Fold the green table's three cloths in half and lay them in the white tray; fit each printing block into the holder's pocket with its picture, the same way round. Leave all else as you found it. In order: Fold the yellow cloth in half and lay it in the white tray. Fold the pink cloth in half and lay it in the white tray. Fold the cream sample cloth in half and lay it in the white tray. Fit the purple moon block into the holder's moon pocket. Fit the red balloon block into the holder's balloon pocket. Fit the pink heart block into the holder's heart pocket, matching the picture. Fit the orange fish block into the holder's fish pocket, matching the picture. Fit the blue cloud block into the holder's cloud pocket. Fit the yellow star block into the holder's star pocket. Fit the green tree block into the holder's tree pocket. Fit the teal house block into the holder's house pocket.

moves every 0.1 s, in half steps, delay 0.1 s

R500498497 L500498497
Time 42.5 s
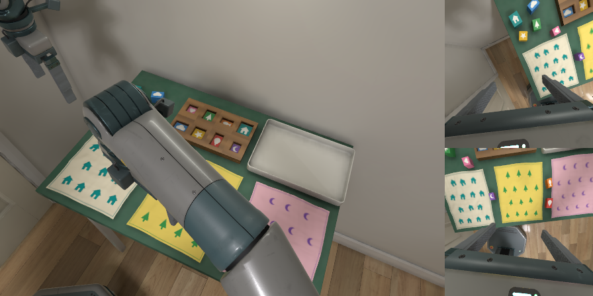C556 R472641311500600500577500437128e525587246 L398645391500600500577500436128e314589382

B502497502
B507490506
B514481512
B521471517
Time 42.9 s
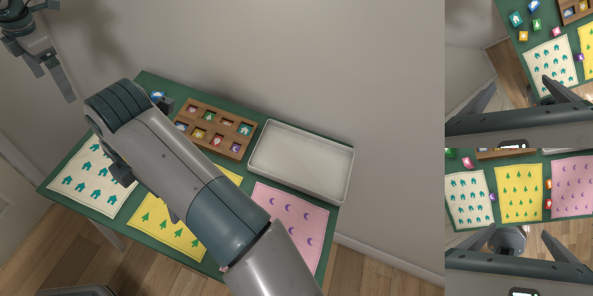C556 R473640312501600500578500438128e527587247 L398645391500600500578500437128e314589382

B527462522
B532455527
B536450531
B539446533
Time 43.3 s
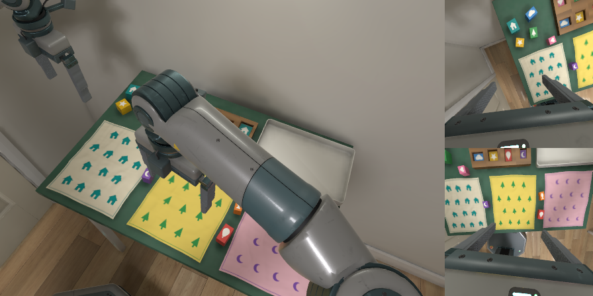C556 R490641319500600500583500444128e549587259 L409645392500600500583500444128e327589375

B540445534
B540445534
B539448533
B536451530
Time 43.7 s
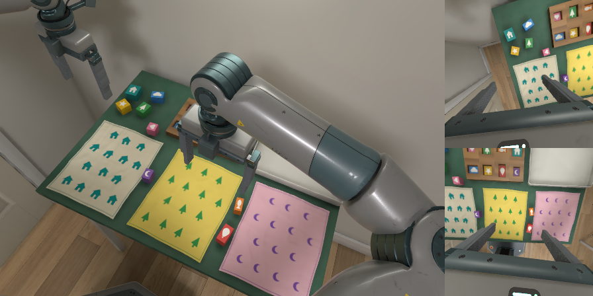C556 R509641329500600500588500452128e573587276 L421645394500600500588500452128e340589369

B531457526
B526463522
B520472518
B513481512
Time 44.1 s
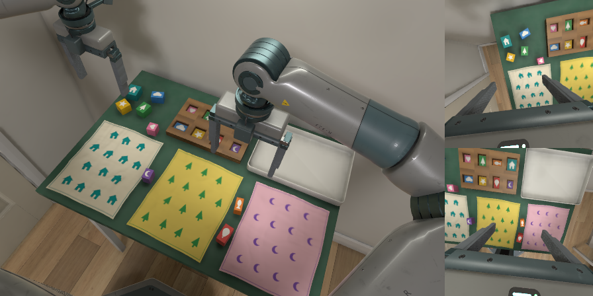C556 R522641337500600500591500458128e589587288 L430645396500600500591500458128e350589366

B506491505
hold
hold
hold
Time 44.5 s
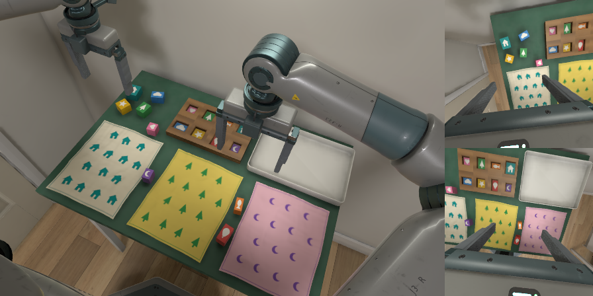C556 R523640338500600500591500459128e591587290 L430645396500600500591500459128e351589365

hold
hold
hold
hold
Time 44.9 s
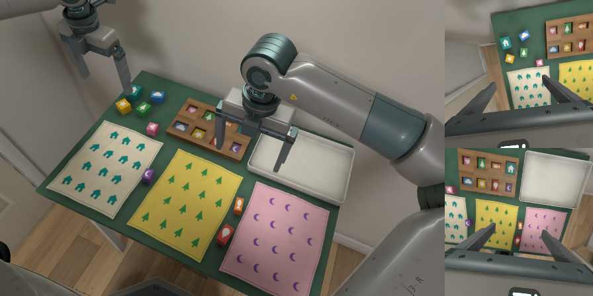C556 R523641338500600500591500459128e591587290 L430645396500600500591500459128e352589365

hold
R498502496500504500500 L504502493500504500500
R497508494500510500493 L510506487500510500493
R494518492500520500500 L518514475500520500500
R491526489500528500493 L524520465500528500493
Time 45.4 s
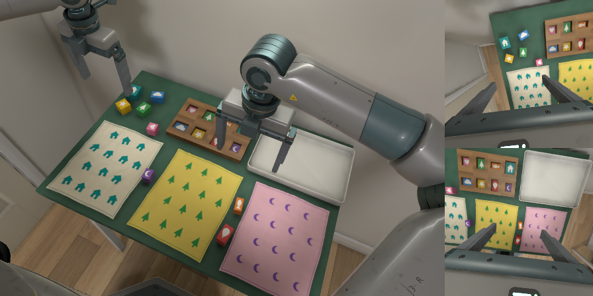C556 R523641338500600500590500457121e591587290 L431645395500600500590500457121e352589366

R488530486500534500500 L528528455500534500500
R487534485500538500494 L533530451500538500494
R487534485500540500500 L535532451500540500500
R487536485501540501494 L535532451500540500494
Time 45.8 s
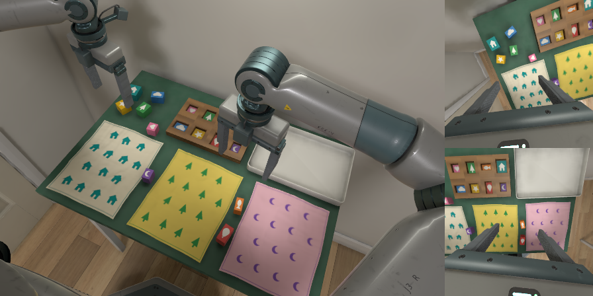C556 R520647336500600500579499439108e591590291 L436651388500600500579500438108e355591367

R487536485501540501500 L535532451500540500500
R488536483500540500493 L534530449500540500494
R487536485500540500500 L534532449500540500500
R487534485500540500494 L533532451500540500493e529510513
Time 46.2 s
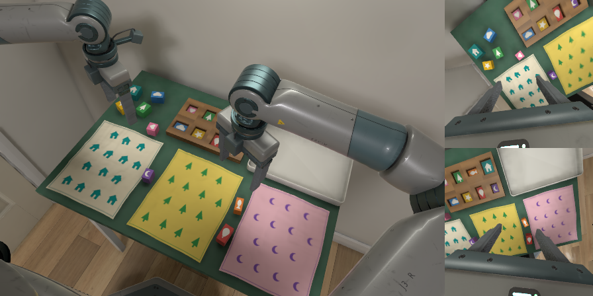C556 R518654334500600500561500421095e591593291 L442657379499600500561500421096e359594370

R487536485500540500500e499512504 L534532452500540500500e530512515
R487536485500540500494 L535532451499540499494e536510515
R487536485500540500500 L535530451499540499500
R487536485500540500494 L534530452500540500494
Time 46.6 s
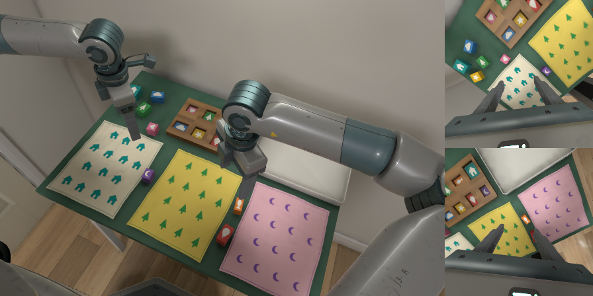C556 R516660332500600500543500410083e591594292 L447662372499600500543500410083e363595371

R485536483501540501500 L533532451501540499500
R487534485501538501494 L534532449500540500494
R487536485500538500500 L534532449500540500500
R487534485500540500493 L535530451500538500493
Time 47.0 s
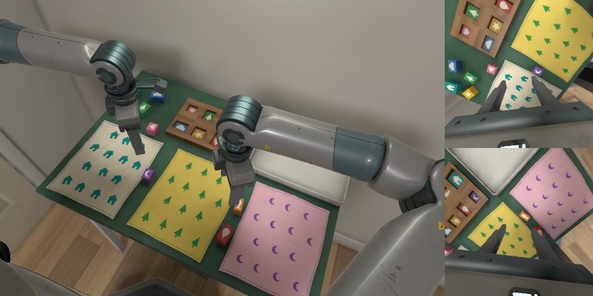C556 R514666329500600500520500402071e590597293 L453668364500600500520500402071e369598374

R484536485500540500500 L534532452500538500500
R485534483500540500494 L534532452499540499494
R487536485500540500500 L533532451499540499500
R487536485500540500494 L533532451500540500494
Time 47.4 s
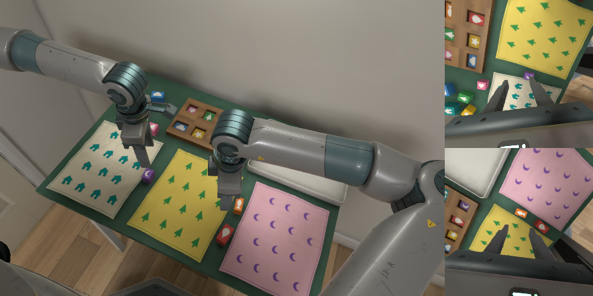C556 R511673327500600500493500400058e589602295 L460674355500600500493500400058e379602377

R485536486501540501500 L533532451500540500500
R487534485500538500495e492522509 L534532452500540500496
R488530486500536500500e495518506 L531528455500536500500e547516509
R490526488500530500500 L527524462501530499500e545510507
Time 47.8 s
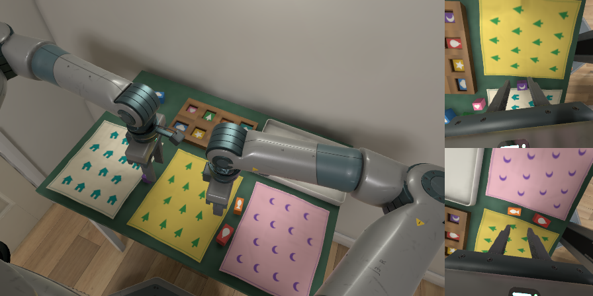C556 R509679325500600500472500404047e588606296 L465680348499600500472500404048e386605378

R490520490500522500500 L519516471501522499500e531508502
R493514493500514500500 L511510480500514500500
R496506496500508500500 L505504489499508499500
L503502494499504499497
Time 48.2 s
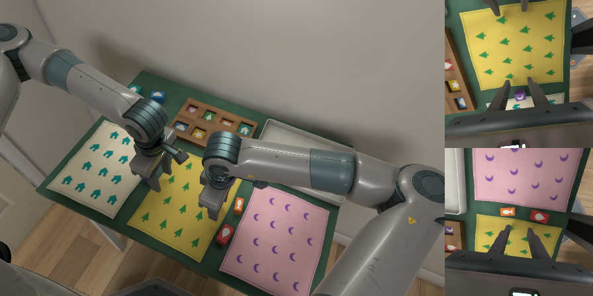C556 R507684323500600500457500410047e587609297 L469683342500600501457500410048e393607379

L500500497500500500497
L500498497500500500500
hold
hold
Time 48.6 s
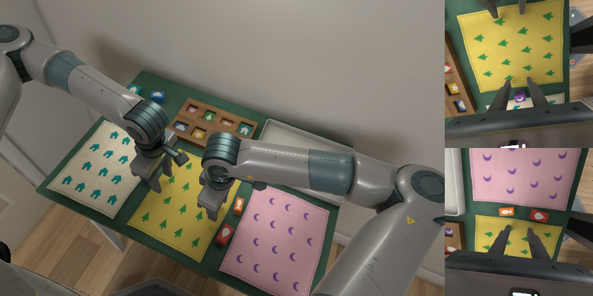C556 R507684323500600500456500410047e587609297 L469684342500600500456500410045e393607379

hold
hold
hold
R500496497
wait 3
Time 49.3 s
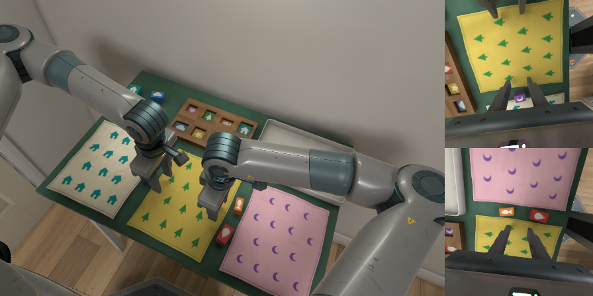C556 R507683323500600500456500410047e587608297 L469684342500600500456500410045e393607379

R499508499 L499506499
R499516499 L499514499
R497526500 L497524500
R497528500 L497528500
R497528500 L497528500
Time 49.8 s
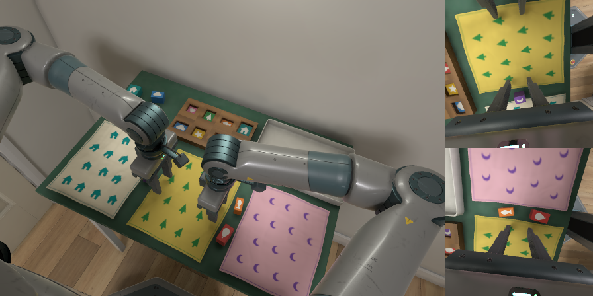C556 R507687323500600500456500410047e587611297 L469686342500600500456500410045e393610378

R499524499 L499524499
R499516499 L499516499
R500510497 L500510500
hold
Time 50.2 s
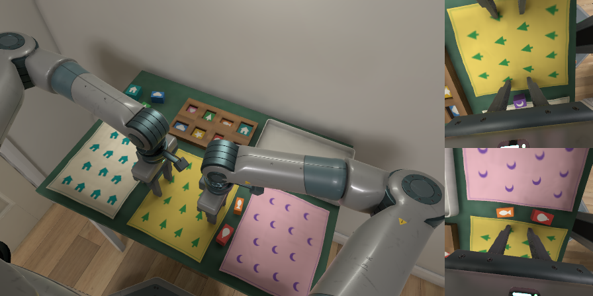C556 R507691323500600500456500410047e587614297 L469691342500600500456500410045e393612378

hold
R499502499500500500497
R499502499500500500509
hold
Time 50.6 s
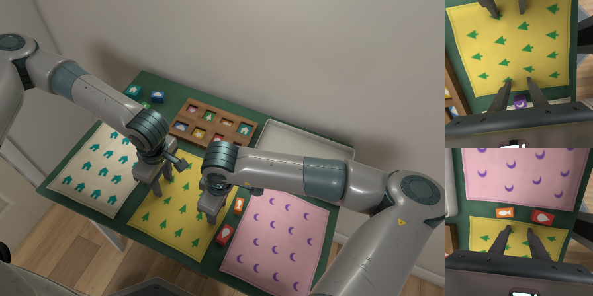C556 R507691323500600500456500410044e587614297 L469691342500600500456500410045e393612378

hold
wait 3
R501502499500500500493 L500502497500500500494
hold
hold
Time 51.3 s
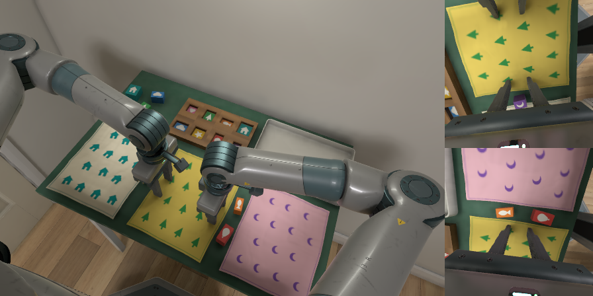C556 R507691323500600500456500410044e586614298 L469691342500600500456500410043e393612378

hold
R500502497500500500493 L499502499500500500493
hold
R499502499500500500493 L499502499500500500492
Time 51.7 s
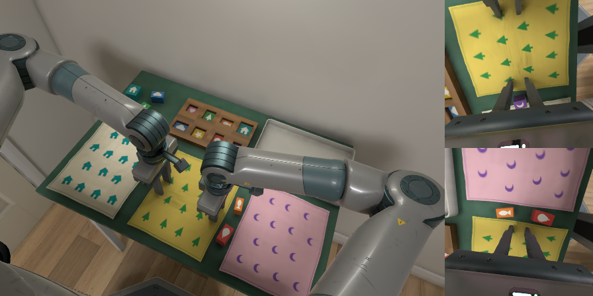C556 R507691323500600500456500410032e587614298 L469691342500600500456500410032e393612378

hold
R499502499500500500497
hold
R500502497501500501495 L500502497500500500493
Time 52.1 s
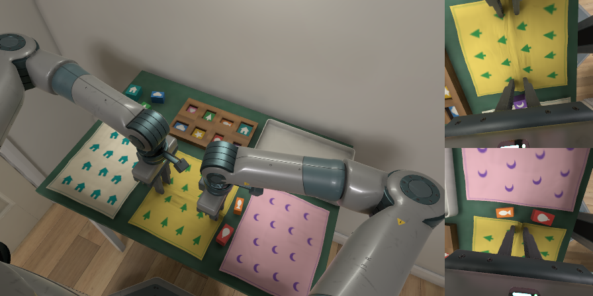C556 R507691323500600500456500410023e586614298 L469691342500600500456500410025e393612378

hold
hold
hold
R500502497500500500493 L499502499500500500493
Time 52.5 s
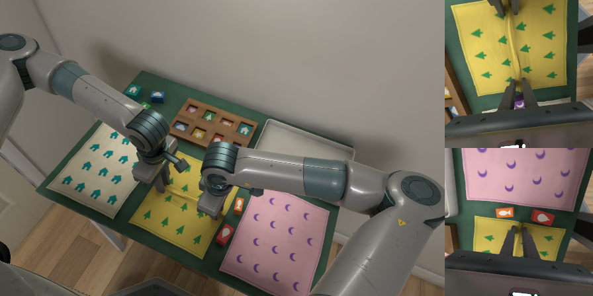C556 R507691323500600501456500410018e587614297 L469691342500600500456500410018e393612378

hold
R499502499500500500497
hold
R499502499500500500495 L499502499500500500494
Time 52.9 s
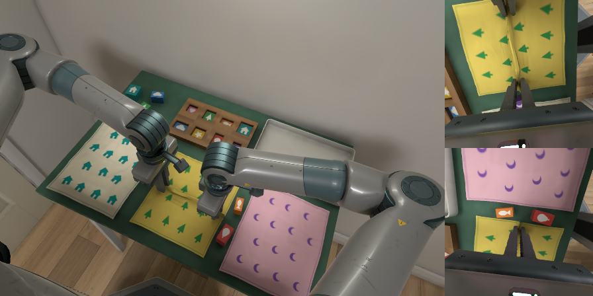C556 R507691323500600501456500410008e587614297 L469691342500600500456500410011e393612378

L499502499500500500494
hold
R501502499
hold
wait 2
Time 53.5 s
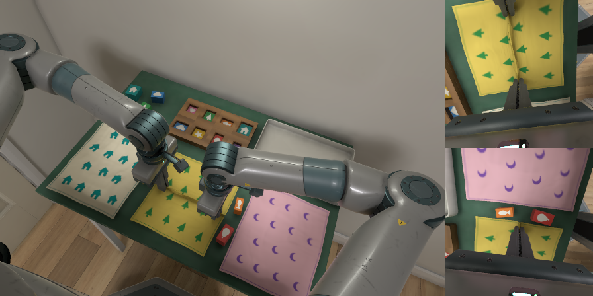C556 R507691323500600500456500410002e587614297 L469691342500600500456500410003e393612378

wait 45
R500500500 L500498500
R500496500 L500494500
R500486500 L500486500
R500476497 L500476497
R500466497 L500464497
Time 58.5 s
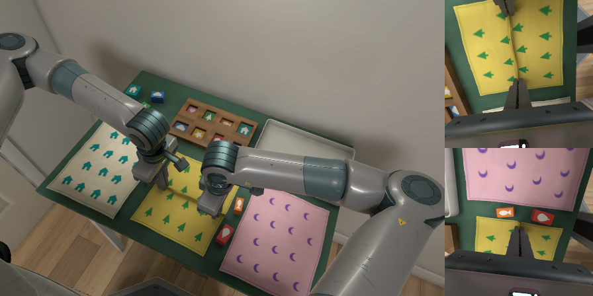C556 R507690324500600500456500410002e587614297 L469690342500600500456500410003e393612378

R500458497 L500456497
R499450499 L500450497
R499446499 L499448499
R500444497 L499444499
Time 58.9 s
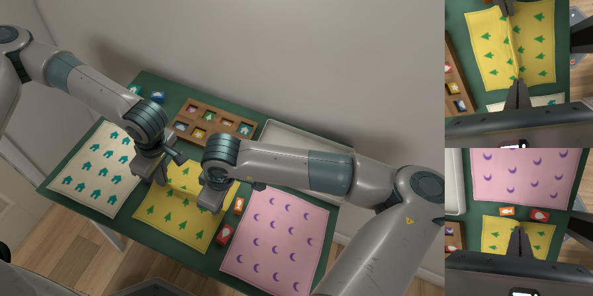C556 R507683323500600501456501410002e587609297 L469683342500600500456500410003e393608379

R500442497e503454497 L499442499
R500442497e499458499 L500442497
R499442499e499458499 L500442497
R499442499 L500442497
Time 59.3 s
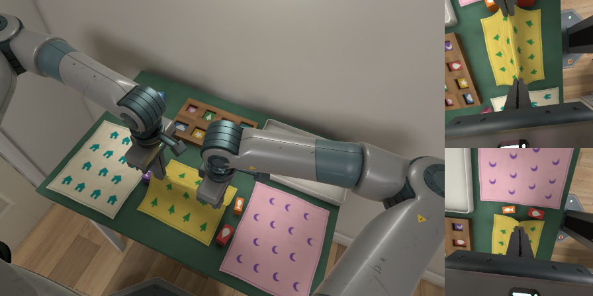C556 R507673323500600501456501410002e587602297 L469673342500600500456500410003e392601378

R501444499 L500442497
R501442499 L499442499
R501442499 L500444497e496460496
R499442499 L500442497
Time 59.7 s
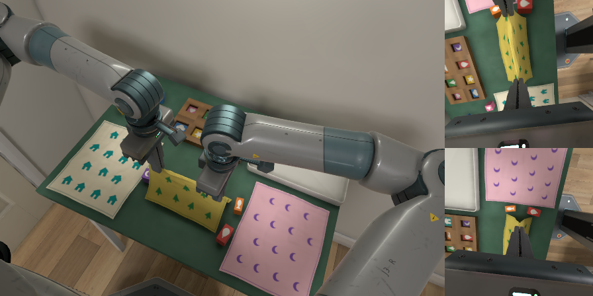C556 R507663323500600501456500410002e587595296 L469663342500600500456500410003e392595378

R499444499 L500444497
R500446497 L499446499
R500450497 L499450499
R500458497 L499458499
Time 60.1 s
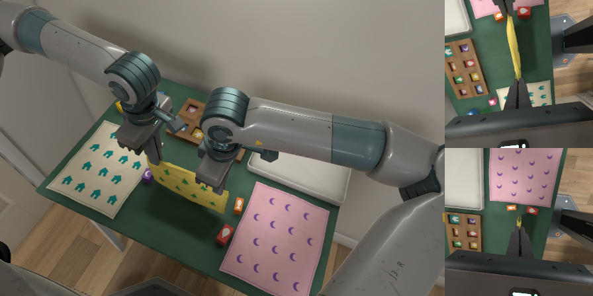C556 R507652323500600501456501410002e587588295 L469652342500600500456500410003e391586377

R499466499 L500466497
R499476499 L501476499
R500484497 L500484497
R500492497
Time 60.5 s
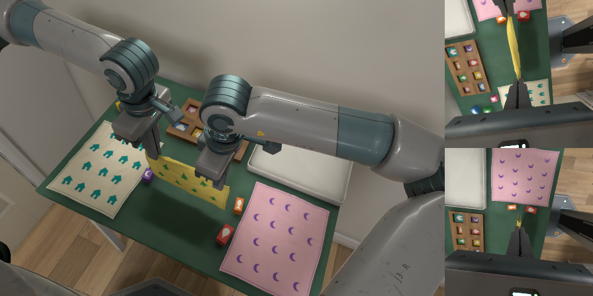C556 R507647323500600500456500410002e586585295 L469647342500600500456500410003e391584376

hold
hold
hold
hold
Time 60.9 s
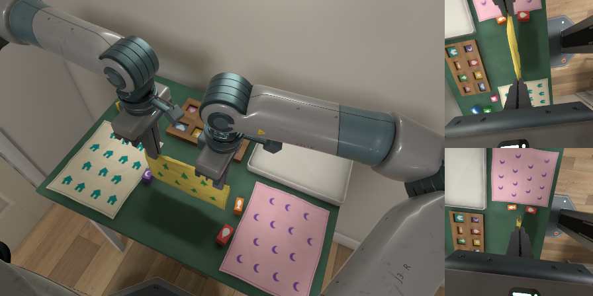C556 R507647323500600500456500410002e586585295 L469647342500600500456500410003e391583376

hold
hold
hold
hold
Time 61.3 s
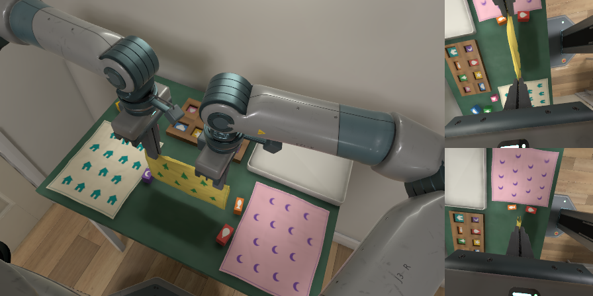C556 R507647323500600501456500410002e586585295 L469647342500600500456500410003e391583376

hold
hold
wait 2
R504498501 L504498501
R510498504 L510498504501500499500
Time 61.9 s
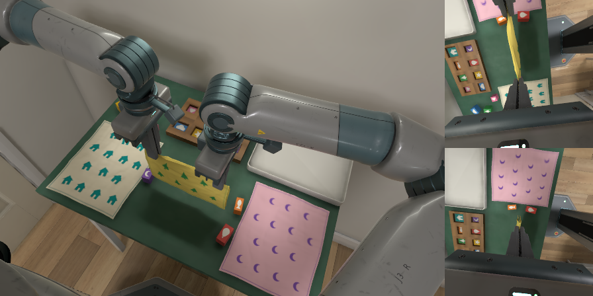C556 R507647323500600501456500410002e586585295 L469647342500600500456500410003e391583376

R523498508501500499500 L521498509504500498500
R534500513506500497500 L534498513506500497500
R547500520508500497500e529504469 L547498520508498497500
R560500527510498495500e531502464 L560500524510498495500
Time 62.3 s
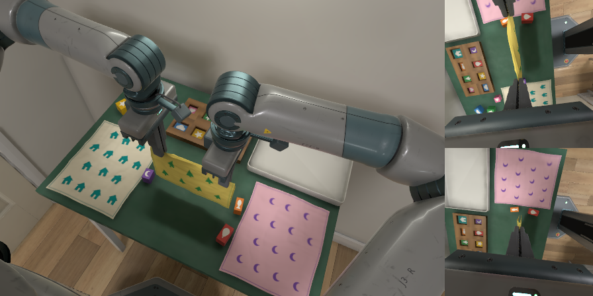C556 R511647325501600502456502410002e588585293 L473647344501600502456503410003e394583376

R572498532511498494500 L573500530511498494500
R582498536513500493500 L580500534514500494500
R586498537514500494500 L583498537514500494500
R586500537515500492500 L583498537514500494500
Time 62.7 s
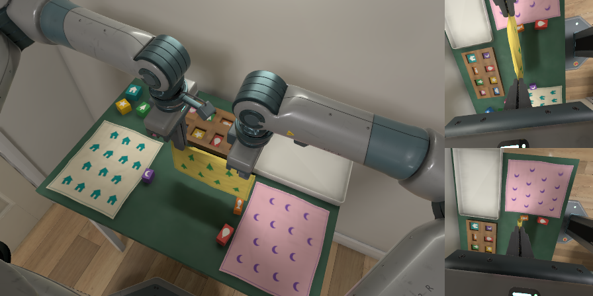C556 R524647331504600508457509410002e594586286 L486647350504600509457510410003e403583376

R586500537515498492500 L585498536514498494500e563496494
R585498539515498492500 L583500537515498492500e566496491
R586498540513498493500 L585498539515498492500e561496491
R585498539513500493500 L585498539514500491500e562502490
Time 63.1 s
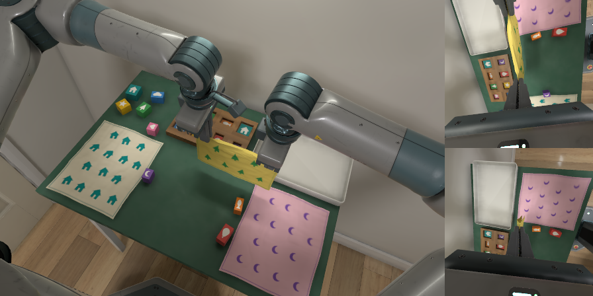C556 R539648338507598517458518411002e601588277 L501648356507598517458518411003e415582375

R585500539513500493500 L585498539514500491500e560502488
R585498539515500492500 L583498537514500491500
R586498540515500492500 L583496537515498492500
R585496539515498492500 L583496537515498492500
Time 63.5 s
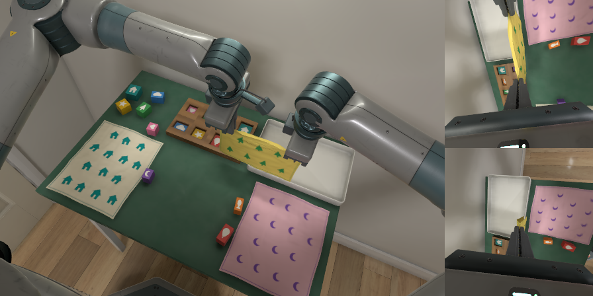C556 R556648346511596525459528413002e606592267 L518647364511596525460528413003e429582372

R583498540515498492500 L583498537515498492500
R583498540515498492500 L583498540514500494500
R583498540514500494500 L582498539514500494500
R583498540514500494500 L580500540513500493500
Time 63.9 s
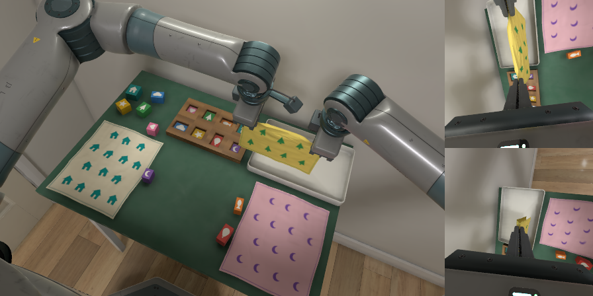C556 R572648353515593533461536415002e609595261 L533647371514593533461536415003e440583368

R580502543513500493500e509508479 L579504542514500491500
R575506546513500493500e505510489 L575508546513500493500
R568510548511500494500 L566512546513500493500
R559514548511500494500 L559514548511500494500
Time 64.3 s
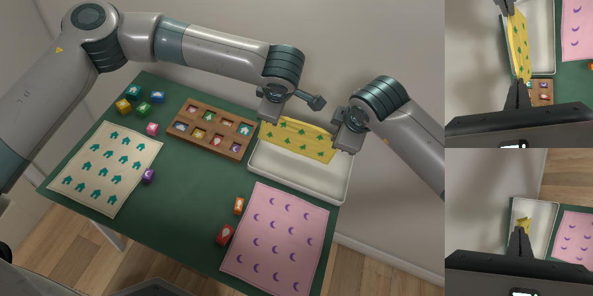C556 R585649361518590540463543418002e611596258 L547649378517590540463543418003e450585364

R551518545510500495500 L549518547510500495500e543520480
R542518543507500496500 L542518543507500496500
R536516537506500497500 L535516539507500496500
R529514533506500497500 L529514533
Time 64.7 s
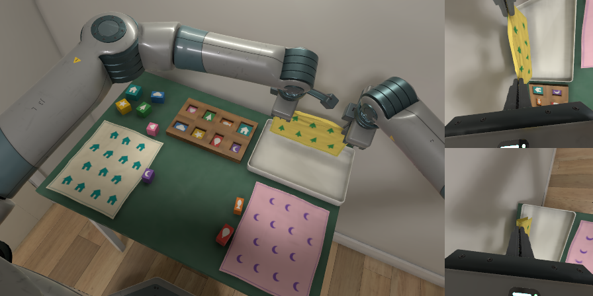C556 R593652368519588543464547420002e611599259 L555652385519588543464547420003e456588362

R523512525 L522512526506500497500
R518508519504500498500 L518508519
R512504514 L512506514
R506500508503500497500 L506502508
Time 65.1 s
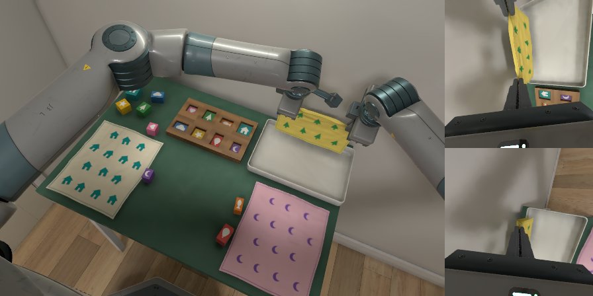C556 R598655373520587545464549421002e610601261 L559654390520587545464550421003e460591360

R503498503 L502500504
R500498500
hold
hold
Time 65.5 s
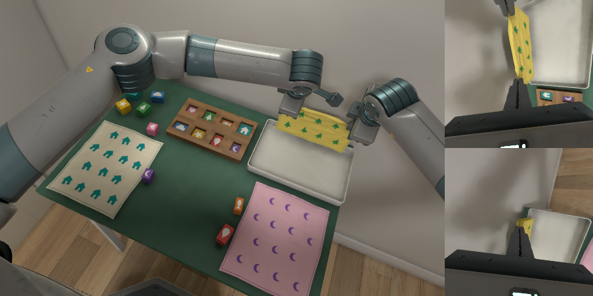C556 R599655374521587546465550421002e610601261 L560655391520587546464550421003e461592359

hold
hold
R496496499 L494496500
hold
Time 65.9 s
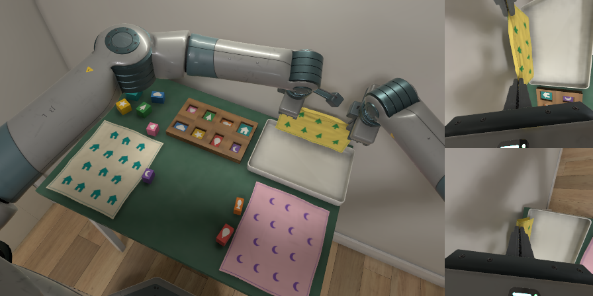C556 R599655374521587546465550421002e610601261 L560655391520587546464550421003e461592359

R496496499500500500500
hold
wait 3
R497500497 L494500497
R497504497 L496506496
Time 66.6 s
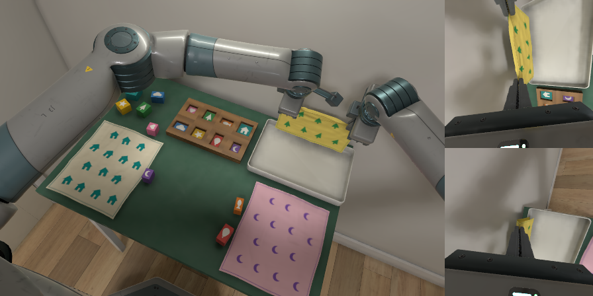C556 R599655374520587546465550421002e610601262 L560655391520587546464550421003e460592359

R496514493 L494514495
R494520492 L494522492
R493526487 L491526486
R491528483 L490530482
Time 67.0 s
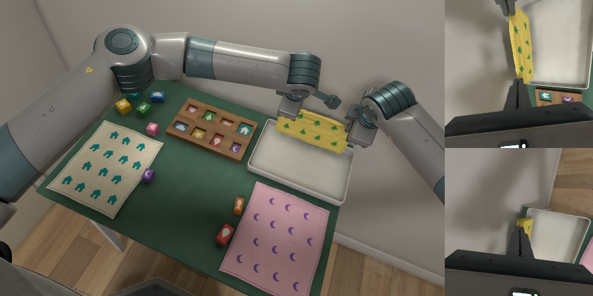C556 R598657373520587545464550421002e610602261 L559657391520587546465550421003e460593360

R488528478 L487528476
R485526472 L485526472
R485522469 L485522469e494506503
R485520466 L483520468
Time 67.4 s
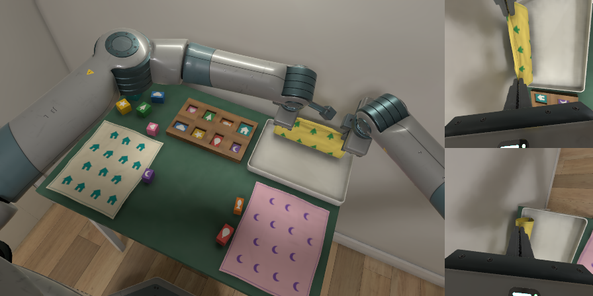C556 R596663369521587546465550421002e611605257 L558663386521587546464550421003e458596361

R485520466 L483520468
R483522468 L482522469
R484524471 L484524471
R485526472 L484526471
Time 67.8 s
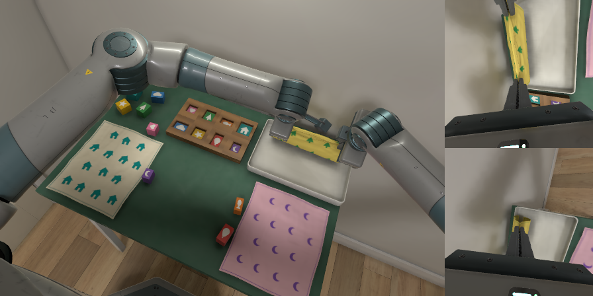C556 R594667364520587546465550421002e613608254 L555667381521586546464550421003e457596362

R485526472 L485528472
R488528472e505508483 L485528472
R488528472 L486530474
R488528475 L486528474
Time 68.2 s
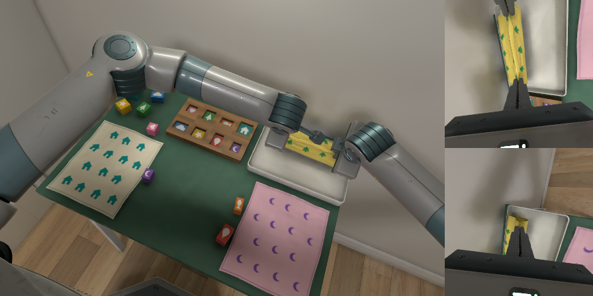C556 R592673359520587546465550421002e614609250 L553672376521587546465550421003e457599363

R486528474 L486530474
R486530474 L486528474
R486528474 L486530474
R486528474 L486528474
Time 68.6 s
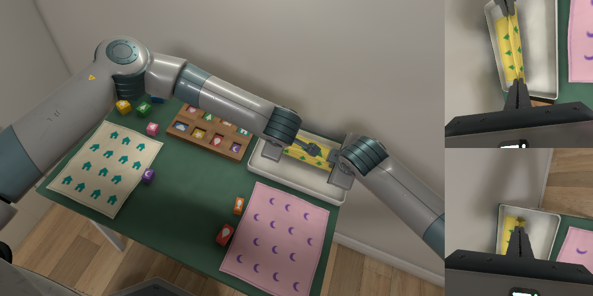C556 R590677355520587546465550421002e614611248 L551677372521587546464550421003e456601363

R485526472 L485528472
R485526472 L485526472e506510497
R485524472e500514492 L485524472e504510498
R488522475e502512486 L486520474
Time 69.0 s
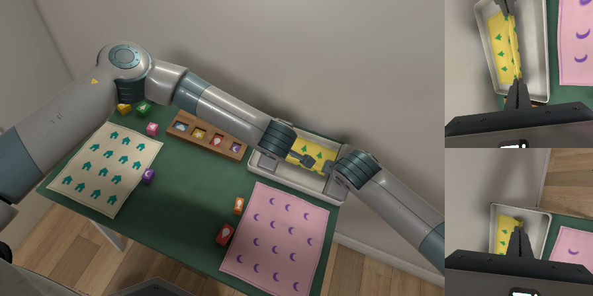C556 R588683350520587546465550421002e615614245 L549683367520587546465550421003e457604363

R488516478e502502489 L488516478
R491514480e502506489 L490514482
R493508487 L493510487
R494504492 L494504492
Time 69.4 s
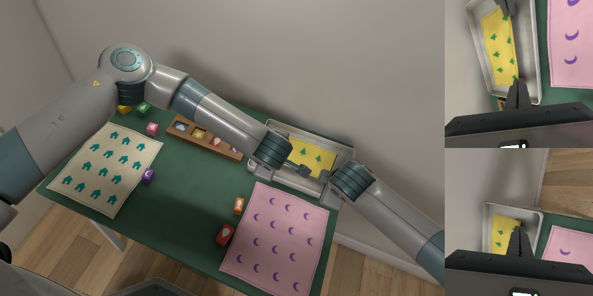C556 R586686346520587546465550421002e615615243 L547686364521587546465550421003e457606363

hold
R497498497
hold
hold
R499496499500500500516 L499498499500500500515
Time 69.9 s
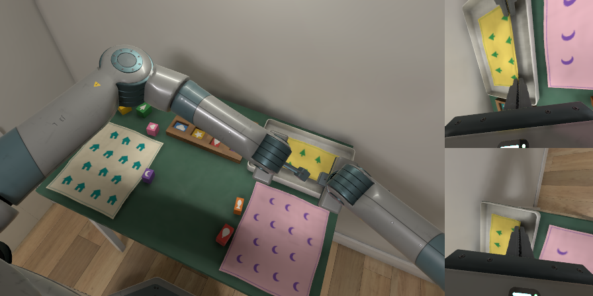C556 R586687345520587546465550421002e615615243 L547687363520587546464550421003e457606363

hold
hold
R497498500
hold
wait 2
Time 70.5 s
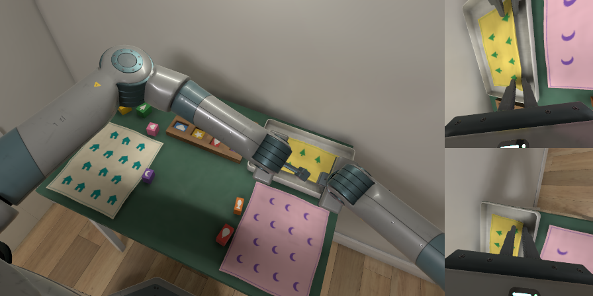C556 R586687345520587546464550421018e615615243 L547687363520587546464550421018e457606363

R497494497 L497494497
R496490493 L494490495
R494480489 L491482489
R491474483500500500505 L490474485500500500505
R489464479 L489464479
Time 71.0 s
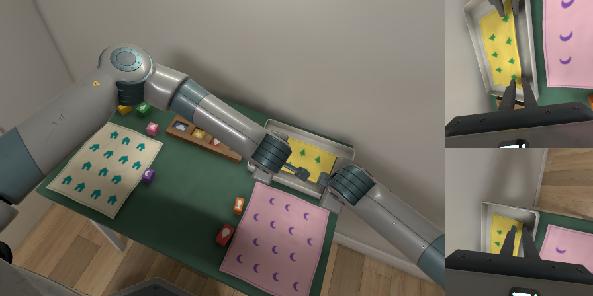C556 R585685344520587546464550421023e615614241 L546684361520587546464550421023e456604363

R486458474497500500512 L488458475499500501512
R488452475496500502500 L486454474496500502500
R487452476494500503508 L488452475494500503509
R488456481494500503500 L487456479
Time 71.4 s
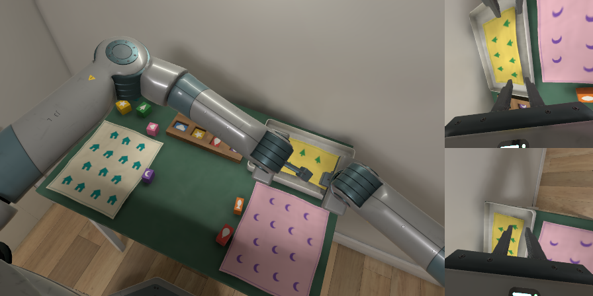C556 R583677340519588544464548420043e616611239 L544677357520588544464548420044e456600363

R490462482496500502503 L490462482496500502500
R491472486496500502500 L491472486496500502500
R495482490 L494480492
R496488496
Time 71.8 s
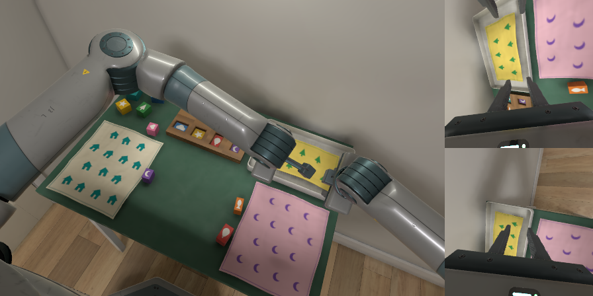C556 R582672337518589542464546419046e616609238 L543672355519589542463546419044e455597363

L499496499500498500503
L499498499
hold
hold
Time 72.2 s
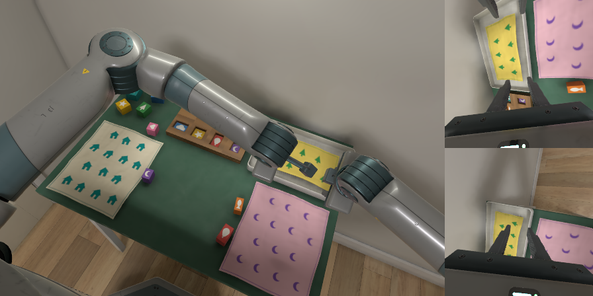C556 R582672337518589542463546419046e616608238 L543671355518589542464546419047e455597363

hold
R499498499
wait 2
R496500493497500500500 L496500493497500500500
R492502485496500502500 L492502485496500502500
R486504468490500505500 L486504468490500505500
R482506452486500506500 L480508454486500506500e500504500
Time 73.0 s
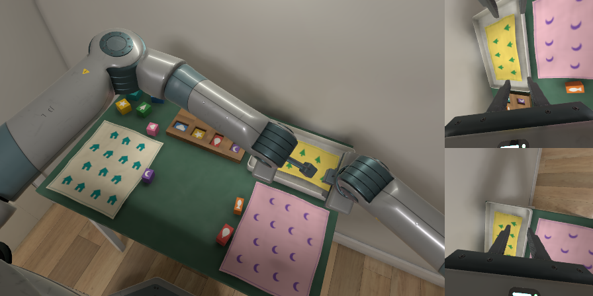C556 R582672336518590540463544418046e616608237 L543672353518590541464544418047e456597363

R474510437479500508500e502490489 L474510437479500508500e504510498
R471512429478500509500e502490489 L472512427476500511500e504512498
R469514425475500509500e504490487 L469514422473500511500
R469514422475500512500 L469516419475500512500
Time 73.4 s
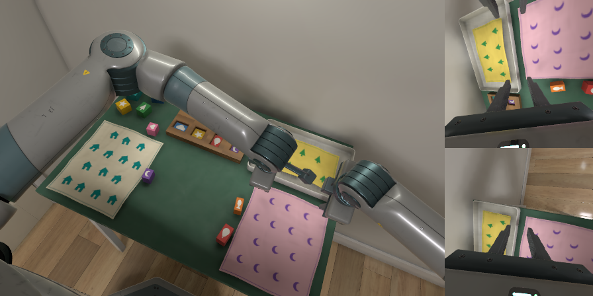C556 R578674325513595530461532414046e617607235 L539674342513595529462532413047e456599363

R469514419473500511500 L469514419475500512500
R469512419473500511500 L469514419475500512500
R468512420473498511500 L469514419473500511500
R468514423475500512500 L469514422475500509500
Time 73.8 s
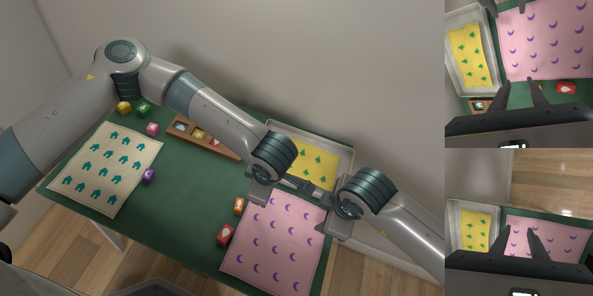C556 R573677313508598517460518410046e617607232 L534677330507598517460518410047e457602363

R474518431476500511500 L472520430478500509500
R477524443482500508500 L477526443482500508500
R485532461487500505500 L483534459
R488538475 L488538475494500503500
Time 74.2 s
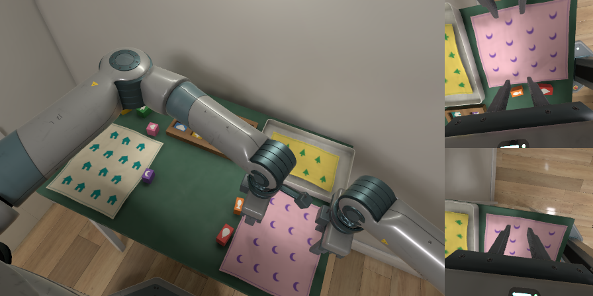C556 R568681300501600502459502409046e617609230 L530681317501600502460502409047e458609362

R493540487 L493540487
R496536493e500510500 L496538493
R497532497 L497532497
R497524500 L499524499499500499500
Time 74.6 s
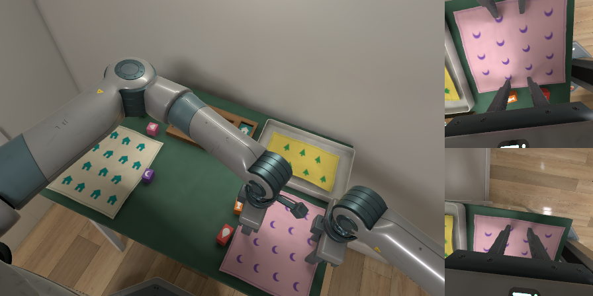C556 R568688297500600500459500409046e617611229 L529688315500600501460501409047e458614362

R497516500 L497516500
R497510500 L497510500
L497504500
hold
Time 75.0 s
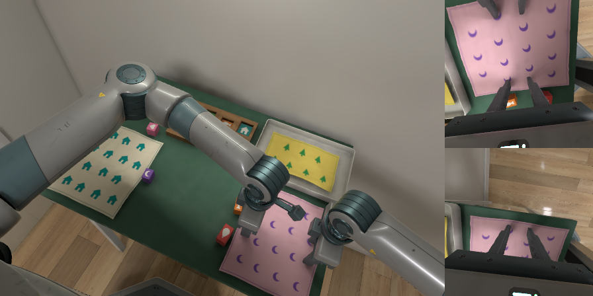C556 R568691298500600500459500409046e617612230 L529691315500600500460500409047e458615362

L497500500500500500497
L497500500500500500509
hold
hold
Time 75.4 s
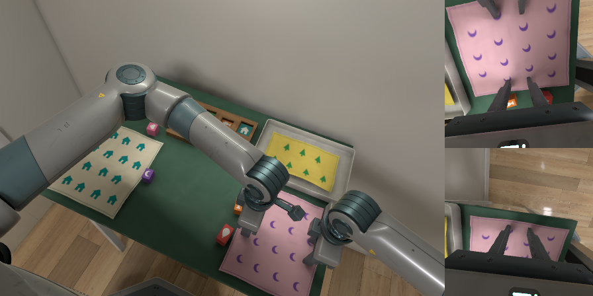C556 R568691298500600500459500409046e617612230 L529691315500600500459500409045e458616362

hold
R499500499500500500495 L497500500500500500496
hold
hold
hold
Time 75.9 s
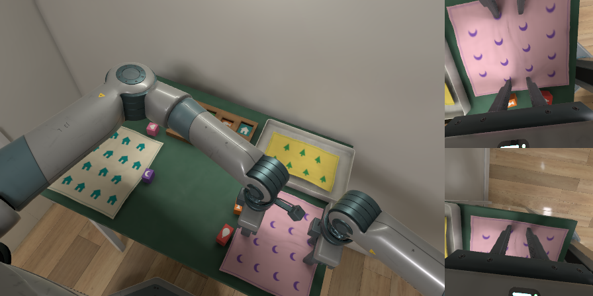C556 R568691298500600500459500409042e617612230 L529691315500600500459500409042e458616362

R499500499500500500495 L499500499500500500495
hold
hold
hold
R499500499500500500495 L497500500500500500496
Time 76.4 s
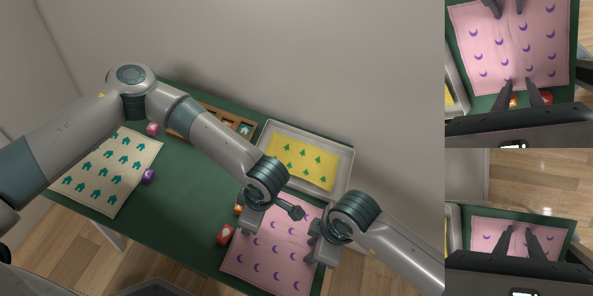C556 R568691298500600500459500409037e617612230 L529691315500600500459500409037e458616362

hold
L497500500500500500497
Le500496500
R499500499500500500496 L499500499500500500497
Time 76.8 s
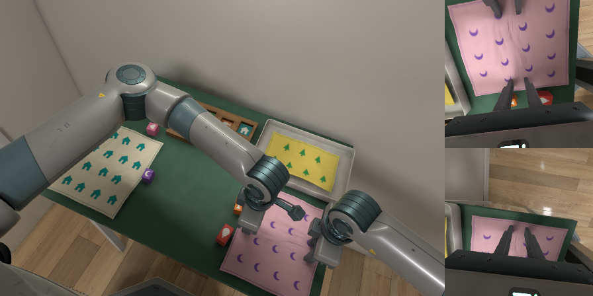C556 R568691298500600500459500409032e617612230 L529691315500600500459500409030e458615362

hold
R497502497500500500497
hold
R497502497500500500497 L499500499500500500496
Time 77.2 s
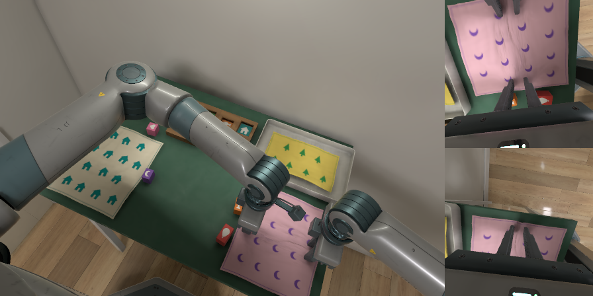C556 R568691298500600500459500409026e617611230 L529691315500600500459500409027e458615361

hold
L499502499500500500497
hold
R497502500500500500496 L499500499499500499497
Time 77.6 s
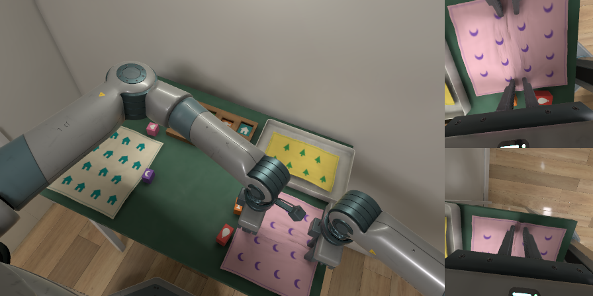C556 R568691298500600500459500409023e617611230 L529691315500600500459500409021e458615361

hold
R497502500500500500497
hold
R499502499500500500497 L499502499500500500496
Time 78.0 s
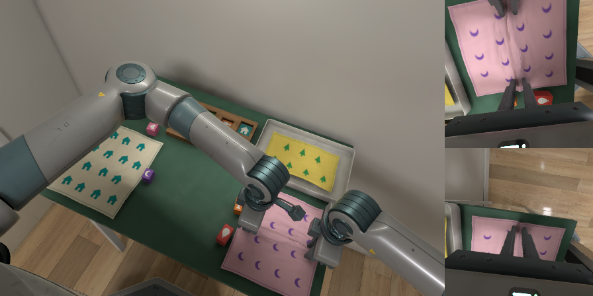C556 R568691298500600500459500409017e617611230 L529691315500600500459500409018e458615362

hold
L499502499501500499497
hold
R499502499501500501495 L497502500500500500497
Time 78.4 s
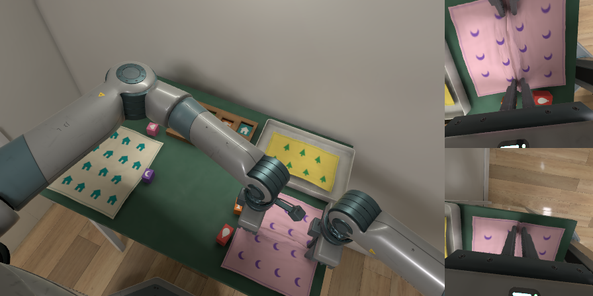C556 R568691298500600500459500409014e617611230 L529691315500600500459500409012e458615362

hold
hold
hold
R499502499499500499497 L499502501500498500497
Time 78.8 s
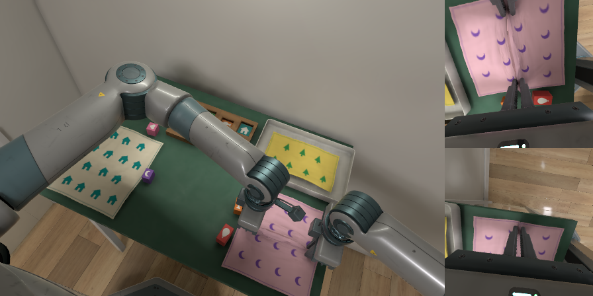C556 R568691298500600500459500409009e617611229 L529691315500600500459500409009e458615362

hold
R499502499500500500504 L499502501500500500505
hold
R499502499500500500495 L497502500501500499495
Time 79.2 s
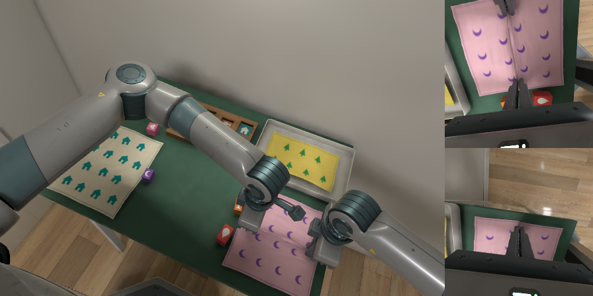C556 R568691298500600500459500409003e617611230 L529691315500600500459500409005e458615362

hold
hold
hold
hold
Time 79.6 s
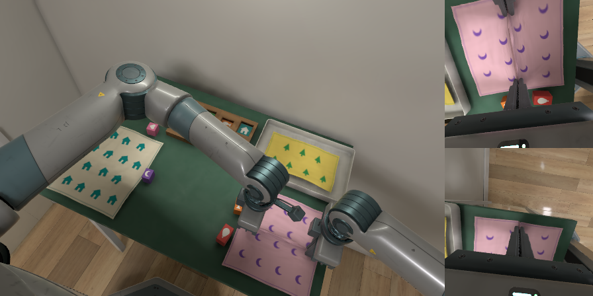C556 R568691298500600500459500409002e617611230 L529691315500600500459500409002e458615362

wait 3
R499500499 L497500500
R499496499 L497496500
R499490499 L497490500
R497482500 L499482499
R496474499 L499472499
R496466499 L499466499
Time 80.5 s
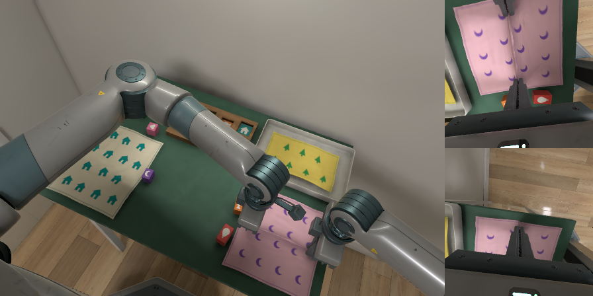C556 R568689298500600500459500409002e617611230 L529689315500600500460500409002e458614362

R499458499 L497460500
R499452499 L497454500
R499446499 L499446499
R499440499 L499438499
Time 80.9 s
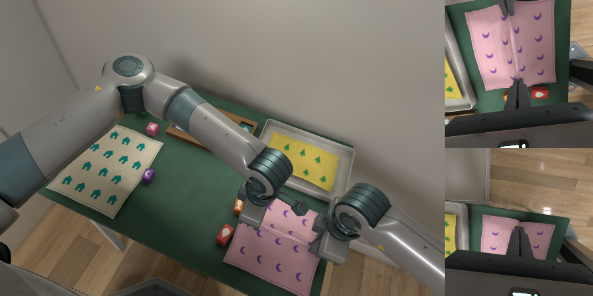C556 R567681297500600500459500409002e617608229 L529681315500600500459500409002e458609362

R499434499 L499434499
R497428500 L496430499
R497428500 L496428499
R497426500 L497426500e501450496
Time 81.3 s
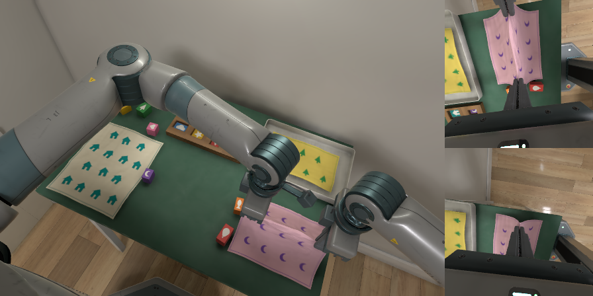C556 R568671298500600500459500409002e617605229 L529671315500600500459500409002e458604362

R500428503500500500500e499466501 L500426503
R502428507 L502428507
R503430514501500499500 L503432514503500500500
R505434521504500498500 L505436521504500498500
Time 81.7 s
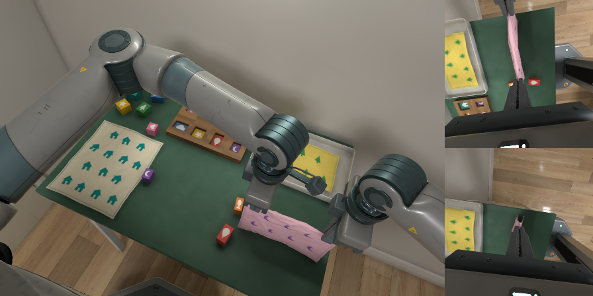C556 R568657299500600501459500409002e617598230 L529657316500600501459501409002e457593362

R511442532507500496500 L511442532506500497500
R515452539508500497500 L514450541508500497500
R518462550510500495500 L517462549511500494500
R521472556511500494500 L520472555514500494500
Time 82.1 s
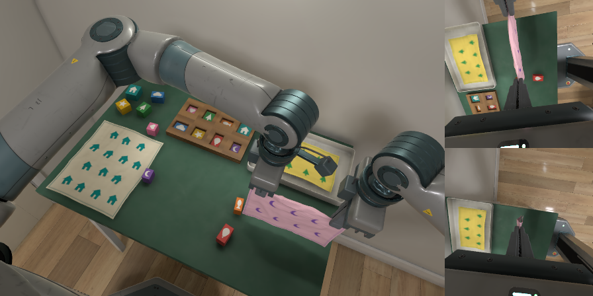C556 R571648305501600505459505409002e616595233 L532648323502600505460505409002e457588361

R523484563513500493500 L522484562514500494500
R523492566515500492500 L525492567514500494500
R523498569515500492500 L525498570514500494500
R525498570515500492500e498500523 L525500570515500492500
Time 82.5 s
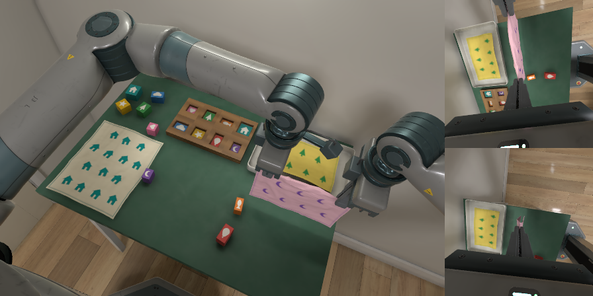C556 R575647315505599511460512409002e616594236 L536646332505599512460513409002e456586361

R525498570515500492500e496496524 L525498570515500492500
R526498571515500492500 L525498570515500492500
R525500570517500494500 L525498570515500492500
R526500569517500494500 L525500570517500494500e499494499
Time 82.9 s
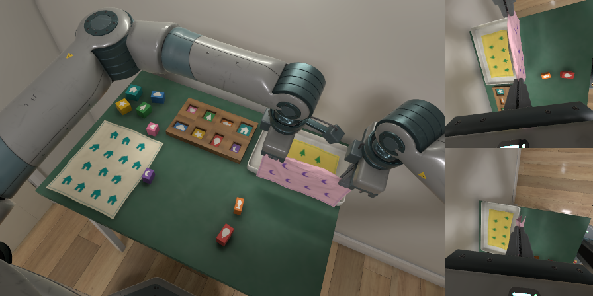C556 R580647328509598519460521411002e615594241 L541646345509598520460522411002e455585361

R526500569517500494500 L525500570517500494500
R526498569517500491500 L525498570517500491500
R525498570517500491500 L525498570517500491500
R525498570517500491500 L525498573515500492500
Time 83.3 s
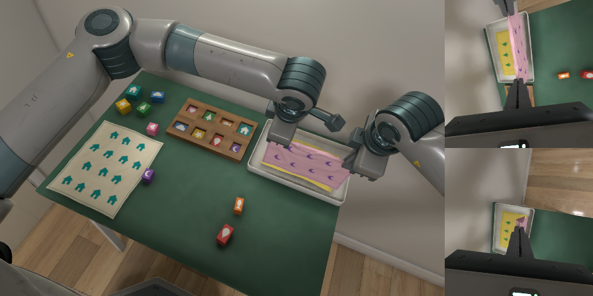C556 R585647340512595529461531413002e614595245 L546647357513595529461531413002e455585361

R525500570515500492500 L525500570515500492500
R526500569514500494500 L525502570514500494500
R526504569514500494500 L525504567514500494500
R525506567514500494500 L525506567514500494500
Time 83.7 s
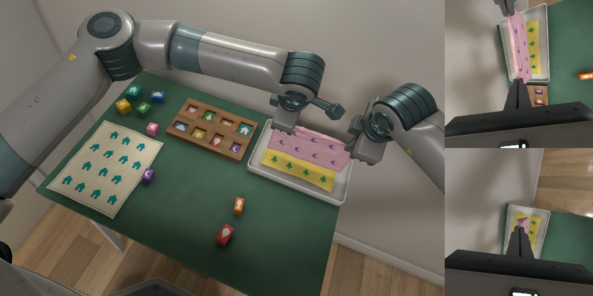C556 R590647354516591537463540416002e613597252 L551647371516591537463541417002e456587361

R523512563511500494500e492510529 L523512563511500494500
R523514557510500495500e491508530 L522514559510500495500
R520514552507500496500 L517514552508500497500
R517514546507502496500 L515514545508500497500
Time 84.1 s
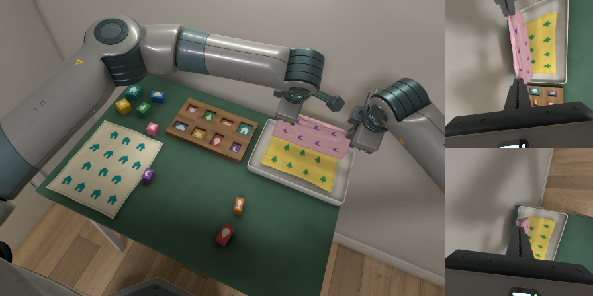C556 R595650365518589542464546419002e611599257 L556650382518589542464546419002e458589361

R514512538506502497500 L512514539e511512494
R512512531506500497500 L512512534506500497500
R509508525 L508508527
R508506521504500498500 L506504520
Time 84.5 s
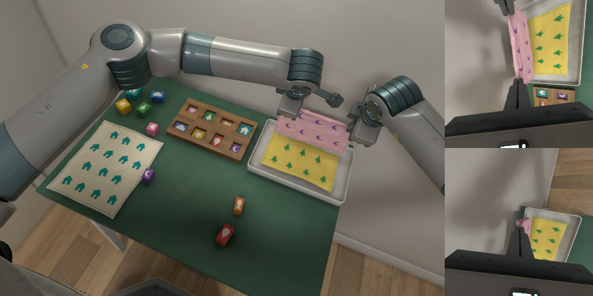C556 R597653371520587544464549420002e610600260 L558653388520587545465549420002e459591360

R505502515 L503502514
L502500510501500499500
R500498503501500499500
hold
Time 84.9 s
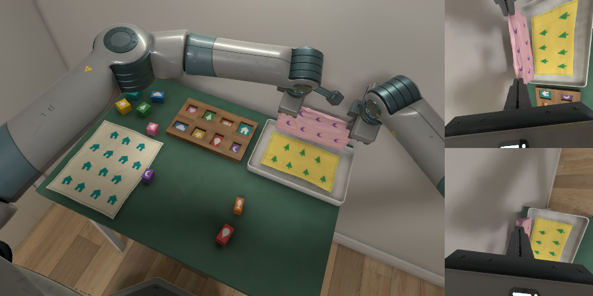C556 R598654373520587545464549421002e610601261 L559653391520587545465549421002e460592360

hold
hold
hold
hold
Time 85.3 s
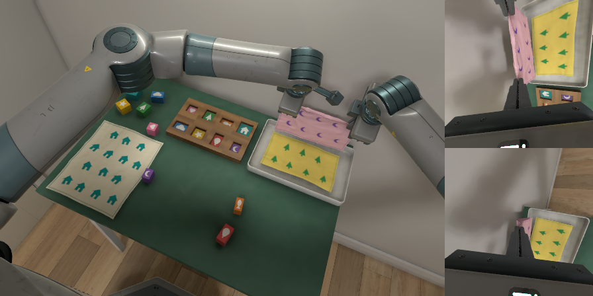C556 R598654373520587545465550421002e610601261 L559653391520587545465550421002e460592360

hold
hold
hold
hold
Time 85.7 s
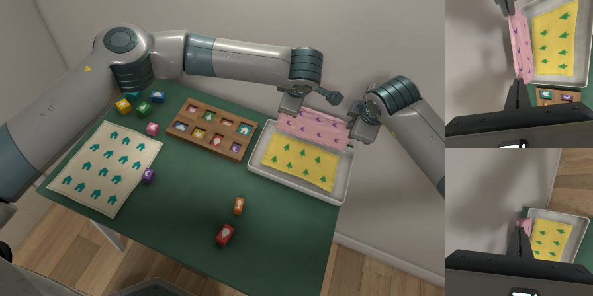C556 R598654373520587545465550421002e610601261 L559653391520587545465550421002e460592360

hold
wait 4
R497500497 L496500496
R496502493 L494504495
R494510492 L493512490
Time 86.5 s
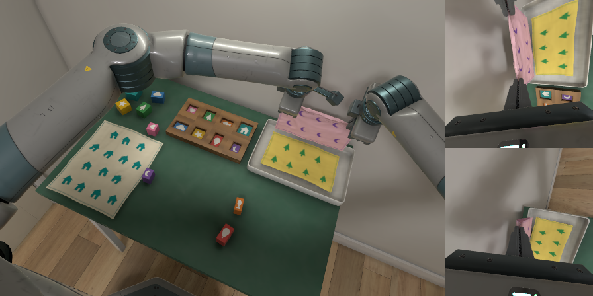C556 R598654373520587545465550421002e610601261 L559654390520587545465550421002e460592360

R494518489 L493518490
R493526487 L493526487
R491530486 L491532486
R490530482 L488532481
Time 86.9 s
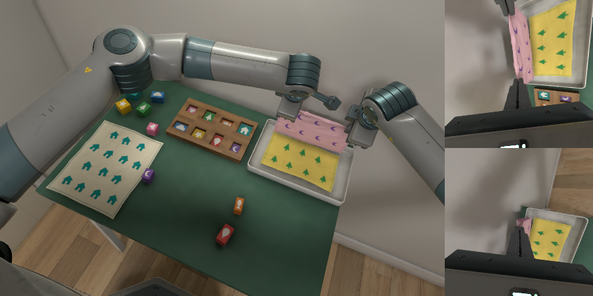C556 R597658371520587545465550421002e611603260 L558657389520587545465550421002e459594361

R487526476 L487526476
R485524469 L485522472
R483520468 L483522468
R485520466 L483522468
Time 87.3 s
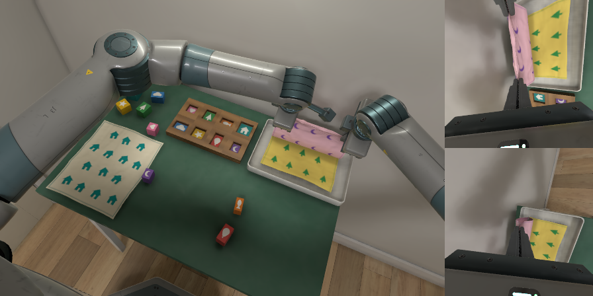C556 R595663367520587546465550421002e612606256 L557662385520587546465550421002e458597362

R485522469 L483524468
R486524471 L484524471
R485526472 L485526472e499510501
R485528472 L486528474
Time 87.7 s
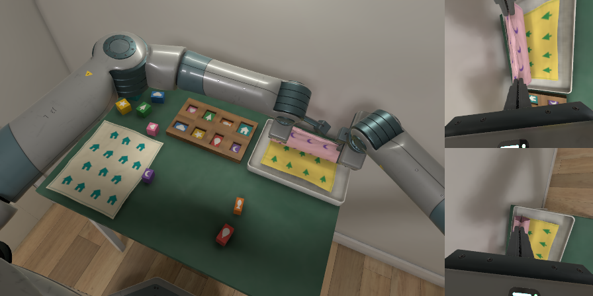C556 R593667362520587546465550421002e613608253 L554667379520587545465550421002e457599363

R486528474 L486528474
R486530474 L486530474
R486530474 L486530474
R486530474 L486530474
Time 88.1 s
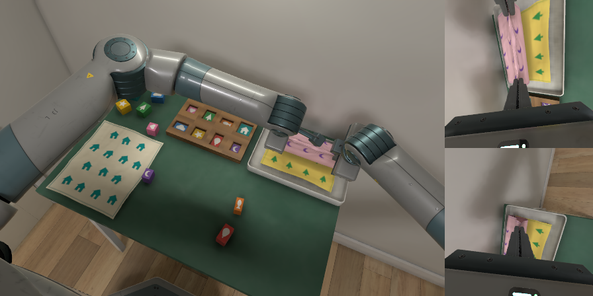C556 R591673358520587546465550421002e614610250 L552672375520587546465550421002e456601363

R486530474 L486528474
R486528474 L485528475
R486528474e504510484 L485530475
R486528474e504510484 L485530472
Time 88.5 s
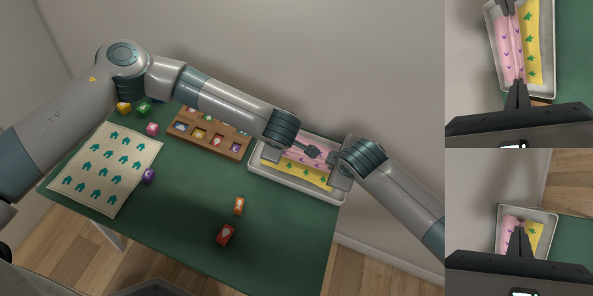C556 R589678353520587546465550421002e614613247 L550678371520587546465550421002e456604363

R486526474e504508484 L485528472
R485524472 L485524472
R486518474 L486518474
R489514476 L488516478
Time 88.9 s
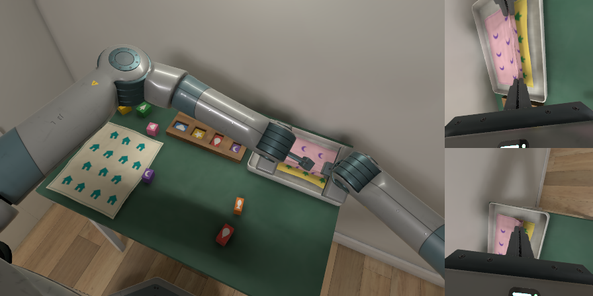C556 R587683349520587546465550421002e615614244 L548683366520587546465550421002e456607363

R491512480 L490512482
R491508486 L491508486
R494506492 L493504490
hold
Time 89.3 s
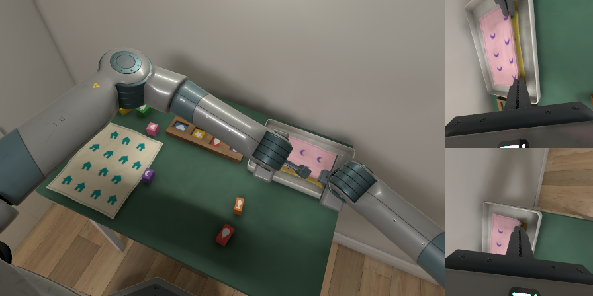C556 R586686346520587546465550421002e615615242 L547685363520587545465550421002e456608363

R497498497
hold
L499498499
hold
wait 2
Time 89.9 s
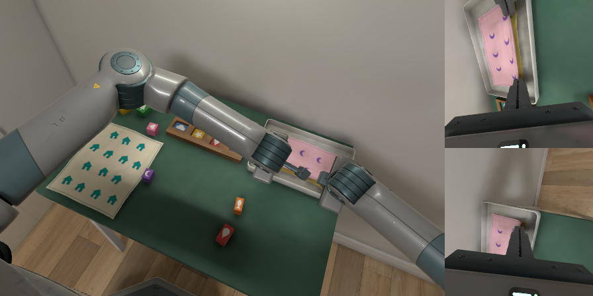C556 R585686345520587545465550421002e615615242 L547686362520587545465550421002e456608363

R499498499501500499516 L497498500501500499516
hold
hold
R497498500500500500500
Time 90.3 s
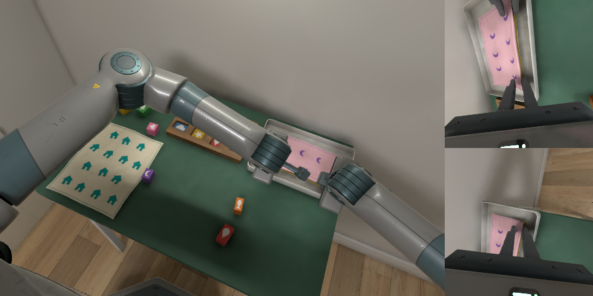C556 R586686345520586546465550421018e615615242 L547686363521586546465550421018e456608363

hold
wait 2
R497492497 L497494497
R496488493 L496488493
R493478487 L493478487
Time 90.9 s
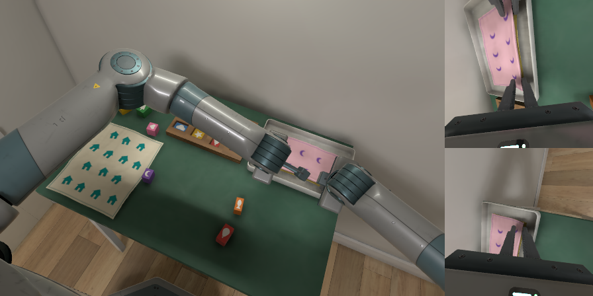C556 R585686345520587546465550421018e615615242 L547686363521586546465550421018e456608363

R490470482500500500508e500496494 L490468482500500500508e501478499
R488458478499500501500e502482489 L487460476499500501500e499470499
R486452474496500502521e505478486 L486452474496500502520
R488448472494500503500e503468491 L488448472494500503500
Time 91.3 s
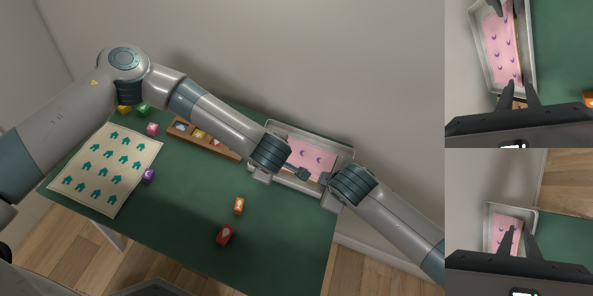C556 R584680342520587545464550421039e616612240 L545680359520587546465550421039e455603364

R486448474493500502507e503472494 L486448474494500503506
R488456478493500502500 L489456479494500503500
R491466483 L491466483
R493480490 L493480490496500502500
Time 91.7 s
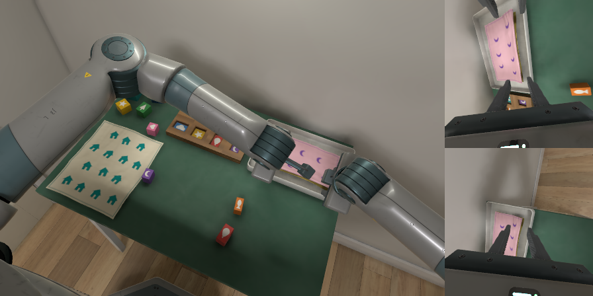C556 R582673338519588543464547419046e616609239 L544673356519588543464547419046e455599364

R496490496499500501500
hold
hold
hold
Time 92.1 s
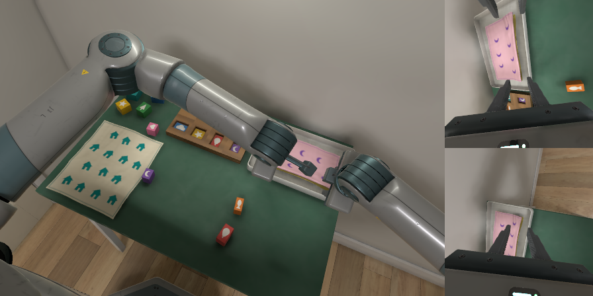C556 R582671337518589541464545419046e616608238 L543671354519589541464545419046e455598364

R490496499 L489498500
R477496501497500500500 L477498501499500501500
R453496503496500502500 L453498503496500502500
R429498505493500502500 L431498503493500502500
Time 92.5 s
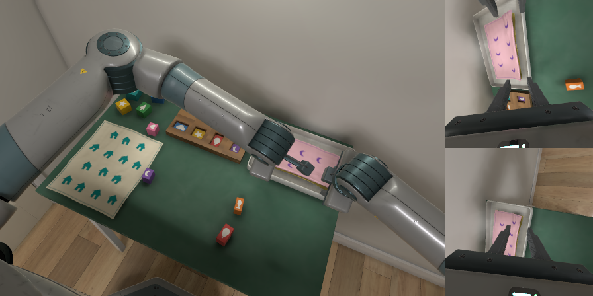C556 R579670337518590540463544418046e616608241 L540671355518590541463544418046e452598365

R408498507492500503500 L408498507492500503500
R394498507490500505500 L395498506490500505500
R388496508487500505500 L388498505489500506500e408496537
R386498505487500505500 L386498505489498506500e402492534
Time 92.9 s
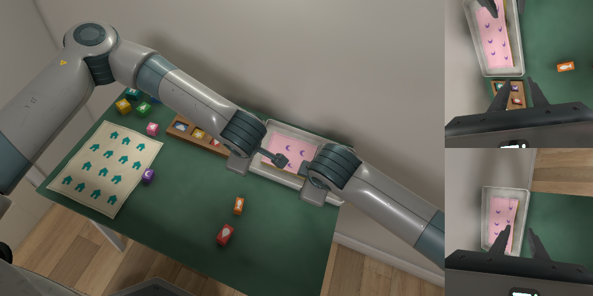C556 R565670339516592536462540416046e613607251 L526671356517592536463540416046e442598370

R386496505487498505500 L386498505486498506500
R386498505489498506500e452494603 L384498506486498506500
R386496508489500506500e448492602 L387496506487500507500
R386498508489500506500e442494602 L387498506489500506500
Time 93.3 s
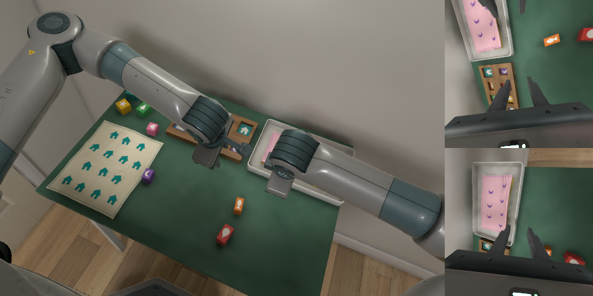C556 R543670340513595529462531413046e604606274 L503670357513595529462532413046e420597377

R384498506487500505500 L386500505489500506500
R387498506487498505500 L384500506489500506500
R387496506489498506500 L386496505489500506500
R387496506489500506500 L387496506489500506500
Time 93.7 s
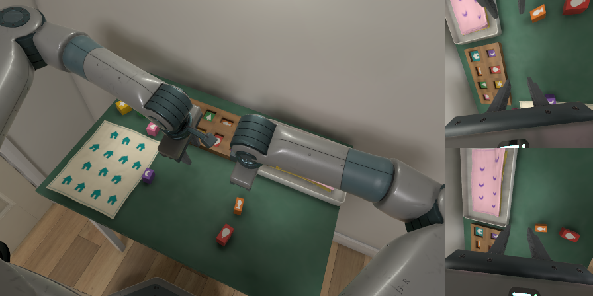C556 R523670342510597521461524411046e593605291 L484670359510597522461525411046e400597378

R387498506489500506500 L387498506486498506500
R387498506489500506500 L387498506486498506500
R387498506489498506500 L386498505489498506500
R387496506490500505500 L387496503489500506500
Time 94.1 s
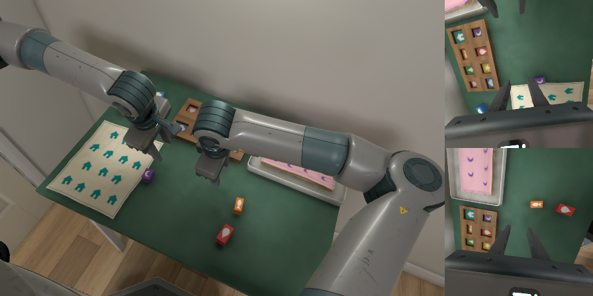C556 R503670343506599515461516410046e578606305 L464670360507599515461517409046e379598376

R387496506490500505500 L388496505489500506500
R388496505490500505500 L388498505489500506500
R388502508489500506500e410500555 L388502508489500506500
R391506510490498505500 L390506509490500505500e390504448
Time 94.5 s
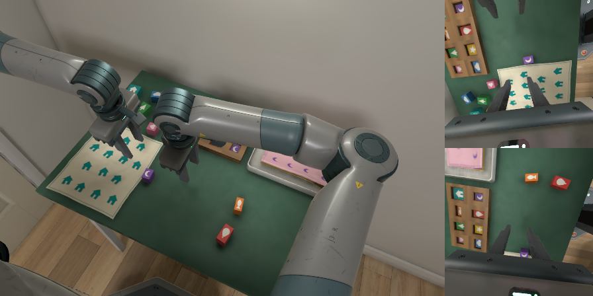C556 R483670345504600508460509409046e562606317 L444670362504600508460509409046e358599370

R393512514493500504500 L391512513492500506500e397512446
R393516514494500503500 L393516514493500504500e403512442
R393520514496500504500 L394520516
R394522516496500504500 L396522517494500503500
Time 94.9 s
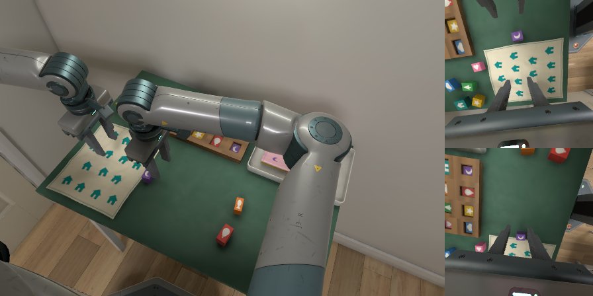C556 R464673348502600503460504408046e545608324 L425673365502600503460504408046e339601359

R403524516496500504500 L403524516
R416528514 L414528512496500504500
R439538509497500503500 L438538510497500503500
R461546507 L461546507
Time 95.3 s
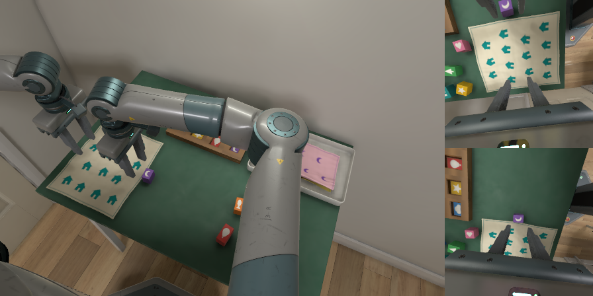C556 R448678351501600500460501408046e530612328 L409678368501600501460501408046e326605349

R482552502 L482552502
R493552499 L493550499
R499544499 L499544499
R501536499 L500536497
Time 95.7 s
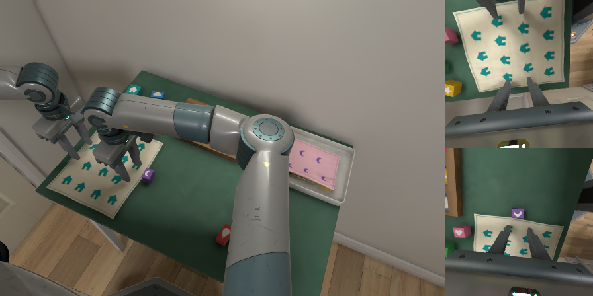C556 R446687351500600500460500408046e528617328 L407687368500600500460500408046e325608348

R501524499 L501524499
R501516499 L500514497
L501506499
hold
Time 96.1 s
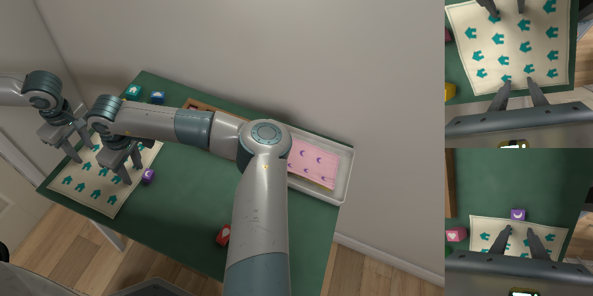C556 R446691351500600500460500408046e528619328 L407691368500600500460501408046e325609348

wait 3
R503500497
R504500496
hold
hold
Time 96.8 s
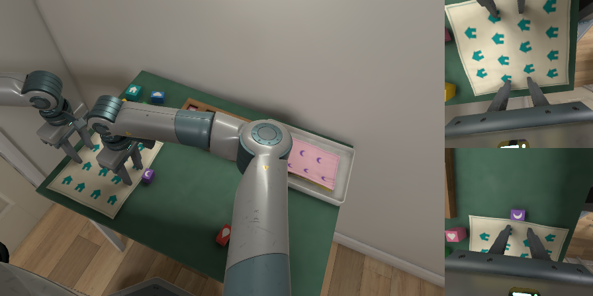C556 R446691351500600500460500408046e528620328 L407691368500600500460500408046e325609348

hold
R503500497500500500495 L501500499500500500495
hold
R501500499
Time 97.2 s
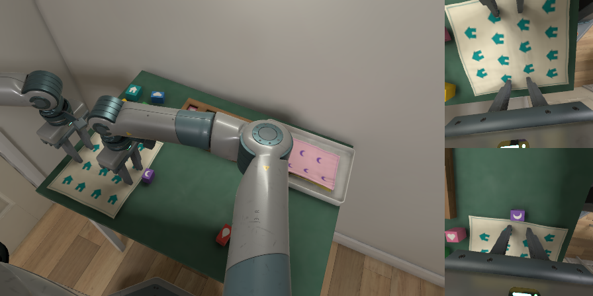C556 R446691351500600500460500408041e528620328 L407691368500600500460500408041e325609348

hold
R501500499500500500495 L501500499500500500496
hold
L501500499500500500497
hold
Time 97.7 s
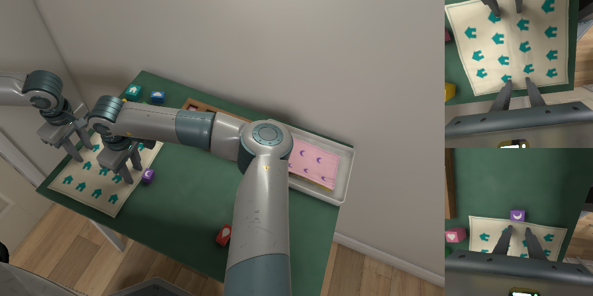C556 R446691351500600500460500408036e528620328 L407691368500600500460500408035e326609348

R501500499500500500496 L501500496500500500497
hold
hold
hold
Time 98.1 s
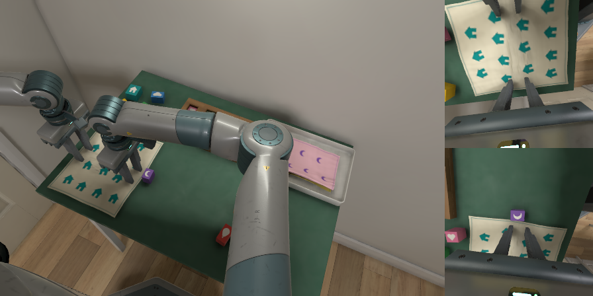C556 R446691351500600500460500408033e528620328 L407691368500600500460500408032e326609348

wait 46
R501500499500500500495 L501500499500500500496
hold
L501500499500500500497
hold
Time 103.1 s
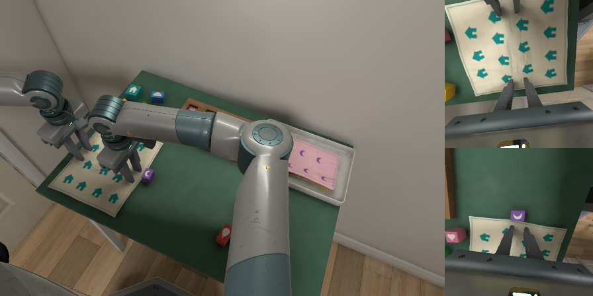C556 R446691351500600500460500408028e528620328 L407691368500600500460500408028e326609348

R500500497501500499495 L500500497500500500497
hold
hold
hold
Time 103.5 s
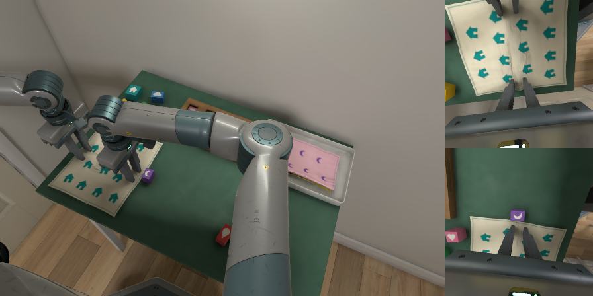C556 R446691351500600500460500408023e528620328 L407691368500600500460500408023e326609348

R501500499500500500496 L503502497500500500496
hold
R501500499500500500497 L501502499500500500497
hold
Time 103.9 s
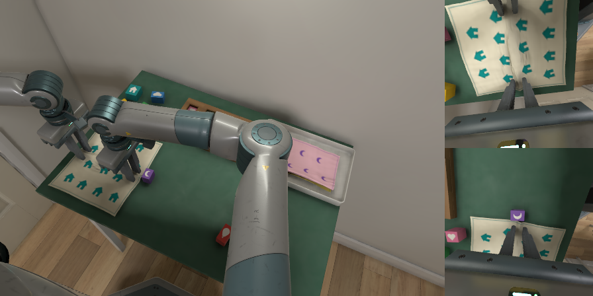C556 R446691351500600500460500408019e528620328 L407691368500600500460500408019e326609348

R501500499500500500497 L500502497500500500497
hold
R501502499500500500496 L500502497500500500496
hold
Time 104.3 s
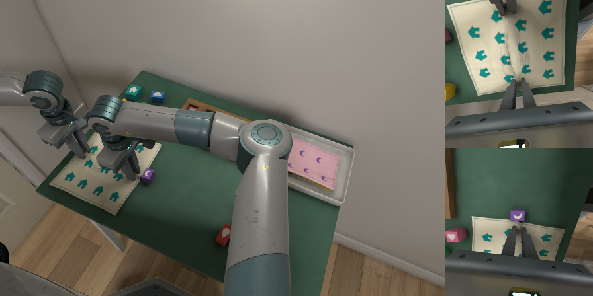C556 R446691351500600500460500408010e528620328 L407691368500600500460500408011e326609348

R501502499500500500497 L500502497500500500497
hold
L500502497500500500497
hold
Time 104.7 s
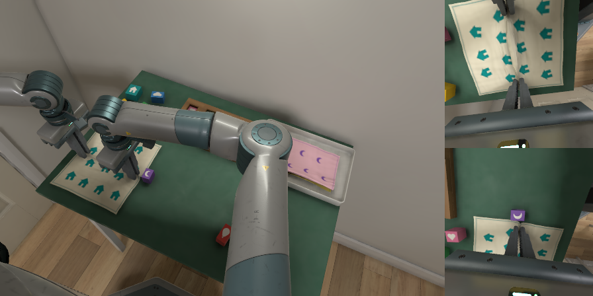C556 R446691351500600500460500408006e528620328 L407691368500600500460500408006e326609348

R503502497500500500495
hold
hold
hold
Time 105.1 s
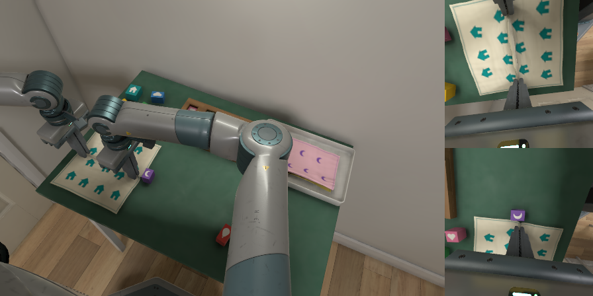C556 R446691351500600500460500408002e528620328 L407691368500600500460500408002e325609348

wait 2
R501500499 L500500497
R501496499 L500496497
R503490497 L500490497
R503482497 L500482497
R501472496 L500474497
R501466496 L500466497e497484500
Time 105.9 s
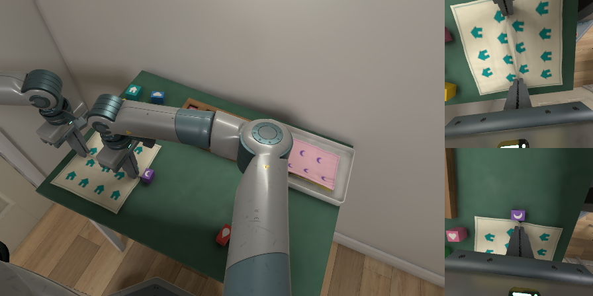C556 R446690351500600500460500408002e528619328 L407690368500600500460500408002e325609348

R501460499 L500460497e501484501
R501454499 L501452499e501482499
R501446499 L501446499e499484499
R503440497 L500440497e497482497
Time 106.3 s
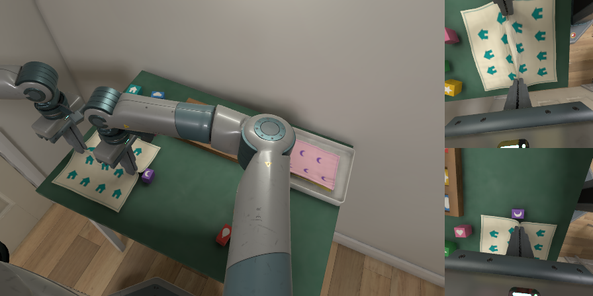C556 R446684351500600500460500408002e528615328 L407684368500600500460500408002e325606348

R503434497 L500434497e497480497
R501428496 L500426497e503476500
R503420497 L501420499
R503418497 L504416498
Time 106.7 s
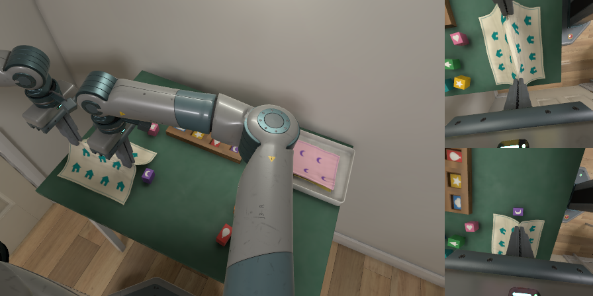C556 R446671351500600500460500408002e528607328 L407671368500600500460500408002e324602347

R510418498 L508418500
R517422499501500499500 L517422499503500500500
R531426502503500500500 L528426502
R542432502504500498500 L541432503504500498500
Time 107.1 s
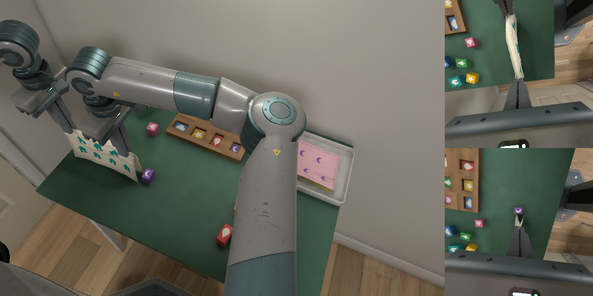C556 R447659351500600500460500408002e529600328 L408659368501600500460501408002e326598348

R555444503506500497500 L554442504504500498500
R567456502506500497500 L564456502506500497500
R572470502506500497500e557474483 L572470502507500498500e559470542
R578480502506500497500e564460475 L578480502507500498500
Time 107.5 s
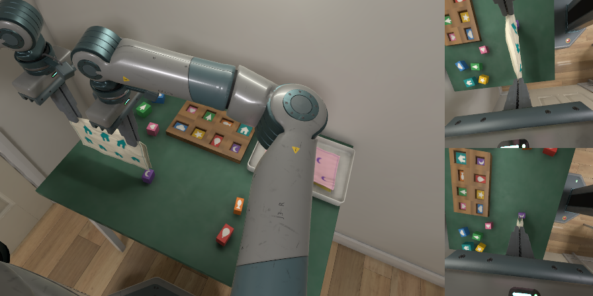C556 R457648352501600504460504408002e539592325 L418648369502600503460504408002e335592355

R584490502507500496500e567462473 L584488502508500497500
R585494500507500496500 L585496500508500497500
R586498499507500496500 L585498500508500497500
R586498499507500496500 L586500502507500496500
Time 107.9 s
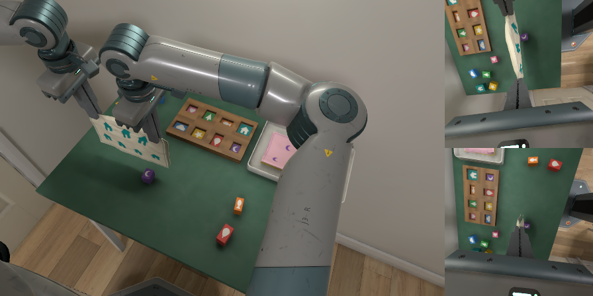C556 R470646353503600507461508408002e548588321 L430646370503600507460508409002e344588361

R588500500507502496500 L586500502507500496500
R588498500507502496500 L586500502507500496500
R586498502507500496500 L585500500508500497500
R588498500507500496500 L586498502510500495500e579486527
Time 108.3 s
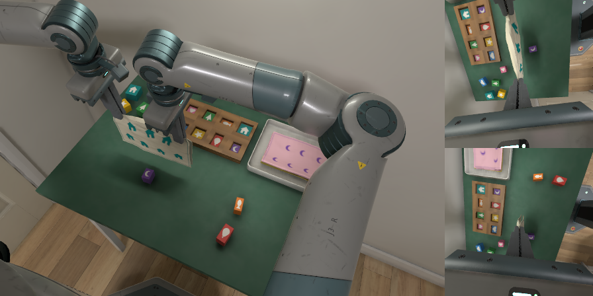C556 R487646353505599512460513409002e563588314 L447646370505599511460513409002e361586369

R586500499507500496500 L586498502510500495500
R586500499507502496500 L586498502508500497500
R585498500508500497500 L585498500508500497500
R586498502507500496500 L586500502508500497500
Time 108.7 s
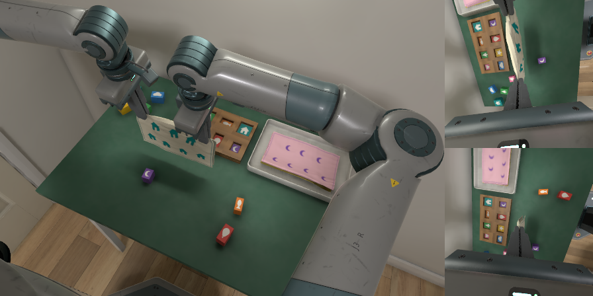C556 R500646354507599516461517410002e572588308 L460646371507598516461517410002e372584372

R586498502507500496500 L586500502510500495500
R586498499507502496500 L586500502
R586498499508502497500 L585498503507500496500
R585498500508500497500 L585498503507502496500e581490505
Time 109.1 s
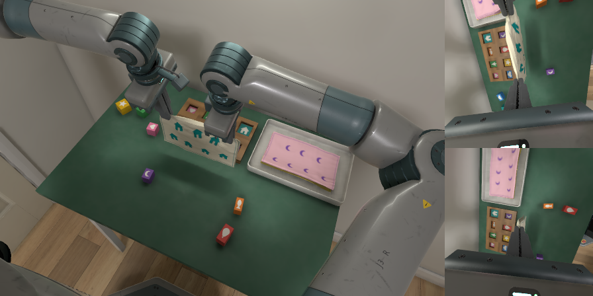C556 R516646354509597521461522411002e585590298 L477646371509598520461522411002e390583376

R585498500507500496500 L585498503510502495500e579494503
R585498500507500496500 L584500502510500495500e582494500
R585498500508502494500 L584500502510500495500
R585498500508500494500 L585500503508500497500
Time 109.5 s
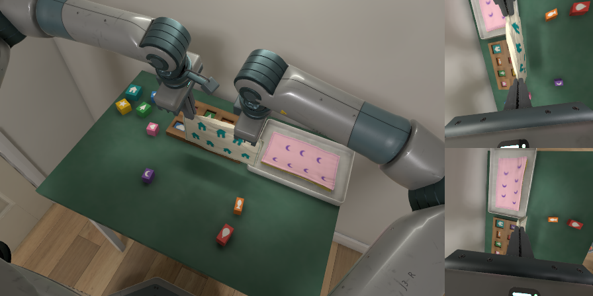C556 R529646355510596524461526412002e592591290 L490646372511596524461526412002e400581376

R585496500507500496500 L585500503508500497500
R585496500508500497500e539504441 L584500502508500497500
R586496502508502497500e537508444 L584500502510500495500
R584498502508502497500e535506442 L582498503510500495500
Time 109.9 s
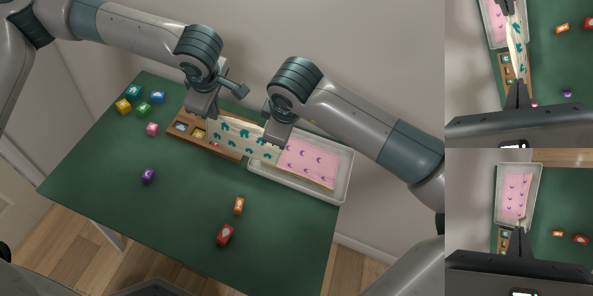C556 R546646355512595529462532413002e601593277 L507646372512595529462531413002e418581374

R584498502507500496500e532510445 L584498505508500494500
R579498500507500496500e527512451 L578500505507500496500
R555496500 L554500504
L526498502504500498500
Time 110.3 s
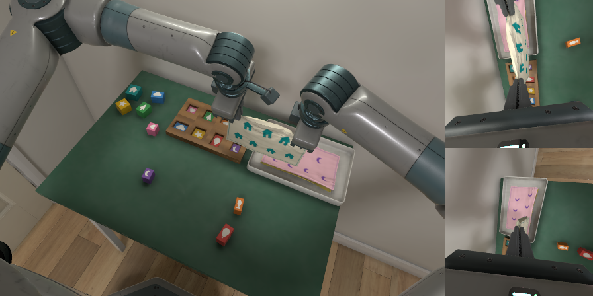C556 R561646355514593533462536415002e606595268 L522646373514593533462536415002e430581371

hold
hold
R526498502503500497500 L524498504503500497500
R557500504506500497500 L554500504506500497500
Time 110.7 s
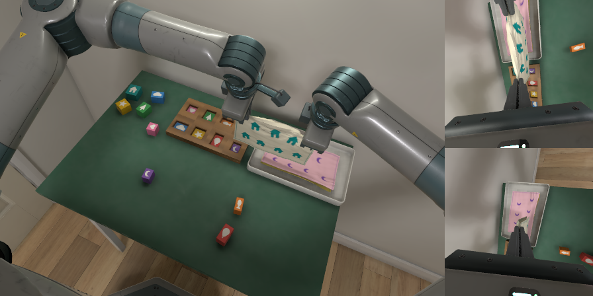C556 R563646356514593534462537415002e607595267 L524646373515593534463537415002e432581371

R579502509508500497500 L577502509508500497500
R581506516508502497500 L578504516508500497500
R574508526508502494500 L573508528510500495500e563512477
R568510536508500494500 L566512538510500495500e556516479
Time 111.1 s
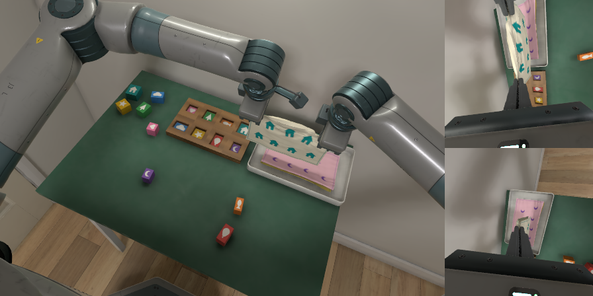C556 R574646357515592537463540416002e609597262 L535646374516591537463540416002e441582368

R563512541508500494500 L562514545510500495500e553518479
R561514541510500495500 L559516545508502497500
R555514538 L555514541508502497500
R549512535507500496500 L546512538508500497500
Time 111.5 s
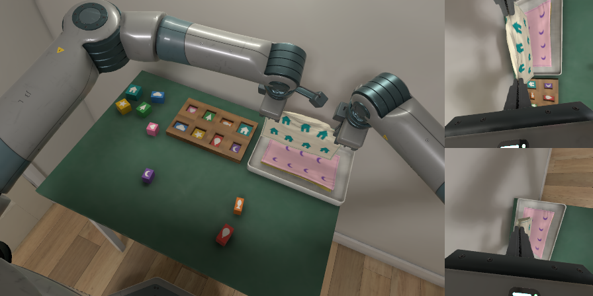C556 R587649365518589541464545418002e610600260 L548649382518589541464545418002e452586363

R541508530507500496500 L538510533507500496500
R533506526 L532508527507500496500
R527504520506500497500 L525506523
R523502516 L520504516504500498500
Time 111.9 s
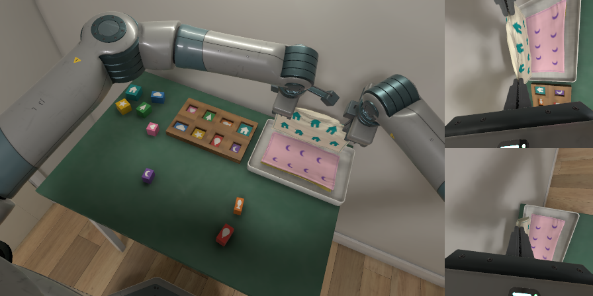C556 R594651370519588544465548420002e610602260 L555651387520588544464548420002e456588361

R514502511 L513502512
R509500505 L507500507
R503498503501502499500
R500498500 L499498501501500499500
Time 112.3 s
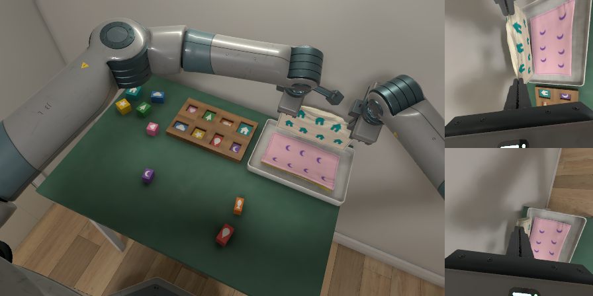C556 R598652372520587545465549420002e610603261 L559652389520587545465550421002e459589360

hold
hold
hold
hold
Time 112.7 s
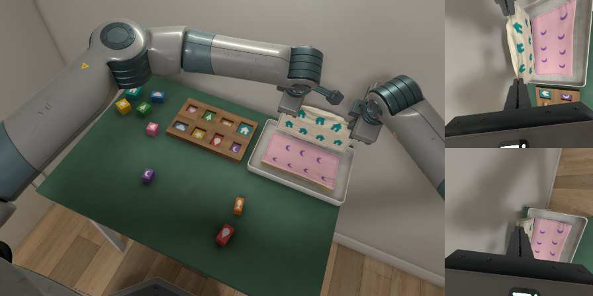C556 R598652372520587546464550421002e610603261 L559652390521587546465550421002e459590360

hold
hold
hold
hold
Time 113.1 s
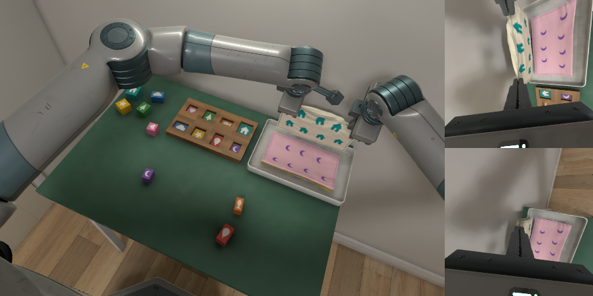C556 R598652372520587546464550421002e610603261 L559652390521587546465550421002e459590360

hold
hold
hold
hold
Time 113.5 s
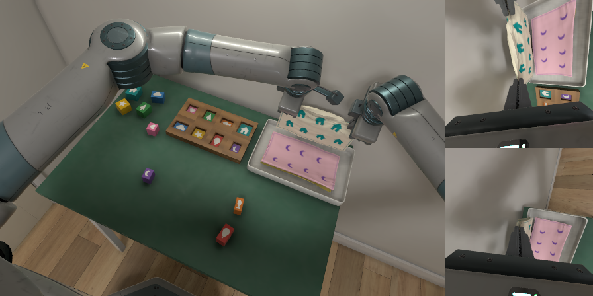C556 R598652372520587546464550421002e610603261 L559652390521587546465550421002e459590360

R499500499 L496502499
R497504497 L496506499
R497514497 L496514499
R497522497 L496520496
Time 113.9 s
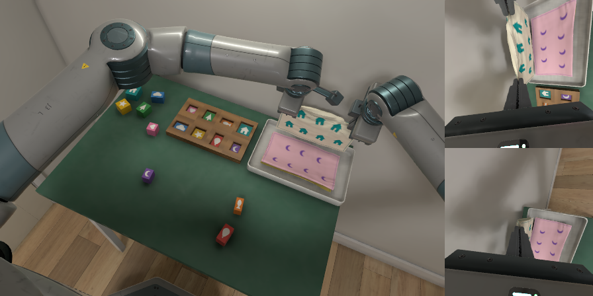C556 R598653372520587546464550421002e610603261 L559653390521587546465550421002e459590360

R496528493 L494528495
R494530489 L493530490
R491526483 L490528485
R489524476 L487524476e497508503
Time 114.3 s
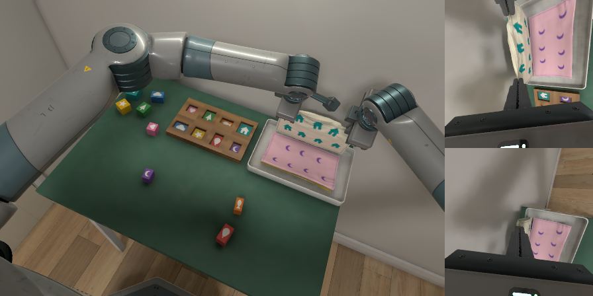C556 R598658371520587546464550421002e611605260 L559657389521587546465550421002e459593360

R486522471 L484522471
R483520468 L483520468
R483520468 L482522467
R483520468 L482522469
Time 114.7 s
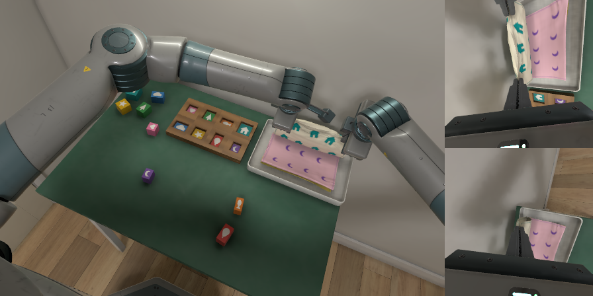C556 R595663366520587546464550421002e612608256 L556662384521586546465550421002e457594362

R485524469 L484524471
R486524471e505508483 L485524472
R488526472e505506483 L486526471
R488526472 L485526472
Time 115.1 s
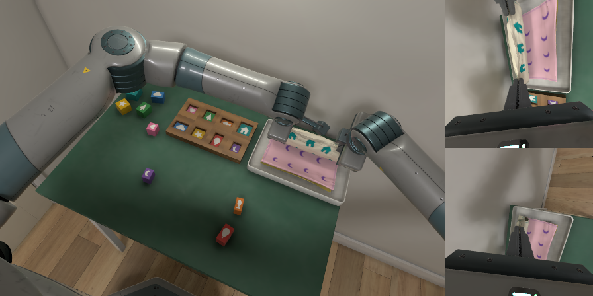C556 R593667361520587546464550421002e613609252 L554667379521586546465550421002e456596362

R486526474 L485528472
R486528474 L485528472
R486528474 L485528475
R486528474 L485528475
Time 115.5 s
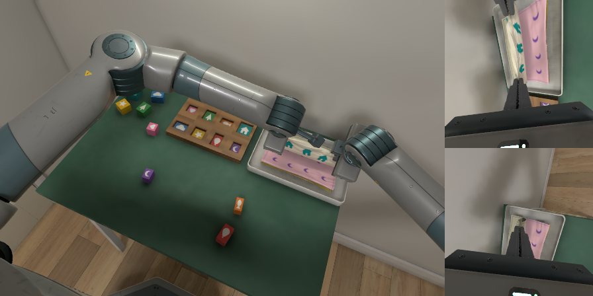C556 R591672357520587546464550421002e614611249 L552672374521586546465550421002e456599363

R485526472 L485526475e504508498
R488526472 L485526472e504510498
R486526471 L485524472
R486524471 L485526469
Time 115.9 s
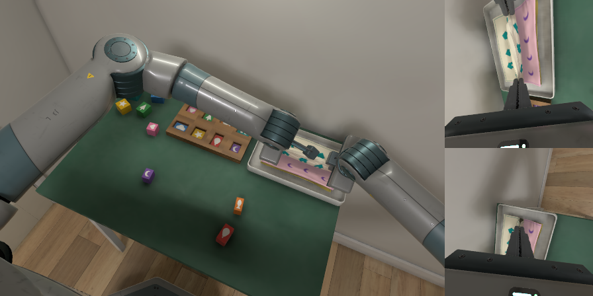C556 R589677352520587546464550421002e615613246 L550677370521586546465550421002e456600363

R485520472 L485522472
R488518472 L485518472
R488514475 L488514478
R491510480 L490510482
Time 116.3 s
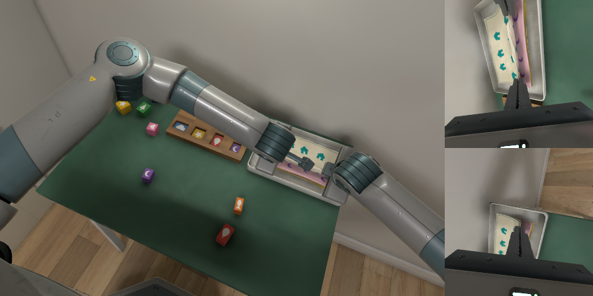C556 R587681348520587546464550421002e615615243 L548681365521586546465550421002e456603363

R491506486 L493506487
R495504490 L493504490
hold
hold
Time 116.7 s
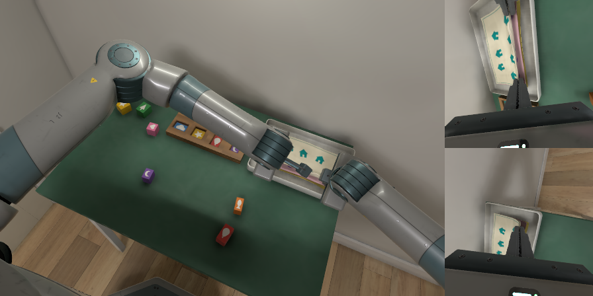C556 R586683345520587546464550421002e615616242 L547683363521587546465550421002e456603363

hold
R499498499501500499516 L497498500501500501516
hold
hold
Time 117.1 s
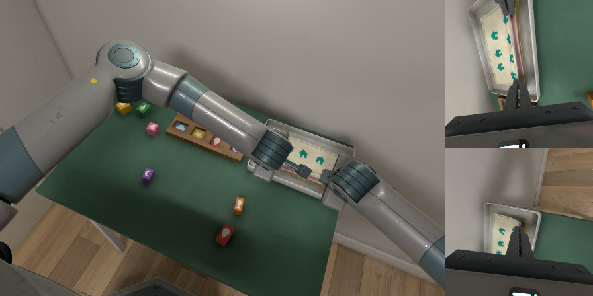C556 R586683345520587546464550421018e615616241 L547683363521586546465550421018e456603363

hold
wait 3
R497496500
R494496500
hold
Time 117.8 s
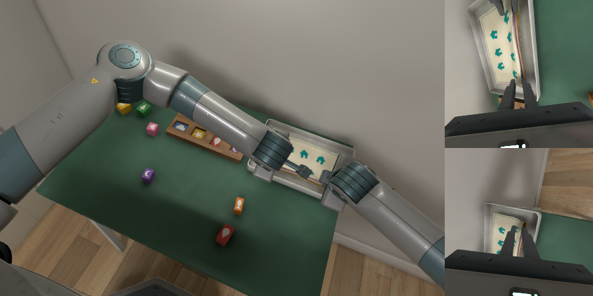C556 R586683345520586546465550421018e615616241 L547683363520586546464550421018e457603363

R494496500
hold
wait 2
R496496496 L497494494
R494492492 L494490492
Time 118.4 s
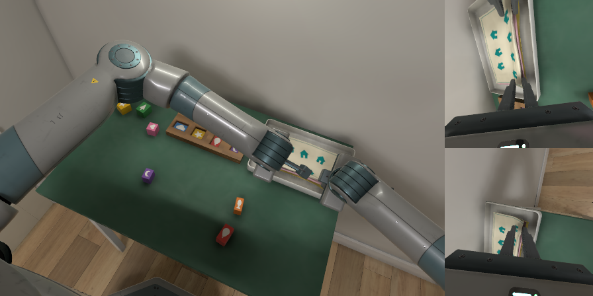C556 R585683345520586546465550421018e615616242 L547683363520586546464550421018e457603363

R491484483 L491484483
R488478478499500501508 L488478478499500499508
R486468474497500500500 L486470474497500500500
R486460474496500502510 L486460474496500502513
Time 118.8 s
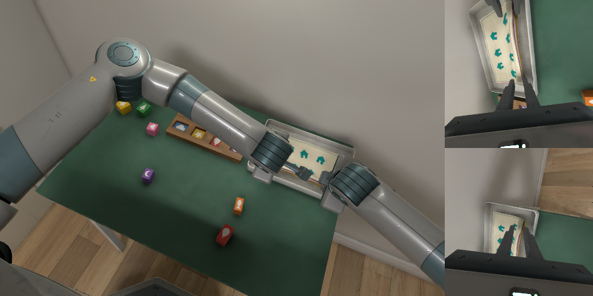C556 R584680342520587546464550421026e616615240 L545680359521587545465550421026e456601363

R486454474493500502500 L486454474494500503500
R488452478493500504507 L487452476493500504507
R489456479492500503500 L489456479493500502500
R491460483 L491462483494500503503e500476497
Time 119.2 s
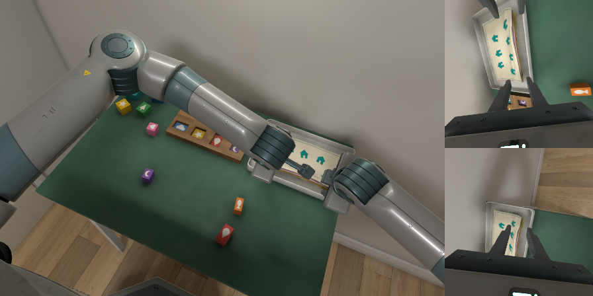C556 R582673338519588543464547419044e616612239 L544673356519588543464547420043e455598363

R493470487496500502500 L493472487496498502500e500478497
R494478492 L494478492e499486499
L496488496497500500500e500498500
R496494496497500500503 Le499504501
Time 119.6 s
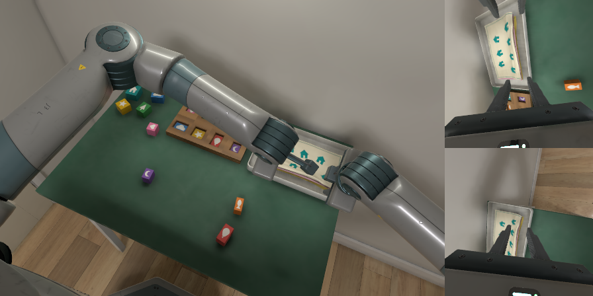C556 R582668336518590541463544418044e616609238 L543668353518590541464545418046e455594363

hold
R497498500500500500500 L497498497500500500500
hold
R499498499
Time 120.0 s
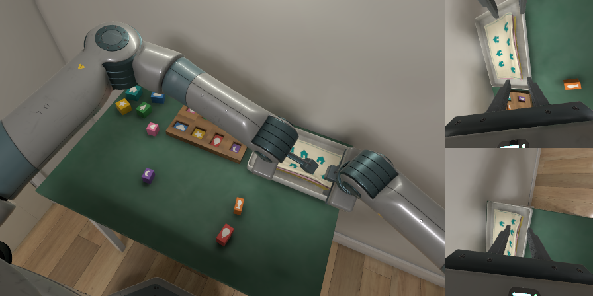C556 R581668336518590540463544418047e616609239 L543668354518590540463544418046e455594363

hold
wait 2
R491498497 L490498499
R484498493497500500500 L482500499497500500500
R471500487496502502500 L463500498496498502500
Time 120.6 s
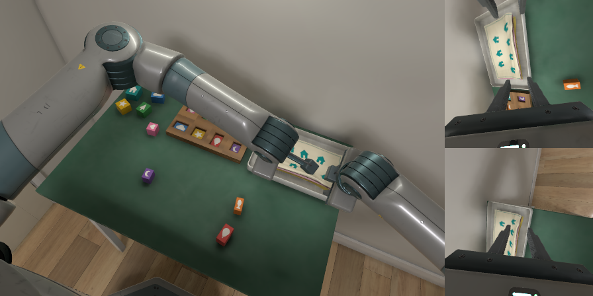C556 R581668336518590540463544418047e616609239 L542668353518590540463544418046e454594364

R458500483492502503503e498492523 L446502496492498503500
R441502475490504505500 L426504494490498505500
R428504471489504506500 L412506494487498505500
R417506466487506507500 L399506493486496506500e423504535
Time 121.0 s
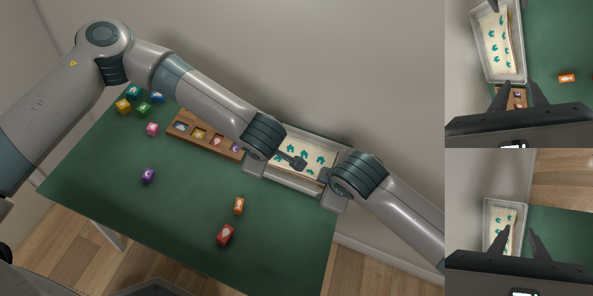C556 R575669333516592537461540417050e616608242 L535669353516592537463540416046e448594367

R411506463485506508504 L395506495486496506500e420500532
R410506462485506508500 L394506493485496508500
R410506459483506509500 L394506493485496508500
R411506460483506509500 L395506492483496506500
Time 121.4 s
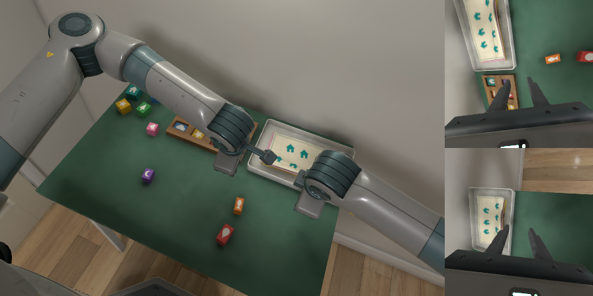C556 R559670327513595528456531415054e613608253 L515670352512595528464531412046e431594374

R410506462483506509504 L395506492485496505503
R410506462485506508500 L395506492485496505500
R408506460485506508500 L394506493485496508500
R408506460485506508500 L394506493485498508500
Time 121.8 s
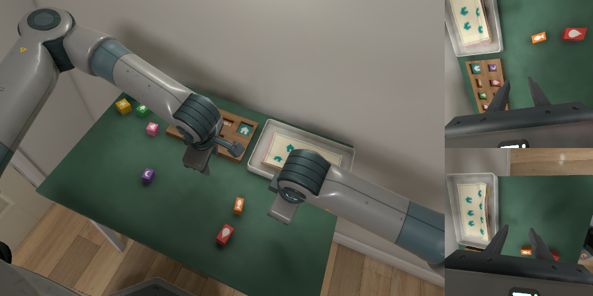C556 R543672320509598518452520415058e608608265 L497672351509598520465521409049e414596377

R408506460486506509504e465500572 L392506492485498508500e403506507
R410504462486506509500 L395506492485496508500e400506504
R410504462486506509500 L395506492485496508500e398508500
R413508462485506508500 L395506492485496508500e401510494
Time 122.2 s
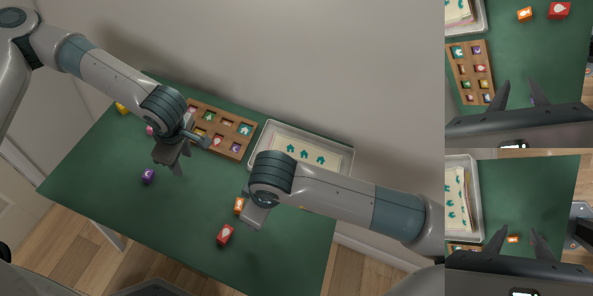C556 R528673314505599510448511415062e602608278 L478673350505599511466512407049e397597378

R418512464485504508500 L398508492486496506500e402512490
R437524471489504506500 L413518493487498505500e415514488
R456534480492502506500 L432530494490498505500e435522491
R477546487 L460544496e463530495
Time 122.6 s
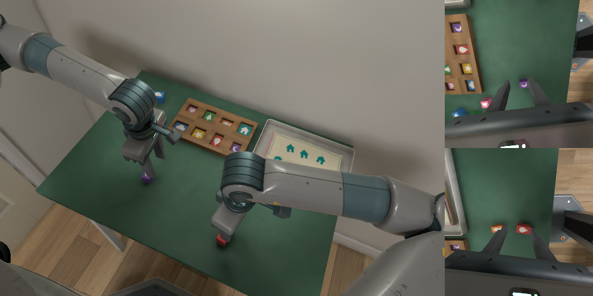C556 R514676308501600502445502416062e595612287 L462675349502600503468503405049e380600377

R491548495 L480550498497500503500e482538499
R498544496 L494550497499500501500e496538502
R499536499 L499542499e500530503
R500524500 L499528499
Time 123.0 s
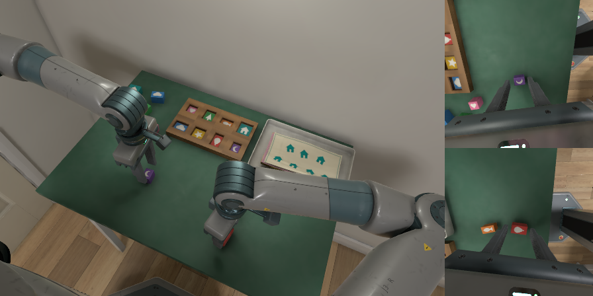C556 R512683307500600500445500417062e595617288 L458683349500600500468500405049e378605376

R500516497 L500518497
L500508497
hold
hold
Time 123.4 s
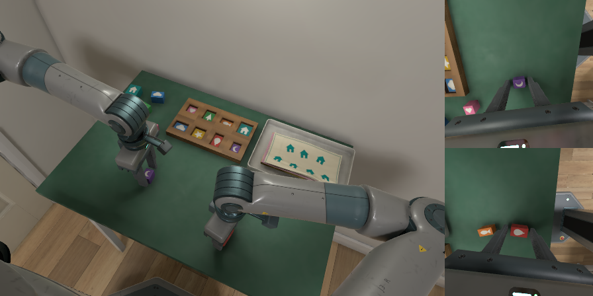C556 R512687307500600500445500416062e595620287 L458687349500600500468500405049e379607377

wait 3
R501500499 L501498499
hold
hold
L501500499
hold
hold
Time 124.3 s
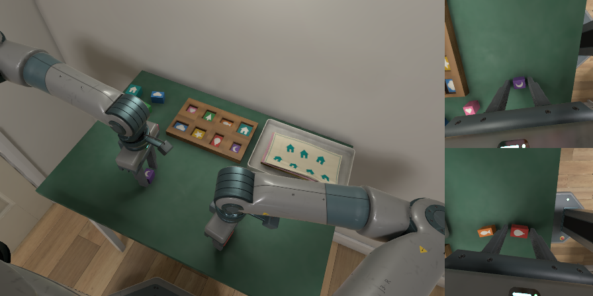C556 R513687307500600500445500416062e595620287 L458687349500600500468500405049e379607377

hold
R500498497500500500494 L500498497500500500494
hold
L500498497500500500494
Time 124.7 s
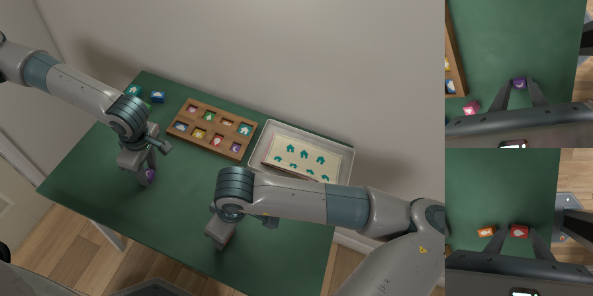C556 R513687307500600500445500417056e595620287 L458687349500600500468500405043e379607377

R499498499500500500494
L500498500500500500494
R499500499500500500494
L500498500500500500494
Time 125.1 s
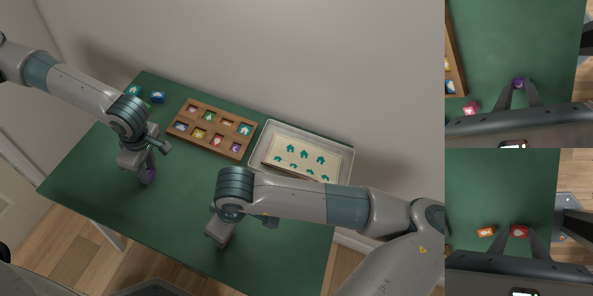C556 R513687307500600500445500417045e595620287 L458687349500600500468500405032e379607377

R501500499500500500494
L500498497
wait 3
L499492499
L499484499
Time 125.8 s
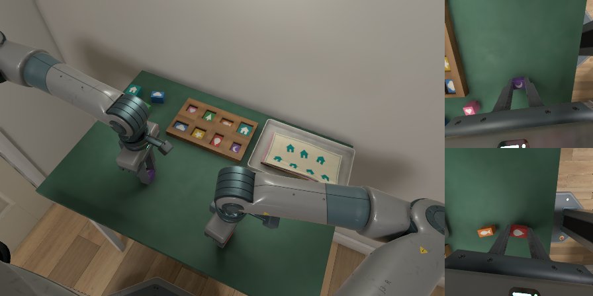C556 R513687307499600500445499416045e595620287 L458687349500600500468500405031e379607377

L501468499
L501454499
L507440501
L514436505
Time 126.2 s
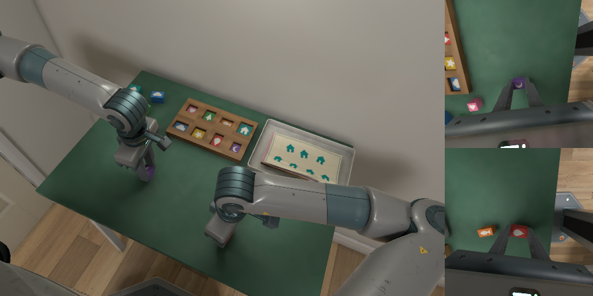C556 R513687307499600500445500416045e595620287 L458681349500600500468500405031e379603377

L536448512500502500500
L556466520
L574482529500504500500
L584492533
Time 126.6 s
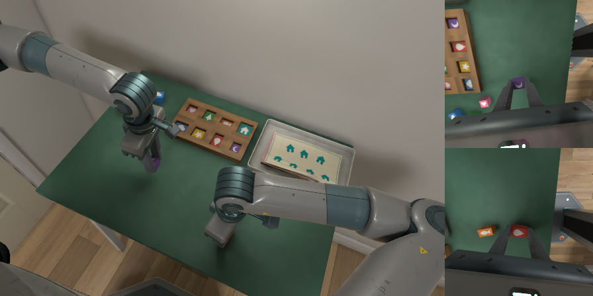C556 R513687307500600500445500416045e595620287 L465674351500600500467500405031e383599377

L587496536501504499500
L589498534501504499500
L589498537501504499500e581498502
L590498536501504499500
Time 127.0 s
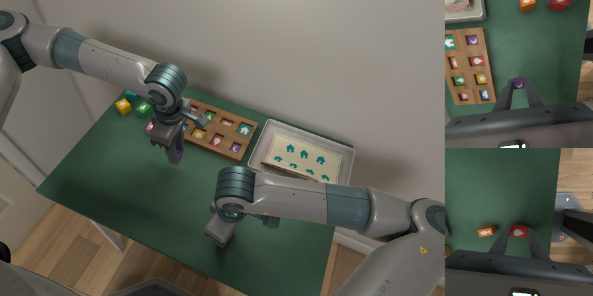C556 R513687307499600500445499416045e595620287 L480673358500600500465500406031e396599378

L590498536
L589498534501504499500
L587498536
L587498536501504499500
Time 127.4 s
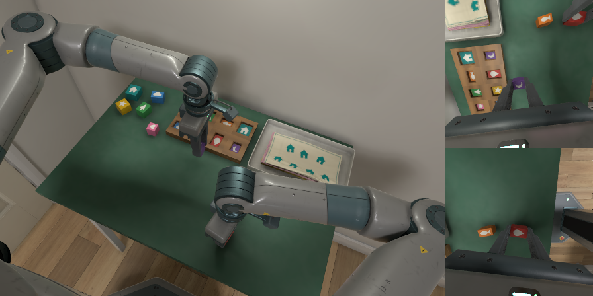C556 R513687307499600500445500416045e595620287 L498673365500600499463499407031e414599378

R499500499 L587498536501504499500
L587498536501504499500
L580500532501504499500
L570504528
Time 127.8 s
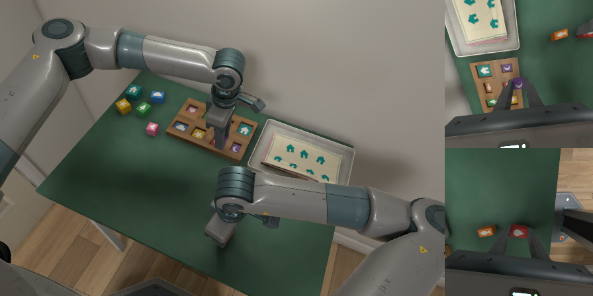C556 R513687307500600500445500417045e595620287 L512673371500600499461499408031e425600376

L554512521e557506483
L537520516
L520526508501502499500
L507528504
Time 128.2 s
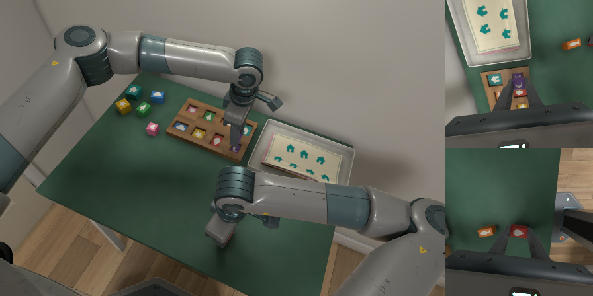C556 R513687307500600500445500416045e595620287 L521676375500600500460500408031e436602373

L500524500
L499516499
hold
hold
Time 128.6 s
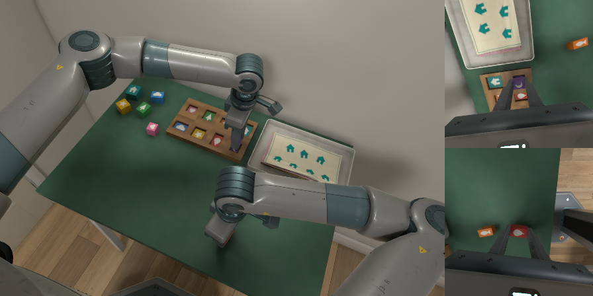C556 R513687307500600500445500416045e595620287 L522680375500600500459500409031e437604373

L499500499
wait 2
L496500499
L496504499
L496508499
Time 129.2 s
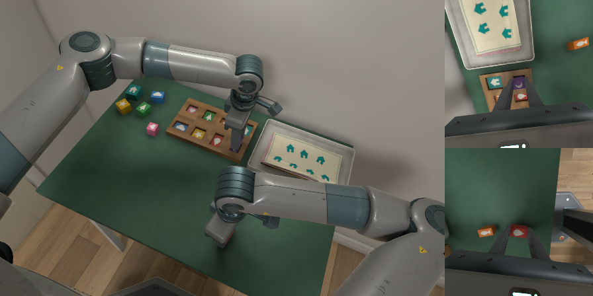C556 R513687307500600500445500416045e595620287 L522680375500600500459500409031e436605373

L499514499
L499516499
L499516499
L499514499
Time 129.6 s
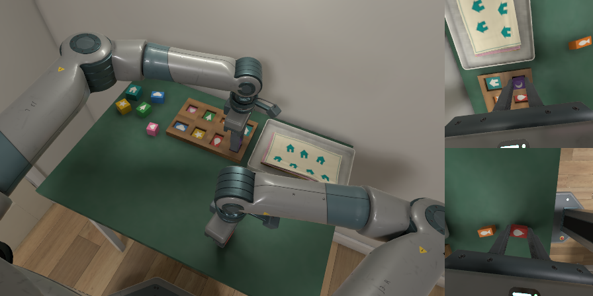C556 R513687307500600500445500416045e595620287 L521683375500600500459500409031e436606373

L499512499
L499508499
L499504499
hold
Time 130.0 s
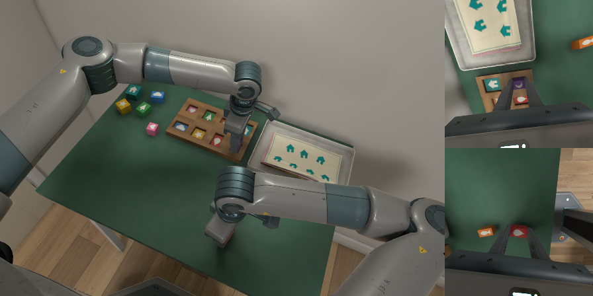C556 R513687307500600500445500416045e595620287 L522685375500600500459500409031e437608373

hold
L499506499
hold
L499508499
L497510500
L497512500500500500500
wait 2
L499506499
L499500499500500500511
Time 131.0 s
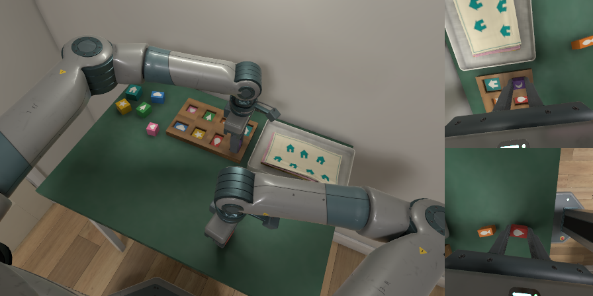C556 R513687307500600500445500416045e595620287 L522685375500600500459500409031e437608372

hold
L499496499
hold
hold
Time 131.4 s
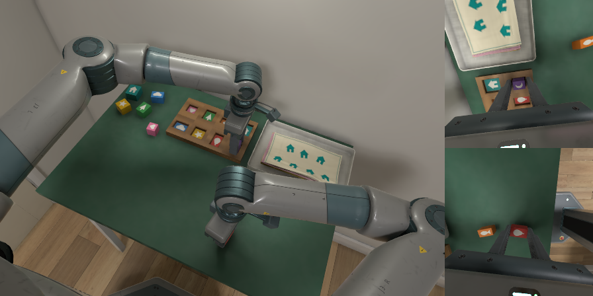C556 R513687307500600500445500416045e595620287 L522685375500600500459500409042e437608372

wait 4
L496498499
hold
hold
hold
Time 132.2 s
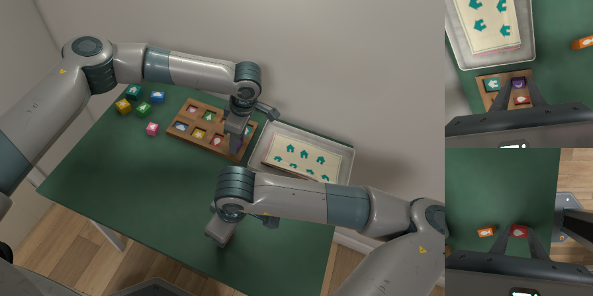C556 R513687307500600500445500416045e595620287 L521685375500600500459500409042e436608373

L499494499
L499490499
L499480499
L497470500
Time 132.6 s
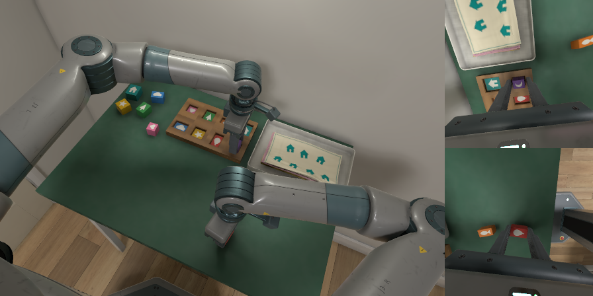C556 R513687307500600500445500416045e595620287 L521684375500600500459500409042e436607373

L496460499
R499498499 L492454500
R499494499 L479456502500498500500
R499486499 L466462507e471474508
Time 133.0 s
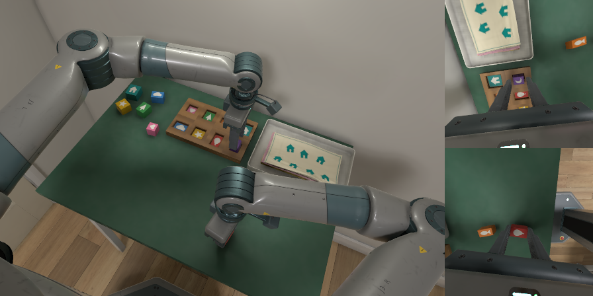C556 R513687307500600500445500416045e595620287 L521678375500600500459500409042e436604373

R499470499 L448474511
R497454500 L435484513500498500500
R497440503 L425496515500496500500
R498432511 L424498516500496500503
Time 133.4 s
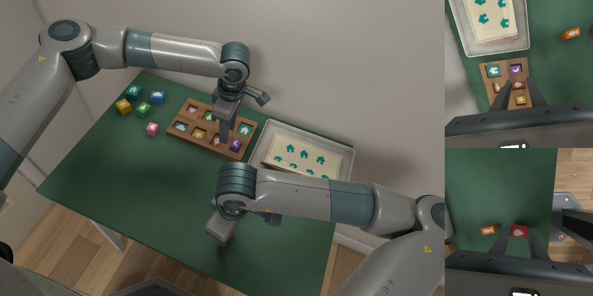C556 R513682307500600500445500417045e595617287 L512674377500600501461501408042e428600375

R495442531500498500500 L424498516500496500500
R493458551 L424498516
R492478572500494500500 L424500516499496501500e429496508
R491490585501494499500 L424500516
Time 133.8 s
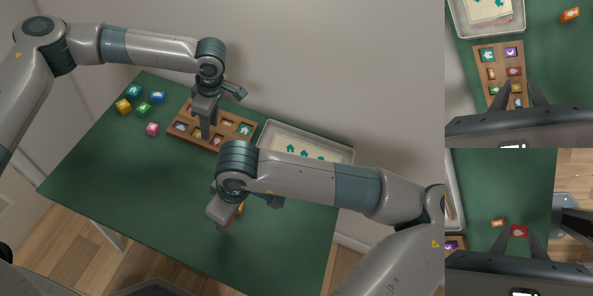C556 R512672315499600500446499416045e593610291 L497674381500600501463501407045e412601378

R491498594501494499500 L424498516500496500500
R491500594501494499500e471498533 L423498515500496500500
R491500594503494500500e470498532 L423498515
R491498594503494500500e468494533 L424498516499496501500
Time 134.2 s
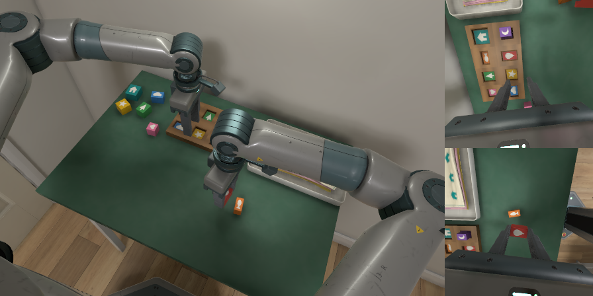C556 R511672329500600499449499414045e589610295 L486674383501600501465501406045e402600378

R491498594503494500500 L425498515
R493498595501494499500 L424498516500496500500
R491496594501494499500 L424496516
R491498594503494500500 L425498515500496500500e435498491
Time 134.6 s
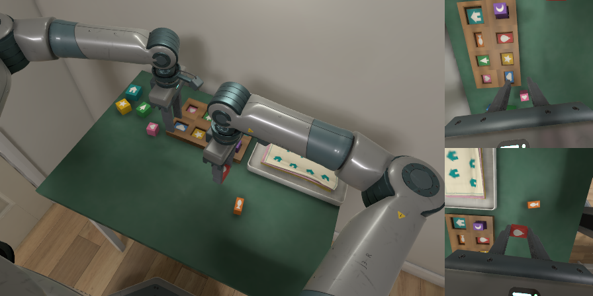C556 R510672348500600499453499412045e581609303 L471674387501600500467501406045e386601377

R491498594503494500500 L428502515
R494500594503494500500 L432506513
R493500592501494501500 L445516512500498500500
R493500592501494501500 L459524508
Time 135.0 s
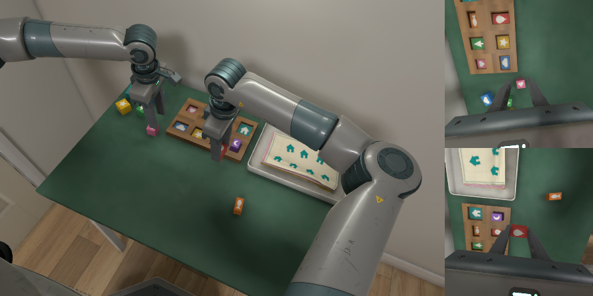C556 R508672365500600499456499410045e573608310 L459675390501600500468500405045e374601375

R493502584503494500500 L477534503501498501500
R495506572503494500500 L490540499
R497514552 L497540497
R498522534 L500536497
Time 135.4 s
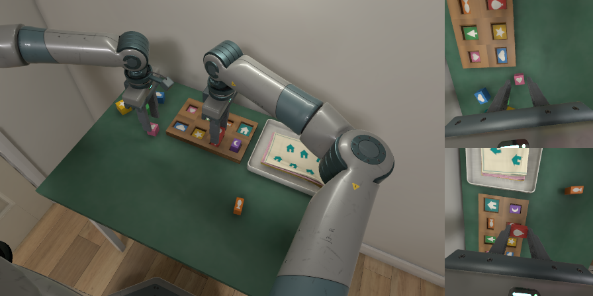C556 R507673378500600499459499409045e566608314 L456681391500600501469501405045e372604375

R498528517 L501528499
R500530506 L503524497
R501524499 L503516497
R503516497 L501510496
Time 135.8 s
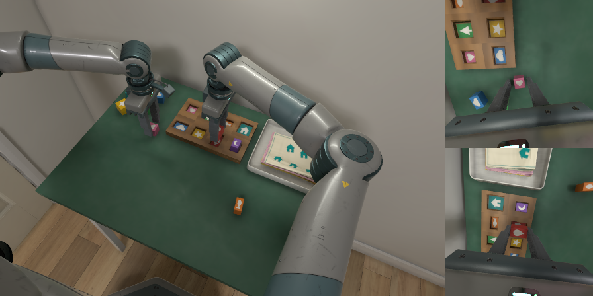C556 R507679381500600500459500409045e563612316 L456687391500600501469501405045e373607375

R501506499
L500500497
hold
R500498497
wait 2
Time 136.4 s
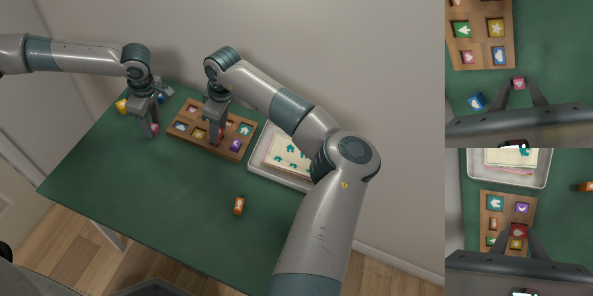C556 R507680381500600500459500409045e562612316 L456687391500600501469501405045e372608375

hold
L503496497
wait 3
R500500497 L501498499500500500494
R501504499
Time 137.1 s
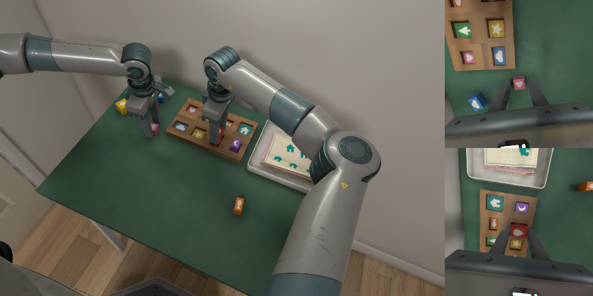C556 R507680381500600500459500409045e562612316 L456687391500600501469501405045e373608375

R503510497 L501498499500500500494
R503514497
R501516496 L501498496500500500494
R500516497
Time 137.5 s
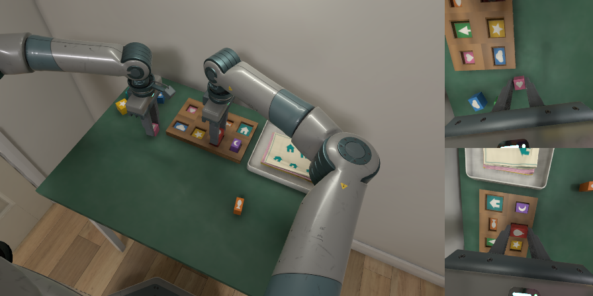C556 R507681381500600500459500409045e563613316 L456687391500600500469501405033e373608375

R500514497 L501498496500500500494
R500510497
R500506497
R500504497
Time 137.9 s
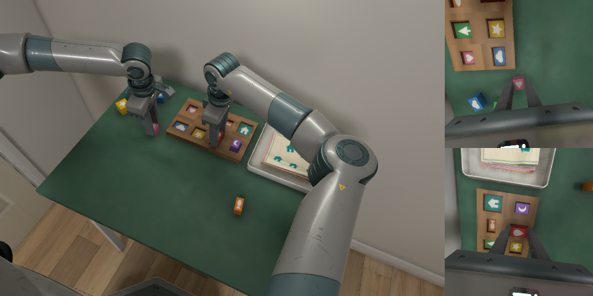C556 R507684381500600500459500409045e562615316 L456687391500600500469501405028e373608375

hold
hold
R501500499
R501498499500498500512
hold
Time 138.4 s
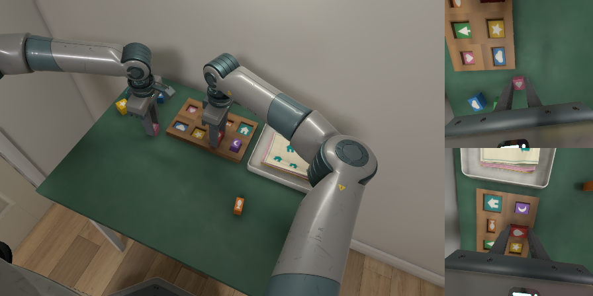C556 R507684381500600500459500409045e562615316 L456687390500600500469500405028e373608375

R500498497
hold
hold
hold
hold
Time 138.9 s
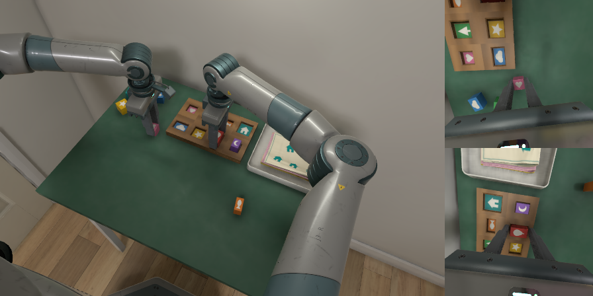C556 R507685381500600500460500408057e562615316 L456687390500600500469500405028e373608375

hold
R503498497
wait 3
R500494497
R500490497
R500484497
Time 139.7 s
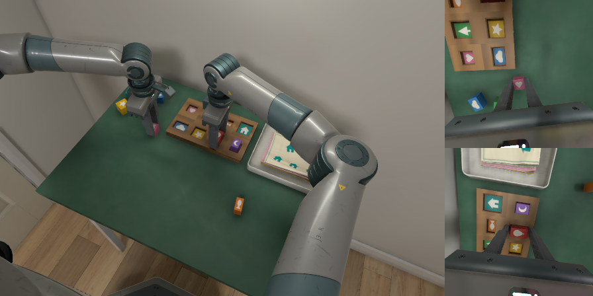C556 R507685381500600500460500408057e562615316 L456687390500600500469500405028e373608375

R501480496
R503472497
R501466496 L501496499
R503462491 L500490497
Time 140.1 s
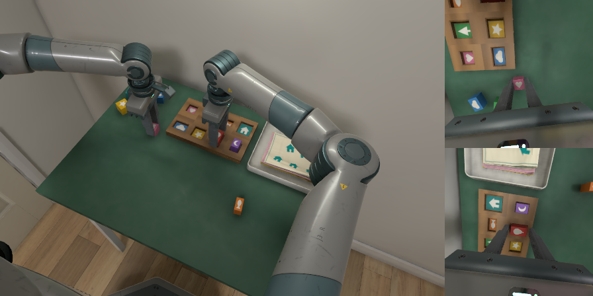C556 R507681381500600500460500408057e563612316 L456687390500600500469500405028e373608375

R504462487 L500482497
R508466474500498500500 L500464497
R510474463 L501450499e507472501
R514484450500496500500 L503434500500496500500e503464500
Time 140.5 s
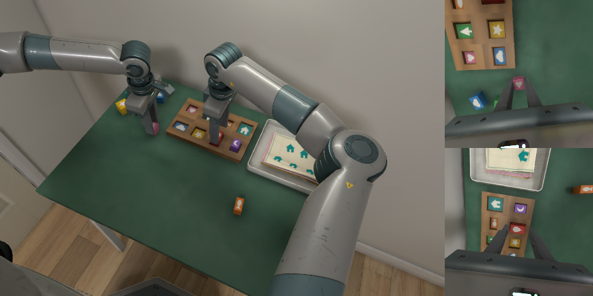C556 R508675379500600500460500408057e566609314 L456684390501600500469500405028e372605375

R517490444500496500500 L507432501500492500500e510464501
R517496439500494500500 L513446507500482500500
R518498437500494500500 L522466512499472501500
R518498437499494501500 L527484518499462501500
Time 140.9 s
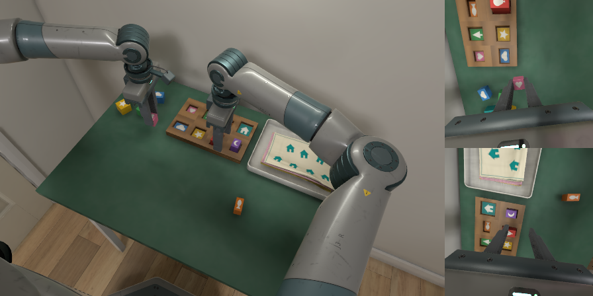C556 R510673369500600501463501407057e573609309 L457674391501600500476500403028e374600375

R518500437499494501500 L530494520500458500500
R518498437 L532498522501458499500
R518498437499494499500 L530498520503458500500
R518498437499494499500 L530496520501458499500
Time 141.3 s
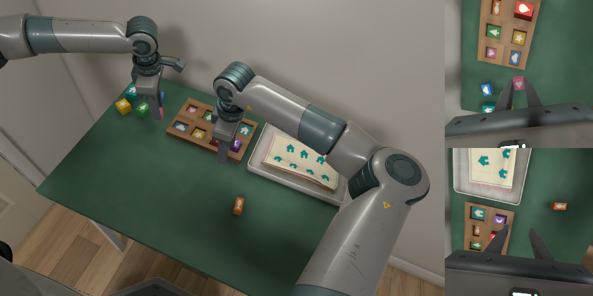C556 R513674360500600501466501406057e579609305 L462673395500600500497500400028e379600376

R518500437499494499500 L532496519500458500500
R518500437499494501500 L530498520500458500500e541494506
R516498436 L532498519500458500500
R518498437499496501500 L530498520503458500500
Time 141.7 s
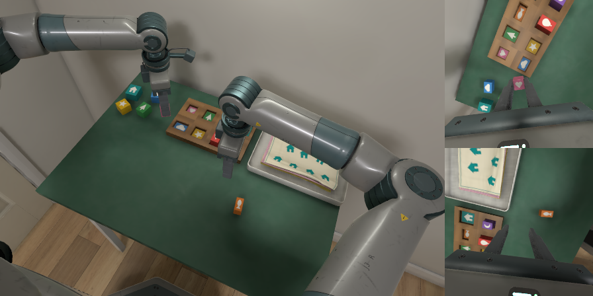C556 R517674348500600501470501405057e587610298 L468673399500600500526500403028e386599377

R516498436500494500500 L530496520501458499500
R517498439499494499500 L529498522500456500500
R517500439499494499500 L530498520500456500500
R515502443 L530498520500458500500
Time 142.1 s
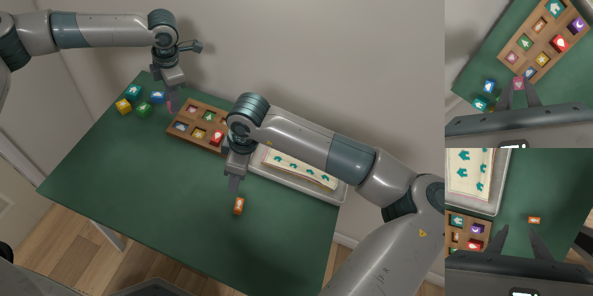C556 R519673339500600501472501404057e591610293 L473672403501600500547500412028e391599378

R515506446500496500500 L530498520501458499500
R511514456500496500500 L530498520501458499500
R507522466 L530498520501458499500
R504530479 L530498520500458500500
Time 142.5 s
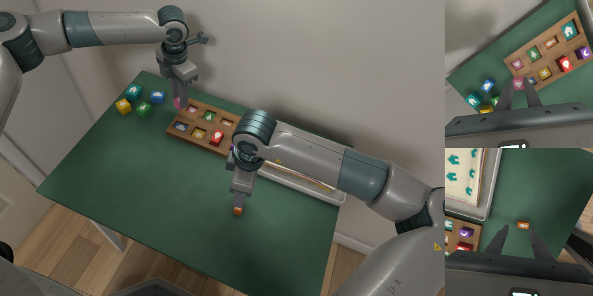C556 R522675329500600501475501403057e596612287 L479672407501600500571500429028e399600378

R502532489499498501500 L529498522500458500500e547496500
R500534494 L527500520500460500500
R500532497 L525502518503464500500
R500528497 L519512512501472501500
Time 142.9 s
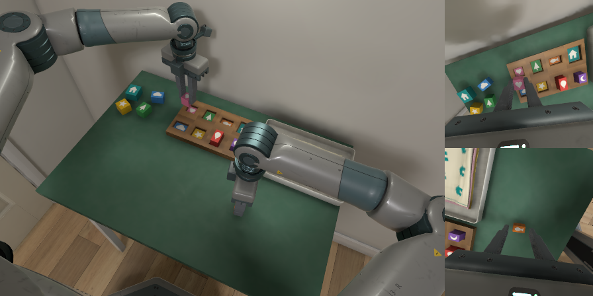C556 R523681327500600500476500403057e597616285 L484673411500600500586500449028e405599378

R499524499 L512522508500480500500
R499520499 L507530504
R499516499 L501532501
R499510499 L501526499501498499500
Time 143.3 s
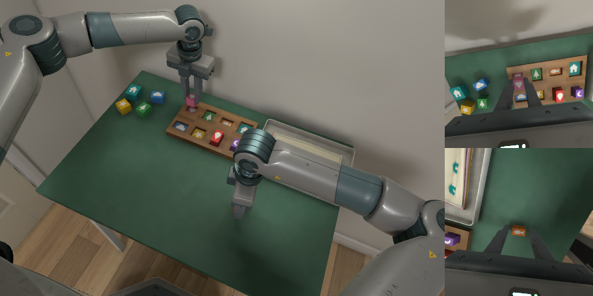C556 R523686327499600500476500403057e597618285 L486677413500600500591500459028e408602378

R499506499 L500516497
L499506499
hold
hold
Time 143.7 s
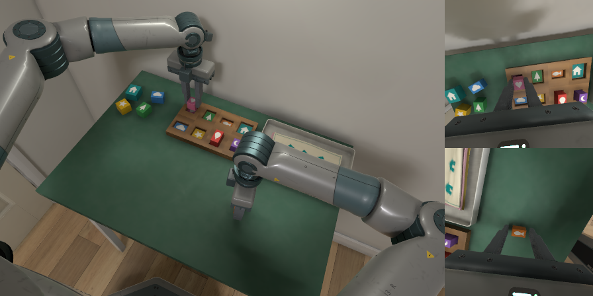C556 R523687327500600500476500403057e597619285 L487680413501600500592500460028e408604378

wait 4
R497498500 L497498497
hold
hold
L499498499
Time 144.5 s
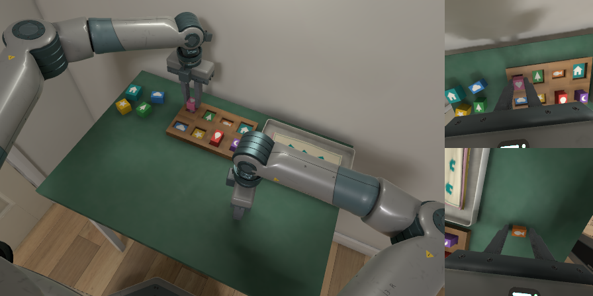C556 R522687327499600500476500403057e596619285 L486680413501600500592500460028e408604378

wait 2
R499500499501500499494 L499500499
L497502500
R500498497500500500494 L494506500
R500498497 L494508500
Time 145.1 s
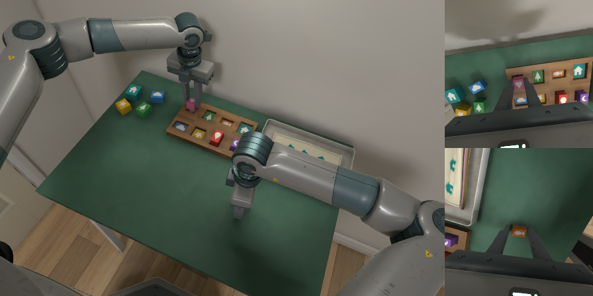C556 R522687327500600501476501403045e596619285 L486681413501600500592500460028e408604379

R500498497500500500494 L496510499
L499512499
R499498499500500500494 L499512499
L500512497
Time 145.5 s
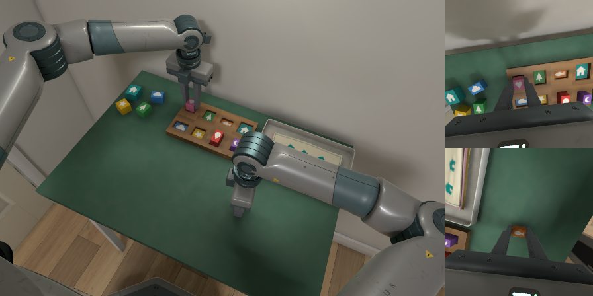C556 R522687327500600500476500403037e596619285 L486683413500600500592500460028e407606379

L500510497
L500508497
R499498499500500500494 L499506499
hold
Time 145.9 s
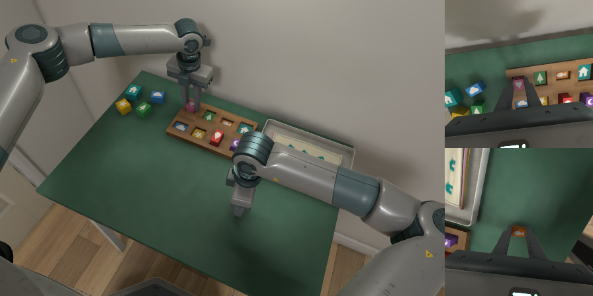C556 R522687327500600500476500403037e596619285 L486685413501600500592500460028e407607379

hold
hold
L499500499500500500511
L499498499
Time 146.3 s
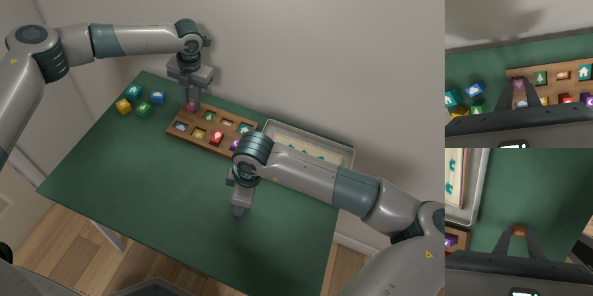C556 R522687327500600500476500403037e596619285 L486685413501600500592500460039e407607379

hold
hold
hold
hold
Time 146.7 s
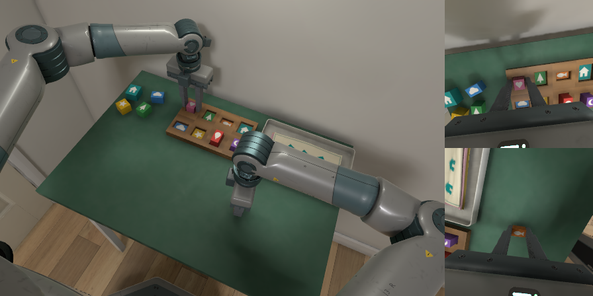C556 R522687327500600500476500403037e596619285 L486685413501600500592500460039e407607379

hold
L499496499
L499494499
R500492497 L499488499
R500484497 L500484497
R499468499e499476504 L500478497
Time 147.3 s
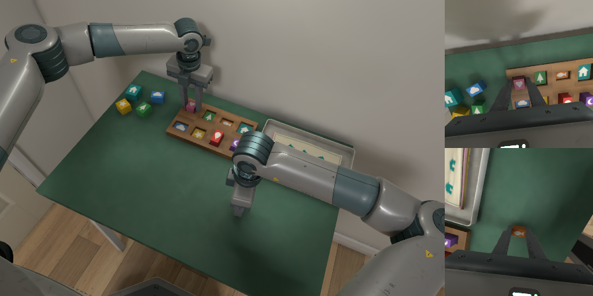C556 R522686327500600500476500403037e596619285 L486683413501600500592500460039e407606379

R499452499 L500472497
R497436503500498500500 L497468500
R497432509500494500500 L494464500
R497444527500484500500 L487466502499498501500
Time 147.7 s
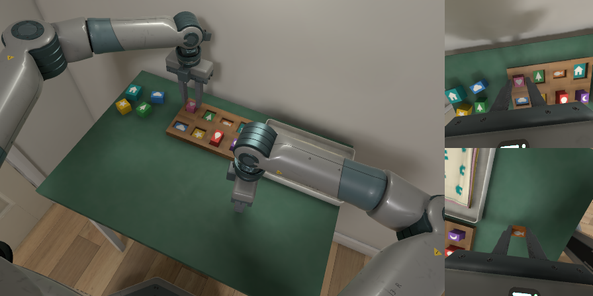C556 R522677328500600500477500403037e596612286 L485679413501600500592500460039e407603379

R494462544500474500500 L483468503500494500504e497478500
R492482561500466500500 L473476508500490500500e489482500
R492492570501462499500 L464482512500488500506
R492496572501460499500 L455488515500486500500
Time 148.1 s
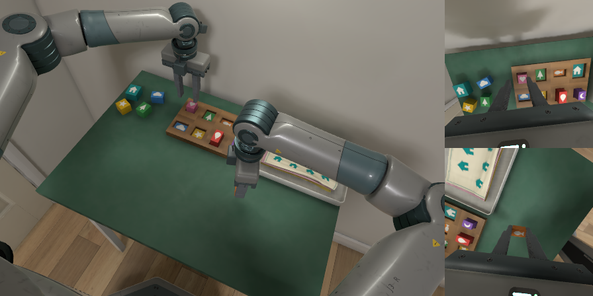C556 R521672337499600499495499400037e592609291 L482674415500600500593500464047e404600378

R492498575501460499500 L451494517500484500503
R492498575501458499500 L450498518500484500500
R491498574503458500500 L448498517500482500500
R492498572503458500500 L448498517500482500500
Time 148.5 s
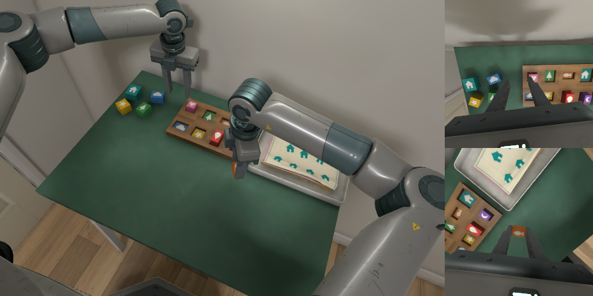C556 R520672350500600499520499402037e586609298 L473674418500600500596500473050e397600378

R492498572501460501500 L448498517500482500506
R492498572500460500500 L450498518500484500500
R494498574501458499500 L450498518500484500500
R492498575503458500500 L452500516500484500500
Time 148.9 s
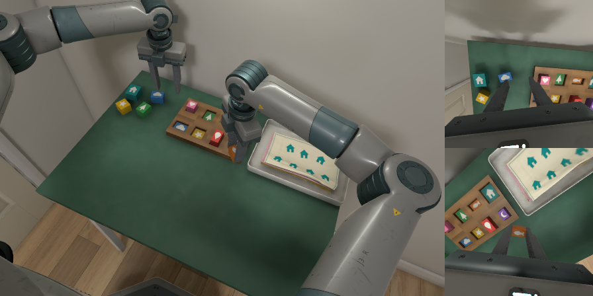C556 R519672364500600499544499410037e579609305 L464674422501600500599499484056e390601378

R491498574503458500500 L455504515500486500504e477502498
R492498572503460500500 L465510511500488500500
R492498572503458500500 L472516509501490501500
R495498572503458500500 L483524503
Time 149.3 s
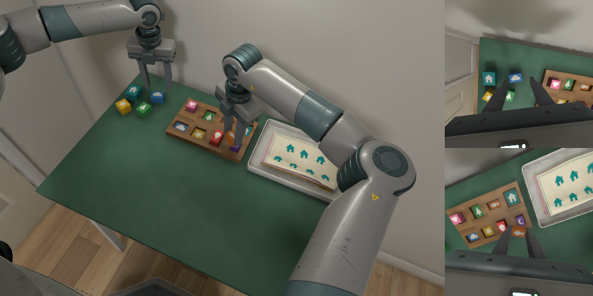C556 R517672375500600499563500422037e573609309 L458675424501600500600499491060e386601378

R494498574501458499500 L490528502500496500500
R494498574501460499500 L494530500
R492498572501460499500 L497530500
R493500565503462500500 L499528499
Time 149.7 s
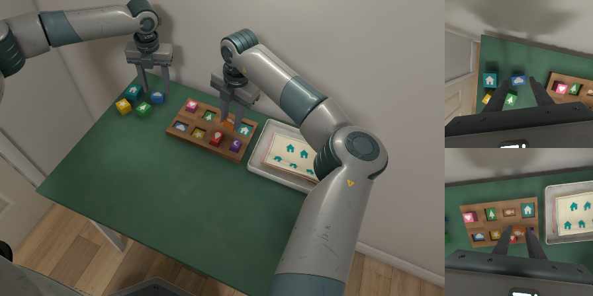C556 R516672390500600499582499443037e560608318 L456681425501600500600499493060e384604378

R496504557503466500500 L501524496
R497514544503474500500 L501520496
R497522530501482501500 L501516496
R498530514 L501514499
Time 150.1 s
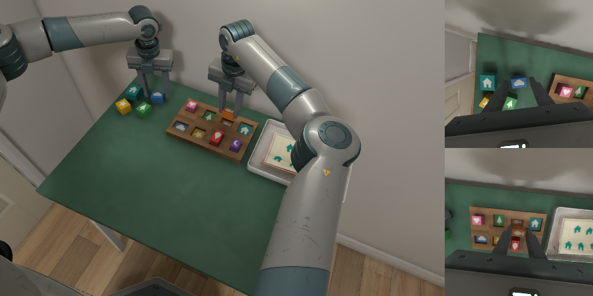C556 R515674399500600500591500458037e551609322 L456685425501600500600499493060e385606378

R499530504 L501510499
R501524499501498499500 L501506499
R503516497 L500502497
hold
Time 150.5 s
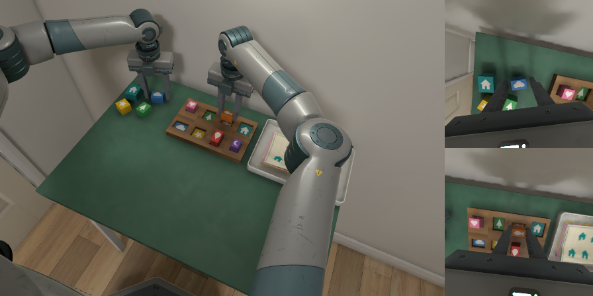C556 R515679400500600500592500460037e550611322 L456687425501600500600499493060e385607378

R500502497
hold
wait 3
R504496496 L503498497
hold
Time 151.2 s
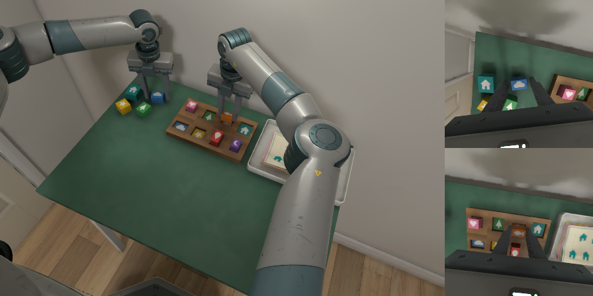C556 R515680400500600500592500460037e550611322 L456687425501600500600499493060e385608378

hold
R501498496 L501496496
hold
hold
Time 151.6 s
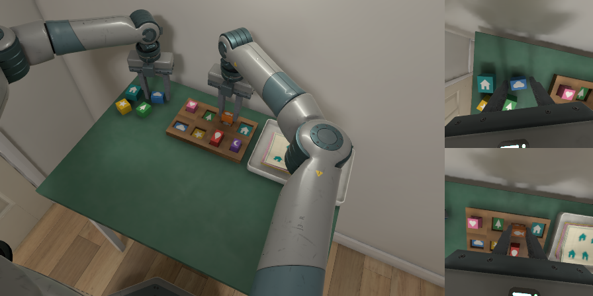C556 R515680400500600500592500460037e551611322 L456687425501600500600499493060e385608378

R500500497 L501496499501500501494
R499502499 L501498499
R497506500 L501498499500500500494
R497508500 L500498497
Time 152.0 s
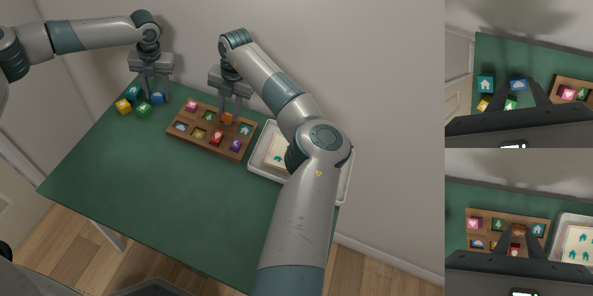C556 R515680400500600500592500460037e551612322 L456687425500600501600500493047e385607378

R499510499 L500498497500500500494
R500512497
R501512496 L501498496500500500494
R501514496 L501498496500500500500
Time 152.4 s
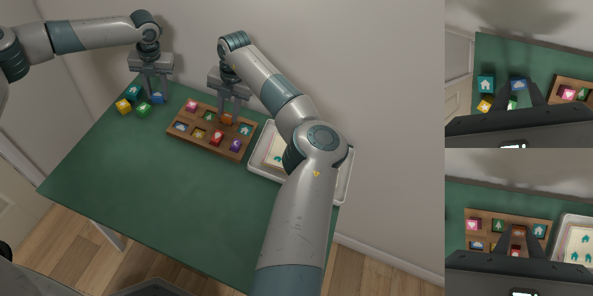C556 R515682401500600500592500460037e550613322 L456687425500600500600500493041e385608378

R500512497
R500510497
R500506497
hold
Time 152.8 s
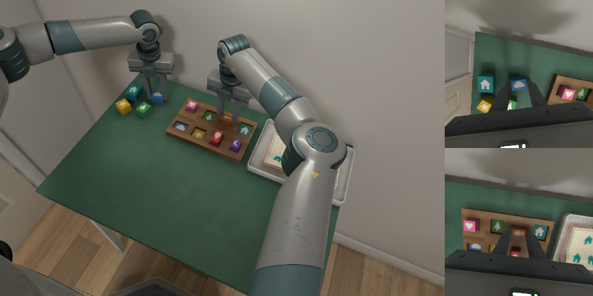C556 R515684400500600500592500460037e550614322 L456687425500600500600500493041e385608378

hold
hold
R501498496500500500511
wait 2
R501498499
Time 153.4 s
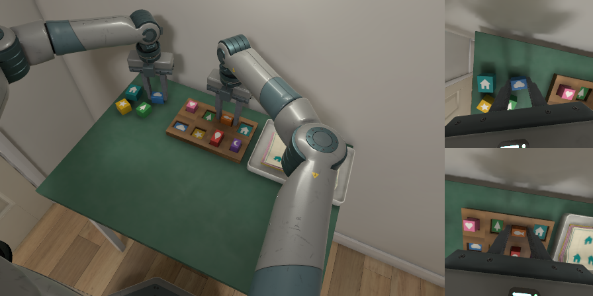C556 R515685400500600500592500460048e550614322 L456687425500600500600500493041e385608378

hold
hold
hold
R500490497
R500482497
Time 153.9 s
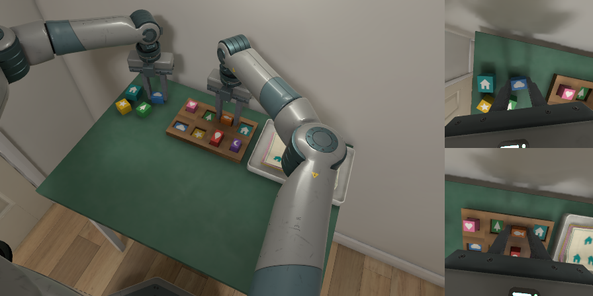C556 R515684401500600500592500460048e550614322 L456687425500600500600500493041e385608378

R500466497
R503452494500500500503
R505440486
R512436473500500500507 L501496499
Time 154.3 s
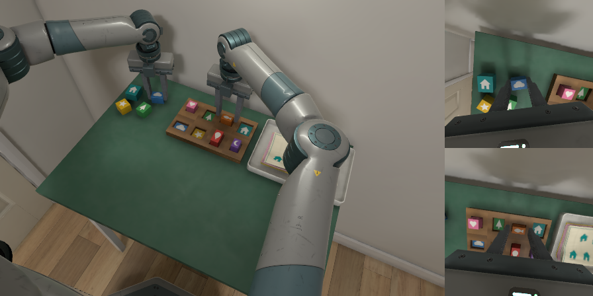C556 R515679400500600500592500460051e550612322 L456687425500600500600500493041e385608378

R521448451 L501494499
R530462430500502500507 L501488499
R537476414 L500478497
R541480407499500501507 L501466496e506480500
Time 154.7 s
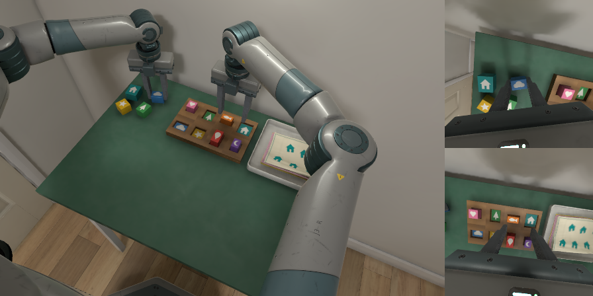C556 R519670392501600501591500459065e559607318 L456687425500600500600500493041e385607378

R540484405 L500454497
R540484405499500501507 L501446496
R540484405 L504442490500502500500
R540482405499500501507 L512446481500506500500
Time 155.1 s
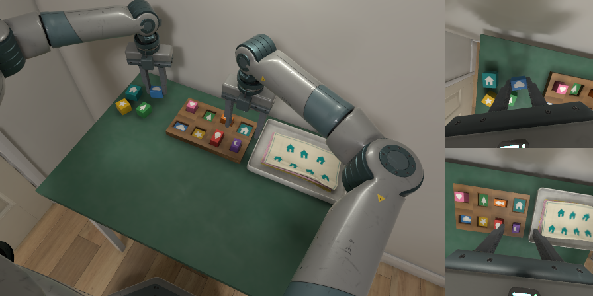C556 R526667374500600501591500459079e578606306 L456678425501600500600499493041e384602377

R540484405 L523460467500510500500
R540484405497500500507 L533474454499514501500
R541484407e560488436 L541488442499518501500
R541484407497500500507 L545494438500520500500
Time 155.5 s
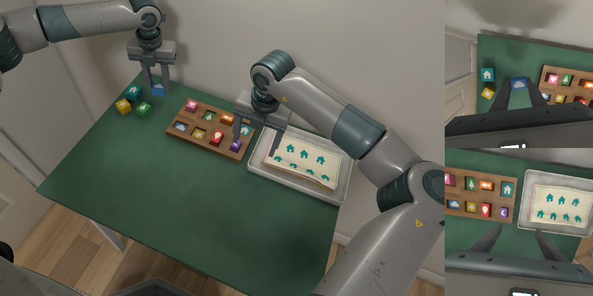C556 R533665358500600501591500459093e590605294 L461673418500600500599500486041e386599377

R540484405 L546496434500522500500
R540484405499500501507 L546498434500522500500
R540484405 L545498435500522500500
R538484407499500499507 L543500436500520500500e530498503
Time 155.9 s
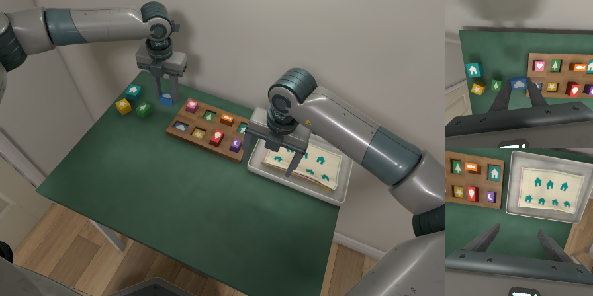C556 R539662344500600501591501459107e597603285 L468673408500600501597500474041e388599378

R538484407 L541500439499518499500e526496502
R538482410499500499506 L537502447499518499500
R538484413 L528508458499514499500
R534484417499500501505 L522516468500510500500
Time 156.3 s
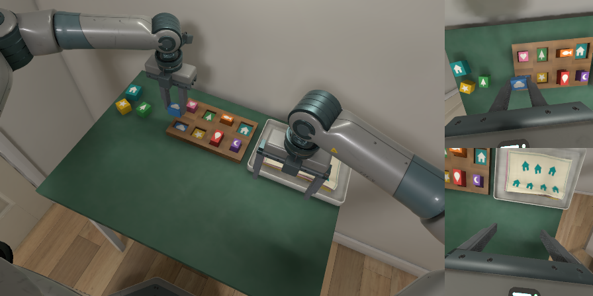C556 R547660326500600501591500459120e608602267 L476673397500600500593500462041e392598378

R530486427 L515522478500506500500
R524488437 L508526486500504500500
R518490449 L501524493
R514492459499500499503 L497522497
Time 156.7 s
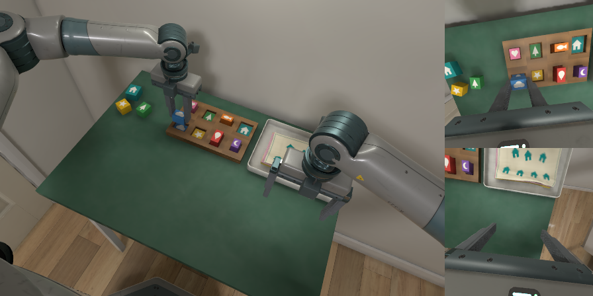C556 R552658315500600501591501459125e612602255 L478678394500600500591500460041e394601378

R510494471 L497516500
R507496481 L499510499
hold
L499500499
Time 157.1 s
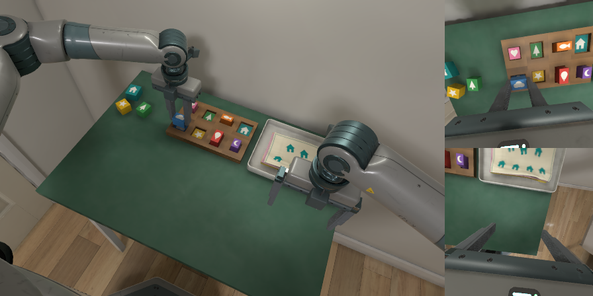C556 R554657311500600500591500459128e613602252 L478680394500600500592500460041e394602378

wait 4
R496498499 L497500500
hold
hold
L497498500
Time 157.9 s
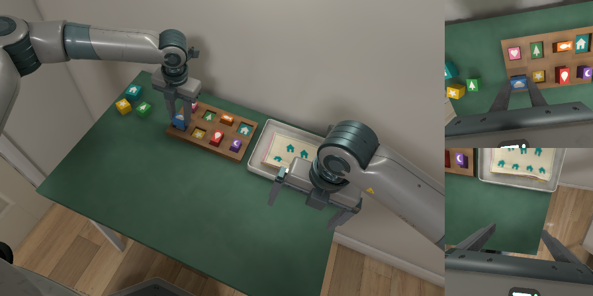C556 R553657311500600500591500459128e613602252 L478680395500600500591500460041e394602378

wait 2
L497500497
L497504497
L497508497
L497512497
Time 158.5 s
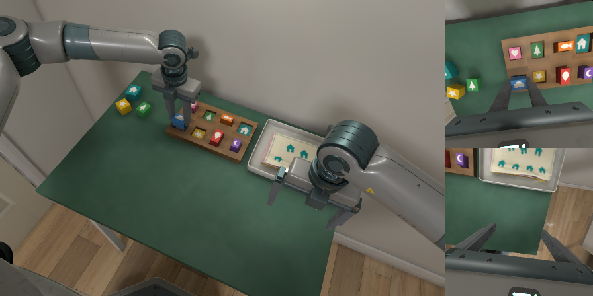C556 R553657311500600500591500459128e613602252 L477681395500600500592500460041e394603378

L499514499
L499514499
L499512499
L499510499
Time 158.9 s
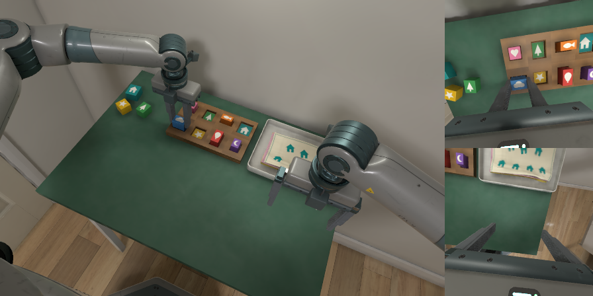C556 R553657311500600500591500459128e613602252 L477684395500600500592500460041e394605379

L499508499
L499506499
hold
hold
L499500499
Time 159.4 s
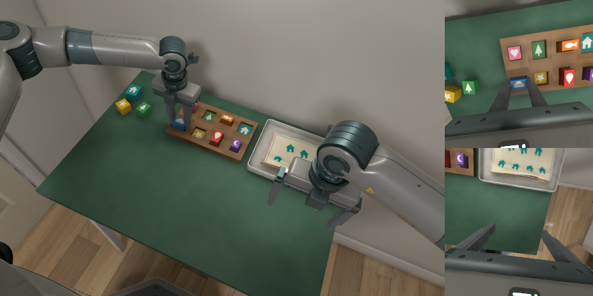C556 R553657311500600500591500459128e613602252 L477685395500600500591500460041e394605379

L499498499500500500511
hold
hold
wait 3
L499492499
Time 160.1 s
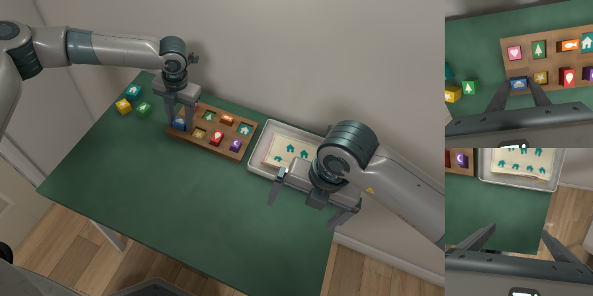C556 R553657311500600500591500459128e613602252 L477685395500600500591500460052e394605379

L499482499
L497466497
L494452500e499472499
L482446505500504500500
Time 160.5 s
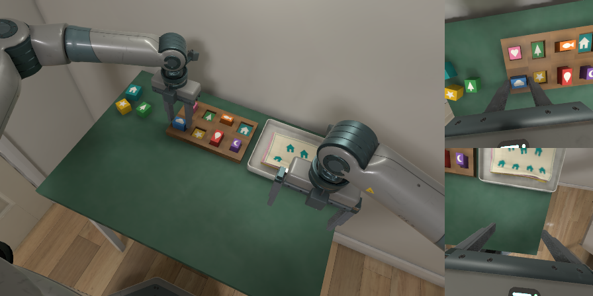C556 R553657311500600500591500459128e613602252 L477682395500600500591500460052e394604379

L466448512500510500500
L441466519500516500500
R497498500 L423482526500520500500
L409494532500522500500
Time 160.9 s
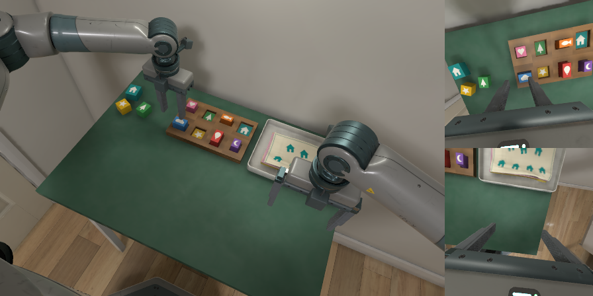C556 R553657311500600500591500459128e613602252 L469674398500600500588500452052e386599377

L405498534500524500500e427502487
L403498535500524500500e427500484
L403498533500524500500
L405498534500524500500
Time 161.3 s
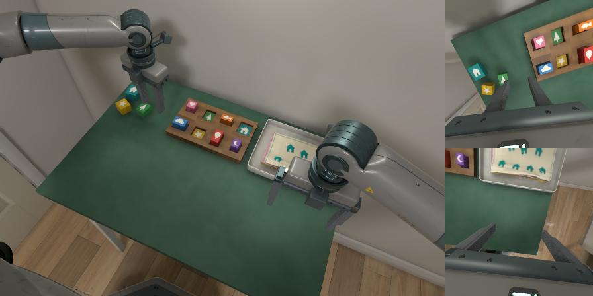C556 R553657311500600500591500459128e613602252 L452674404501600500580499440052e372599375

L405498534501524501500
L405500534501524501500
L409502532501524501500
L426516526500520500500e460506484
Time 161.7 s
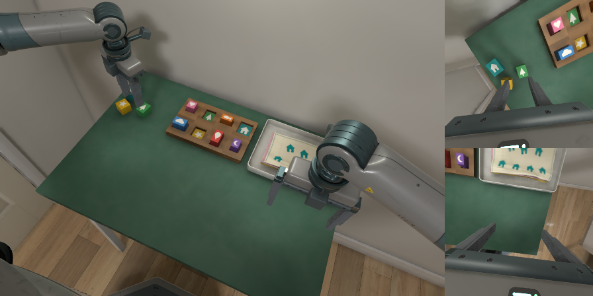C556 R553657311500600500591500459128e613602252 L438674410500600500572500430052e363601372

L445530520500514500500e476512491
L469544509
L486552503
L494550500
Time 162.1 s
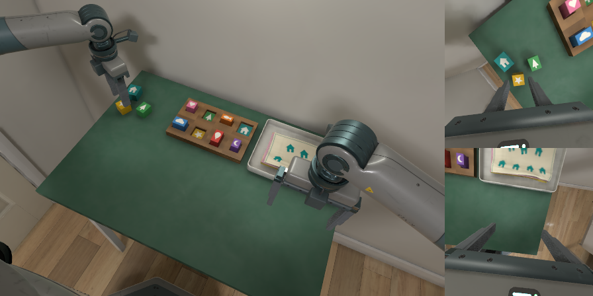C556 R553657311500600500591500459128e613602252 L429681413501600500566499425052e356604369

L499540499
L499528499
L500516497
L500508497
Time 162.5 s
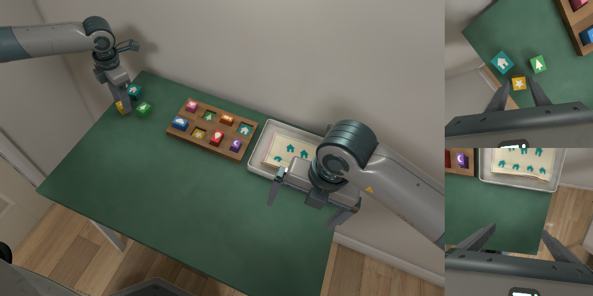C556 R553657311500600500591500459128e613602252 L429687413500600500566500425052e356607369

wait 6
L501498499
hold
hold
hold
L500498497500502500494
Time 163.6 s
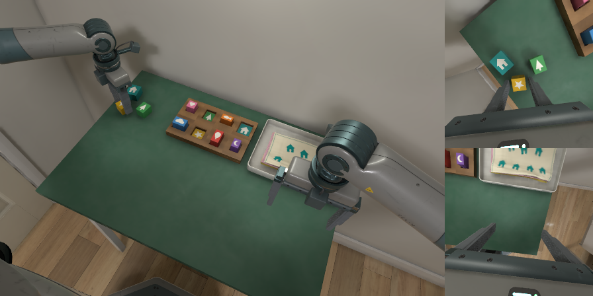C556 R553657311500600500591500459128e613602252 L429687413501600500566500425052e356607369

hold
L500498497500500500494
hold
L500496500500500500494
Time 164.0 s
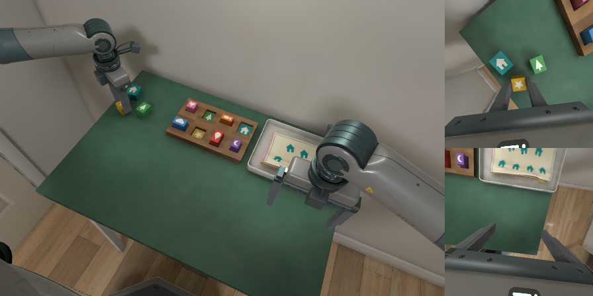C556 R553657311500600500591500459128e613602252 L429687413500600500566500425040e356607369

hold
L499498499500500500494
L500498497
hold
hold
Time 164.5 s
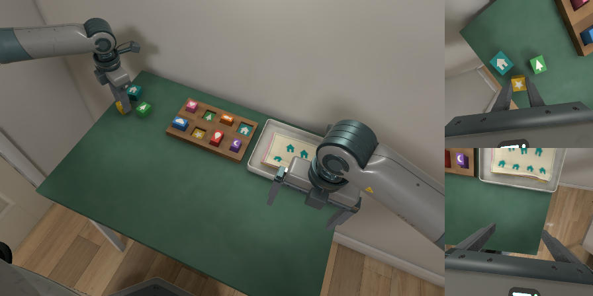C556 R553657311500600500591500459128e613602252 L429687413500600500566500425035e356607369

L499492499
L499482499
L499466499
L500452497
L504440496
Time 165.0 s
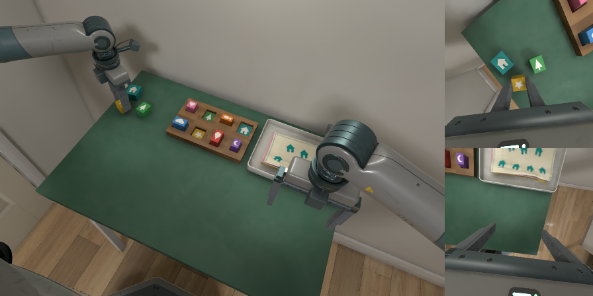C556 R553657311500600500591500459128e613602252 L429684413501600500566500425035e356605369

L513434493500498500500e514466505
L534444485500494500500
L556462476500490500500
L574480468500486500500
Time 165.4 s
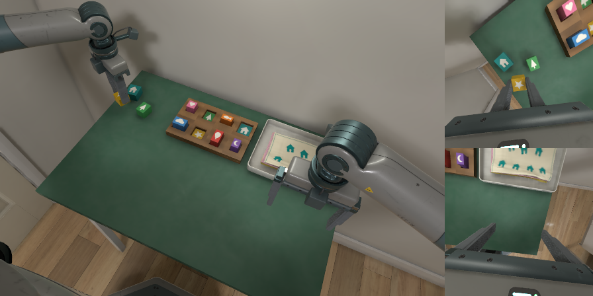C556 R553657311500600500591500459128e613602252 L432674412501600500567500426035e359600370

L582490465500482500500
L588496462500482500500
L591498462500482500500
L591498462500482500500e576496522
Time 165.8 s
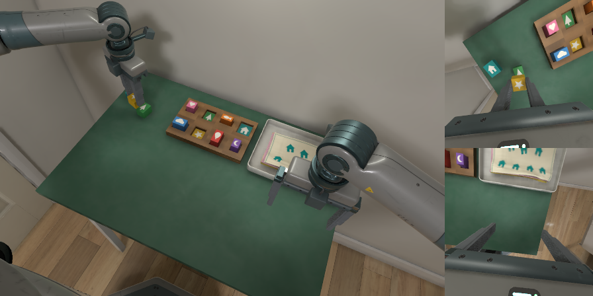C556 R553657311500600500591500459128e613602252 L445673407500600500574500432035e366600373

L591498462500482500500e576494519
L589498461499482499500e580494517
L591498462499482499500e580494515
L589498463501482499500e581500513
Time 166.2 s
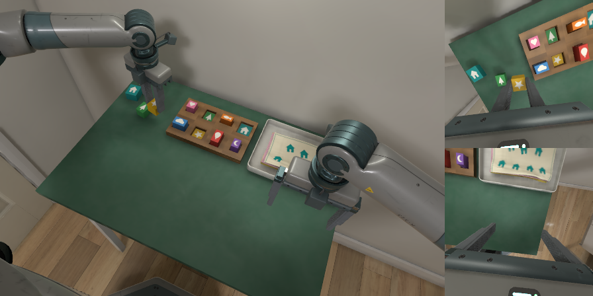C556 R553657311500600500591500459128e613602252 L463673400500600500581500442035e382598377

L589498463501482499500e581500510
L588498462501482499500e581502508
L587498463499482499500e581500505
L581500466500484500500
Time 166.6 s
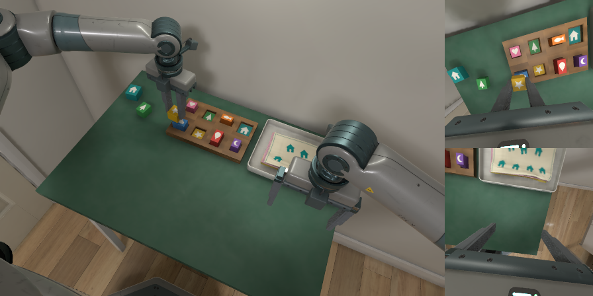C556 R553657311500600500591500459128e613602252 L479673393500600500587500451035e396598378

L571504471500486500500
L552516477501490499500
L534524485
L517530491500496497500
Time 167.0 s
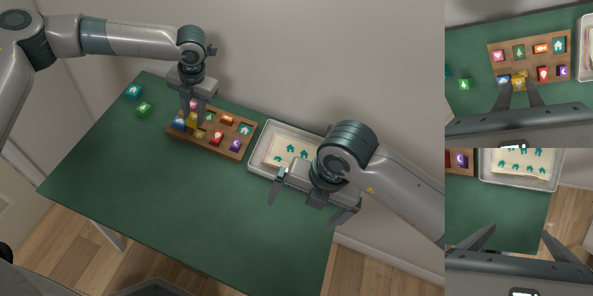C556 R553657311500600500591500459128e613602252 L491674389500600500591500458035e406599378

L505530494
L500524497
L499516499500500500500
hold
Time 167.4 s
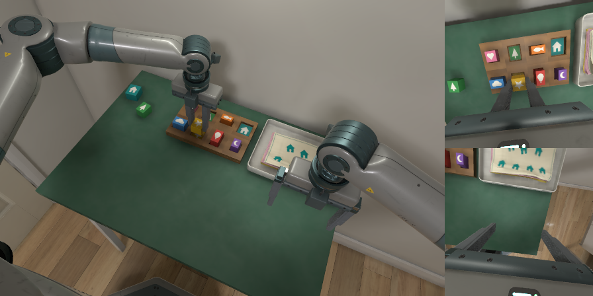C556 R553657311500600500591500459128e613602252 L492679388501600500591499460035e407602378

hold
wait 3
L496498499
L494498500
hold
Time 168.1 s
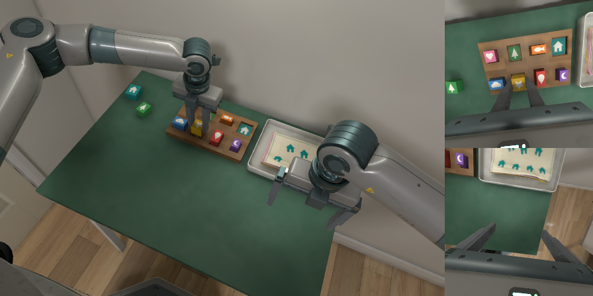C556 R553657311500600500591500459128e613602252 L492680388500600500591500459035e407602378

hold
hold
L499500499
L499502499
L499506499
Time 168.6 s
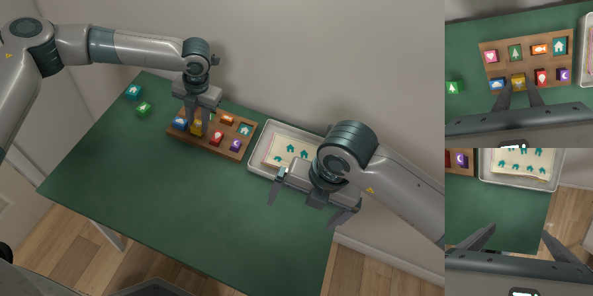C556 R553657311500600500591500459128e613602252 L492680388500600500591500459035e407602378

L497510500
L497512500
L499512499
L499512499
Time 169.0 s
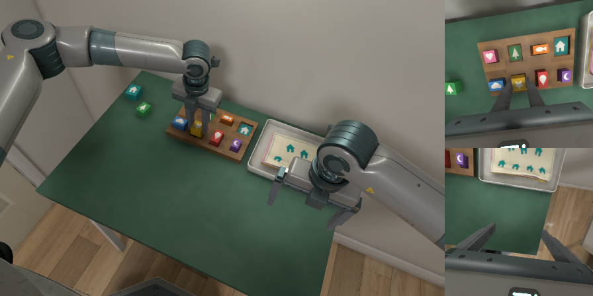C556 R553657311500600500591500459128e613602252 L492682388500600500591500459035e407603379

L499512499
L499510499
L497508497
L497506497
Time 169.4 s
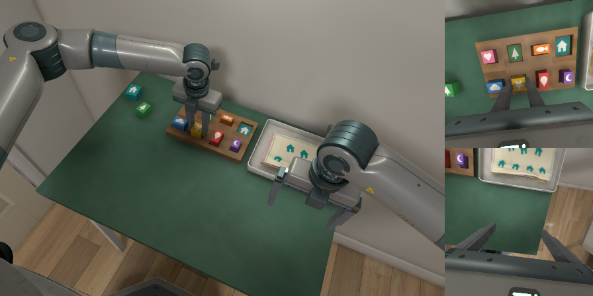C556 R553657311500600500591500459128e613602252 L492685388500600500591500459035e407605379

hold
L497502500
hold
hold
L497502500500500500511
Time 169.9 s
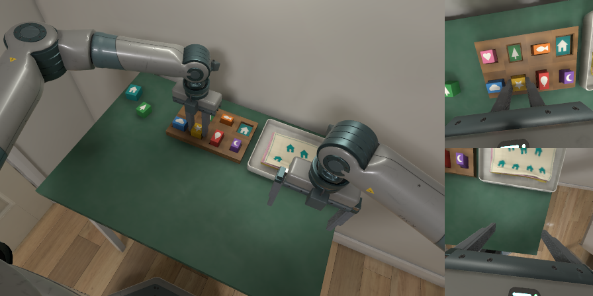C556 R553657311500600500591500459128e613602252 L492685388501600500591500459035e407605379

L497500500
L499498499
hold
hold
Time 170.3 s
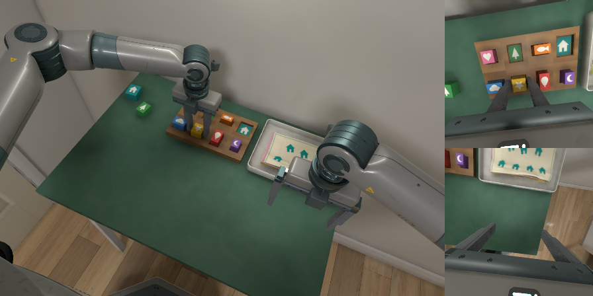C556 R553657311500600500591500459128e613602252 L492685388500600500591500459046e407606379

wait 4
L499490499
L499482499
L497466500e506480500
L494454500e499470499
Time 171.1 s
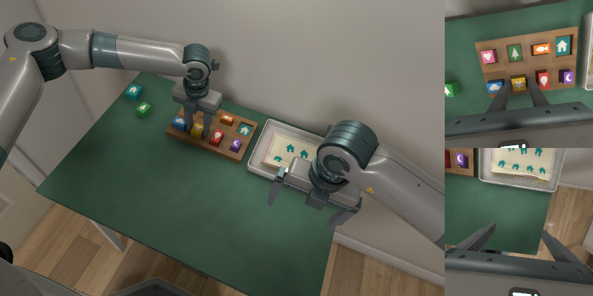C556 R553657311500600500591500459128e613602252 L492684388500600500591500459046e407605379

L485446505500502500500
L468448511
L445462523500506500500
L427478533500508500500
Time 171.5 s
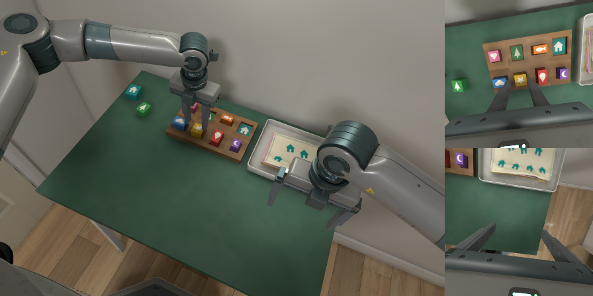C556 R553657311500600500591500459128e613602252 L489675389500600500591500459046e403599378

L413494539500510500500
L408498542500510500503
L408500542500510500500e426502494
L408498542500510500500
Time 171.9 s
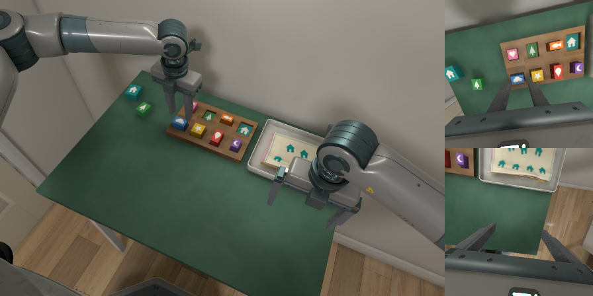C556 R553657311500600500591500459128e613602252 L474674397501600500588500453049e389599378

L409498541500510500500
L408498542501510501500
L409500541501510501500
L413504539501510501500
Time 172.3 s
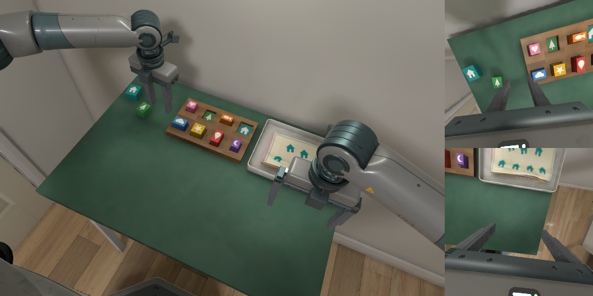C556 R553657311500600500591500459128e613602252 L459674404501600500585500448049e376600376

L429516532500508500500e457510490
L445530523500506500500e473512494
L469544512
L485550505
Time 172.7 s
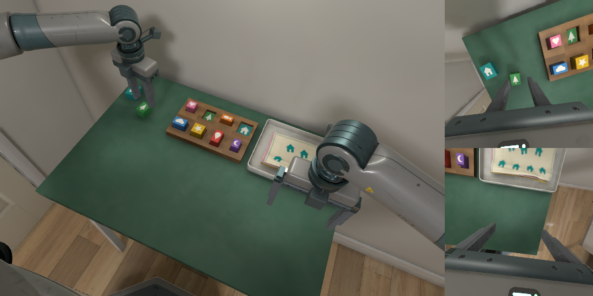C556 R553657311500600500591500459128e613602252 L447677410501600500583499444049e369602374

L497548500
L499540499
L500528497
L499518499
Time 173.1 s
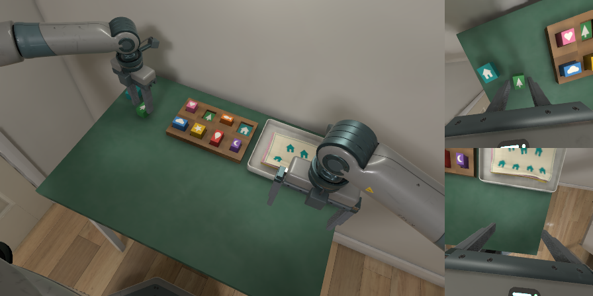C556 R553657311500600500591500459128e613602252 L446686410500600500583500444049e369606374

hold
hold
L501498499
hold
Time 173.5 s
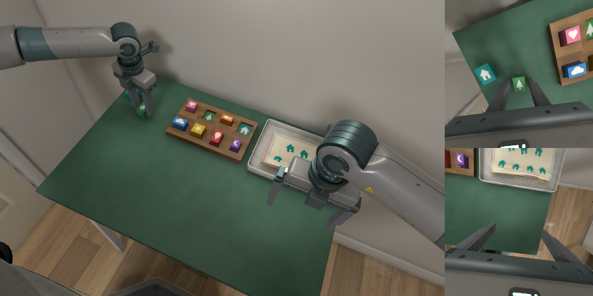C556 R553657311500600500591500459128e613602252 L446687410501600500583500444049e369606374

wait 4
L500498497
hold
hold
L501498499500500500494
hold
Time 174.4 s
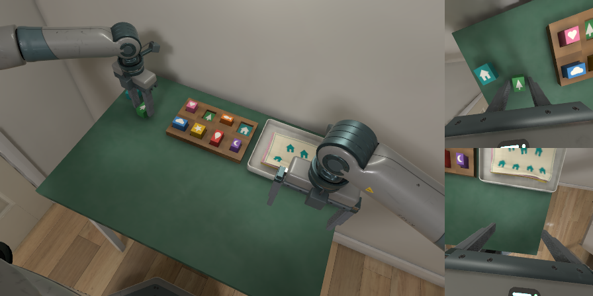C556 R553657311500600500591500459128e613602252 L446687410501600500583500444043e369606374

L499498499500500500494
L499498499
L499498499500500500494
hold
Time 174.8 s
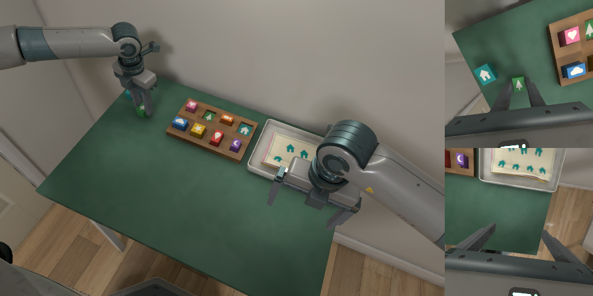C556 R553657311500600500591500459128e613602252 L446687410500600500583500444032e369607374

L500498497500500500494
hold
hold
L499498499
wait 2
L499492499
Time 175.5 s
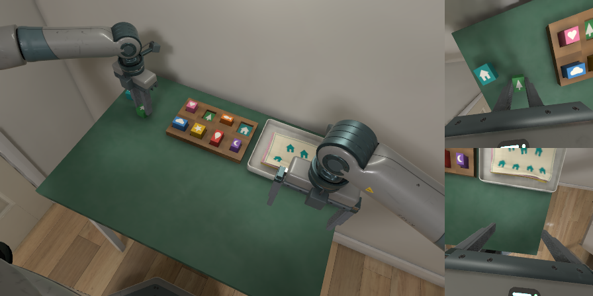C556 R553657311500600500591500459128e613602252 L446687410500600500583500444031e369607374

L499482499
L500464497
L501450499
L506438497
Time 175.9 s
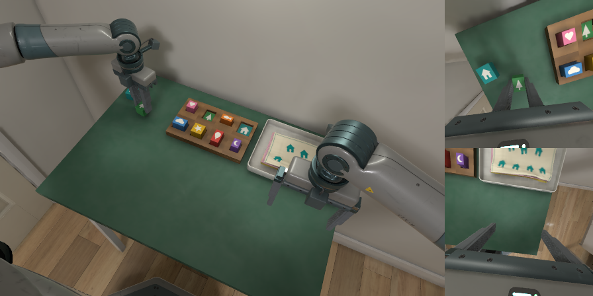C556 R553657311500600500591500459128e613602252 L446684410501600500583500444031e369606374

L517434497e519466504
L541444495500496500500
L563464494500494500500
L585482492499492501500
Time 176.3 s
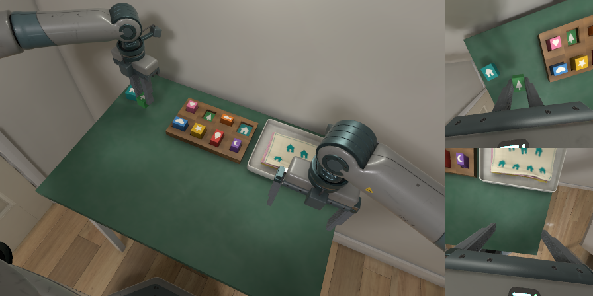C556 R553657311500600500591500459128e613602252 L450674410501600500583500445031e371600374

L595492493500490500500
L599496491500490500500
L599498491501490499500e595500513
L599498491501490499500e596496508
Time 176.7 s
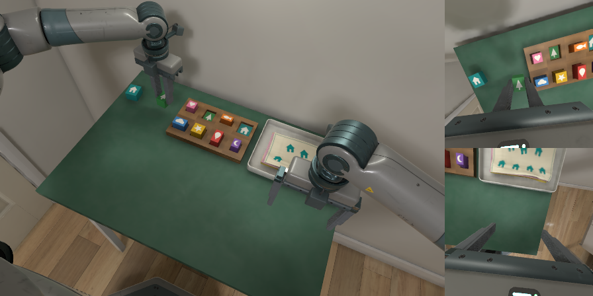C556 R553657311500600500591500459128e613602252 L467672409500600500586500450031e385599377

L599498491501490499500
L599498491501490499500
L597498493500490500500
L590502492500492500500
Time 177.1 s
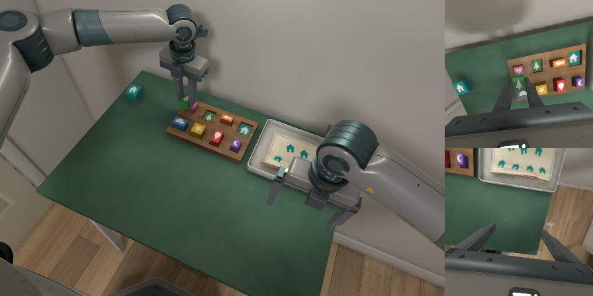C556 R553657311500600500591500459128e613602252 L487673407500600500590500456031e406599378

L580506493501492499500
L561514494
L542520496501496499500
L521528498
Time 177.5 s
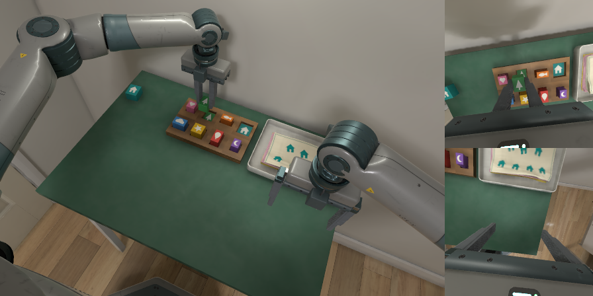C556 R553657311500600500591500459128e613602252 L499675406500600500591500459031e418601377

L507530498e518518498
L500526500e507512498
L499516499
L499508499
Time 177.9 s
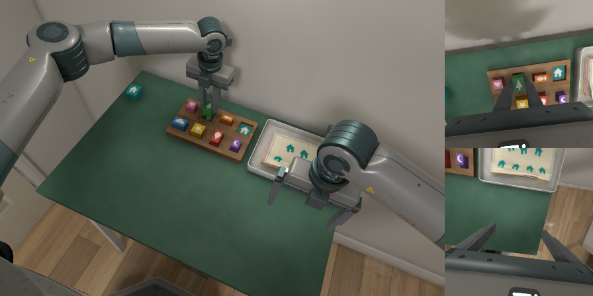C556 R553657311500600500591500459128e613602252 L500680407500600500591500459031e420603377

hold
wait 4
L496498499
hold
hold
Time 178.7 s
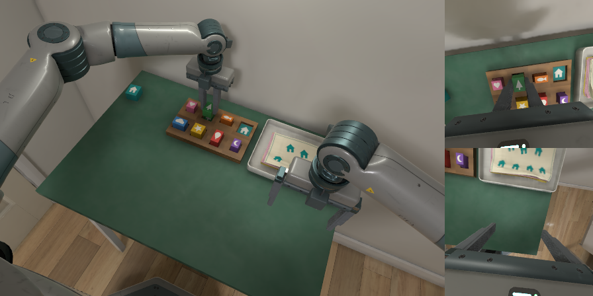C556 R553657311500600500591500459128e613602252 L500680407500600500591500459031e420604377

hold
L497500497
L497504497
L497508497
L499512499
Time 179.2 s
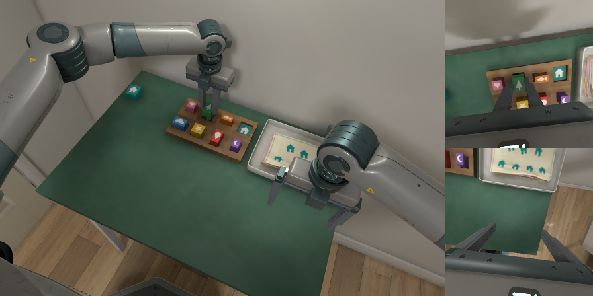C556 R553657311500600500591500459128e613602252 L500681406500600500591500459031e420604377

L499514499
L499514499
L499512499
L499510499
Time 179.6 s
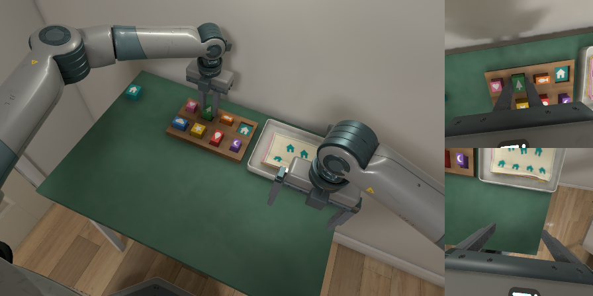C556 R553657311500600500591500459128e613602252 L500684406500600500591500459031e420606377

L499508499
hold
L496502499
hold
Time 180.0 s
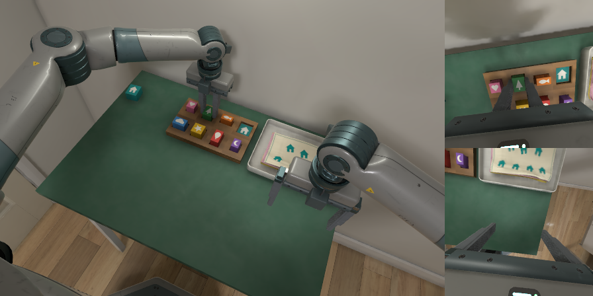C556 R553657311500600500591500459128e613602252 L500685406500600500591500459031e420606377

hold
L497500500
L497498500500500500512
hold
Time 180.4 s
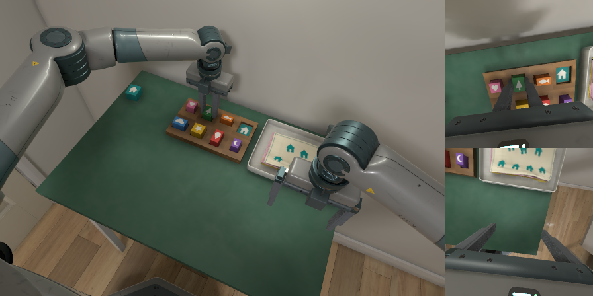C556 R553657311500600500591500459128e613602252 L500685406500600500591500459036e420607377

hold
L497496497
hold
hold
hold
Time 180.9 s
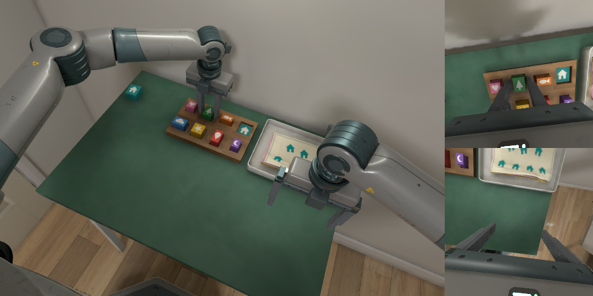C556 R553657311500600500591500459128e613602252 L500685406500600500591500459043e420606377

L499492499
L499484499
L499466499
L494452500
L482446505500498500500
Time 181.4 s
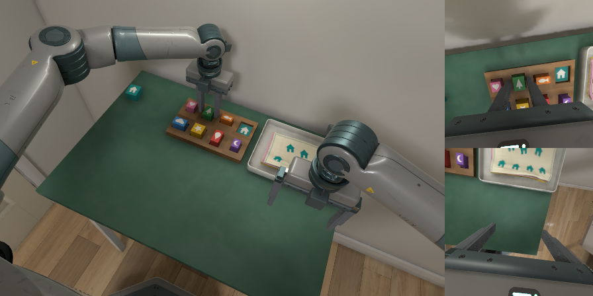C556 R553657311500600500591500459128e613602252 L500683406500600500591500459043e420605377

L465450508500498500503
L441466519500496500500e456480506
L422480525500496500504e439484506
L408494531500494500500
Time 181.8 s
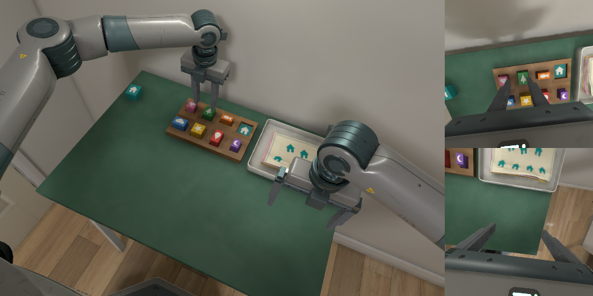C556 R553657311500600500591500459128e613602252 L494674409500600500592500461047e412600378

L403498530500494500500
L402498531500494500500
L402498531500494500504
L403498533499494501500
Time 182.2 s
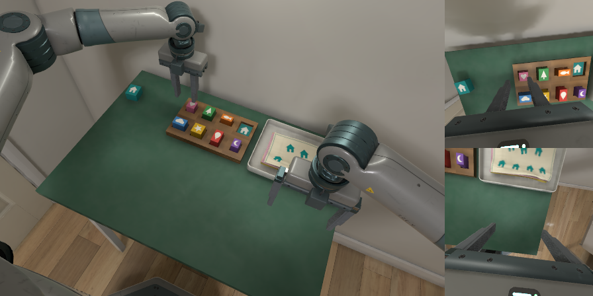C556 R553657311500600500591500459128e613602252 L477674414501600501593500464051e397600378

L403498533499494501500e436498495
L405498531500494500500
L403498530500494500504
L403498530500494500500
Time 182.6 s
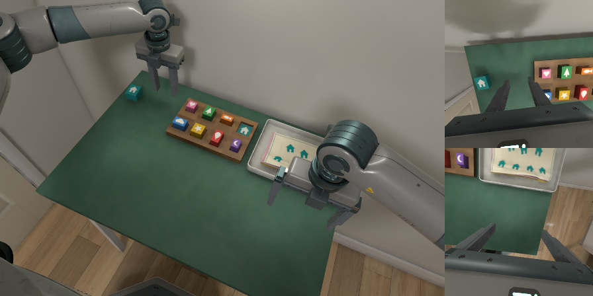C556 R553657311500600500591500459128e613602252 L463674420500600500594500467051e388600378

L405500531500494500500
L405500531500494500500
L409502530e454500490
L424514525501496501500e466506493
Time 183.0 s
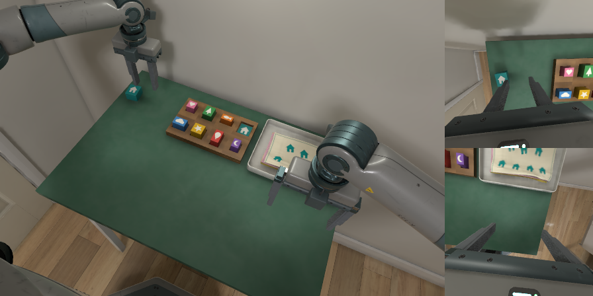C556 R553657311500600500591500459128e613602252 L446674425501600500595499470055e376601376

L445528517501496501503
L468544508
L483552503
L494548500
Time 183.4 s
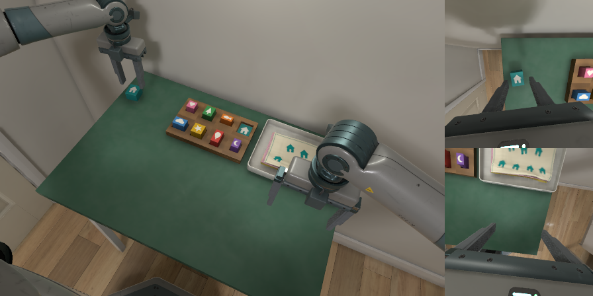C556 R553657311500600500591500459128e613602252 L435679429500600500596500473058e369604374

L499542499
L501528499
L501518499
hold
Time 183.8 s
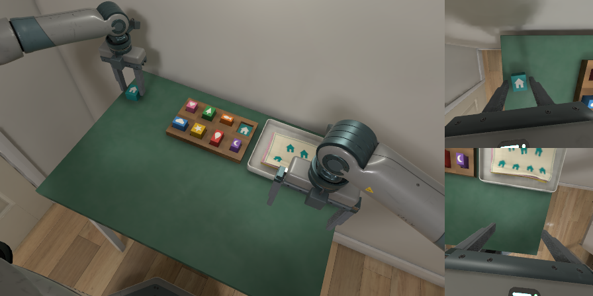C556 R553657311500600500591500459128e613602252 L434686430500600500596500473058e370607374

hold
L500498497
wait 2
L499498499
hold
L499498499500500500494
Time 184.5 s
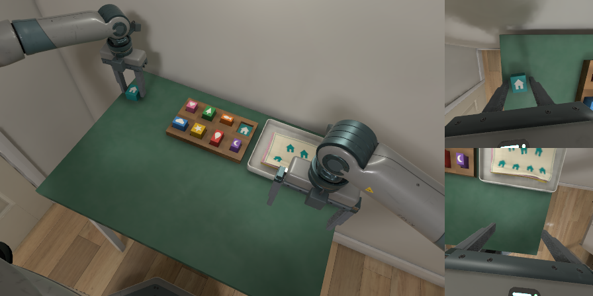C556 R553657311500600500591500459128e613602252 L435687430500600500596500473058e370607374

hold
L500498497500500500494
hold
L500498497500500500494
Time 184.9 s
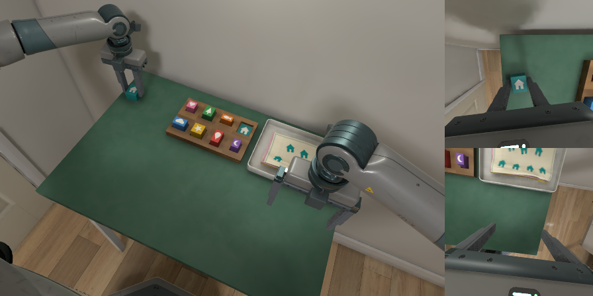C556 R553657311500600500591500459128e613602252 L435687430500600500596500473046e370607374

hold
L499498499500500500494
hold
hold
hold
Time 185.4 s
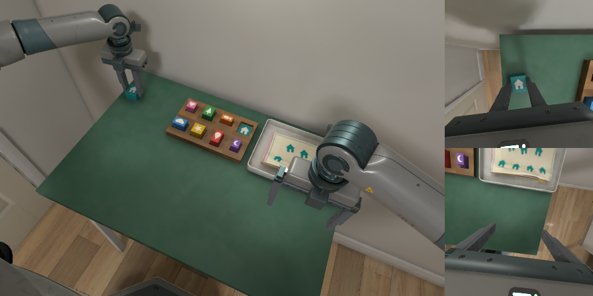C556 R553657311500600500591500459128e613602252 L435687430500600500596500473039e370607374

hold
hold
L501498499
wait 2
L500492497
L500482497
L499464499
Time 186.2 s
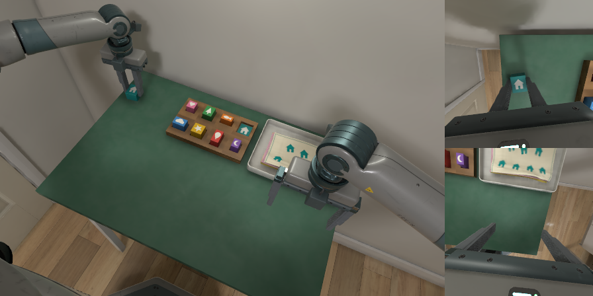C556 R553657311500600500591500459128e613602252 L435687430500600500596500473039e370607374

L500448497e503476500
L507434496e511466502
Re500494500 L518432490500502500500
L542444482
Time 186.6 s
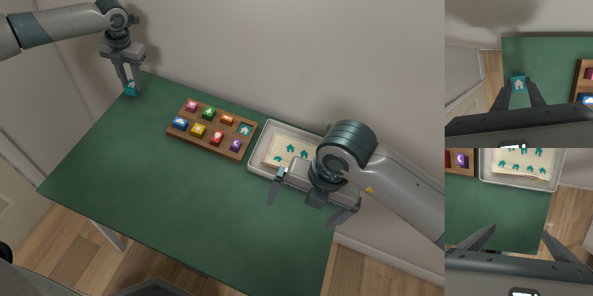C556 R553657311500600500591500459128e613602252 L435678429500600500596500473039e370602374

L563464474500504500500
L583484468
L592494463500504500500
L595496463500504500500
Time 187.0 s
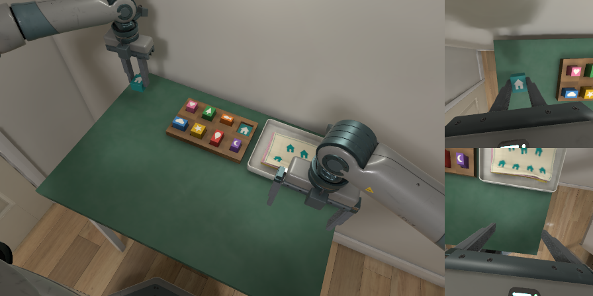C556 R553657311500600500591500459128e613601252 L446673425500600500596500471039e378599376

L595498460
L595498460499504499500
L595498460499504499500e577498509
L595498463500504497500e578496508
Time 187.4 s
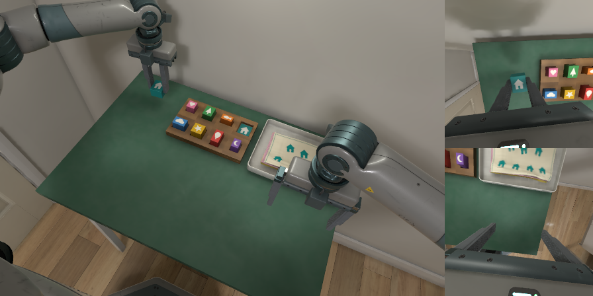C556 R553657311500600500591500459128e613601252 L463672419500600500595500469039e390600378

L595498463501504499500
L594498462501504499500
L594498462500504500500
L594498462500504500500
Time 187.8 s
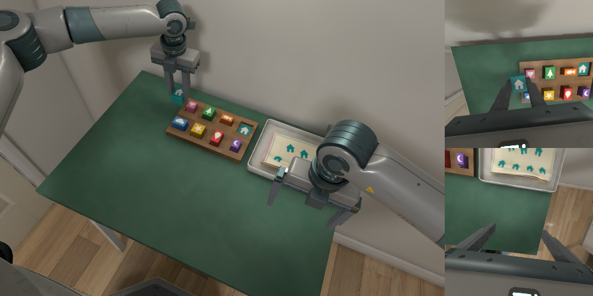C556 R553657311500600500591500459128e613601252 L478673413500600500594500467039e400599378

L594498462500504500500e589500493
L594498462501504499500
L595496463501504499500
L594496462501504499500
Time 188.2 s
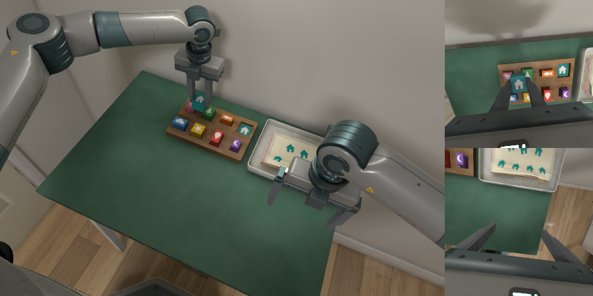C556 R553657311500600500591500459128e613601252 L497673406500600500593500464039e418599377

L594498462500504500500
L594498462501504499500
L592498463501504499500e595502472
L588500465501504499500
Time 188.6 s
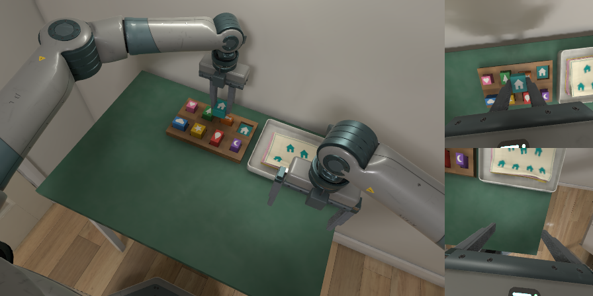C556 R553657311500600500591500459128e613601252 L512673400500600500593500462039e430600374

L578502469501504499500
L560512474
L541520483
L521530489
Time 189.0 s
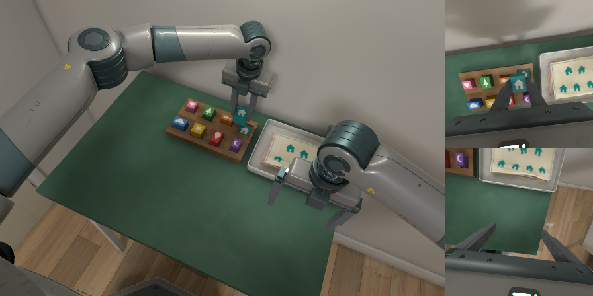C556 R554657311500600500591500459128e613601252 L527674394500600500592500460039e446602369

L507532496500502500500
L500526497
L499516499
L499508499
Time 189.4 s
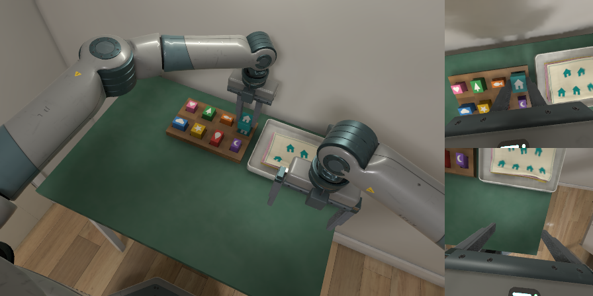C556 R553657311500600500591500459128e613601252 L529679393500600500591500459039e448605368

hold
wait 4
L496496499
hold
hold
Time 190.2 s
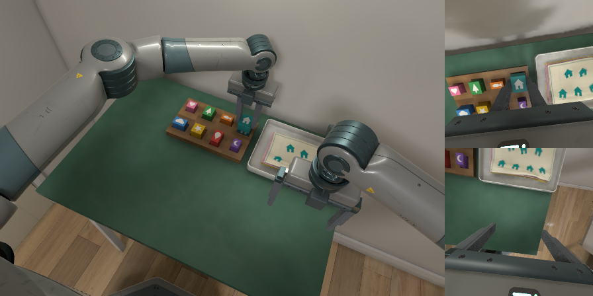C556 R553657311500600500591500459128e613601252 L529680393500600500591500459039e447605368

L496498499
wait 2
L497500497
L497502497
L498506496
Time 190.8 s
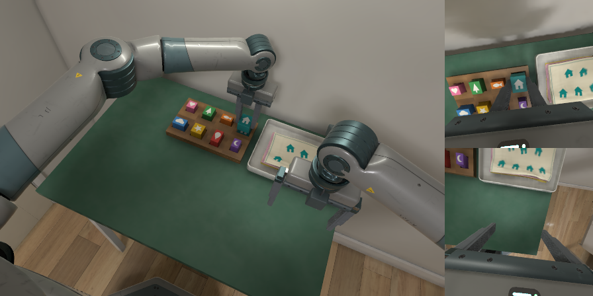C556 R553657311500600500591500459128e613601252 L529680393500600500591500459039e447605368

L499508499
L499512499
L499512499
L497512497
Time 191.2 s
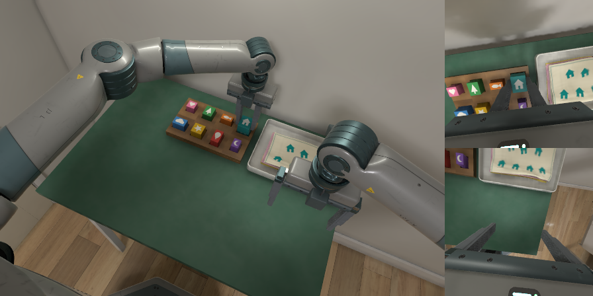C556 R553657311500600500591500459128e613601252 L529683393500600500591500459039e448607368

L496510499
L496510499
L497508500
L499506499
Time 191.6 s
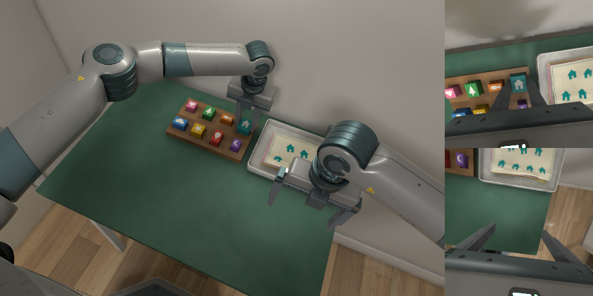C556 R553657311500600500591500459128e613601252 L529685393500600500591500459039e447608368

hold
hold
hold
L499500499500500500511
hold
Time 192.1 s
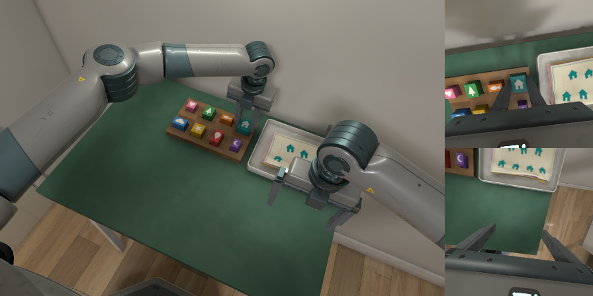C556 R553657311500600500591500459128e613601252 L529685393500600500591500459040e448608368

hold
L497496497
hold
hold
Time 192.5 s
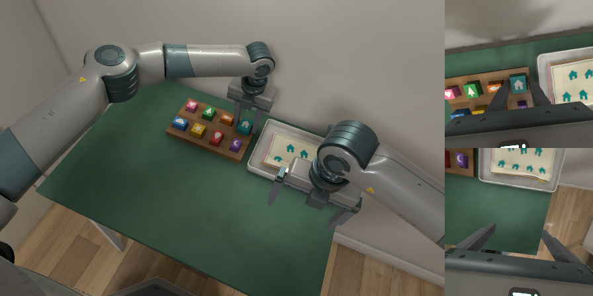C556 R553657311500600500591500459128e613601252 L529685393500600500591500459050e448608368

hold
L497492500
L496484499
L497468497
L497454497
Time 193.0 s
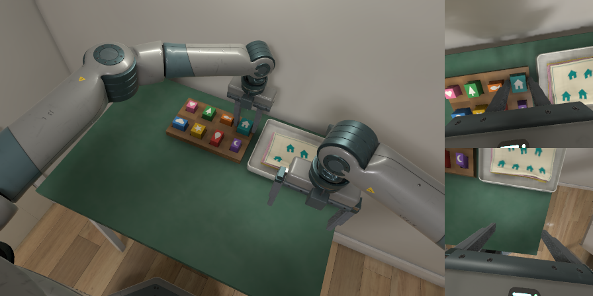C556 R553657311500600500591500459128e613601252 L529684393500600500591500459050e447607368

L490440496e496462502
L481434493500500500509
L459440486
L437456476499500499515
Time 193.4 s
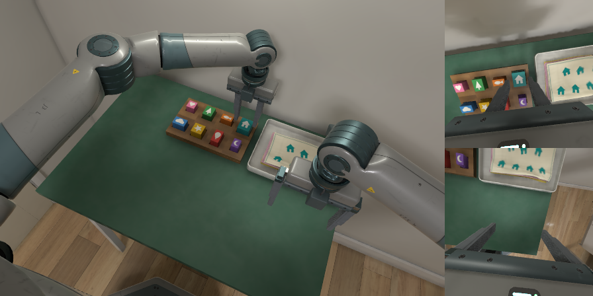C556 R553657311500600500591500459128e613600252 L528675393500600501591500459052e446602369

L421468470
L413476467499500499508
L410478464
L407478465499500501508
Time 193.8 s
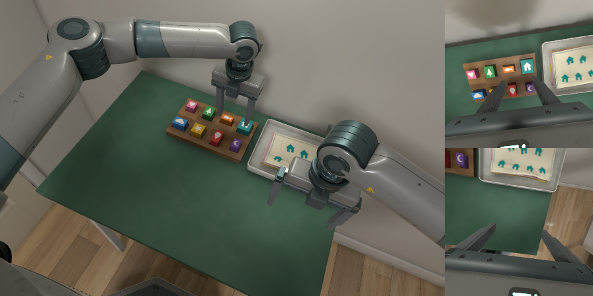C556 R553657311500600500591500459128e613600252 L515668388501600501591500459075e427597375

L407478465e414482515
L408480466499500501507e415480511
L408480466
L408480466499500501508
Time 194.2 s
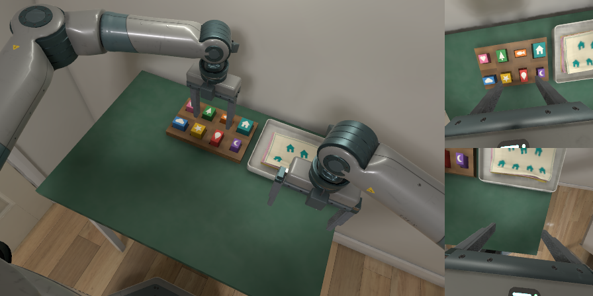C556 R553657311500600500591500459128e613600252 L501665383501600501591500459090e415594377

L407480465
L408480466499500501508
L408480463
L410480464499500501508
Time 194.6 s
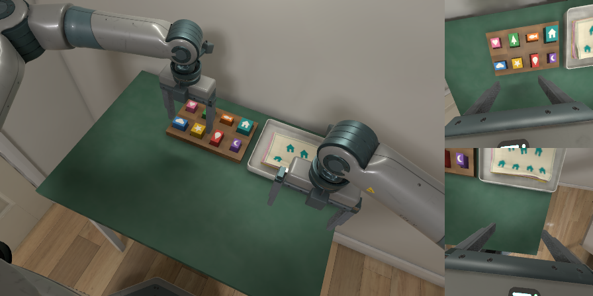C556 R553657311500600500591500459128e613601252 L483662376500600501591500459106e396591378

L410480464
L411478466497500500506
L414480469
L420482471500500500505e427490484
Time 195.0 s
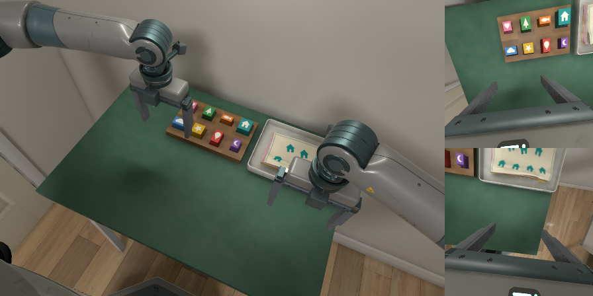C556 R553657311500600500591500459128e613601252 L468658371501600500591500459120e380590376

L430486472
L440486476
L453488480499500501500
L461490486499500501503
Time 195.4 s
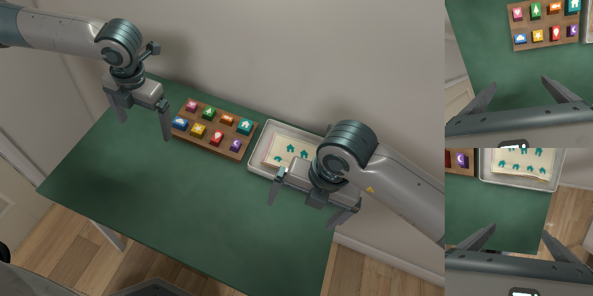C556 R553657311500600500591500459128e613600252 L457656367501600501591500459125e372589373

L473494488
L483496492
L491496495
hold
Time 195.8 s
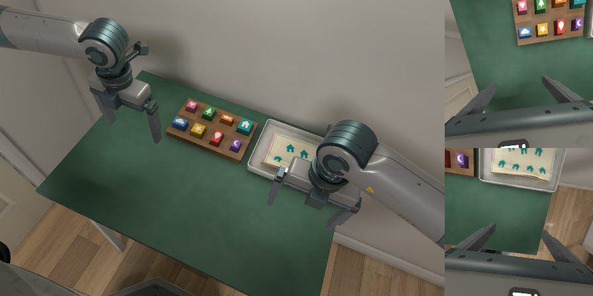C556 R553657311500600500591500459128e613600252 L451655365500600501591500459128e366589372

hold
hold
hold
hold
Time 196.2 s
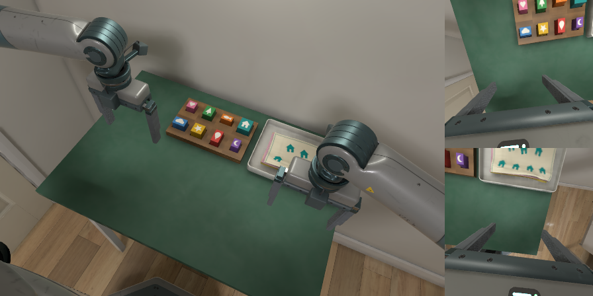C556 R553657311500600500591500459128e613600252 L451655365500600500591500459128e366588372

hold
L500500497
hold
hold
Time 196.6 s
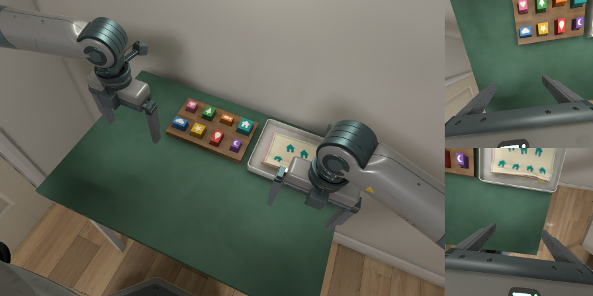C556 R553657311500600500591500459128e613600252 L451655365500600500591500459128e366589372

done
